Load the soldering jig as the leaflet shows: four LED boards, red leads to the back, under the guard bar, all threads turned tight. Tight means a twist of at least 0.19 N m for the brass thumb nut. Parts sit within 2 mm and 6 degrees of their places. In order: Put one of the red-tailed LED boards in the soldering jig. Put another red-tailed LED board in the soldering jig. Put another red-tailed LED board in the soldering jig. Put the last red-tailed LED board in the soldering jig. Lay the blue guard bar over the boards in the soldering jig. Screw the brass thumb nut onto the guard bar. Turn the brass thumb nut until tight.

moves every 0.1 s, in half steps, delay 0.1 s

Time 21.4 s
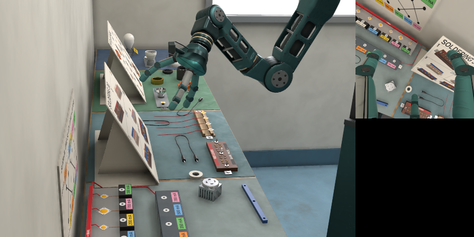C522 R496622583447584488483503599148t500416653i573542653m427542653e573616619

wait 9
R504500502
R520500507500500496500t500506500i495497500m505497500
R539500516498500492500t500512500i490494500m510494500
R565498526497498486500t500511500i490494500m510494500
R582498533497498482500t500509500i491495500m509495500
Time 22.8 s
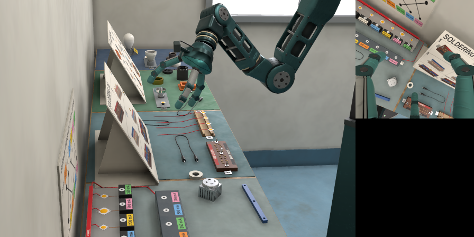C522 R502622586450586487483505598133t500425653i565537653m435537653e575617620

R582500533499498482500t500506500i491495500m509495500
R570500528499498484500t500505500i491495500m509495500
R541500517t500505500i491495500m509495500
Rt500507500i491495500m509495500
Rt500508500i490494500m510494500
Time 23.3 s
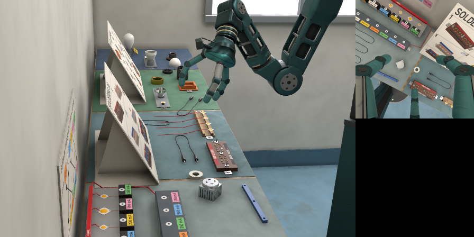C522 R519622592461591485483509598103t500437653i550529653m450529653e582620623

Rt500508500i490494500m510494500
R500500500t500508500i490494498m510494498
Rt500508499i490494492m510494492
Rt500508500i490494488m510494488
Rt500509499i490494487m510494487
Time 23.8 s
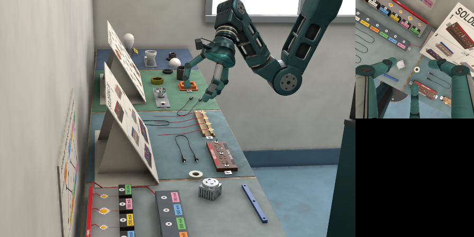C522 R519622592461591485483508598068t500450652i533519645m467519645e582620623

Rt500512492i490494491m510494491 B500500495
Rt500512488i491495495m509495495 B500500487
Rt500512486i493496498m507496498 B500500477
Rt500511492 B500500468
Rt500509496 B500500460
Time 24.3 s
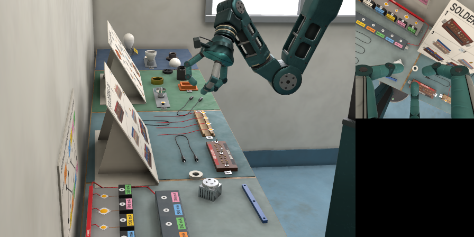C522 R518622597461591487487508599038t500467639i521512636m479512636e582620625

R500500502t500506499 B500500453
R500500502t500505499 B500500446
Rt500495502i497498499m503498499 B500500439
Rt500502500i500500501m500500501 B500500433
B500500429
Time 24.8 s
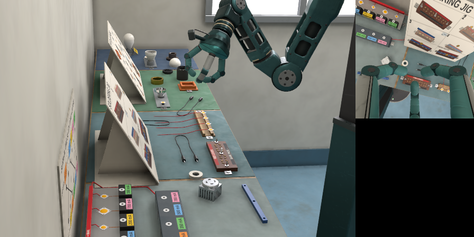C522 R517622622459591497510508599030t500473638i519511636m481511636e586620635

B500500426
B500500423
B500500420
B500500418
R502500502 B500500419
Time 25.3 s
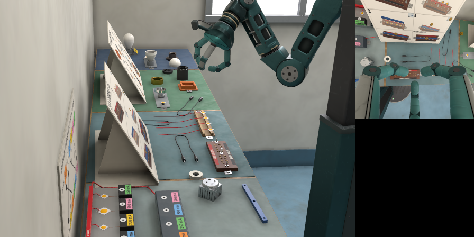C522 R525622654459591509539509592029t500477637i520511637m480511637e594620645

B500500421
B500500422
B500500425
B500500428
B500500433
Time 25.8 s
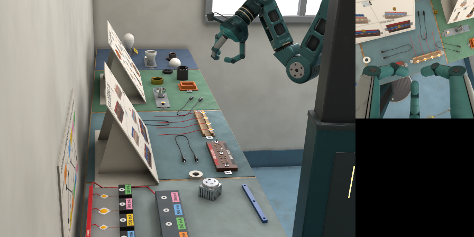C522 R541622681464591520564509576029t500477637i520511637m480511637e605620653

B500500439
R498500498 B500500446
B500500453
B500500461
B500500468
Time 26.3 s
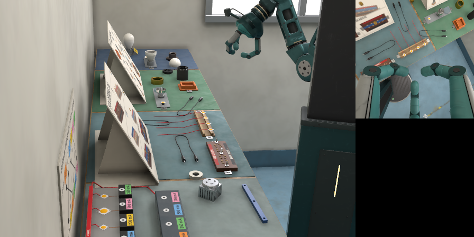C522 R556622696468591527578509562029t500477637i520511637m480511637e613620656

B500500477
B500500486
R498500500
B505500506
B513500520
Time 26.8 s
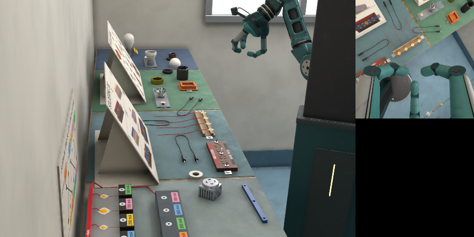C522 R559622699470591528580508559029t500477637i520511637m480511637e615620657

R500500502 B521501534
B529501546
R500502506 B537502555
B542502564
B546503570
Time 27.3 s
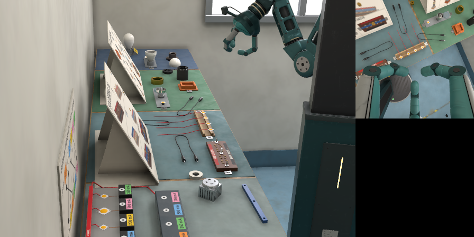C522 R550622702465591523570508571029t500477637i520511637m480511637e612620667

B548503573
B548503573
R498500500 B547503571
B544503567
B539503560
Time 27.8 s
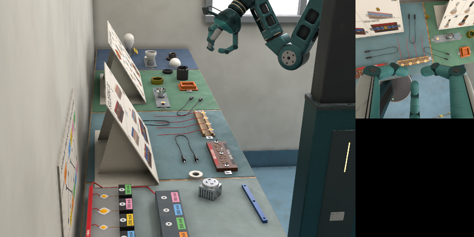C522 R531622704460591512546509588029t500477637i520511637m480511637e600620691

B533502549
B525501536
B517501525
B508501513
R504498498
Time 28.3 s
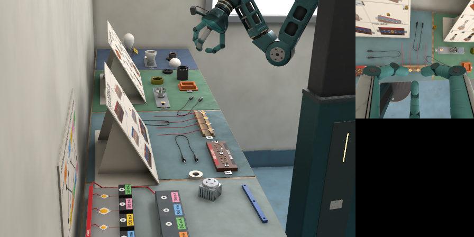C522 R523622703459591507534509594029t500477637i520511637m480511637e593620699

hold
hold
hold
hold
R500512500498500494500 B500500500
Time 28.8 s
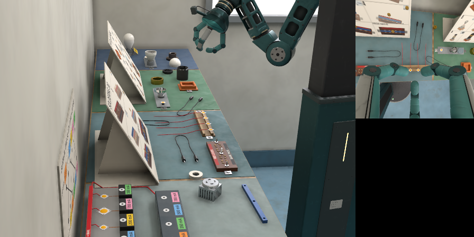C522 R523622703459591507534508594029t500477637i520511637m480511637e593620699

R504526496497500486500
R506540492497500478500
R509552491496502472500
R511562489494502468500
R511572489494500466500
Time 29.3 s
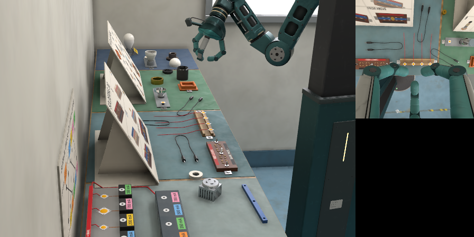C522 R526634701480598503536504593029t500477637i520511637m480511637e592620698

R513582487496502468500
R515590485496502474500
R519596483497502486500
R521598483498502496500
R521598483
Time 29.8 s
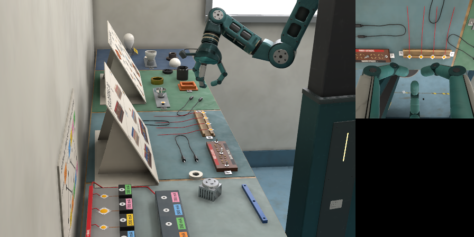C522 R531660697500600500538500592029t500477637i520511637m480511637e597622694

R519596485
R519594485500502500500
R517590485
R513572489
R506552494
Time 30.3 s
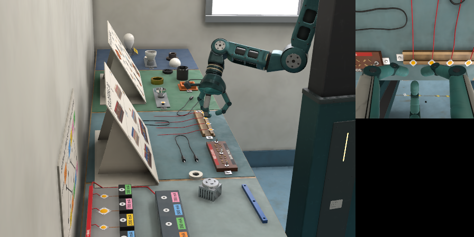C522 R535684693501600500539500592029t500477637i520511637m480511637e605624691

R502526498
hold
R500500500
hold
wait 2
R500512500
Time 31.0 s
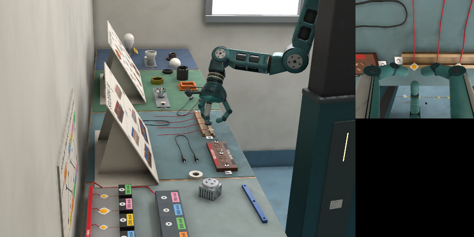C522 R535688693501600500539500592029t500477637i520511637m480511637e605624691

R500526498500500502500
R498530498
R500528498
R500520500
R500512500
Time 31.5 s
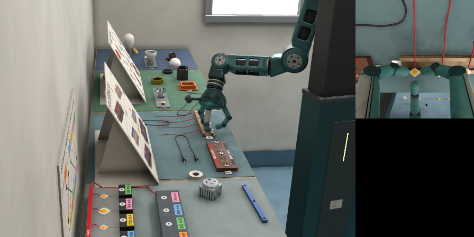C522 R535694692500600500539500592029t500477637i520511637m480511637e605624691

R500506500
hold
R500502500
Rt500502500i498499500m503498500
Rt500504500i496498500m505497500
Rt500504500
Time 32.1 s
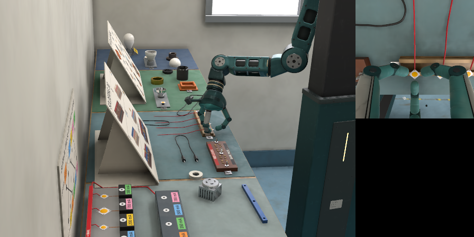C522 R535695692499600500539501592027t500478636i519511636m481511637e605624691

Rt500504500i496498500m505497499
Rt500503500i496498500m505497499
Rt500503501i496498501m505497500
Rt500499500i499499499m501499499
Rt500502498i496498497m504498496
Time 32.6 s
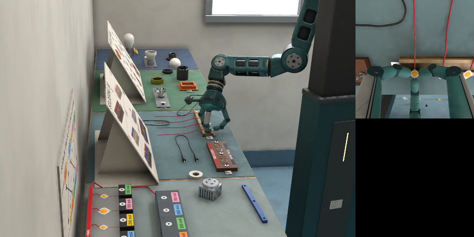C522 R535695692499600500539501592017t500482637i515509637m486508638e605624691

Rt500504496i494496494m507496494
hold
Ri493496496
hold
hold
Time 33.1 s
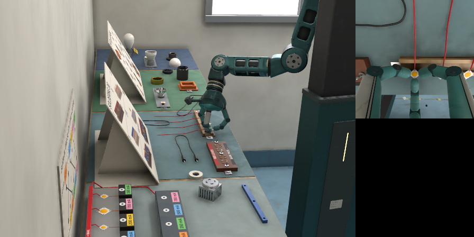C522 R535695692500600500539500592017t500482636i515509636m486508636e605624691

R500480500
R500460496500500502500t500502498i496497497m504497497
R503448478499498512500
R511448457497498524500t500503498i495497496
R512458441494500532500i494496496m505497496
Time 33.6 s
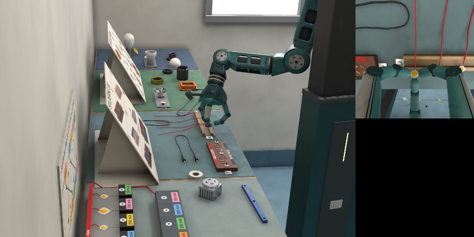C522 R535687689493600499539503592017t500482635i515509636m486508636e612625689

R512470431492500534500t500504498m506496496
R515478421490498533500
R516482411488498529500i493496495
R514488403487498519500
R512496397488496507500
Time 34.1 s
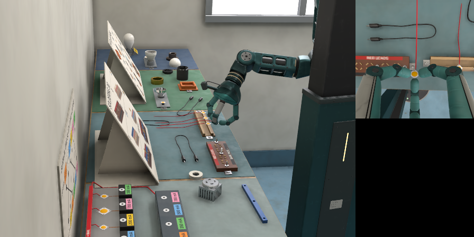C522 R538679667466593491534521591017t500482636i515509636m486508636e631624688

R511504394494496494500
R508512396499498482500
R506518406506498474500
R505520418510498469500
R506520428514500467500
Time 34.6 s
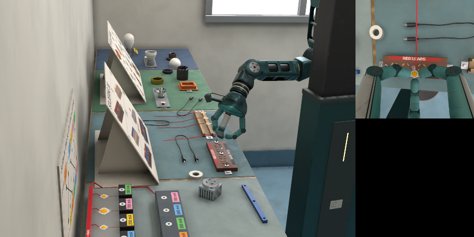C522 R541682640478597491535517592017t500482636i515509636m486508636e618625687

R506522436514500469500
R503528454509500479500
R502530472507500486500
R503520488
hold
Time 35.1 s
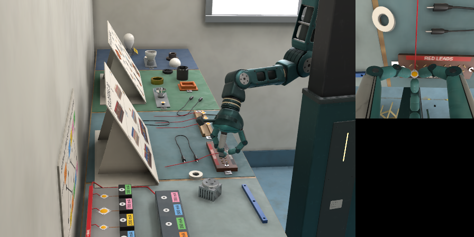C522 R543689627500600501537499593017t500482636i515509636m486508636e605623678

hold
hold
hold
R500510502498500498500
R502518504
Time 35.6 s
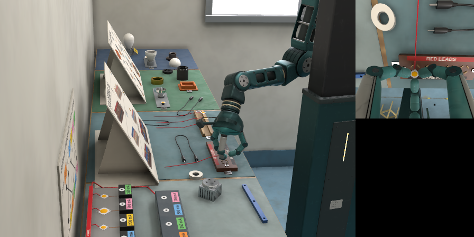C522 R543690627500600501537500593017t500482636i515509636m486508636e605623678

R502518504
R502514500
R502508500
hold
R500500500
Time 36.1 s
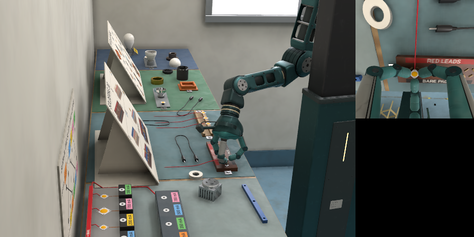C522 R543693628501600500537500593017t500482636i515509636m486508636e605623678

Ri493495495
Ri493495495
Ri493495495m506496497
Ri493495495m506496497
Ri493495495m506496497
Ri493495495
Ri493494495m506496496
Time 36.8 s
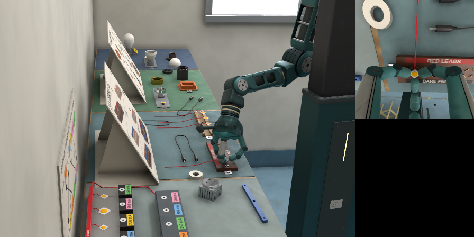C522 R543693628500600500537500593017t500482636i515509636m487508637e605623678

R498502500i493494495m506496496
R498504500500502502500i493494495m506496496
Ri493494495m506496496
R502504500t500503498i495496496m504497497
Rt500501500i498498499m502499499
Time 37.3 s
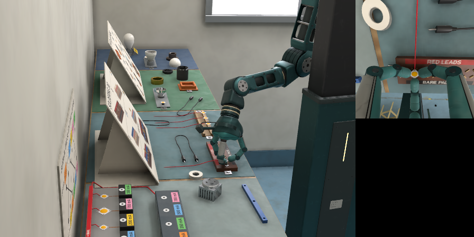C522 R543694628499600500538500593017t500482636i515509636m487508637e605623678

Rt500499500i501500500m499500500
R500500500t500498500i501501500m499501500
Rt500497500i502501500m498501500
Rt500497500i503502500m495503500
hold
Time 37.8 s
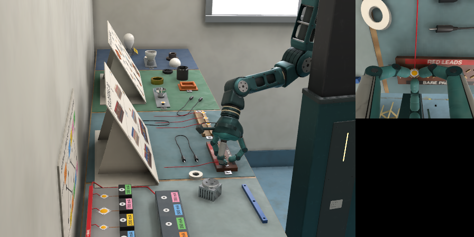C522 R543694628500600500538500593021t500480636i516509636m485509637e605623678

hold
hold
R498496500
R494492500
R486492497
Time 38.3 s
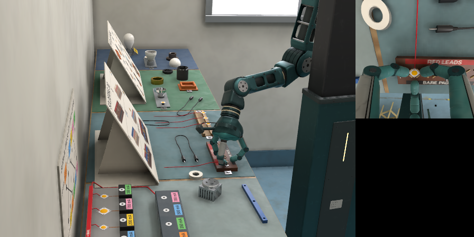C522 R543694628500600500538500593027t500478636i518511636m481511637e605623678

R478496497
R474500496
R476502497
R486504497
R496506500
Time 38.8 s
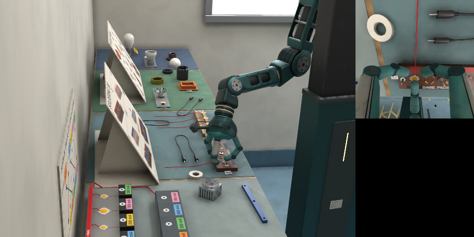C522 R537693627500600500538500593027t500478636i518511636m481511637e600622676

R500506500
hold
R500488500
R500474500
R500470500
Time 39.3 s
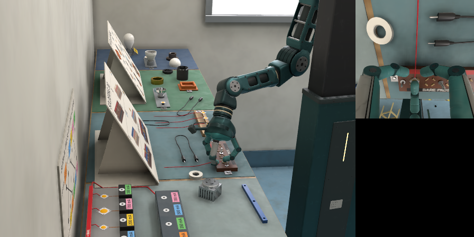C522 R537693627499600500538500593027t500478636i518511636m481511637e600622676

R502474500
R502486500
hold
hold
hold
hold
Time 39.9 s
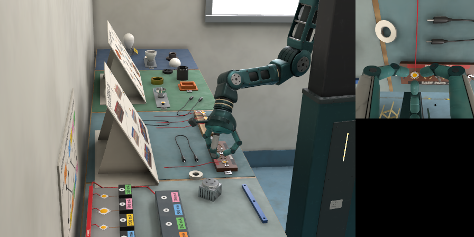C522 R537688627500600500538500593027t500478636i518511636m481511637e601622676

R499486510498500504500t500499500i501501500m499501499
R499474522493500510500
R502474540491500519500t500499501m499500500
R503478556488500527500
R500478568486500531500
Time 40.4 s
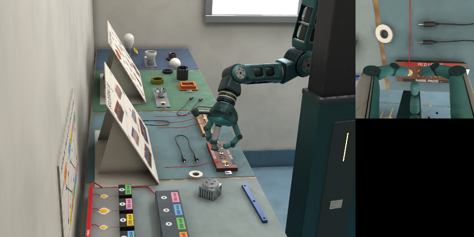C522 R537683635486599493537512592029t500477637i519511636m480511636e611625683

R499480576486500531500
R499484586490502527500
R496488596497502522500
R494492600505502516500
R494496602509502509500
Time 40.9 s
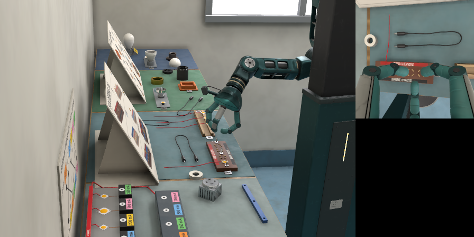C522 R536678659463592487533526591029t500477637i519511636m480511636e628625688

R494502602512504503500
R494506602512504497500
R492510602513502489500
R492514600511502481500
R490520590508502470500
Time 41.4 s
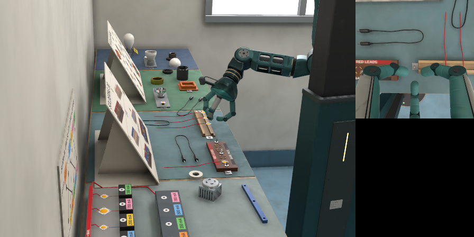C522 R534680687468595496536516592029t500477637i520511636m480511636e622625687

R491524580506502464500
R492524572504500464500
R494524562504500466500
R495528542504502474500
R499532524501502484500
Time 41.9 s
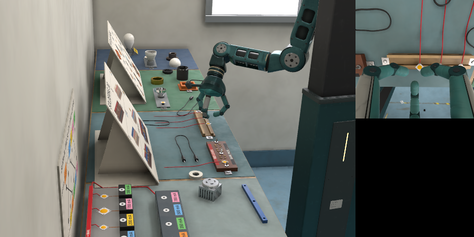C522 R533686704495600499539502592029t500477637i520511636m480511636e605624694

R499520512500500494500
R500506504
hold
hold
hold
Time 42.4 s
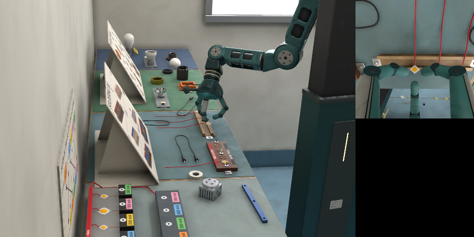C522 R533690706500600499539501592029t500477637i520511636m480511636e600622696

R502516500
R504530500
R502526502
R500516502502500500500
R500508500
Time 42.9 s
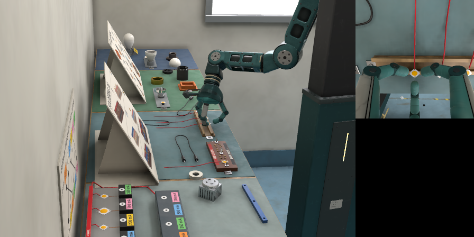C522 R534695706500600500539500592029t500477637i520511636m480511636e599622696

hold
hold
Rt500503500i498499500m502499500
Rt500505500i496498500m504497500
R502502500
Rt500503501i496498501m504497500
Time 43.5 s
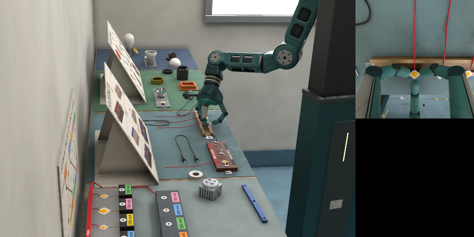C522 R534695706500600500539500592021t500482636i516509636m483510637e599622696

Rt500503501i496498501m504497500
Rt500503501i496498501m504497500
Rt500499500i499499499m501499499
Rt500501498i496498497m504498497
Rt500503497i494496495m507496495
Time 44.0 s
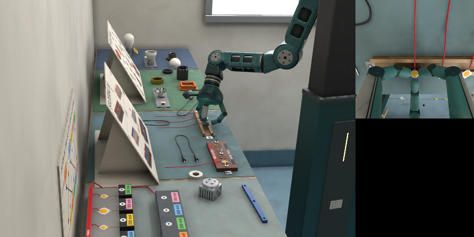C522 R534695706500600500539500592017t500483637i515509637m485509637e599622696

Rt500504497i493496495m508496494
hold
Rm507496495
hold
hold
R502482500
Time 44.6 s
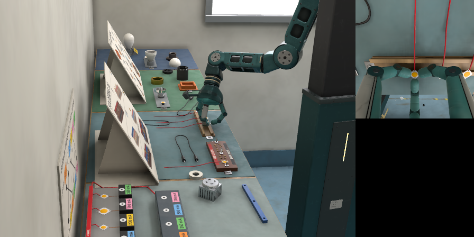C522 R534695706500600500539500592017t500483636i515508636m485508637e599622696

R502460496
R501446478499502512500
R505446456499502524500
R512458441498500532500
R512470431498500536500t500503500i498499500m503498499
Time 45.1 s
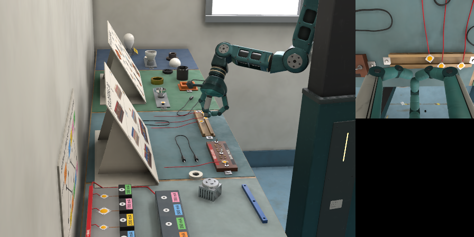C522 R534684700488599500540505592006t500487634i508505632m491505633e607624692

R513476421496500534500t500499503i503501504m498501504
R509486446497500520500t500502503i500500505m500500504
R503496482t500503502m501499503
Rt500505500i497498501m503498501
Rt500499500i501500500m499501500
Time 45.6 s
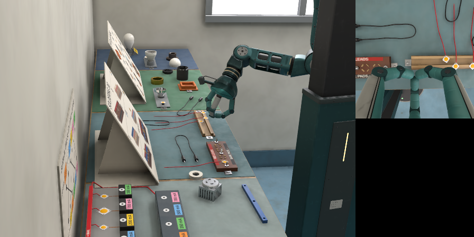C522 R536680687470595498538514591002t500490636i508505637m493504637e624625686

R498502506500498496500t500492500i507504500m492504500
R495502512503496490500t500487501i512507500m488507500
R489504523505494484500t500490500
R484508537505490478500
R477512553505486476500
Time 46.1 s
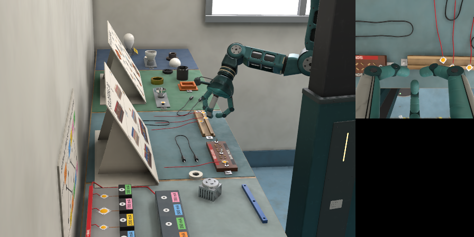C522 R534681692480598500534507594027t500478637i519511637m481511637e614625689

R472516564505484478500
R472516570503482480500
R472518570501480482500
R479522555499484486500
R488528531501490490500
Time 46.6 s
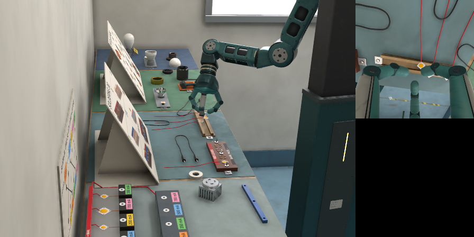C522 R527686710498600500519501598029t500477636i520512637m481511637e592619700

R495522514
hold
R500500500500500500500
hold
R500500500
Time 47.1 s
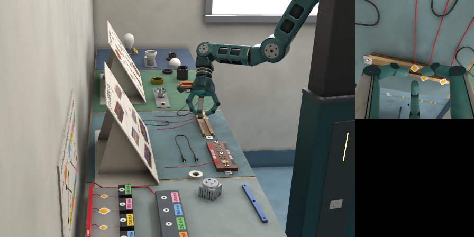C522 R527689711500600500517500599029t500477636i520512637m481511637e589618702

hold
hold
R500512500
R502522500
R502526500500502500500
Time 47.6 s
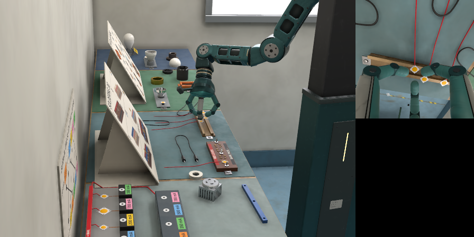C522 R527692711500600500517500599029t500477636i520512637m481511637e588618702

R502524500
R500518502
R500510502
R500504500
hold
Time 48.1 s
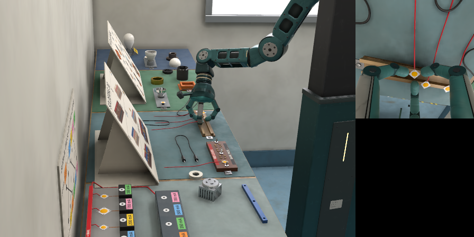C522 R527695712500600500518500598028t500478636i520511636m481511636e587617702

R500504500
Rt500505500i496498500m504498500
hold
Rt500505500i496498500
Rt500503501i496498501m504498501
Rt500503501i496498501
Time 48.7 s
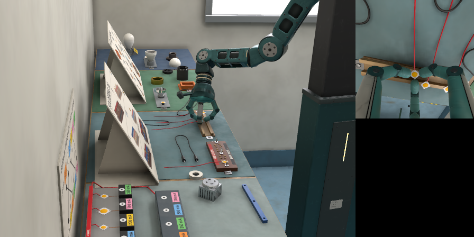C522 R527695712500600500518500598018t500484636i515509636m485509636e587617703

Rt500503501i496498501m501499501
Rt500500499i498499498m502499498
Rt500502497i495497496m505497496
Rt500504496i493496494m507496494
Rt500504497m507496495
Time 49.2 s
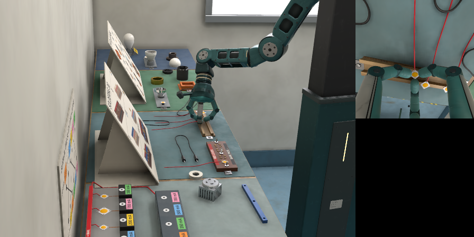C522 R527695712500600500518500598017t500484636i515509636m485509636e587617702

Ri493496496m507496496
hold
hold
R502484498
R502464496500500502500
R505448480499502512500
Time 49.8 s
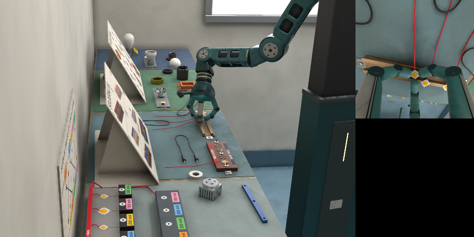C522 R527693712500600500518500598017t500484636i515509636m485509636e588618702

R512446461501504520500
R515456447500504528500
R518470437498506534500
R519478425496506534500
R519482413496506532500
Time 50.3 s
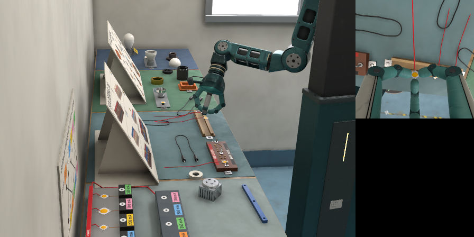C522 R530681696473596500522506597017t500484636i515509636m485509636e611625690

R520486405493508524500
R522490401487508515500
R522496399484506507500
R520500401484506499500
R518504399487506491500
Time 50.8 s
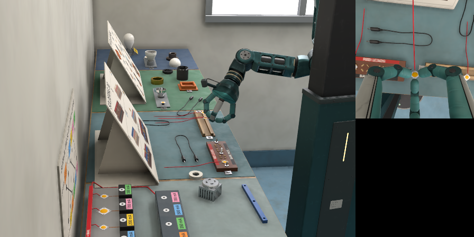C522 R535678669462592493528518594017t500484636i515509636m485509636e628625687

R518510401491506483500
R516516407497506476500
R513520413504508470500
R511518423508506466500
R510520434508506466500
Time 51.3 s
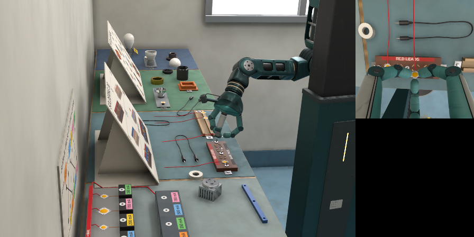C522 R540683645485599495537510592017t500484636i515509636m485509636e617625687

R507530448508504472500
R506538462505502480500
R505532482503502490500
R502524496
R500520500t500503498i493497495m508496495
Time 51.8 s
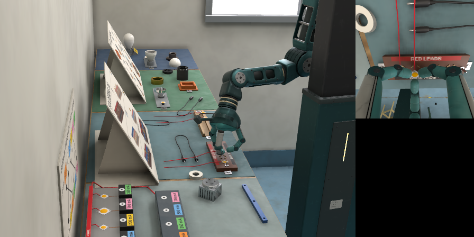C522 R542691636500600501541499591017t500484636i515509636m485509636e607624681

R500518500
hold
R498502500
hold
hold
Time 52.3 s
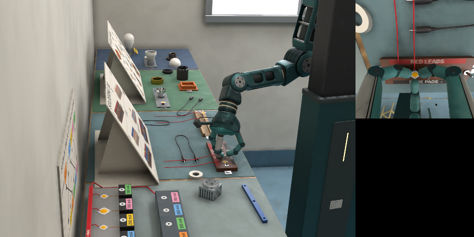C522 R542693636500600500541500591017t500484636i515509636m485509636e607624681

hold
R500502502
R500504504498500500500
R500504504
R500504502t500502499i494497496m506497496
Rt500501500i498499499m502499499
Rt500499500i501500500m499500500
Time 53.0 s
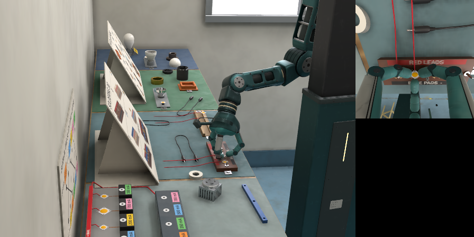C522 R541694637500600499541501591017t500484636i515509636m485509636e607624681

Rt500499500i501501500m499501500
Rt500498500i502501500m498501500
Rt500496500i503502500m497502500
Rt500496500
Ri502501500
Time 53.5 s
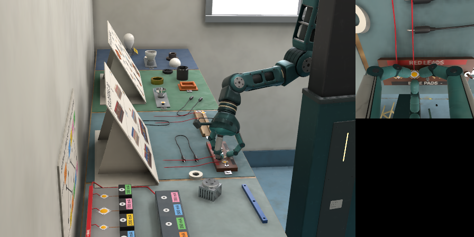C522 R541694637500600499541501591023t500481636i517510636m482510636e607624681

hold
R498496500
R494494500
R488494499
R482496499
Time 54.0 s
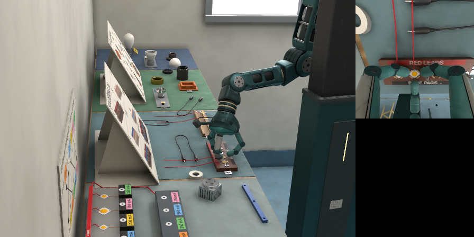C522 R541694637500600499541501591026t500479636i518511636m481511636e607624681

R476498497
R478502497
R488506499
R496506500
R500506500500500500500
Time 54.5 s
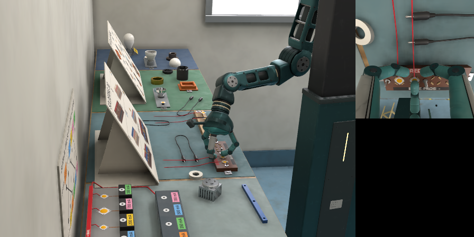C522 R536694636500600499541501591026t500479636i518511636m481511636e602623680

hold
R500488500
R500472500
R500470500
R502476502
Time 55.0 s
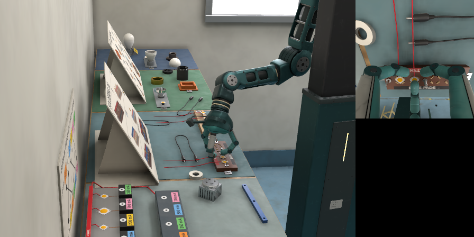C522 R536692636500600499541501591026t500479636i518511636m481511636e602623680

R502486502
R500496500
hold
hold
hold
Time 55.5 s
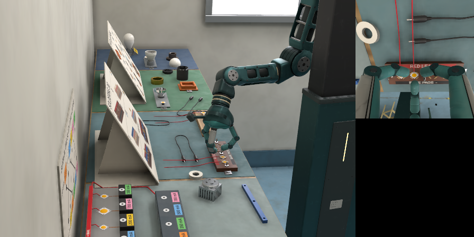C522 R536688636500600499541501591026t500479636i518511636m481511636e603623680

R499486510498500506500t500498500i501501500m499501500
R501472524495500512500
R501472542493500520500
R500476558490500529500
R502478572490500533500
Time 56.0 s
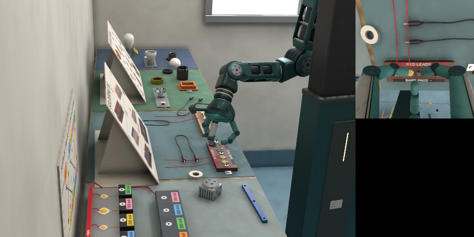C522 R535683643488599495540509591029t500477636i519511636m480511636e614625685

R499480580492500534500
R496484590496500530500
R496488600501500524500
R495494606507502514500
R493498606514502505500
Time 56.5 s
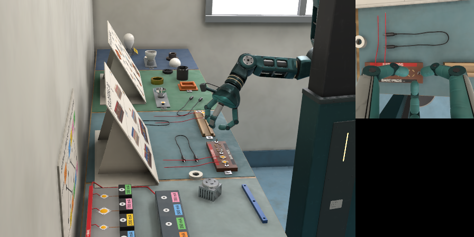C522 R535678667462592490535524590029t500477636i519511637m480511637e629625687

R493502608516502501500
R493504608516504499500
R493508606513504489500
R491514606509502479500
R490518596504500470500
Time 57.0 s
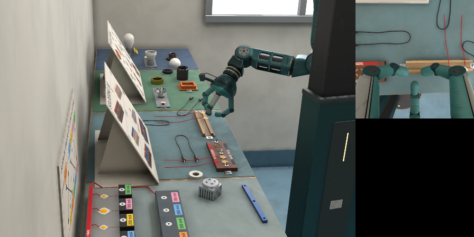C522 R533679694463593501537514592029t500477636i519511637m480511637e623625686

R489524585500500464500
R489524573498500462500
R492524564498500464500
R497528546498500474500
R500532528499500484500
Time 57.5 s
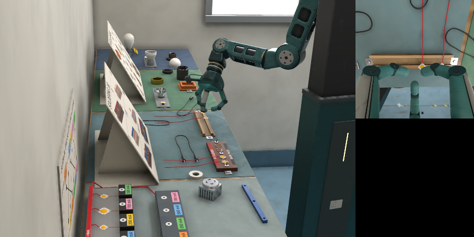C522 R532686717495600500539502592029t500477636i520511637m480511637e597621701

R501522514500500492500
R500506504
hold
hold
hold
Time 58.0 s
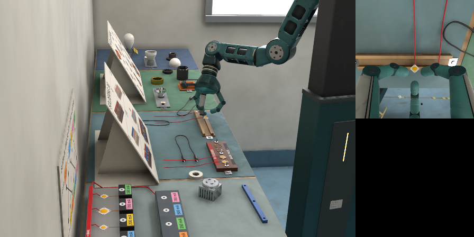C522 R532690720500600500539500592029t500477636i520511637m480511637e594620703

R500516500
R502532500
R500528500
R500518500
R500508500502500500500
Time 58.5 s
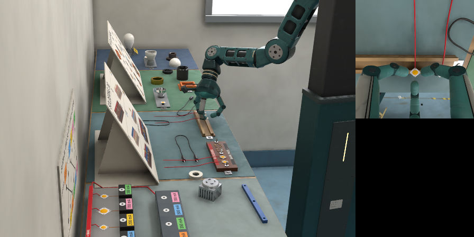C522 R532695720500600500539500592029t500477636i520511637m480511637e593619703

hold
Rt500500501
Rt500503501i498499501m502499500
Rt500505501i496498501m504497500
hold
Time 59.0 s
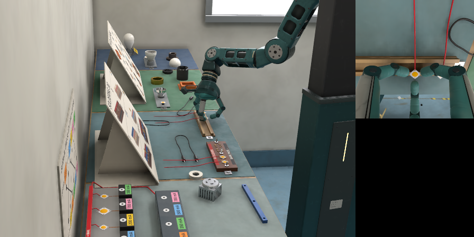C522 R532695720500600501539499592026t500479636i518511636m481511637e593619703

Rt500504500i496498500m504497500
Rt500503500i496497500m504497500
Rt500503500i496498500m504497500
Rt500499499i499499499m502499498
Rt500501498i497498497m504498496
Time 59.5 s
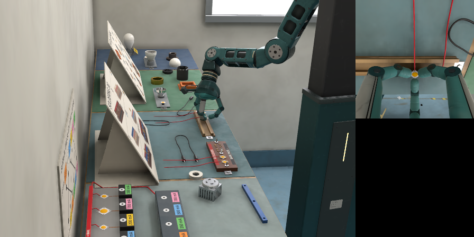C522 R532695720500600501539499592016t500484636i514508637m485508638e593619703

Ri496498497m504497496
hold
hold
R500480500
R500460496500500502500
R503448478501500514500
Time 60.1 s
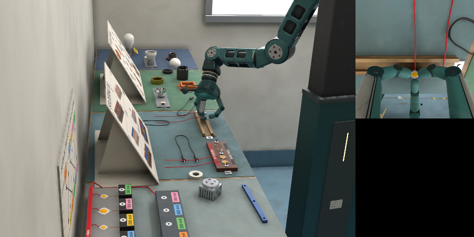C522 R532692720500600501539499592016t500483635i514508636m486508636e595620702

R509448456503500524500
R512458441504500530500
R512470429504498534500
R513476417500498536500
R514480405498498532500
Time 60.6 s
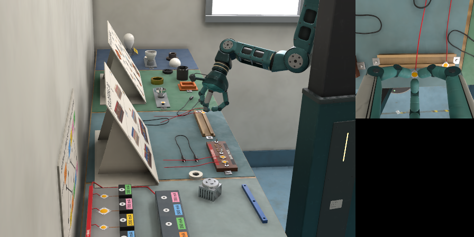C522 R534681705475597503538507592016t500483635i514508636m486508636e616625689

R514488399495498522500
R515494395489496511500
R513500395488496501500
R510506396491496491500
R508512398495496480500
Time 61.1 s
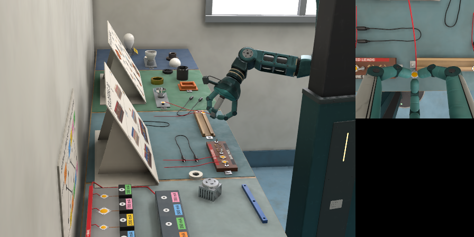C522 R537679677463593497535517592016t500483635i514508636m486508636e629624686

R508518404498498470500
R505520414502498466500
R505524426506498464500
R502532442506500468500
R503536456503500476500
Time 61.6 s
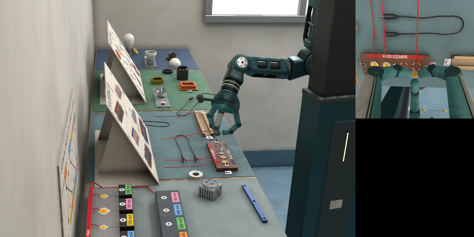C522 R539685654491600499536504593016t500483635i514508636m486508636e613625686

R501534476501500488500
R500528494500500496500
R502522500t500502499
R500516500
R500510500
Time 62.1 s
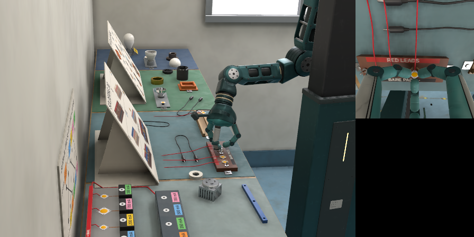C522 R540692649500600500537500593016t500483635i514508636m486508636e609624684

hold
hold
hold
hold
R502502500
R504504500
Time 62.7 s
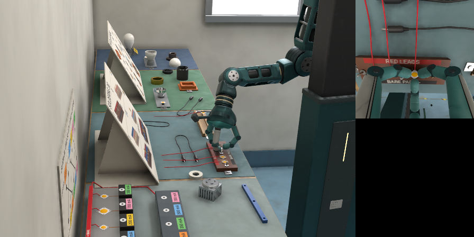C522 R540694649500600500537500593016t500483636i514508636m486508636e609624684

R502504500
R500504500i497499498m503498498
Rt500501500i499499500m501499500
Rt500499500i501500500m499500500
Rt500498500i501501500m499501500
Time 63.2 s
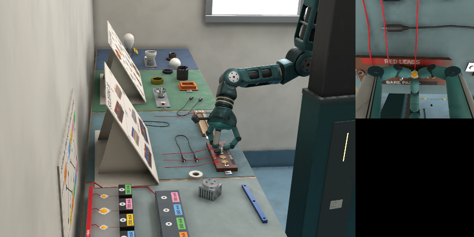C522 R540695649500600500537500593016t500483636i514508636m486508636e609624684

Rt500497500i502501500m498501500
Rt500496500i504502500m496502500
hold
hold
hold
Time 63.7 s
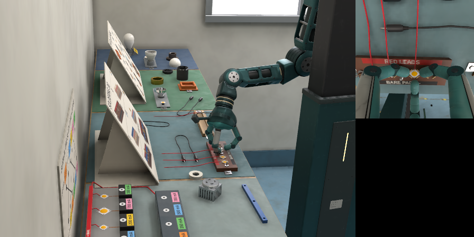C522 R540694649500600500537500593026t500479636i518510636m482511636e609624684

R498496500t500500501
R496492500
R488492497
R480496497
R476500497
R476502497
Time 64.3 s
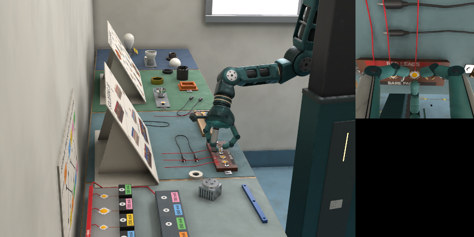C522 R538693649500600500537500593026t500479637i518510636m481511636e607624684

R486504497
R496506500
R502508500
hold
R500488500
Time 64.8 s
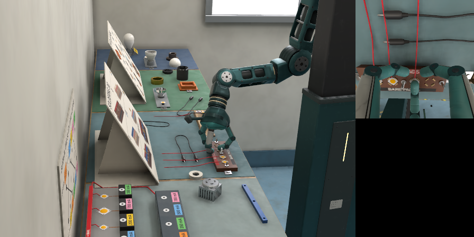C522 R535695648500600500537500593026t500479637i518510636m481511636e603623683

R500472500
R500470500
R500474500
hold
R500496502
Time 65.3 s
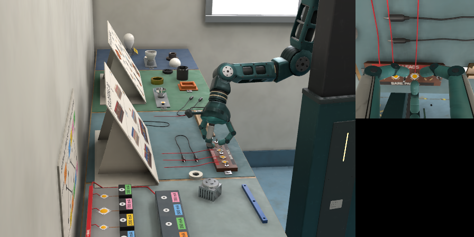C522 R535688648500600500537500593026t500479637i518510636m481511636e604624683

hold
hold
hold
R500488508498500506500t500499500i502501501m499501500
R501476520497500512500
R502474538495500520500
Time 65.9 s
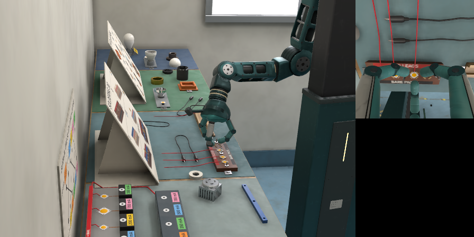C522 R534687649498600499537501593026t500478637i518511636m481511636e605624684

R501478552494500528500t500499500
R500480562494500532500
R500480568494502532500
R499482580496502530500
R496486590500502526500
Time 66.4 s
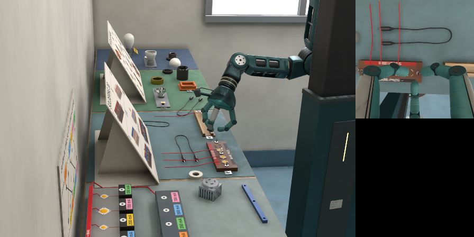C522 R534680666471595494535517592029t500477637i520511637m480511636e624625687

R494492596507502516500
R494498598511502509500
R494500598514504503500
R494502598514504499500
R492502598514504495500
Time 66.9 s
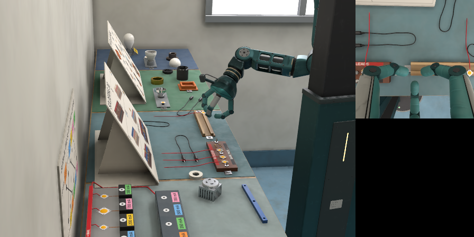C522 R532678692459591501535515593029t500477637i520511637m480511636e623625686

R494504598512504493500
R492510598507504484500
R490516594502502474500
R491520584496502470500
R492522572492502467500
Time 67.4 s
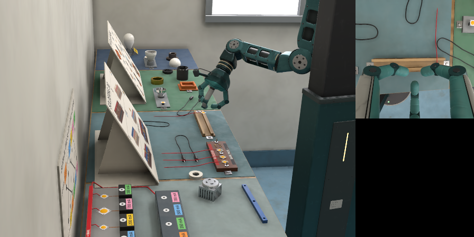C522 R531681716470595507538505592029t500477637i520511637m480511636e610624693

R492520562492500467500
R495520556494500470500
R498526540495500478500
R497530524497500486500
R499522510
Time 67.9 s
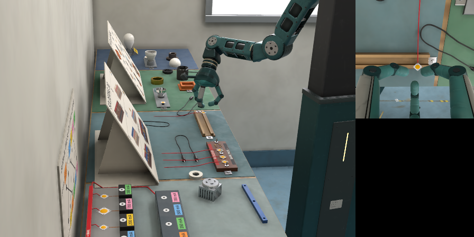C522 R530687733497600500539501592029t500477637i520511637m480511636e591617709

hold
hold
hold
hold
hold
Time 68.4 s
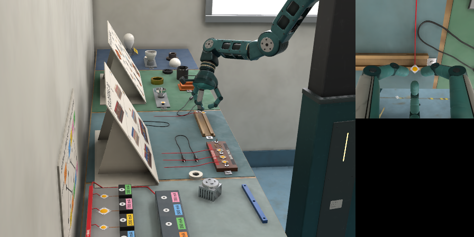C522 R530690734500600500539500592029t500477637i520511637m480511636e588615711

R500514500500502498500
R500528500
R500526500
R500516500
hold
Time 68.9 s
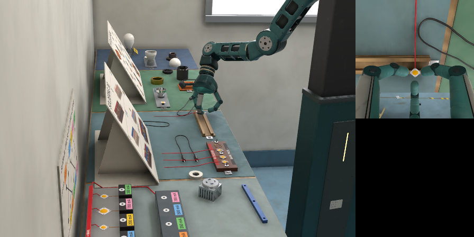C522 R530695734501600500540500592029t500477637i520511637m480511636e586614713

hold
Rt500503500i498499500m502499500
Rt500505500i496498500m504498500
R502502500m504498500
Rt500504500i496498500m504497500
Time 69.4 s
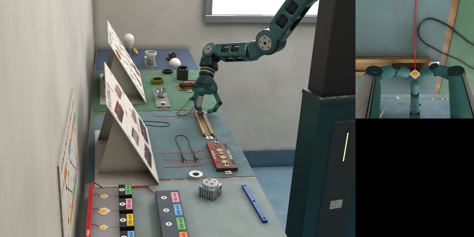C522 R530695734500600500540500592021t500482636i517510636m483510637e586614713

Rt500503500i496498500m504497500
Rt500503500i496498500m504497500
Rt500499500i499500500m501499499
Rt500501498i497498497m504498496
Rt500503497i494497495m507496494
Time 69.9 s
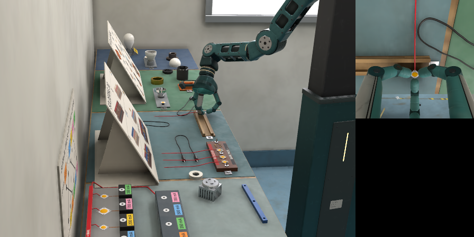C522 R530695734500600500540500592017t500483636i515509637m485508637e586614713

Rt500504497i493496495
Ri493496496
hold
hold
R500482500
R500462496502500502500
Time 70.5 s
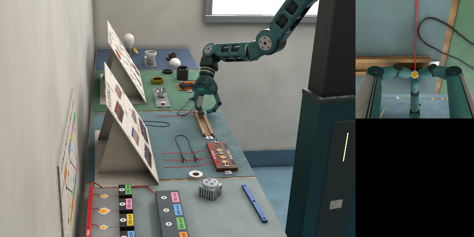C522 R531694734501600500540500592017t500483636i515509636m485509637e587615712

R501448480503500512500
R506448460505500520500
R511458445508500529500
R512470435510500533500
R513478425508498533500
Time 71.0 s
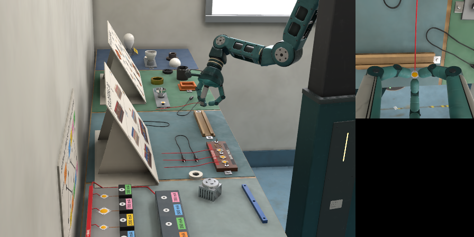C522 R532682723480598506540502592017t500483636i515509636m485509637e604623698

R513482413504498532500
R512486405498500526500
R512490401495498518500
R512496401492496507500
R512500401488496501500
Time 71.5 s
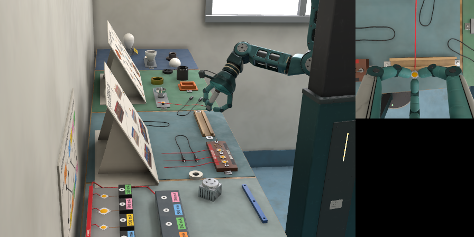C522 R535678697462592505537511592017t500483636i515509636m485509637e624625685

R512506399488498493500
R510510400491498485500
R508514406493498478500
R507518414498500470500
R507522422500500466500
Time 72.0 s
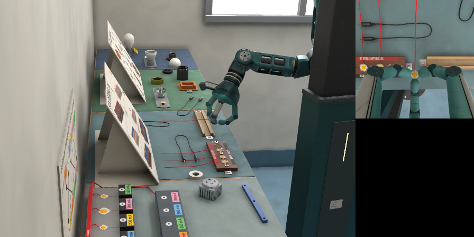C522 R538681673474597499538511592017t500483636i515509636m485509637e626625687

R504522434502500466500
R503530450502500472500
R502538464501500480500t500504498m508495494
R501534482499500490500
R500524494
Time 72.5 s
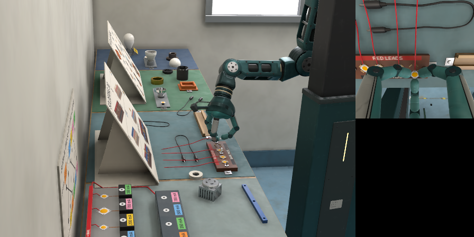C522 R539690658500600501539499592017t500483636i515509636m485509637e612625686

R502520500
R500516502
hold
R500502500
hold
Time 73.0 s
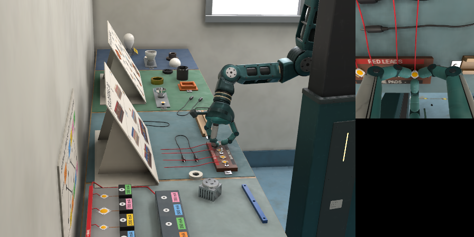C522 R539694658500600500539500592017t500483636i515509636m485509637e610625686

hold
R500500500
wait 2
R500502500500498500500
R500502500500496498500
R500504500
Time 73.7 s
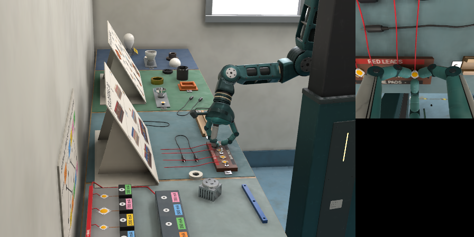C522 R539694658500600500538500593017t500483636i515509636m485509637e610625686

R500504500500500500500t500503499i495497497m506496496
Rt500501500i498499499m502499499
Rt500499500i501500500m499500500
Rt500498500i501501500m499501500
Rt500497500i502501500m498501500
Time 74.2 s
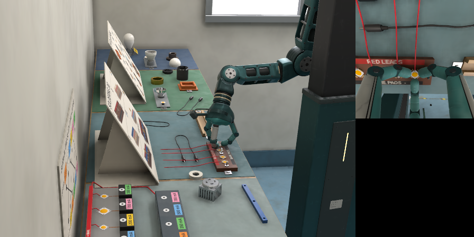C522 R539695658500600500538500593018t500483636i515509636m485509637e610624686

Rt500497500i503502500m497502500
Rt500497500
hold
Rm499501500
R498496500
R494492500
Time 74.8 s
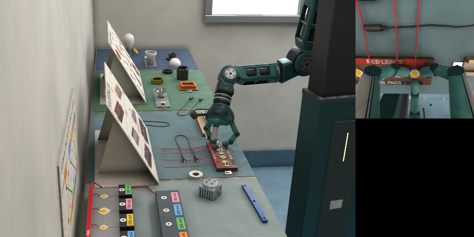C522 R539695658500600500538500593026t500479636i518510636m482511637e610624686

R486492499t500500501
R480496499
R478500497
R478502497
R486504497
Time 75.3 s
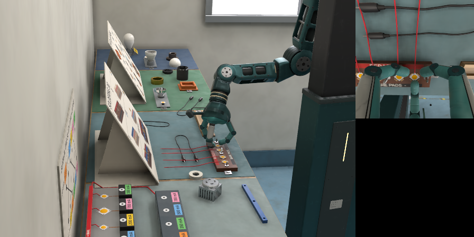C522 R535693657500600500538500593026t500479637i518510636m481511637e605624685

R496506500
R500508500
R500504500
R500488500
R500474500
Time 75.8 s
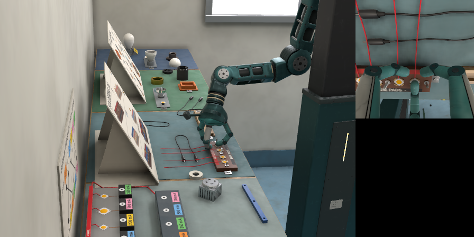C522 R534694657500600500538500593026t500479637i518510636m481511636e604624685

R500470500
R500474500
R502486500
hold
R500500500
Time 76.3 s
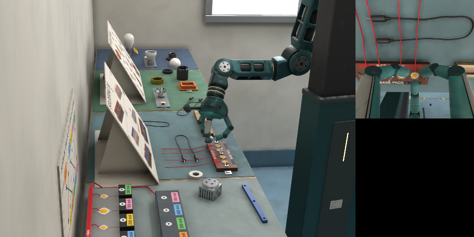C522 R534689657500600500538500593026t500479637i518510636m481511637e605624685

hold
hold
hold
R502480500500500504500t500494500i505503501m495503500
R502458500497500512500t500493500i506504501m494503500
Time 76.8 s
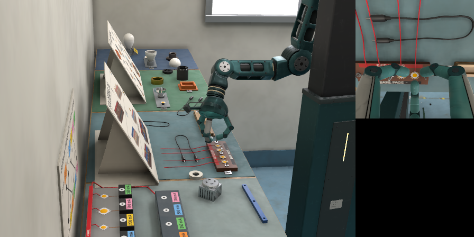C522 R534688657500600500538500593026t500479637i518511636m481511637e605624685

R502446502493500522500i505503500
R504444502488500527500
R504444500488500533500
R504444500488500535500
R502450502490500531500
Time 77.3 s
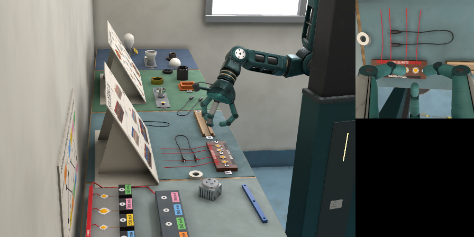C522 R534671657473596491535519592039t500472637i524514636m476514637e621625688

R502460502490500525500
R500478500495500514500
hold
hold
hold
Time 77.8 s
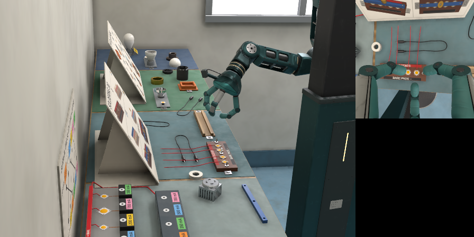C522 R534666657462591487533526591040t500472637i524514636m476514637e627625688

hold
hold
B500500502
B500500510
B500500521
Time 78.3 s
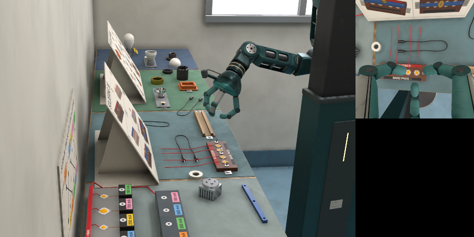C522 R534666657462592487532526591040t500472637i524514636m476514637e626625688

R500500498 B500500532
B500500541
B500500550
B500500558
B500500565
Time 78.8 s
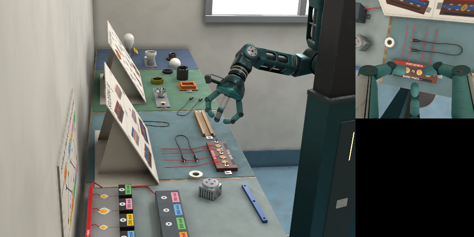C522 R537666641465592481516526595040t500472637i524514636m476514637e623625688

B500500571
B500500574
R500500498 B500500577
B500500579
B500500578
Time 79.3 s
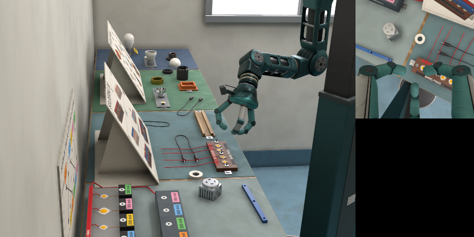C522 R548666617472592472488526596040t500472637i524514636m476514637e617625687

B500500576
R500500500498498500500 B500500573
B500500568
R500500502500500500500 B500500562
B500500555
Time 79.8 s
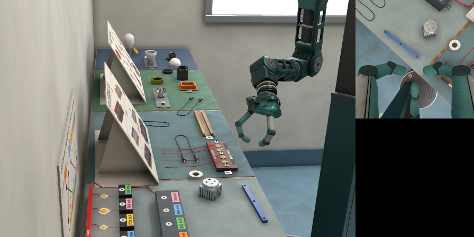C522 R563666600480591465465527590040t500472637i524514636m476514637e613625684

B500500546
B500500536
B500500526
B500500516
R498500502
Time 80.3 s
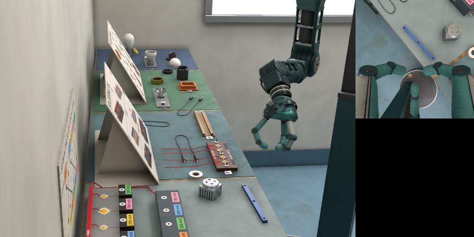C522 R574666591485591462452527583040t500472637i524514636m476514637e611625682

hold
hold
hold
hold
R496504494506498498500
R491510487512496497500
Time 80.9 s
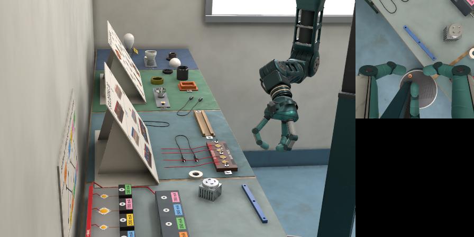C522 R574666591485591462452527583040t500472637i524514636m476514637e611625682

R485516479518496495500
R482522473525494491500
R476528464529492492500
R471534458529490492500
R465542450522488493500
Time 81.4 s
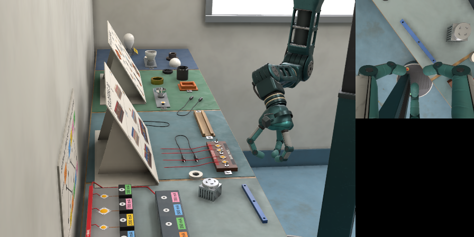C522 R570672586492598480448513585040t500472637i524514636m476514637e601624667

R459548445516484497500
R461550448514484497500
R465548454514488495500
R476544466510492495500
R489542483506496498500
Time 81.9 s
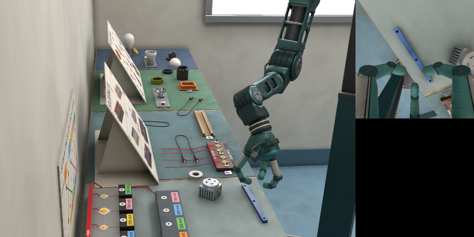C522 R559686571499600498438501578040t500472637i524514636m476514637e583613639

R496532496502498500500
R500514502
hold
hold
hold
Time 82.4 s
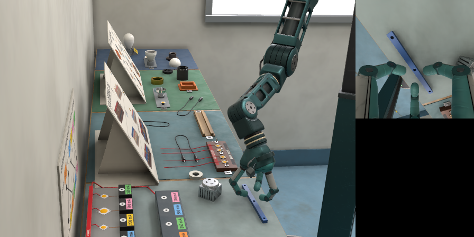C522 R558691570500600500436500577040t500472637i524514636m476514637e581610636

R502504500
R506518502500498500500
R508532504500496500500
R506534502
R502526500
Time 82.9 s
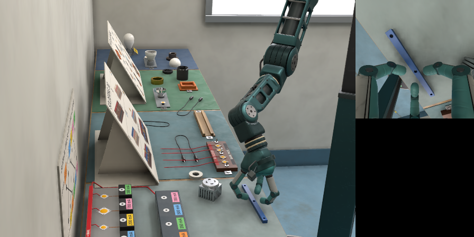C522 R559696571500600500435500576040t500472637i524514636m476514637e580609634

R500514500
hold
hold
Rt500504500i498499500m502499500
Rt500507500i496498500m504497500
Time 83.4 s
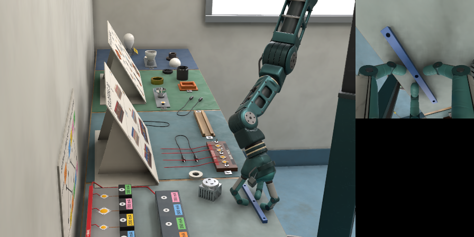C522 R560699571500600500435500576039t500472637i524514636m476514637e579608633

Ri496498500
Rt500504500i496498500m504497500
Rt500502500i496498500m504497500
Rt500503500i496498500m504497500
Rt500503500i496498500m504497500
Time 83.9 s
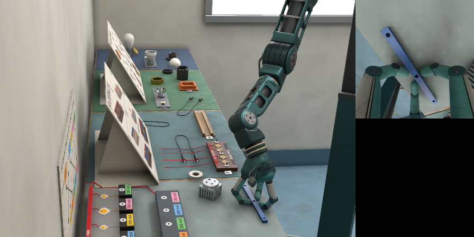C522 R560698571500600500435500576024t500480637i518510636m482510637e579608633

Rt500504500i496498500m505497500
Rt500504500i498499500m505497500
Rt500499500i500500499m505497500
Rt500500499i499499499m501499499
Rt500502498i495497497m503498497
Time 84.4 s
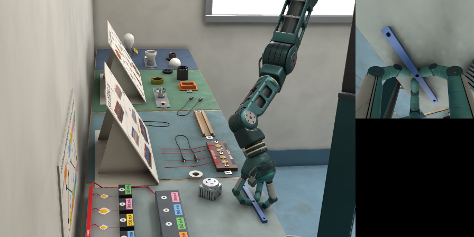C522 R560698571500600500435500576019t500482637i517510637m487508638e579608633

Rt500505497i493496496m505497495
Ri493496496
Rt500502499i494497497m504498497
hold
Ri495497497m503498498
hold
Rt500501499
R500496500
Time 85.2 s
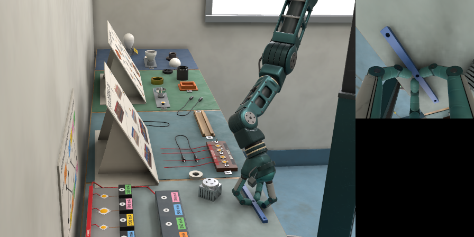C522 R560699571500600500435500576016t500485636i517510637m487507636e579608633

R500478500
R500458500
R500434504498500500500
R497416512496500502500
R494422532487502509500i494497497
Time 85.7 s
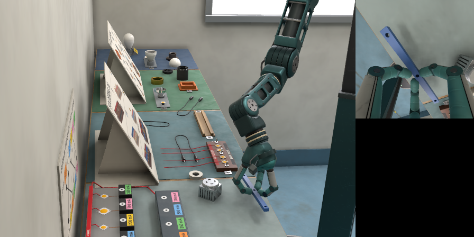C522 R559685572499600498435501576016t500485635i517510637m487507636e584614641

R489438551477502515500t500502499i493496497m504497497
R488448567471502516500
R485450573469502518500
R483458583473502518500i493496496
R478464591481504517500
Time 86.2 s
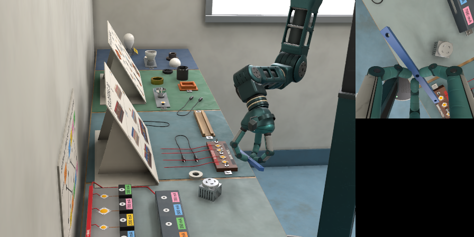C522 R556670587485596475436510576016t500485636i516510637m488507636e595623661

R476476597489504513500
R476488601497504512500
R474502603508506506500
R474512603514506501500
R474524599519506491500
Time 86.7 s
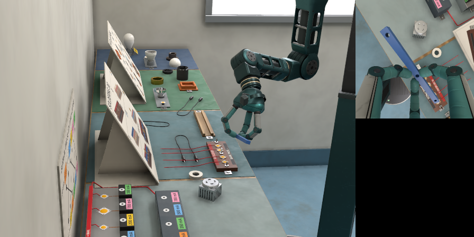C522 R549667617475593473438506579016t500485636i516509637m488507636e609625677

R474538593523504483500
R473546580525504478500
R476552571526504474500
R480556561524502475500
R485556551521500479500
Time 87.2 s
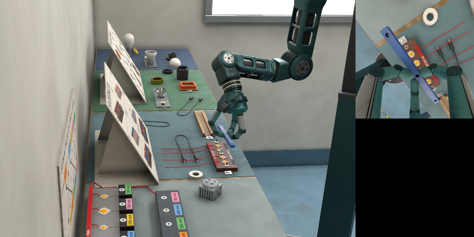C522 R543679639494600494442501581016t500485636i516510637m488507636e600625674

R492550532515500487500
R497540512
R500524502
hold
R500500500
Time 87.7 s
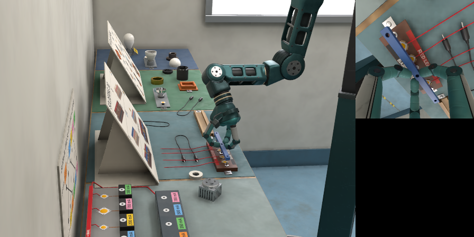C522 R542688643500600500442500581016t500485636i516510637m488507636e595624673

hold
hold
R500500500500502498500
R502500500500502492500
R500500500499502490500
R498504500
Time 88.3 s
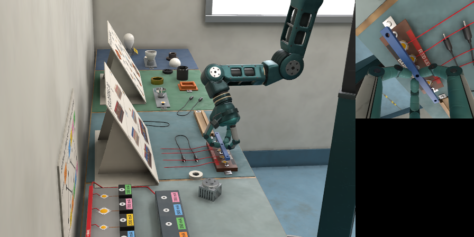C522 R542689643505600500443502582016t500485636i516510637m488507636e593624673

R500508500500500498500
R502508500
R500508500
R500508500
R500508500
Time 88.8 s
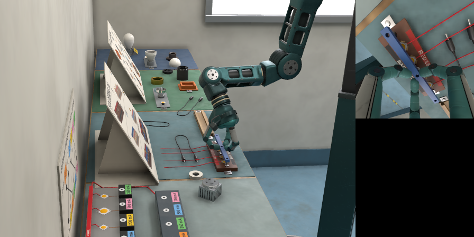C522 R542691643506600500443503582016t500485636i516510637m488507636e592624673

R500508500
R500506500
R500506500
R500508500
R500508500
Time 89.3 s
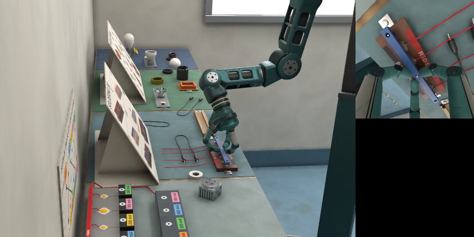C522 R542693643505600500443503582016t500485636i516510637m488507636e592624673

R500506500i494496496
Rt500499500i496498498m501500499
Rt500496500i500500499m496502500
R500500500t500495501i502501500m494503501
Rt500495501m494503501
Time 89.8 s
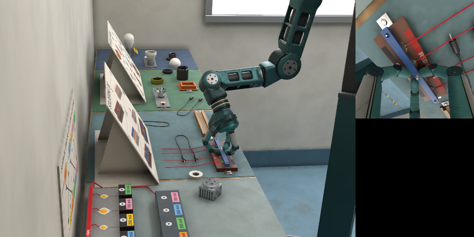C522 R542694643505600500443503582021t500481636i517510637m485509636e592624673

hold
Rt500499500m499501500
hold
hold
R500482500t500496500i504502500m497502500
R500460500500500502500t500493500i506504500m494503500
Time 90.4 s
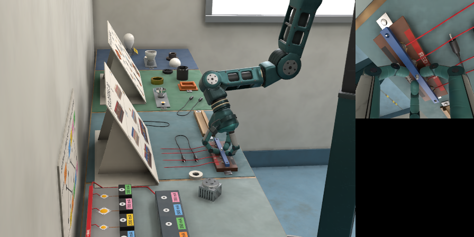C522 R543694643506600500443503582026t500478636i518511637m481511637e592624673

R502442502495500510500
R504432502491500517500
R504436502489500523500
R504446502486502527500
R504450502486502531500
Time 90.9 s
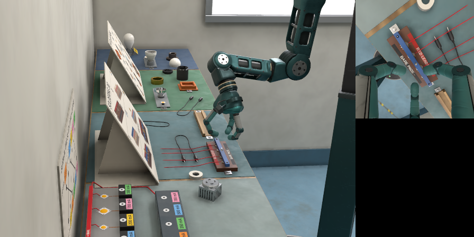C522 R543676643488599492443500582040t500472636i524514637m476514637e604625676

R502452500486500531500
R502458500488500527500
R502466500491500521500
R500480500495500512500
hold
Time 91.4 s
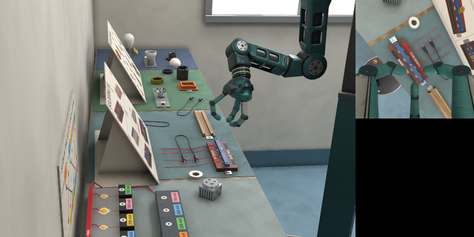C522 R543666643467593483444495582040t500472636i525514637m476514637e615625678

hold
hold
hold
R502500502
B500500496
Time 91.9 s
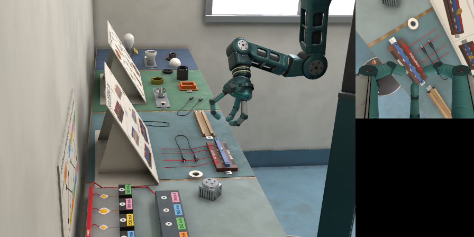C522 R542666643466593483444495582040t500472636i525514637m476514637e616625678

B500500486
B500500475
B500500465
B500500456
R500500502 B500500448
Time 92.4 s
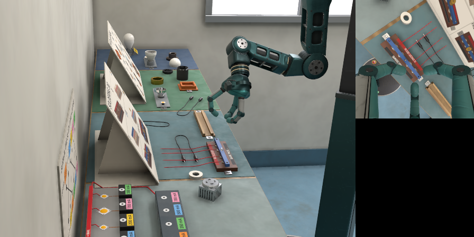C522 R541666650465593486451495587040t500472636i525514637m476514637e616625678

B500500441
B500500434
B500500429
B500500426
B500500423
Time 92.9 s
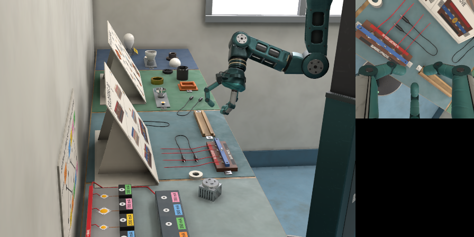C522 R539666674463593496476495597040t500472636i525514637m476514637e620625680

B500500420
B500500420
B500500422
B500500424
B500500427
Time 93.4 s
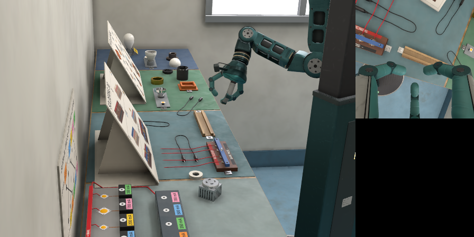C522 R544666697463593506503495600040t500472636i525514637m476514637e623625681

B500500433
B500500440
B500500447
B500500454
B500500463
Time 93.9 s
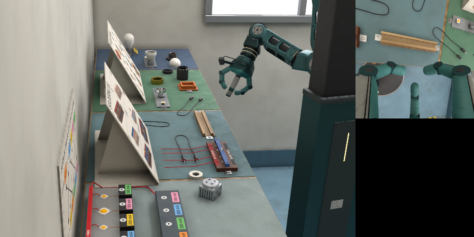C522 R553666715465593515527495596040t500472636i525514637m476514637e626625681

B500500473
B500500483
R498500498
B504500504
B511500515
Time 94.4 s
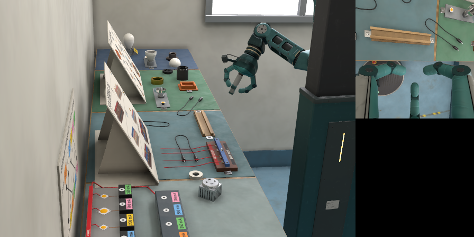C522 R556666720466593517533495594040t500472636i525514637m476514637e627625682

B519500527
B527501539
B535502550
B541502558
B546503563
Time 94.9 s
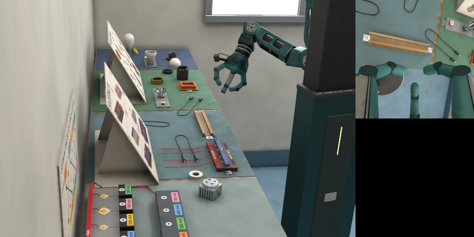C522 R544666724464593512518495598040t500472636i525514637m476514637e620625697

B550503569
B553504573
R498500500 B555504576
B555504576
B553504574
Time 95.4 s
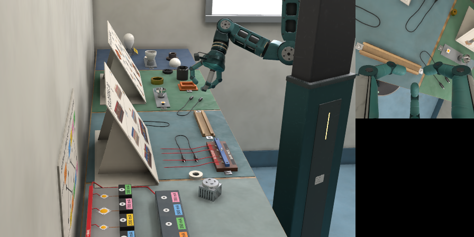C522 R521666727462593501490495599040t500472636i525514637m476514637e602625722

B551504571
R500500496 B548503565
B544503558
B538502552
B530502542
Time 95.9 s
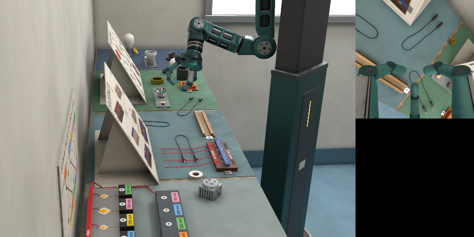C522 R501666724463593492466495594040t500472636i525514637m476514637e581625739

B523501531
R504498498 B515501519
B507501509
hold
hold
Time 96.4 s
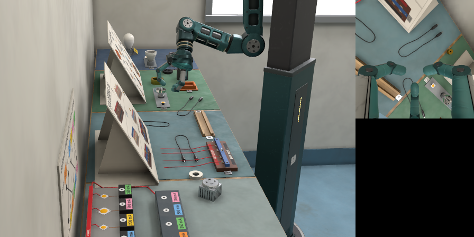C522 R496666722464593489460495591040t500472636i525514637m476514637e575625743

hold
hold
hold
R492502502498506498500 B500500500
R488504503496514498500
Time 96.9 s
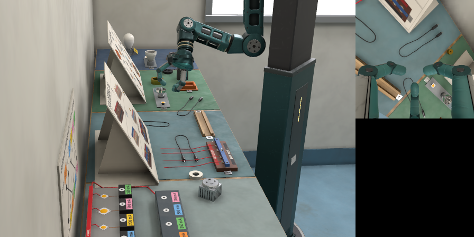C522 R496666722464593489461496592040t500472636i525514637m476514637e574625743

R480506503494524498500
R474508504492530496500
R470510506490532493500
R468512506490534493500
R466510506490534495500
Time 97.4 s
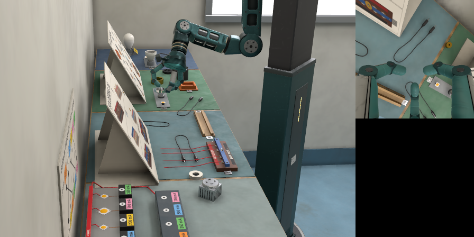C522 R489668724466594492488504599040t500472636i525514637m476514637e571625743

R468510506490534495500
R470510506490536495500
R468510506490536495500
R468510506490534495500
R468510506492534494500
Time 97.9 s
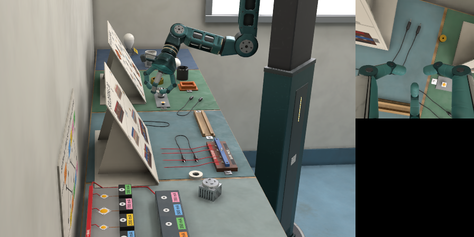C522 R480671725469595494522513597040t500472636i525514637m476514637e567625743

R465512508492534494500
R463512508492534494500
R465514510492534494500
R463514510495534492500
R461516512495534490500
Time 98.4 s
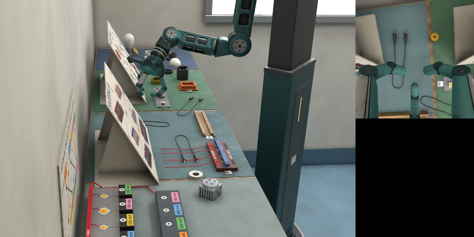C522 R471675728474597496550517585040t500472636i525514637m476514637e561625743

R459518514495534490500
R457520515497534488500
R457522517497532488500
R455524519499532486500
R453526521499532484500
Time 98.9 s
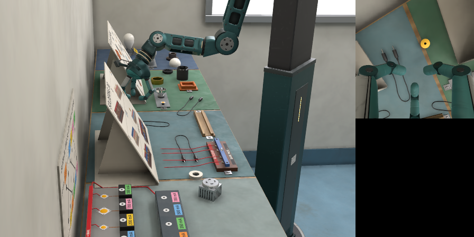C522 R458681732487599499578511562040t500472636i525514637m476514637e546623743

R452528525499532484500
R454530529499530486500
R462530532501522490500
R472528530500514492500
R485516519
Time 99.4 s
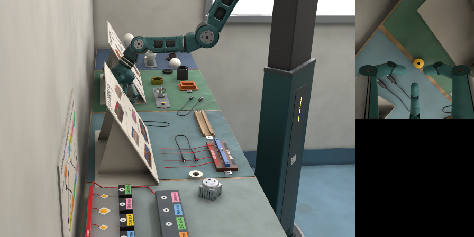C522 R448689740499600500591501542040t500472636i524514637m476514637e531617744

hold
hold
hold
hold
hold
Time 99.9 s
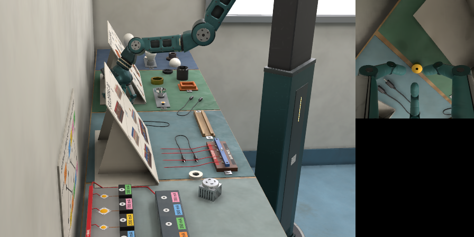C522 R447690741500600500591500541040t500472636i525514637m476514637e527616745

R502512504
R504522508
R504528508
R502530504
R502524502
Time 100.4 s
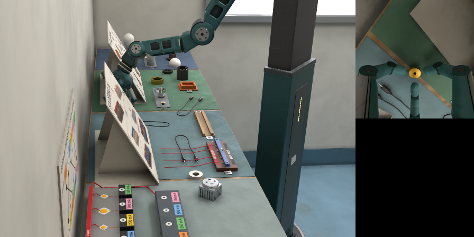C522 R448696742500600500591500541040t500472636i524514637m476514637e525615746

R500516502
R500508500
hold
hold
Rt500506500i495497500m505497500
hold
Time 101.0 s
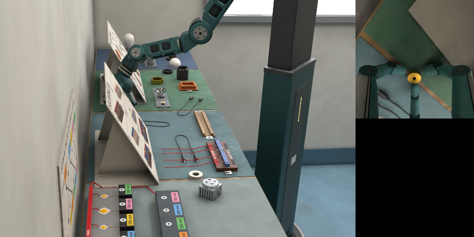C522 R448698743500600500591500541040t500472636i525514637m476514637e524614746

Ri495497500m505497500
Rt500503500i495497499m505497499
Ri495497499m505497499
Rt500503500i495497500m504497500
Rt500499500i499500500m501500500
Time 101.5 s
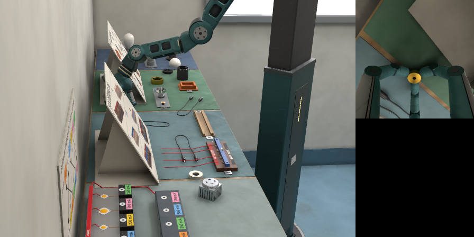C522 R448698743500600500591500541024t500478637i517510637m483510636e524614746

Rt500501499i497498498m503498498
Rt500503497i494497495m506497495
Rt500505496i493496494m508496494
Rt500505497i493496495m507496495
Rm506496497
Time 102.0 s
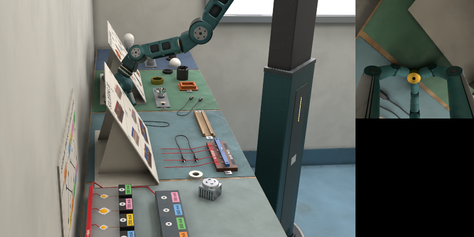C522 R448698743500600500591500541021t500479635i515509635m485509635e524614746

Ri494496497
hold
hold
R500478498
R504456494500498502500
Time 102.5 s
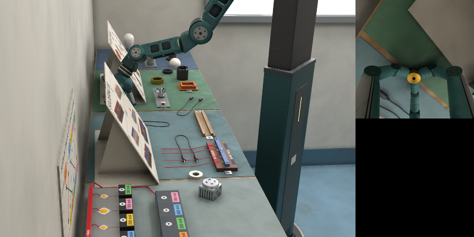C522 R448698743500600500591500541021t500479635i516509636m485509636e525615746

R525446478500490508500
R550442461501482514500
R565446450501476518500
R570454444499470518500
R568466444499466516500
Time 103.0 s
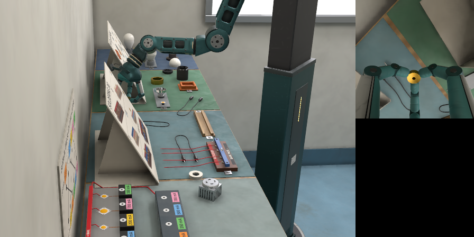C522 R458683733488599500584510554021t500479635i516509636m485509636e548623743

R563474446499466514500
R559480448499466514500
R557484449499464512500
R559484450499464512500
R559482452499464512500
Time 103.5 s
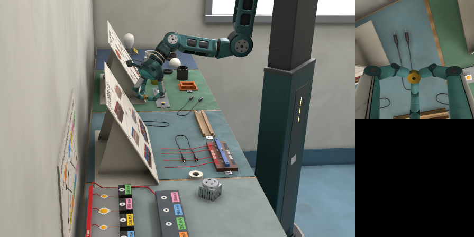C522 R475676718476597494559520578021t500479635i516509636m485509636e567625743

R557484451497466512500
R557486449497466512500
R557486449499464510500i494495496m505496496
R555488447502464508500i494495496m505495496
R553490447502464506500t500504498i494495496m505495496
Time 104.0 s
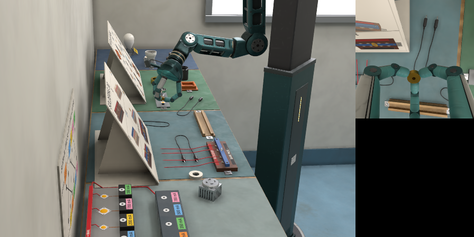C522 R491672704468594484527525593021t500479635i515509636m485509636e578624746

R553492445502462506500i495495496m505495496
R551494445502462504500i495495496m505495496
R549496445502464504500i495495496m505495496
R549498445502464502500i495495496m505495496
R550498443504462500500i495495496m505495496
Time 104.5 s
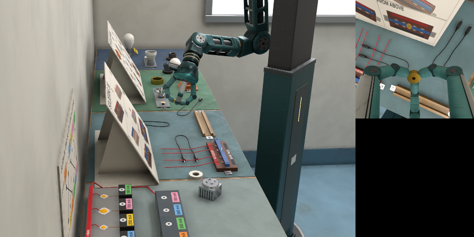C522 R505670689470592476492523597021t500479636i515509636m485509635e579624750

R548500443504462500500i495495496m505495496
R546500443504464500500i495495496m505495496
R546500443504464500500i495495496m505495496
R548500443504464500500i495495496m505495496
R548502443506464500500i495495496m505495496
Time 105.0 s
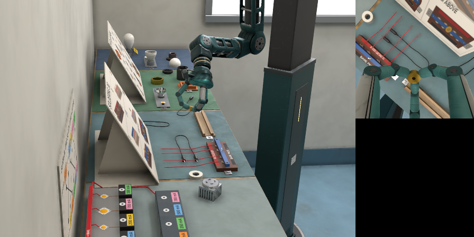C522 R518670673478593471459518589021t500479636i515509635m485509635e572625748

R546502443508462498500i495495496m505495496
R544508443510464497500i495495497m505495497
R540514444512466497500i495495497m505495497
R535518446516468495500i495495496m505495496
R533522448520470493500i495495496m505495496
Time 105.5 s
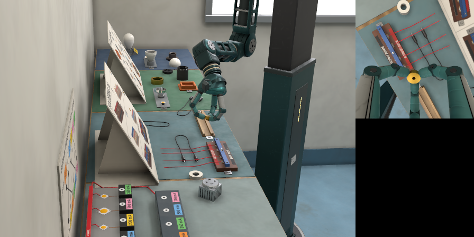C522 R531673657489596476431510572021t500479636i516509636m485509636e561625736

R531528452524472493500i495494496m505495496
R529532454524474493500i495495496m505495496
R525538457522476493500i495495496m505495496
R522542463520478493500i495494496m505495496
R515540477512486495500i495494496m505495496
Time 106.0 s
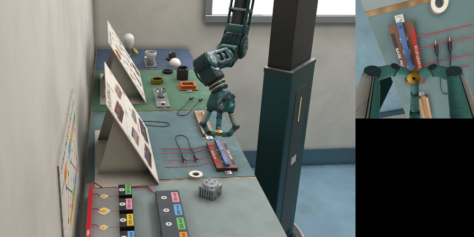C522 R539682645498600496416500554021t500479636i515509635m485509635e552619714

R507536490504496498500i495494496m504495496
R500522500i495494496m504495496
Ri495494496m504495496
Ri495494496m504495497
Ri495494496m504495497
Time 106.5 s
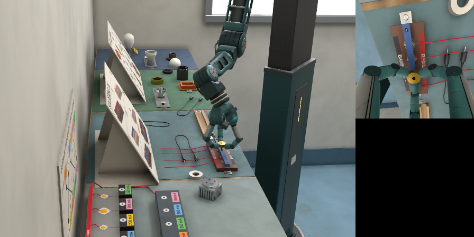C522 R540688643500600500414499551021t500479636i515509635m485509635e551618711

Ri495494496m504495497
Rt500505497i495494496m504495497
Ri495494496m504495497
Ri495494496m504495497
Ri495494496m504495497
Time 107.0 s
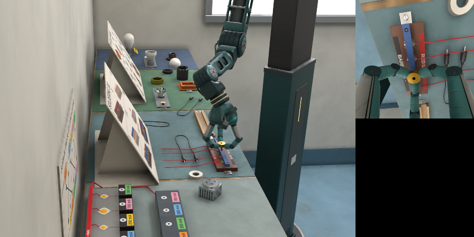C522 R540688643500600500414500551021t500479635i515509635m485509635e551618711

R502502502i495494496m504495497
R502502502500500498500i495494496m504495497
R502502500i495494496m504495497
R500504500i495494496m504495497
R500506500i495494496m504495497
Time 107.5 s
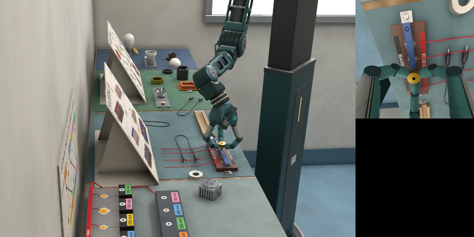C522 R540689643500600500414500551021t500479635i515509635m485509635e551618711

R500506500i495494496m504495497
R500504500i495494496m504495497
R500504500i495494496m504494497
Ri496494496m504494497
R500502500i496494496m504494497
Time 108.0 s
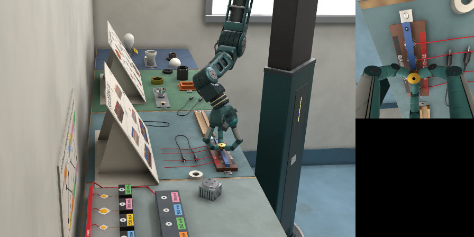C522 R540691643500600500414500551021t500479635i515509635m484509635e551617710

Ri496494496m504494497
Ri496494497m504494497
Ri496494497m504494497
Ri496494497m504494497
R498500500500504500500i495494496m505494496
R498500500500538500500i495494496m505494496
R498500502500578500500i495494496m505494496
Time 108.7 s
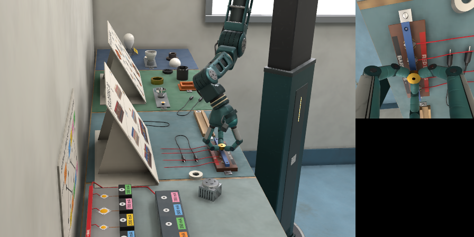C522 R540691643500600500420500561021t500479635i515509635m484509635e552618712

R500500502500596500500i496494496m505493496
R500500500500600502500t500506497i496494496m505493496
R500500500500596502500i496494496m505493495
R498500500500590500500i496495497m505494496
R500500498498564500500t500502499i498497498m503497498
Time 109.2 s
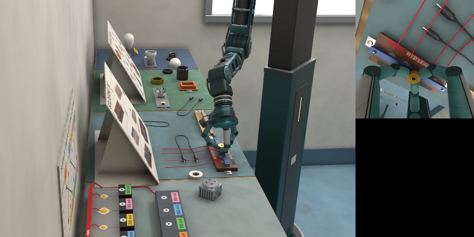C522 R540691643501600501498499600021t500479635i515508635m484509636e559622722

R500498498t500499500i500500501m501500500
R500498498500482500500t500498500i501500500m499500500
R500498498502440500500t500498500i501501500
R500500498502416500500t500498500i501501499m499500499
R500500498500404498500t500499500
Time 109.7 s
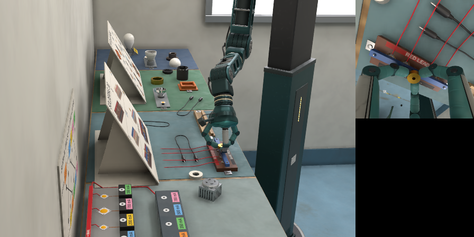C522 R540690643499600501473499596025t500477635i517510636m482510636e558622721

R500500500500396498500t500501500
R500500500500394498500t500501500
R502500500500394498500
R502498500500394498500
R502498500502396498500
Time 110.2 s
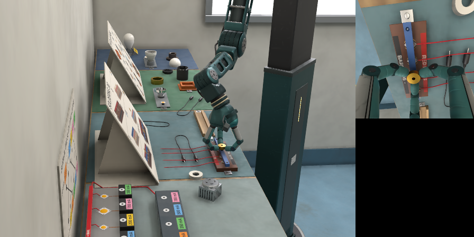C522 R540691643499600499405499530026t500477635i517510635m482510635e550616707

R502498500502396498500
R502500500502396498500
R502500500502396498500
R502498502502408498500t500504501i498499501m502499501
R502496502502450498500t500500501i501501501m503498501
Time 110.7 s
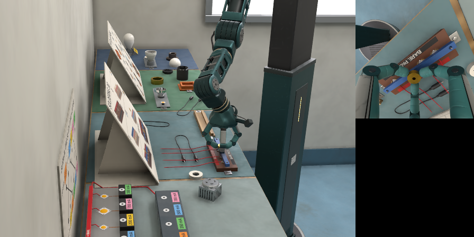C522 R540691643500600500420500439025t500478636i517510636m482510636e546601687

hold
hold
R500500502500516500500t500503499i497498499m502499498
R500502500500554500500t500506497i493496496m505497496
R500502500500590502500t500508496i490494494m508495494
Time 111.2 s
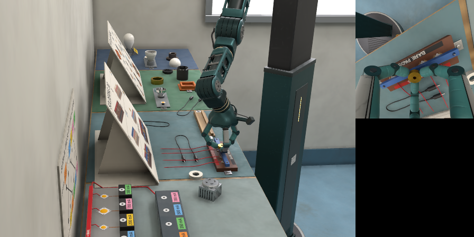C522 R541691643501600500413501450022t500480636i517510636m484509636e546603689

R500500500500602502500i492495495
R500498500498604500500
R500498500498604500500
R500500500500604500500
R500500500500604500500t500505497
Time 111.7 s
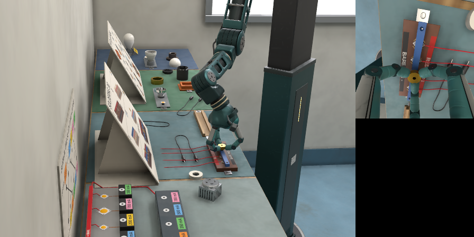C522 R541691643500600501410500545020t500481636i516509635m485509635e551617709

R500498500498602500500
R500498500498602502500
R500500500500602502500
R500500500500596500500
R498498500498588500500i494497497m506496496
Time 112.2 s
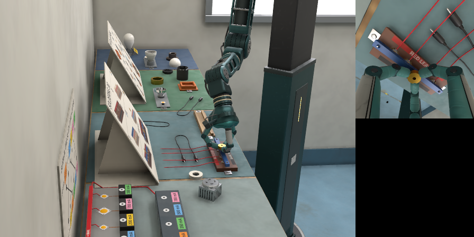C522 R541691643500600501485499599020t500481636i516509635m485509636e559622722

R498498498498556500500t500502499i497499499m503498499
R498498498500518500500t500499500i501500500m500500499
R498500500500472500500m499500500
R498500500500434500500t500498500i501501499m499501499
R500500500500414500500t500498499i502501499
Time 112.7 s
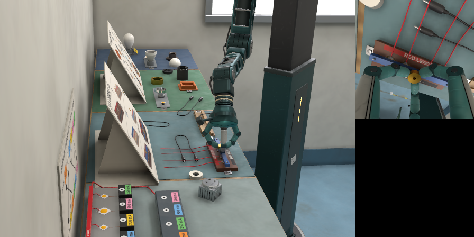C522 R540690643500600500487500599024t500479636i517510636m482510637e559622722

R500502500500400500500t500498500m500500499
R500502500500394498500
R502500500500392498500t500501500
R502498500500394498500t500501500
R502498500502394498500
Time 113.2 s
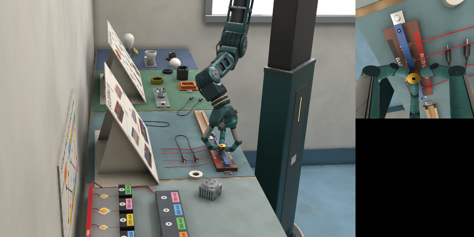C522 R540691643499600500411499546026t500478636i518511635m482510636e551617710

R502498500502394498500
R502500500502394498500
R502500500502396498500
R502498500502398498500
R502496500502416498500t500500501i497498502m503498501
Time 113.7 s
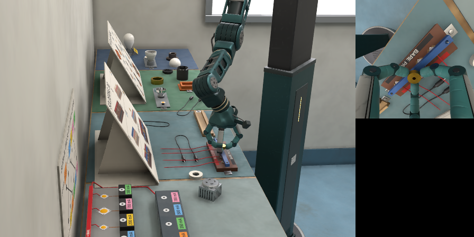C522 R540691643499600500409499458026t500478636i519511635m482510636e546607694

R502498500500458498500
Ri497498501m504498501
Rt500501499i499500499m501499499
Rt500504498i497498497m504498497
Rt500506497i494496495m506496495
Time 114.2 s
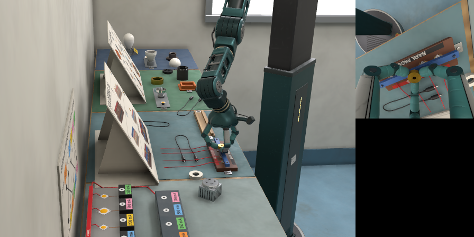C522 R540691643501600500424500435023t500479636i517510637m484509637e546600685

Rt500504498i494497496m505497496
R500498500500522500500m506497496
R500498500500562500500
R500500500500592500500
R500500500500602500500i494497497
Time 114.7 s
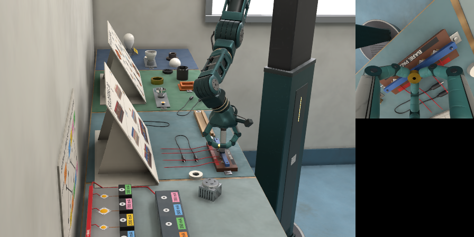C522 R540691643500600500408500461021t500480636i516509636m484509636e546604690

R500498500500604500500t500504498i494497496m507496496
R500498500500606500500t500505497i493496495m508496495
R500500500500604500500
R500498500500604502500
R500498500500604502500i493496496
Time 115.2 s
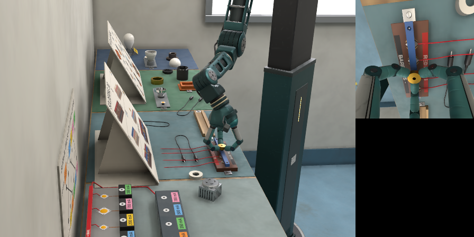C522 R541691643501600501417500556021t500480635i516509635m484509636e551617709

R500498500498604502500
R500498500498600500500
R500498498498594500500
R500498498500582500500t500504498i495497497m506497496
R498498498498548500500t500501499i498499499m502499499
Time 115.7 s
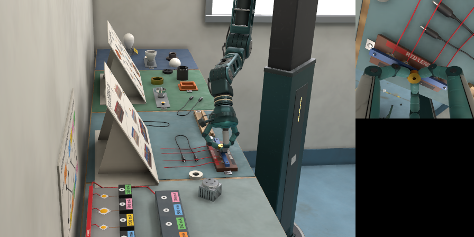C522 R541691643501600501502499600021t500480635i516509636m484509636e560622723

R498498498500510502500t500499500i501500500m499500500
R500498500500466502500t500498500
R500500500500430500500t500498500i502501499m499500499
R500502500502410498500t500498500
R500502500502400498500i501501500
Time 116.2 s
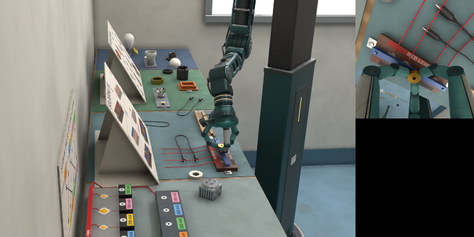C522 R540691643500600500466500594026t500478636i517510635m482510636e557622720

R500500500500394498500t500500499
R500500500500394498500t500501500
R502500500500394498500
R502500500500394498500
R502498502502394498500
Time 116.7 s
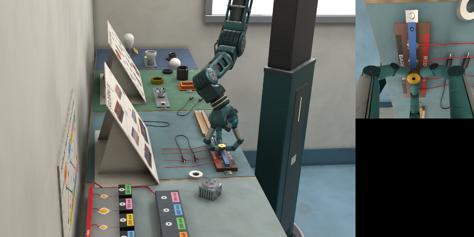C522 R540691643499600499403499523026t500478636i518510636m482511636e549615705

R502498502502394498500
R502500502502396498500
R502500502502398500500t500500501m500500501
R502498500502424500500i496498501m504498501
hold
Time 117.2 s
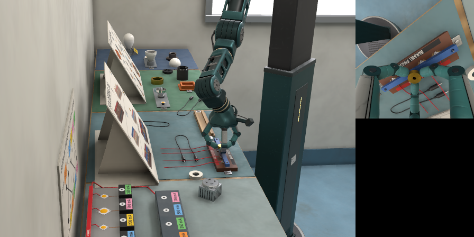C522 R541691643500600500422500437025t500478636i518510636m482510637e546601686

Ri498499500m505497500
Rt500502499i498499498m502499498
R500500502500530500500t500505498i495497496m505497496
R500500502500572500500t500507497i491495494m508495494
R500500502500596500500t500506497i491495494m509495494
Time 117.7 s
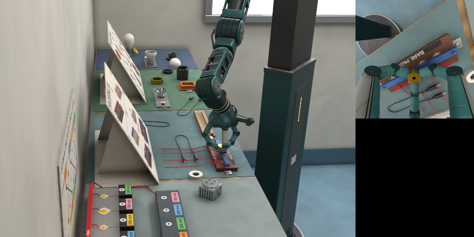C522 R540691643500600500410500457021t500479636i516509636m485509636e546605691

R500500502500604500500
R502498500500604500500
R502498500498604500500
R502500500498604500500
R500498500500604500500
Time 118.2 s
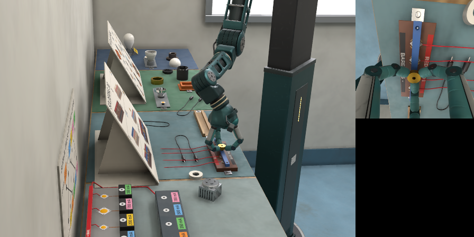C522 R540691643500600501414500551021t500480636i516509636m485509636e551617710

R500498500500604500500
R500500498500604502500
R500498498500598502500
R500498498498592502500
R500498498498576502500t500504498i495497497m505497497
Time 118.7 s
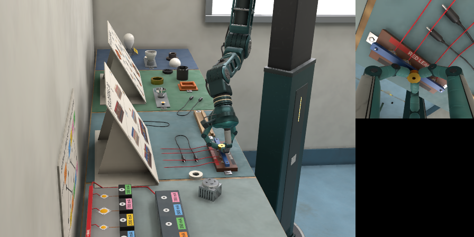C522 R541691643500600501491499600021t500480636i515509636m485509636e559622722

R498498498498542500500t500501499i499499499m502499499
R498498498500500500500t500499500i501500500m499500500
R498500498500456500500t500498500
R500500500502426500500t500498499i501501499m499501499
R500502500502408500500t500498500i502501500
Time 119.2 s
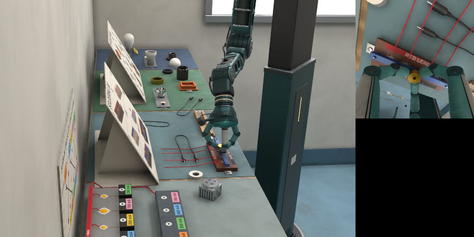C522 R541690643500600500480500598025t500478636i517510636m482510637e559622722

R500502500500396498500t500499500i502501500
R500500500500392498500
R500500500500394498500t500501500
R502500500500392496500
R502500500502392496500
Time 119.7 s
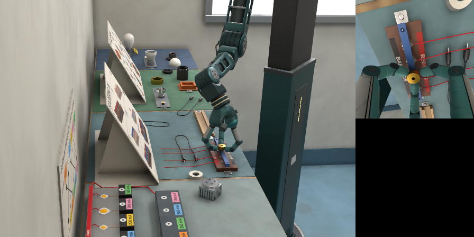C522 R540691643498600500412499547027t500477636i519511636m482510636e552618712

R502498500502394498500
R502498500502394498500
R502498502502396498500
R502498502502400498500i499499500m501499500
R502498502502434498500i496498500m504498500
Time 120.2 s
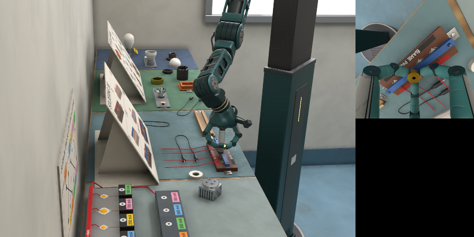C522 R540691643499600500413499451027t500477636i519511636m482510636e546606692

R502498500
Ri498499500m504498500
R502500502500500500500t500502499i498499498m502499498
Rt500504498i495497496m505497496
Rt500507497i491495494m508495494
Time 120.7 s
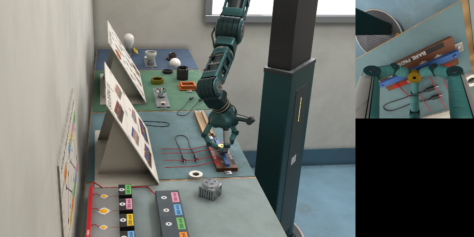C522 R540691643500600500424500435022t500479635i517510636m485509636e546599685

R502500500500504500500
R500498500500536500500
R500498500500578500500t500502499i494497497m506497497
R500498500500598500500i495497497
R500498500498604500500t500503498i494497496m506496496
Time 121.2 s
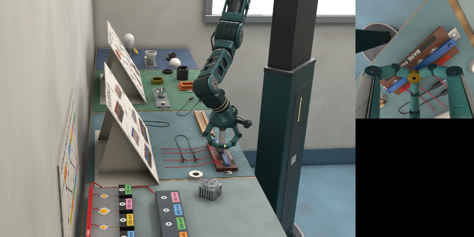C522 R540691643500600501402500478021t500480636i516509636m485509636e546608695

R500500500498604500500t500504498i493496496m507496495
R500500500500604500500t500505497i492496495m508495494
R500500500500604500500
R500498498500604500500
R500498498500604502500
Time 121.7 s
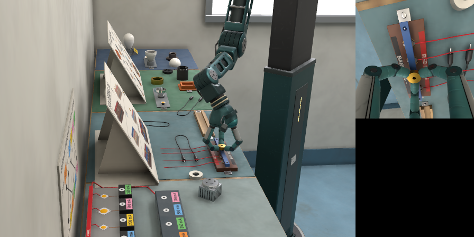C522 R541691643501600501428500570020t500480635i516509636m485509636e553619714

R500500498500604502500
R500498498498598502500
R498498498498590502500
R498498498498570500500t500503498i496498497m505497497
R498498498498534500500t500501500i499500500m501500500
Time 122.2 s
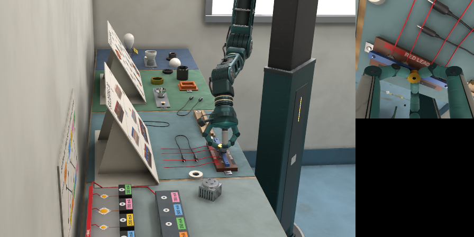C522 R541691643500600500501500600020t500480635i516509636m485509636e559622722

R498498498500492500500t500499500i501500500m499500500
R498500500502448500500t500498500i501501500
R498500500502420500500t500497499i502501499m499500499
R500502500500404500500t500498500
R500502500500396498500t500499500m500500499
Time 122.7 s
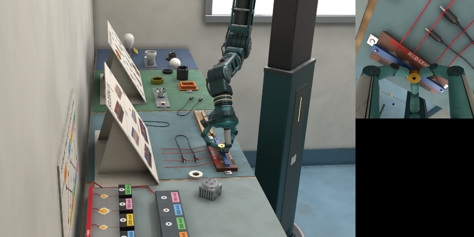C522 R540691643499600500459499591026t500477635i518510636m482510637e557621720

R500500500500394498500t500501500m500500499
R502500500500394498500t500501500
R502500500502392496500
R502500500502392496500
R504498500502394498500
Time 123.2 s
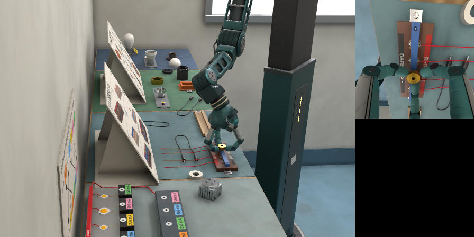C522 R540691643499600500401499515027t500477636i518511636m482510636e548613703

R504498502502396498500
R502498502502396498500
R502498502502404498500t500500501i498499501m502499501
R502498500502442498500i496498501m504498501
R502498500
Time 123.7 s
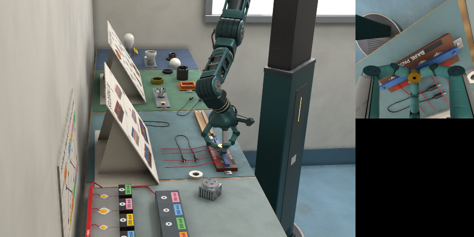C522 R540691643500600500424500436025t500477636i517510637m483510637e546600685

Rt500501500i499500499m501500499
R502500502500510500500t500504499i497498497m504498497
R502500502500546500500t500506497i493496495m507496495
R500500502500584500500t500506496i491495494m509495494
R500500502500602500500
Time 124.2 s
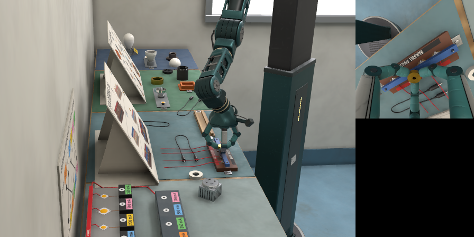C522 R540691643500600500407500463021t500479636i516509636m484509636e546606692

R500498502500604500500t500505497i493496495
R502498500498604500500
R502498500498606500500
R500498500498604500500
R500498498498604502500
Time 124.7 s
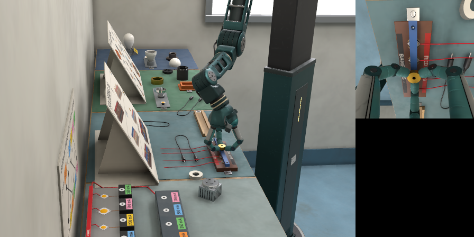C522 R540691643501600501418500558021t500479636i515509636m485509636e552618711

R500498498498604502500
R500498498498604502500
R500498498498596500500
R500498498498588500500i494497496
R500498496500564502500t500502499i497498499m504498498
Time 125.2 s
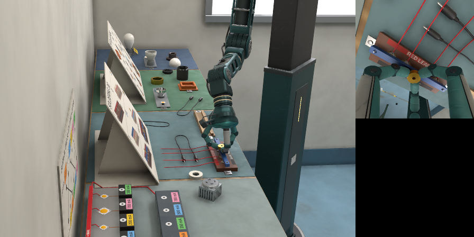C522 R541691643501600500489500599021t500479636i515509635m485509636e558622722

Rt500499500i499500500m501500500
R498498498500482500500i501500500m499500500
R498500500500442498500t500498500i501501499m499500499
R500500500500416500500t500498500i502501499m499501499
R500500500500402500500
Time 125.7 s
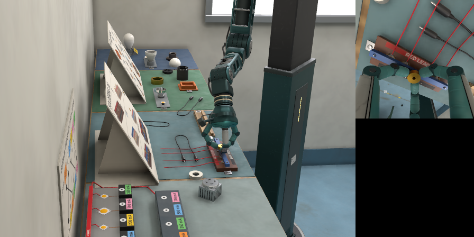C522 R540691643500600500482500598025t500478636i517510636m482510637e559622722

R500500500500396498500t500500499
R500500500500394498500t500501500
R502500500500392498500i501501500m499501500
R502500500502394498500t500500501
R502500500502396498500
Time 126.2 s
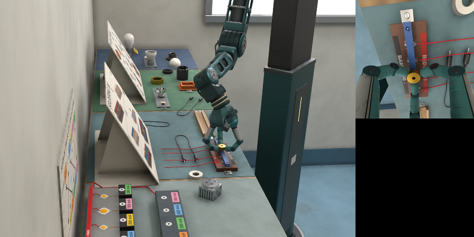C522 R540691643499600499405499530028t500477636i519511636m481511636e550616707

R502498500502396496500
R502498500502396498500
R502498500502396498500
R502498500502408498500t500504500i497499501m503498500
R502498500502450500500t500505500i496498501m504498500
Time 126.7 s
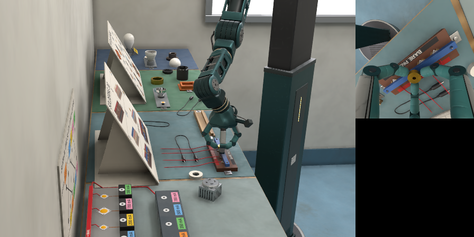C522 R540691643500600500420500440027t500478636i519511636m481511636e545600686

Rt500505500m504498500
R500498502500500500500t500499500m504497500
Rt500501499i497498498m503498498
Rt500504496i494496495m506497495
Rt500506496i491495493m507496494
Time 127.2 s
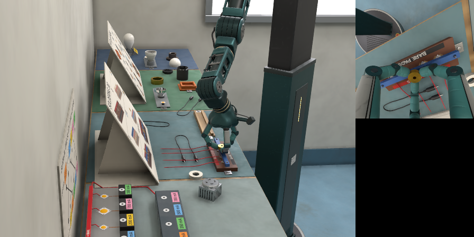C522 R541691643500600500424500435022t500480637i517510637m484509637e546600685

R500500500500514500500t500504497i494496495m505497496
R500498500500554500500t500503498
R500498500500588500500i495497497
R500498500498602500500
R500498500498604500500t500505498i494496496m506496496
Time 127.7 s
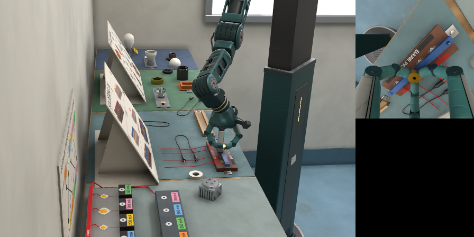C522 R541691643500600500401500486021t500480636i516509636m484509636e547609697

R500498500500604500500i493495495m507496495
R500500500500604500500t500506497i492495495
R500500500500604500500
R500498500500604500500
R500498500500604502500
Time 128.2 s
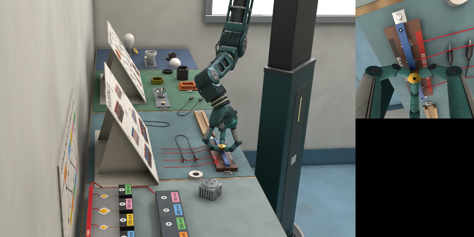C522 R541691643501600501434500575020t500481636i516509636m484509636e554620715

R500498500500602502500
R500498500498594502500
R498498500498586502500t500504498i494496496m506496496
R498498498498558500500t500502499i497498498m503498498
R498498498498520500500t500499500i501500500m501500500
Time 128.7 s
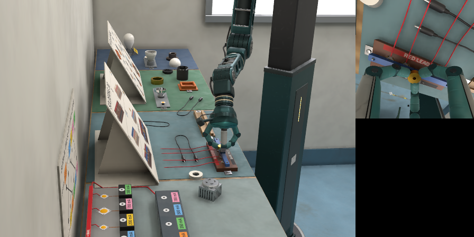C522 R541691643500600500508500600021t500481636i516509636m484509636e560623723

R500500500500472500500m499500500
R500500500502434500500t500498500i501501500m499501500
R498502500502412500500t500497499i502501499m498501499
R500502500500402498500
R500500500500396498500t500499500
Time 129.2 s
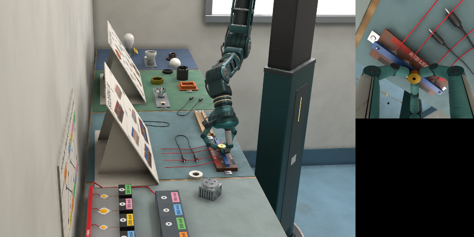C522 R540691643499600500452499588027t500477635i518510636m481511636e556621718

R500498500500394498500
R502500500500394498500i501501500
R502500500502396498500m499500500
R502500500502396498500i501500501
R502498502502394498500
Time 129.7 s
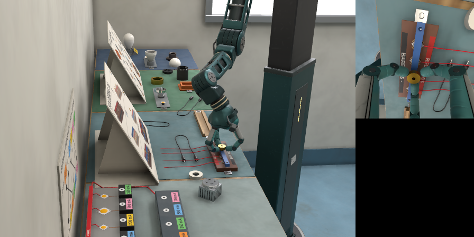C522 R540691643499600499400499507029t500477636i519511636m481511636e548612702

R502498502502396498500
R500498500502396498500
R502498500502416498500t500505501i496497500m504498501
R502498500500458500500
R502498502500492500500t500499500i495497500m504498500
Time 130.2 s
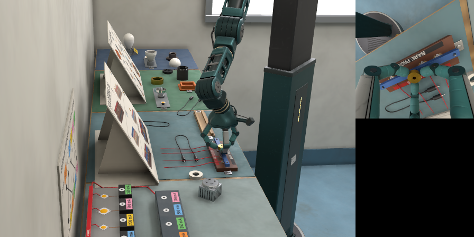C522 R541691643501600500424500435024t500480637i517510637m483510637e546599685

Rt500500499i499500499m501500499
R500500502500524500500t500503498i497498497m504498497
R500502500502564500500t500506497i493496495m507496495
R500502500500592500500t500506497i492495495m508495495
R500500500500602500500t500506497i492495495m508495495
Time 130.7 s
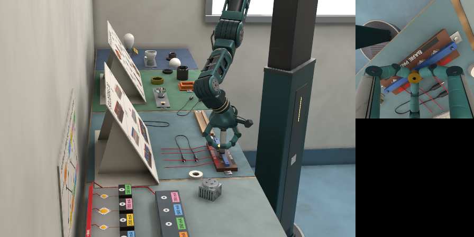C522 R541691643500600501408501462021t500480636i516509636m484509636e546603689

R500498502500604500500
R500500500500604500500
R500500500498604502500
R500498500498604502500
R500498500500604500500
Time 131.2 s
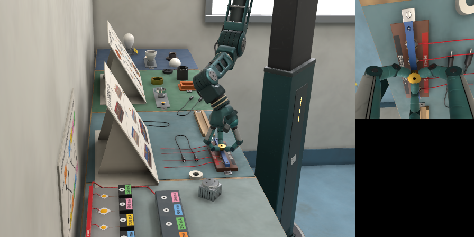C522 R541691643500600501423500564020t500481636i516509636m484509636e553619713

R500500500500604500500
R500500500498600502500
R500498500498592502500
R500498500500582500500t500504497i494497496m506497496
R498500498500548500500t500501499i498499499m502499499
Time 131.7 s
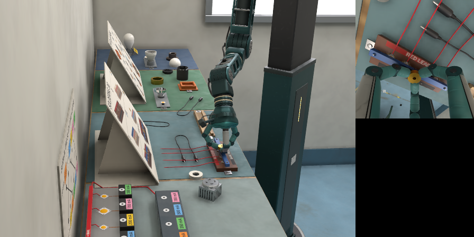C522 R541691643501600501503499600020t500481636i516509636m484509636e560622723

R498500500498510500500t500499500i501500500m499500500
R500498500500466500500t500498500
R500500500502430500500t500498500i501501500m499501500
R498502500500410500500t500498500i502501500
R500502500500400500500i502501499m499501499
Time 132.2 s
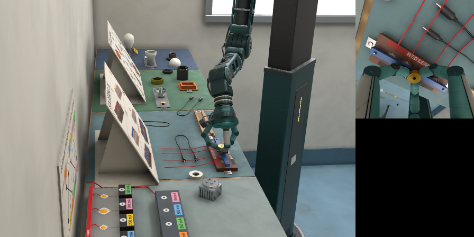C522 R540691643500600501466499594025t500478636i517510636m482510637e557622720

R500500500500396498500
R500498500500394498500
R500498500500394498500i501500500
R502500500502396498500
R502500500502396498500i501500501m499500501
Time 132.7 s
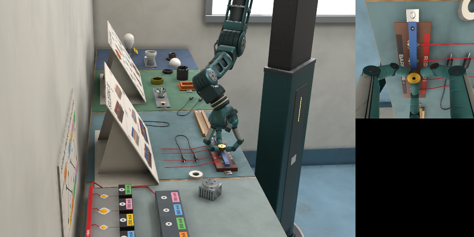C522 R540691643499600499405500532028t500477636i519511636m481511636e551617709

R500498500502396498500
R500498500502396500500
R502500500500396500500t500501500m501500500
R502498502502424498500t500505500i496498500m504497500
R502498502502468500500
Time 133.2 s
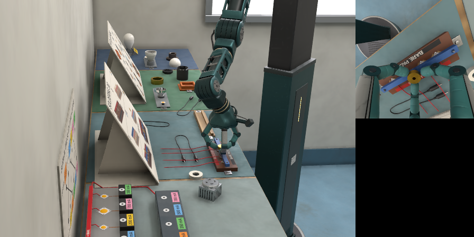C522 R541691643501600500422500437026t500479636i519511637m482511637e545599685

Rt500499500i496497500m504497500
Rt500500499i499499499m501499499
Rt500503498i496498497m504497497
Rt500506497i493496495m507496495
R500500500t500504498i494496496m506497496
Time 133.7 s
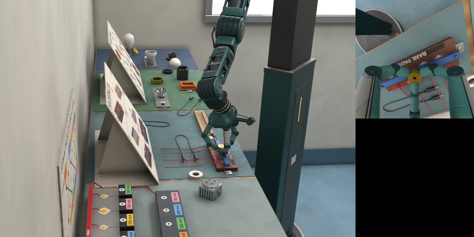C522 R541691643500600500424500435022t500480636i517510636m484509636e546599685

R500500500500528500500
R500500500500570500500
R500498500500596500500t500504498
R500498500498604500500i494497496m506496496
R500500500498604500500t500505497i493496495m507496495
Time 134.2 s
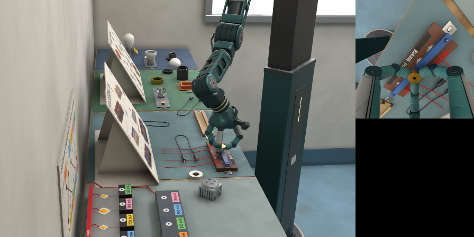C522 R541691643500600501401500483022t500480636i516509636m484509636e546607694

R500500500500606500500t500506497i492496495m508496495
R500498500500606500500
R500498500500604500500
R500498500500602500500
R500498500498604502500
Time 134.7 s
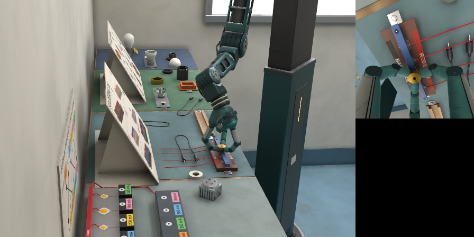C522 R541691643501600501440500580021t500480636i516509636m484509636e555620716

R500500500498600502500
R500498500500592502500
R498498498500576500500t500504498i495498498m505497497
R498498498498542500500t500501499i499499499m501499499
R498498500500502500500t500499500i501500500m499500500
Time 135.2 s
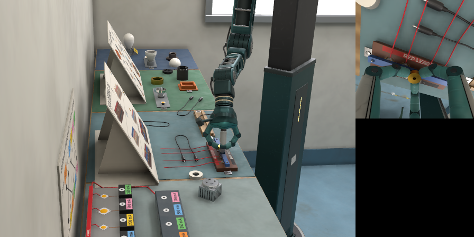C522 R541691643501600500509500600022t500480636i516509636m483510637e560623723

R500500500500456500500t500498500i501501499
R500500500500424500500t500498500i502501499m499501499
R498500500500408500500t500498500
R500500500500400500500t500499500
R502500500500396498500
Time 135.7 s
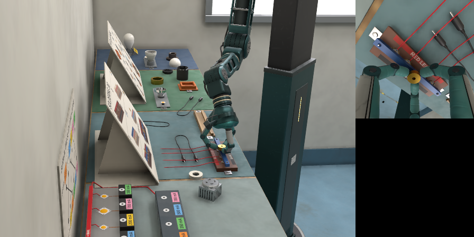C522 R540691643499600500445500584027t500477636i519511636m481511636e556621718

R502500500502394498500m499500500
R500500500502394498500
R502500500502394498500
R502500502502394498500i501501501
R502500502502396498500
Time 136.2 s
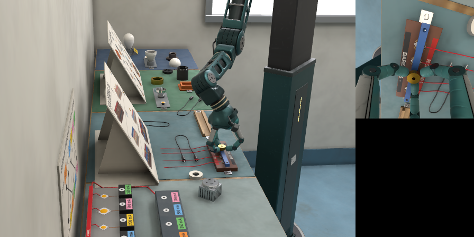C522 R540691643499600499400499499028t500477636i519511636m481511636e548612700

R502498500502396498500
R502498500502398498500t500502500i499499500m501499500
R502498502502432498500t500505500i496498500m504498500
hold
Rt500499500i496498500m504498500
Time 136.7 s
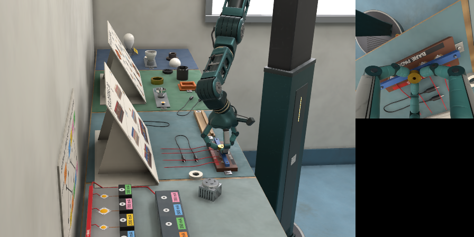C522 R541691643501600500424501435024t500480637i518510636m483510636e545599685

R498498500500506500500t500500499i499499499m501499499
R498500500500538500500t500503498i496498497m504498497
R500500500500578502500t500506497i493496495m507496495
R500500502500598502500t500507496i492495494m508495494
R500500502500604500500i493496495m507496495
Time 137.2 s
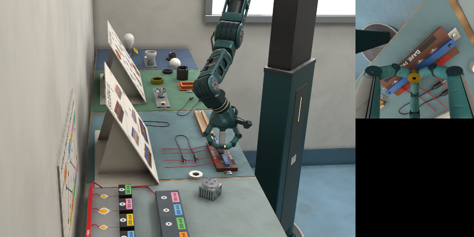C522 R540691643500600500402500478021t500480636i516509636m485509636e546608695

R500498500500604500500
R500498500498604500500i493496496
R500500500498604500500
R500498500498604500500
R500498500500602500500
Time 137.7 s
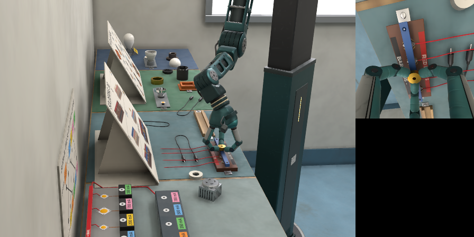C522 R541691643500600501422500563020t500481636i516509635m484509636e552618711

R500498500500602500500
R500498500500598502500
R500498500498592502500
R500498498498570500500t500503498i496498498m504498498
R498498498498534500500t500501500i499500500m501500500
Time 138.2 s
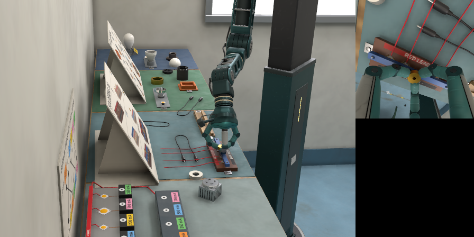C522 R541691643501600500506500600021t500481636i516509636m484509636e560623723

R498498500500490500500t500499500i501500500m499500500
R500500500502448500500t500498499i501501499m499500499
R500502500502420500500t500498499i502501499m499501499
R500500500500406500500t500498500
R500500500500398498500
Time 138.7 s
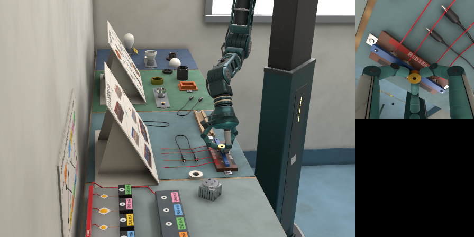C522 R540691643499600500458499591026t500478636i518510636m482511636e557621719

R500500500500396498500
R500500500500394498500
R502500500500394498500
R502500500502394498500i501501500m499500500
R502500502502396498500
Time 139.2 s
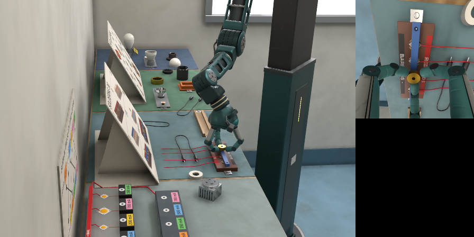C522 R540691643499600499401499515027t500477636i518511636m482511636e549614703

R502498502502396498500
R502498502502396498500
R502498500502404498500t500503501i498499501m502499501
R502498500502440498500t500505501i497498501m504498501
R502498500502480500500t500505500i496498500
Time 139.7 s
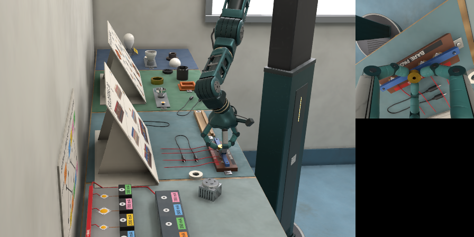C522 R541691643501600500424500435025t500479637i518510636m483510637e545599684

Rt500499499i496498500m505497500
Rt500501498i498499499m503498498
Rt500505497i495497496m506497495
Rt500508496i492495494m508495493
R500500500500508500500i492495494
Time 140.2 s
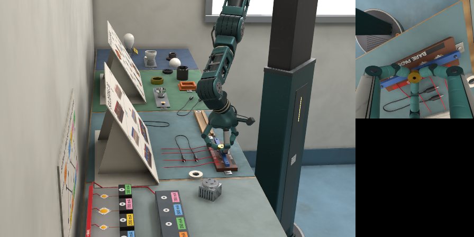C522 R541691643500600500424500435021t500480636i516509636m484509636e545598684

R500500500500544500500
R500498500500584500500
R500498500500602500500
R500498500498604500500
R500498500498602500500
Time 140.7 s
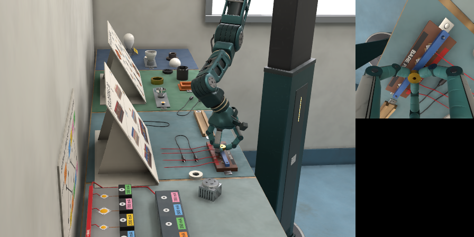C522 R541691643500600500400500502021t500480636i516509636m484509636e547611700

R500500500500604500500
R500498500500604500500
R500498500500604502500
R498500500500604502500
R498498500500604500500
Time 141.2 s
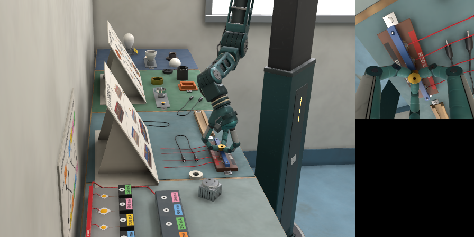C522 R541691643500600501439499579021t500481636i516509636m484509636e554619714

R500498500498596500500
R500498500498590502500t500505497i494496496
R498498498500564502500t500502499i497498498m504497498
Rt500499500i499500500m501500500
R498498500500482500500i501500500m499500500
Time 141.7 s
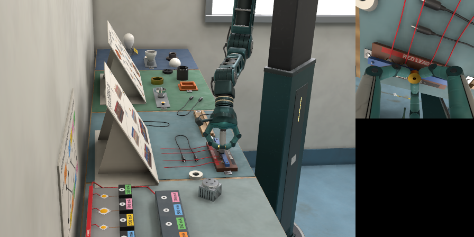C522 R541691643500600500510500600022t500480636i516509636m483510637e560623723

R500500500500440500500t500498500i501501500m499500499
R500502500500416500500t500498500i502501499m499501499
R500502500500404498500
R500500500500398498500
R500498500500394498500
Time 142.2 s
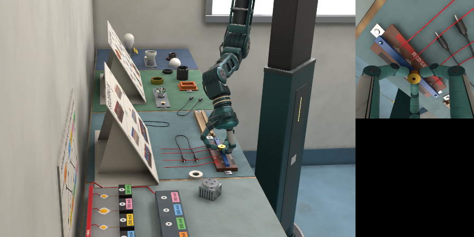C522 R540691643499600500447500585027t500478636i518510635m481511636e556621719

R502500500500394498500
R502500500502394498500i501501501m499501500
R502500502502394498500
R502498500502396498500
R502498500502396498500
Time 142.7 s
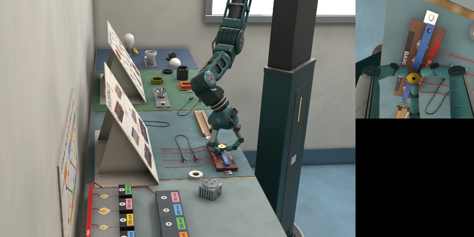C522 R540691643500600499400500491028t500477637i519511636m480511636e547610698

R500498500502396500500
R502498502502410500500t500504500i497498500m503498500
R502498502502450498500t500505500i496498500m504498500
Rt500505500i496498500m504498500
Rt500499500i501500500m504497500
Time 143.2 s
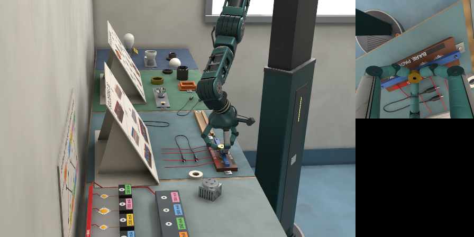C522 R541691643501600500424501435023t500480637i517510637m483510637e545598684

R500500500500516500500t500501498i498499498m502499498
R500500500500556500500t500504497i494496496m505497496
R500500500500588502500t500506496i492495495m506496495
R500500500500602502500t500505497i494496496m505497496
R500500500498604500500t500505497i494496496m506496496
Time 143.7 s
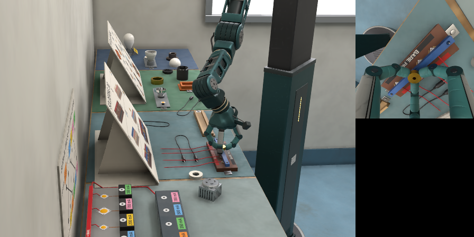C522 R541691643500600501403500477021t500480636i516509636m484509636e546606692

R500498500498604500500t500506497i493496496m507496496
R500498500500604500500i493495496m508495495
R500500500500604500500
R500500500498602500500
R500498500498602502500
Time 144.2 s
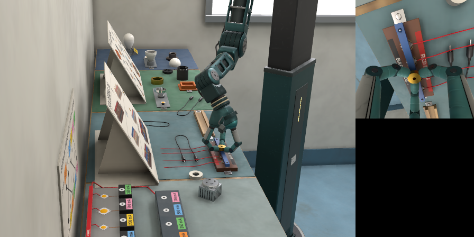C522 R541691643500600501434500575021t500481636i516509636m484509636e554620715

R500498500500602502500
R500500500500596500500m507496495
R498500500498586500500t500505497i495496496m505496496
R498498498498556500500t500502499i498498499m503498499
Rt500499500i501500500m501500500
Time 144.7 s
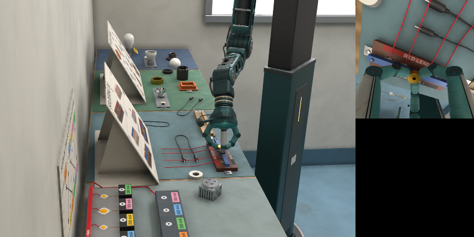C522 R541691643501600500508500600021t500481636i516509636m483510637e560623723

R500500500500474500500i501501500m500500499
R500500500500436500500t500498500i502501500m500500499
R500500500502416500500t500497500i502501500m499501499
R500502500500408500500
R500500500500404498500t500499500
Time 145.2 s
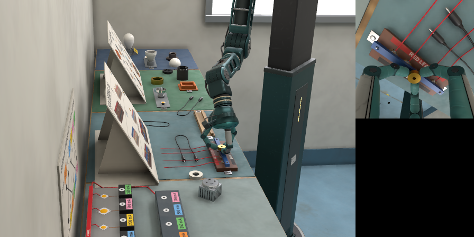C522 R541691643500600500453500588027t500477637i518511636m481511636e556621719

R500500502500402498500
R500500500500402498500i501501500m499501500
R500500500500404498500
R500500500502404500500
R500500500502404500500
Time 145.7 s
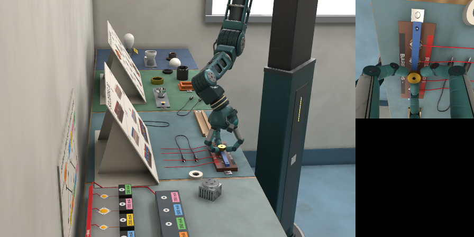C522 R540691643500600500401500516029t500477637i519511637m480511636e548614703

R502498500502402500500
R502498500500402500500
R500498500500426498500t500505500i496497500m504498500
R502498500502468498500
R500500500t500505500i496497500m504498500
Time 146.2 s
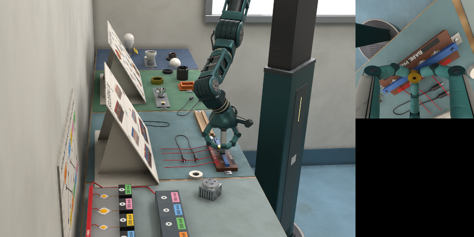C522 R541691643501600500414501448024t500480637i517510637m483510636e545602688

Rt500500499i499500499m500500499
Rt500502497i496498497m504498497
Rt500505496i493496495m507496496
Rt500507496i491495494m508495495
Rt500510494i487492491m512493492
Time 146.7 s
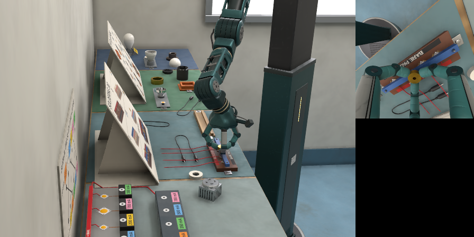C522 R541692643501600500414501449021t500480636i516509636m484509635e545602687

Rt500515490i481489485m518490486
R500498502500520500500
R500498500500558500500
R500498500500584500500
R500498502498592500500
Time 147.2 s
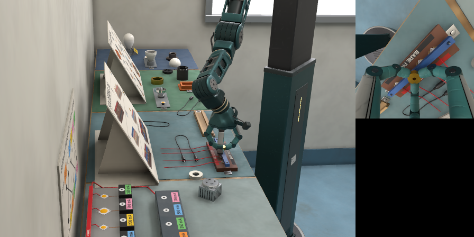C522 R541692643500600501401500483019t500481635i515508635m485509635e546608696

R500498502498594500500
R500498500500592500500
R500498500500590500500
R500498500500582500500
R500498500500566500500
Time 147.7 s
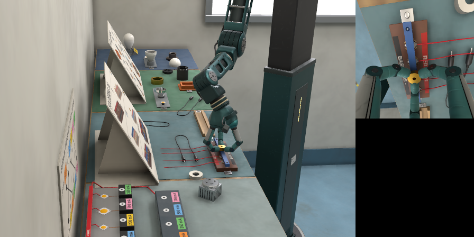C522 R540691643500600501421500562019t500481636i514508635m484509635e552618712

R502500502500484500500m518489485
Rt500515490i485491488m518489485
hold
hold
R504500502
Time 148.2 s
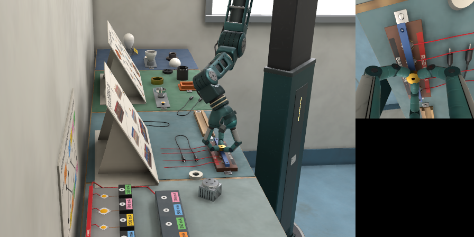C522 R540691643501600500417500556019t500480636i513508634m484509635e552618711

Rt500511493i489493492m513491490
Rt500503498i496498498m504497498
Rt500499500i500500501m500500501
Rt500499500i501500500m499500500
Rt500498499i501501499m499500499
Ri501501499m499501499
Rt500498500i501501499
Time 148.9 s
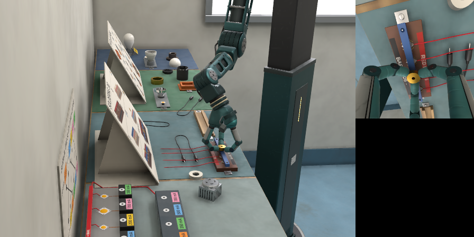C522 R540691643501600500417500556024t500477636i516509635m482510636e552618711

Rt500499500
hold
Rt500501500
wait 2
R502500500
R504498500500494502500
R504498500500464502500
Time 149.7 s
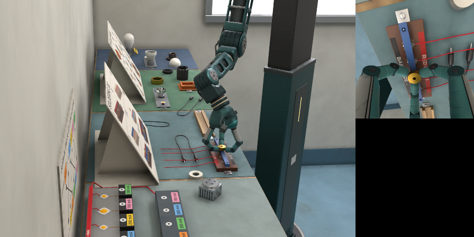C522 R541691643500600501416500555026t500477636i517510635m482511636e552618711

R502500500500432500500i498499499
R500500498500418498500
R500500498500416500500
R502498500500416500500
R502498502502416500500i498499499
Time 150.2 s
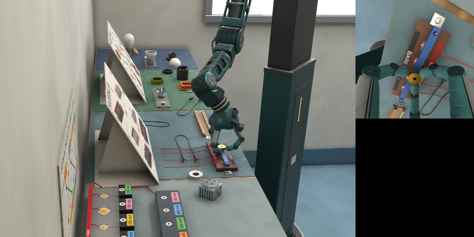C522 R541692643500600500401500484026t500477636i517510635m482511636e547610697

R500498500502416500500
R502498500500422500500
R502498502500450500500i497499499
hold
hold
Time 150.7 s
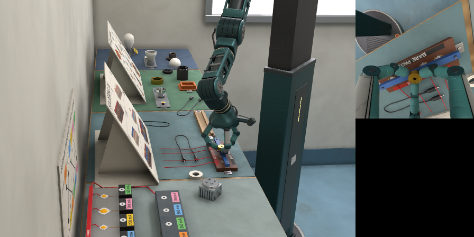C522 R541691643500600500424500435026t500477636i517510635m482511636e546600686

hold
Rt500505501i501501501m503498501
hold
Rt500505500m501499500
Rt500500499
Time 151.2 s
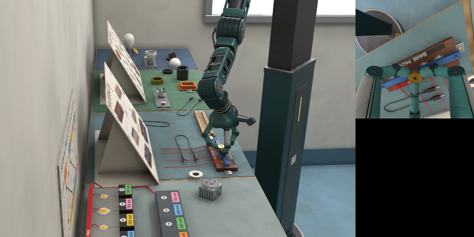C522 R541691643500600500423500436023t500482637i518510636m483510637e546600686

Rt500505496i492495495m508495494
Rt500510493i485491490m516491489
hold
hold
R500498500500514500500
R500500500500538500500
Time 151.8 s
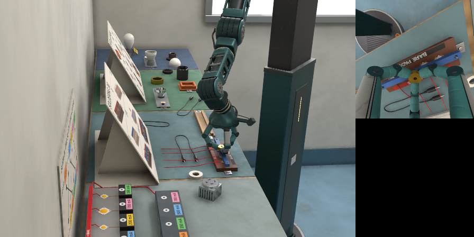C522 R541691643500600500423500437019t500483635i516509635m484509635e546601686

R500500500500554500500m514492491
R500498500500560500500t500510493i485492489m516491489
R500500500500564500500t500512492i483490488m518490487
R500500500498570500500t500513491i481489485m519489484
R500500500498562500500m519489485
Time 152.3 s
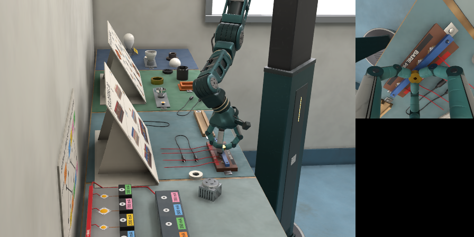C522 R541691643500600501401500485019t500483635i516509635m485509635e547610698

R500500500500542500500i482490486
R500500500500530500500
R500500500498526500500
R498500500500492500500
hold
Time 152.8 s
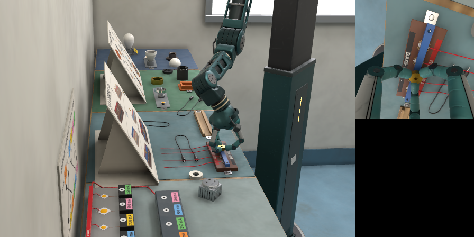C522 R541691643500600500401500516019t500484635i517510635m484509635e548613702

R498500500
R498500500500500500500
hold
Rt500506496i488494492m512494492
Rt500501500i498499500m502499500
Rt500499500i500500501m500500501
Rt500499500i501500500m499500500
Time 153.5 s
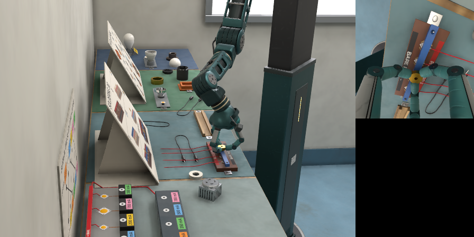C522 R541691643500600501400500509022t500483636i518510636m483510637e548612702

Rt500498499i501501499m499500499
Rt500498499i501501499m499501499
Rt500498499i501501499m498501499
hold
hold
Ri499499500
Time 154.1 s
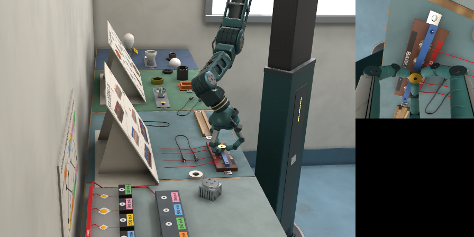C522 R541691643500600501400500509027t500480634i520511635m481511635e548612701

Rt500499501i499500501m500500501
Rt500498501i500500501
Rt500498501m500500501
hold
R498500500t500499501
R496500500498500500500
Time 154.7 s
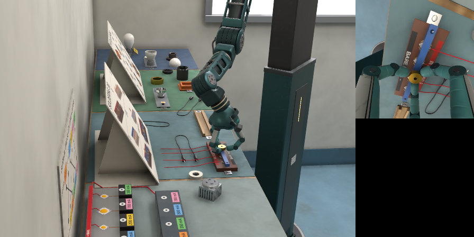C522 R541691643500600501400500509028t500478636i519511636m480511636e548612701

R494498500498486500500
R496500500500456500500
R498500498500434500500i501500501
R500500498500428500500
R500498500500428500500
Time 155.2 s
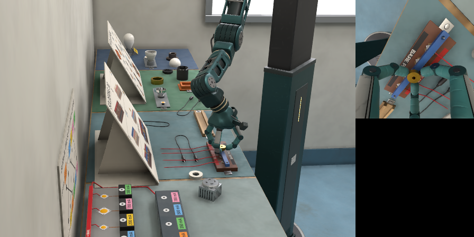C522 R540692643500600500406500467029t500477636i520511636m480511636e546606693

R500498500500428500500
R500498500500442500500
R502498500500470500500
hold
hold
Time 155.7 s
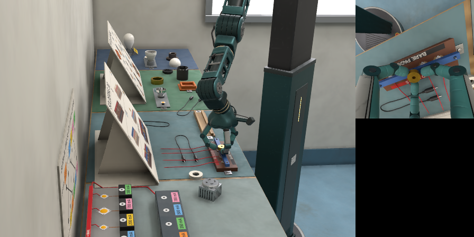C522 R540691643500600499427500432029t500477636i520511637m480511636e545598683

Rt500502500i498499500m502499500
Rt500505500i496497500m504498500
Rt500505500m504497500
Rt500499500i495497500m504497500
R498500500i500500499m504497500
Rt500505496i493496495m507496495
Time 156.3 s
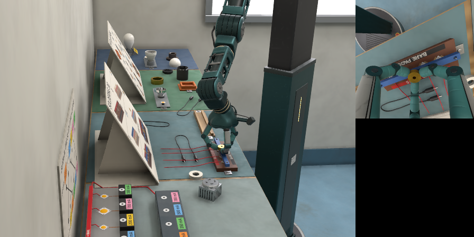C522 R540691643500600499427500432023t500479637i516510637m484509637e545598683

Rt500513492i486492489m513492489
Rt500514492i484490488m514492488
R500498500500502500500t500511494i486491490m512493491
R500498500500522500500m512493491
R498498500500546500500
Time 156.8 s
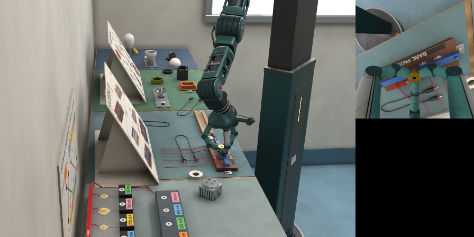C522 R540691643500600500422500437019t500481636i515509636m486508635e545600685

R498498500500558500500t500511493i486491489m513492490
R498500500500560500500t500513492i484490488m515491488
R500500498500566500500t500515490i482489485m516490486
R502500496500572500500i481488484m516490486
R500500496498574500500t500516489i481488484
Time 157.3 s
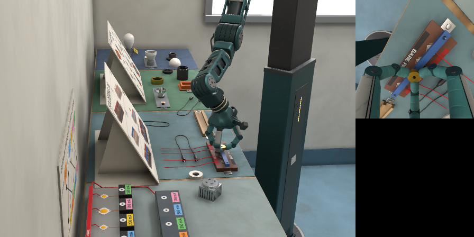C522 R540691643500600501401500485019t500480636i515509635m486508635e546608695

R500498498498574500500i482489485
R500498498498574502500i483489486
R500500496500574502500i483488486m516490487
R500500498500558500500i483489486m517489486
R500500498498536500500i484489486m517489485
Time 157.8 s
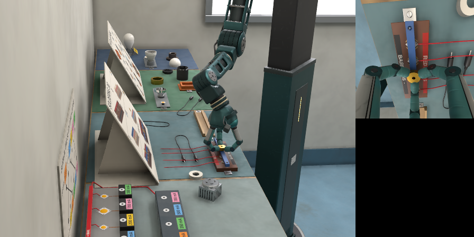C522 R540691643500600500415500553019t500480636i514508635m486508635e551617710

R498500498498528500500i483488486m517489485
R500500500500492500500i484488486m517489485
Ri484489487m517489486
Ri485489487m517488486
Ri485489487m517488486
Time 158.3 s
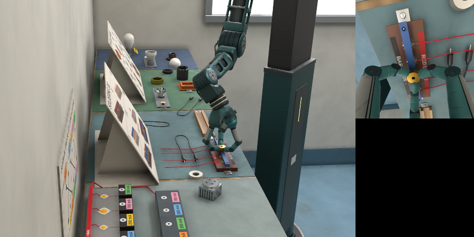C522 R540691643501600500416501554019t500479636i514508635m486508635e551618711

Ri485489487m517488486
Rt500510494i490493493m511492493
Rt500502499i498498499m502498499
Rt500499500i500500501m499500500
Rt500499500i501500500
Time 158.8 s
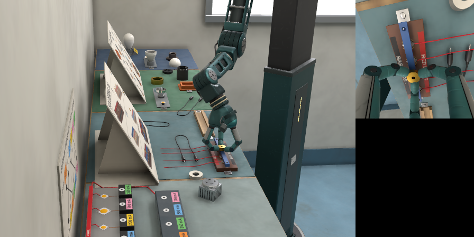C522 R540691643501600500416501554022t500478637i515509636m484509636e551618711

R502502500502500500500t500498499i501501499m499500499
Rt500498499i502501499m499501499
Rt500498499
Rt500499500m499501500
Rt500501500
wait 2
R500500498500500502500
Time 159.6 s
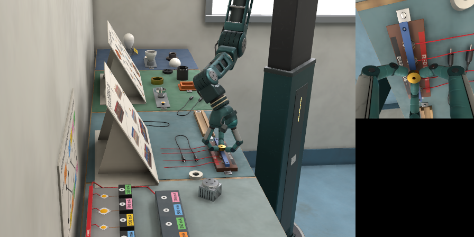C522 R540691643501600500416500554026t500476636i517510635m482510635e551618711

R502500498500494502500
R502500498500464500500i501501500m499500500
R500500500500432500500
R500498500500418500500
R500500498502414500500
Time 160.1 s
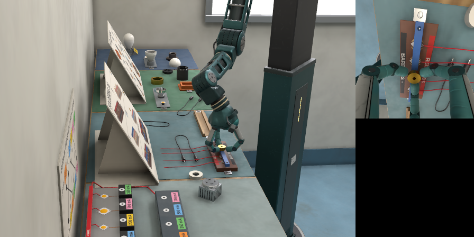C522 R541691643499600500401499514027t500476636i518511635m482511635e549613703

R500500498502414500500i501501501m499501501
R500498500502416498500
R500498500502418498500
R502498500500422500500
R502498500500450500500
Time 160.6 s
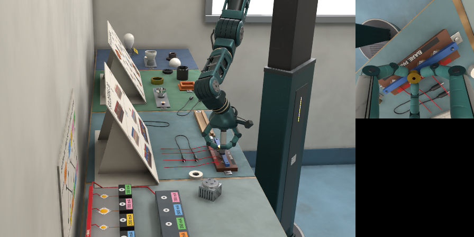C522 R540691643499600500420500440029t500476636i519511636m481511636e545600685

R502498500500482500500
hold
hold
Rt500503500i499499500m502499500
Rt500505500i496498500m504498500
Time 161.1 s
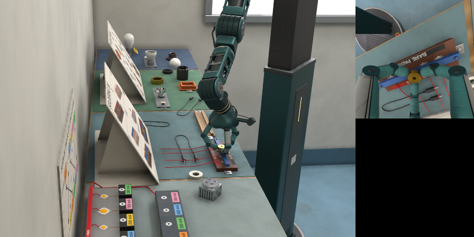C522 R541691643500600500425500433028t500477636i519511636m481511636e546598684

Rt500505500
Rt500501500i496498500m504498500
Rt500501499i498499499m503499499
Rt500507495i490494493m510494492
Rt500513491i483490486m517490486
R500500500t500515490i481489484m519489484
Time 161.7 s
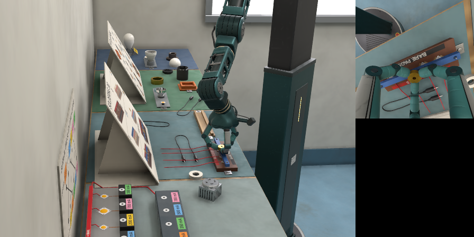C522 R541691643499600500425500434020t500481635i515509636m484509636e546598684

R500498500500502500500
R500498500500522500500t500511493i486492489m515491489
R500498500500546500500t500509495i488493491m513492491
R500498500500558500500t500510494i487492490m514492490
R500500500500560500500t500512492i485491488m516491488
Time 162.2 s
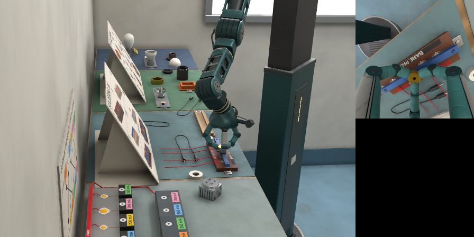C522 R541691643500600501412500452019t500481635i515509635m485509635e546602687

R500500500500566500500t500513491i483490486m518490486
R502500502500572500500t500515490m518489485
R500500500498574502500i483490487m518489485
R500500500498574502500
R500500502498576500500
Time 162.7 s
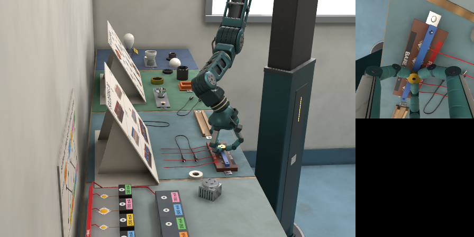C522 R540691642499600501402499521019t500481636i513507635m484509635e549614703

R504500502498572500500
R502500500500556500500
R502500502500538500500
R502500502500528500500
R504500502500526502500
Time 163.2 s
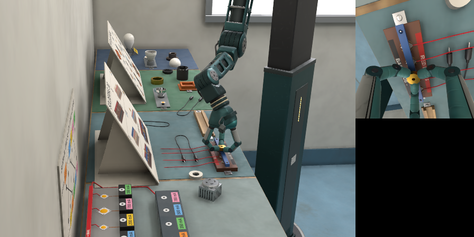C522 R540691642500600501422500563019t500481635i513507634m483510636e552618712

R504498502500526502500i485491488m520487484
R506498502500524500500i486492488m519487484
R504500500500516500500m519487484
Rm519487484
Ri484490487m519487484
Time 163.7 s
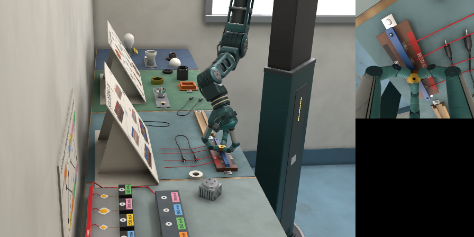C522 R540691643500600501433500575019t500482635i514508635m484509635e554620715

Rm519487485
Rt500511492i486492490m515489488
Rt500504497i494497496m507496496
Rt500499500i499500500m501500500
Rt500499500i501500500m499500500
Rt500498500m499501500
Ri501501499m499501499
R502500500t500498499i502501499m499501499
Rt500499500
hold
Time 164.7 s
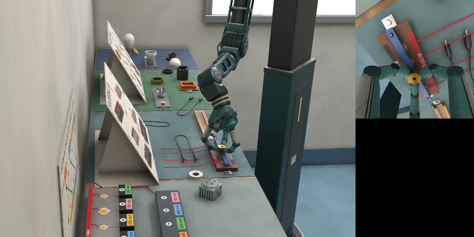C522 R541691643500600501433500575026t500478635i517510635m481511635e554620715

hold
Rt500505501i497499502m503498501
hold
Rt500505500i497498501m503498501
Rt500501498i497498498m503498498
Rt500507494i489494492m511494492
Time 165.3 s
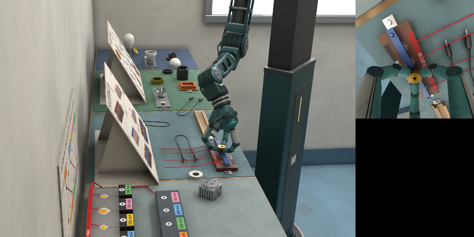C522 R541691643500600501434500575022t500481637i516509637m482510637e554620715

Rt500513490i483490485m518490485
R500500500500506500500t500514490i481489484m519489485
R500498500500516502500
R500498500500522502500i482490486
R500498500498524500500
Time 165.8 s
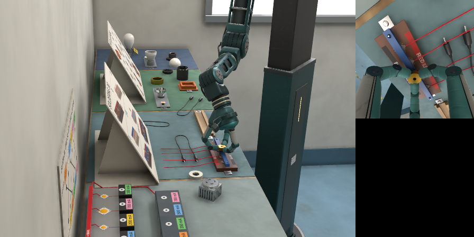C522 R541692643499600501441499581019t500482635i515509635m484509635e555620716

R500498500498522500500
R500498500500518500500
R500498500500514500500
hold
hold
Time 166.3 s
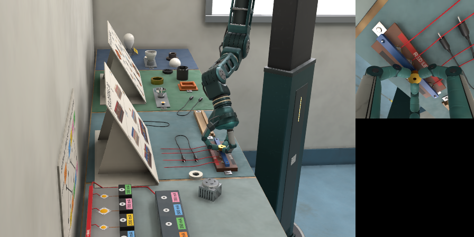C522 R541692643500600500452500588019t500482635i515509635m484509635e556621718

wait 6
R498496500
hold
hold
Rt500511493i485491489m515491489
Rt500504498i494496497m506496497
Rt500499500i499500500m501500500
Ri501500500m500500499
R500500500t500499499i501501499m500500499
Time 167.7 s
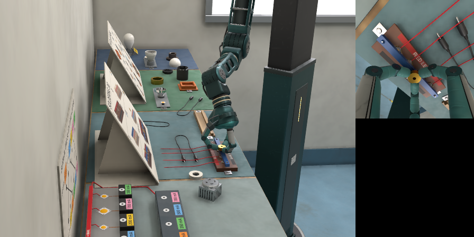C522 R540691643500600500453500588023t500480636i516509636m482510636e556621718

Rt500498499i502501499m499500499
hold
hold
Rm500500499
hold
Rm500500499
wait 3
R500482500t500498500i503502500m498501500
R500462502498500500500t500492501i508505501m493504501
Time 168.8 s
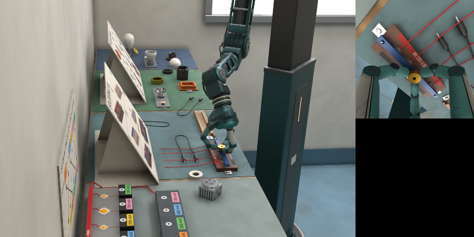C522 R541691643500600500453500588027t500478635i518510635m481511635e556621719

R503444512490500501500t500488505i513507507m488507508
R507432524480500505500t500488508i512507509m488507509
R510434533474500506500
R510444539469500508500i504502503
R508448539467500508500t500499501
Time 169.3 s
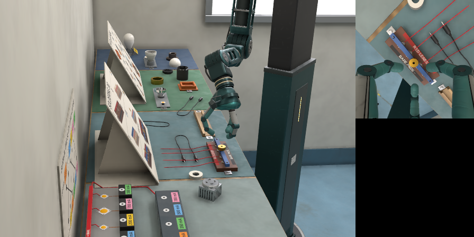C522 R542675647496599484453512587058t500463643i532519644m467519644e563625735

R508452535469500508500
R508462529476500507500
R505472520482500505500
R501484510490500501500t500499500
hold
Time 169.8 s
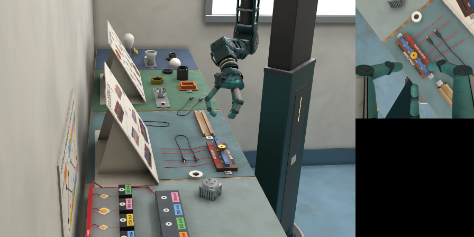C522 R544664655490592461452529582059t500463644i533519644m467519644e570625750

hold
hold
hold
hold
R502502500
hold
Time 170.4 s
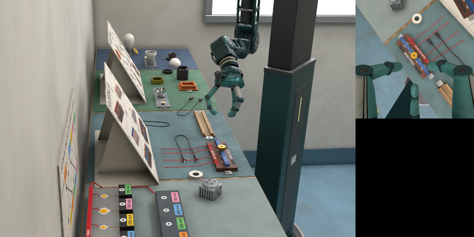C522 R544664655490592461452530582060t500462644i533519644m467519644e569625750

hold
hold
hold
hold
hold
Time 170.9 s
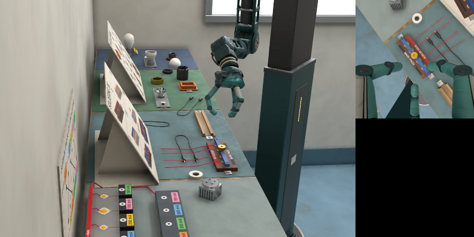C522 R544664655490592461452530582060t500462644i533519644m467519644e570625750

hold
hold
hold
hold
hold
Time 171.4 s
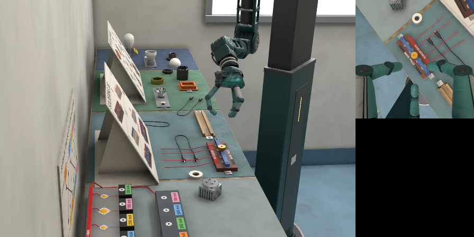C522 R544664655490592461452530582060t500462644i533519644m467519644e570625750

done
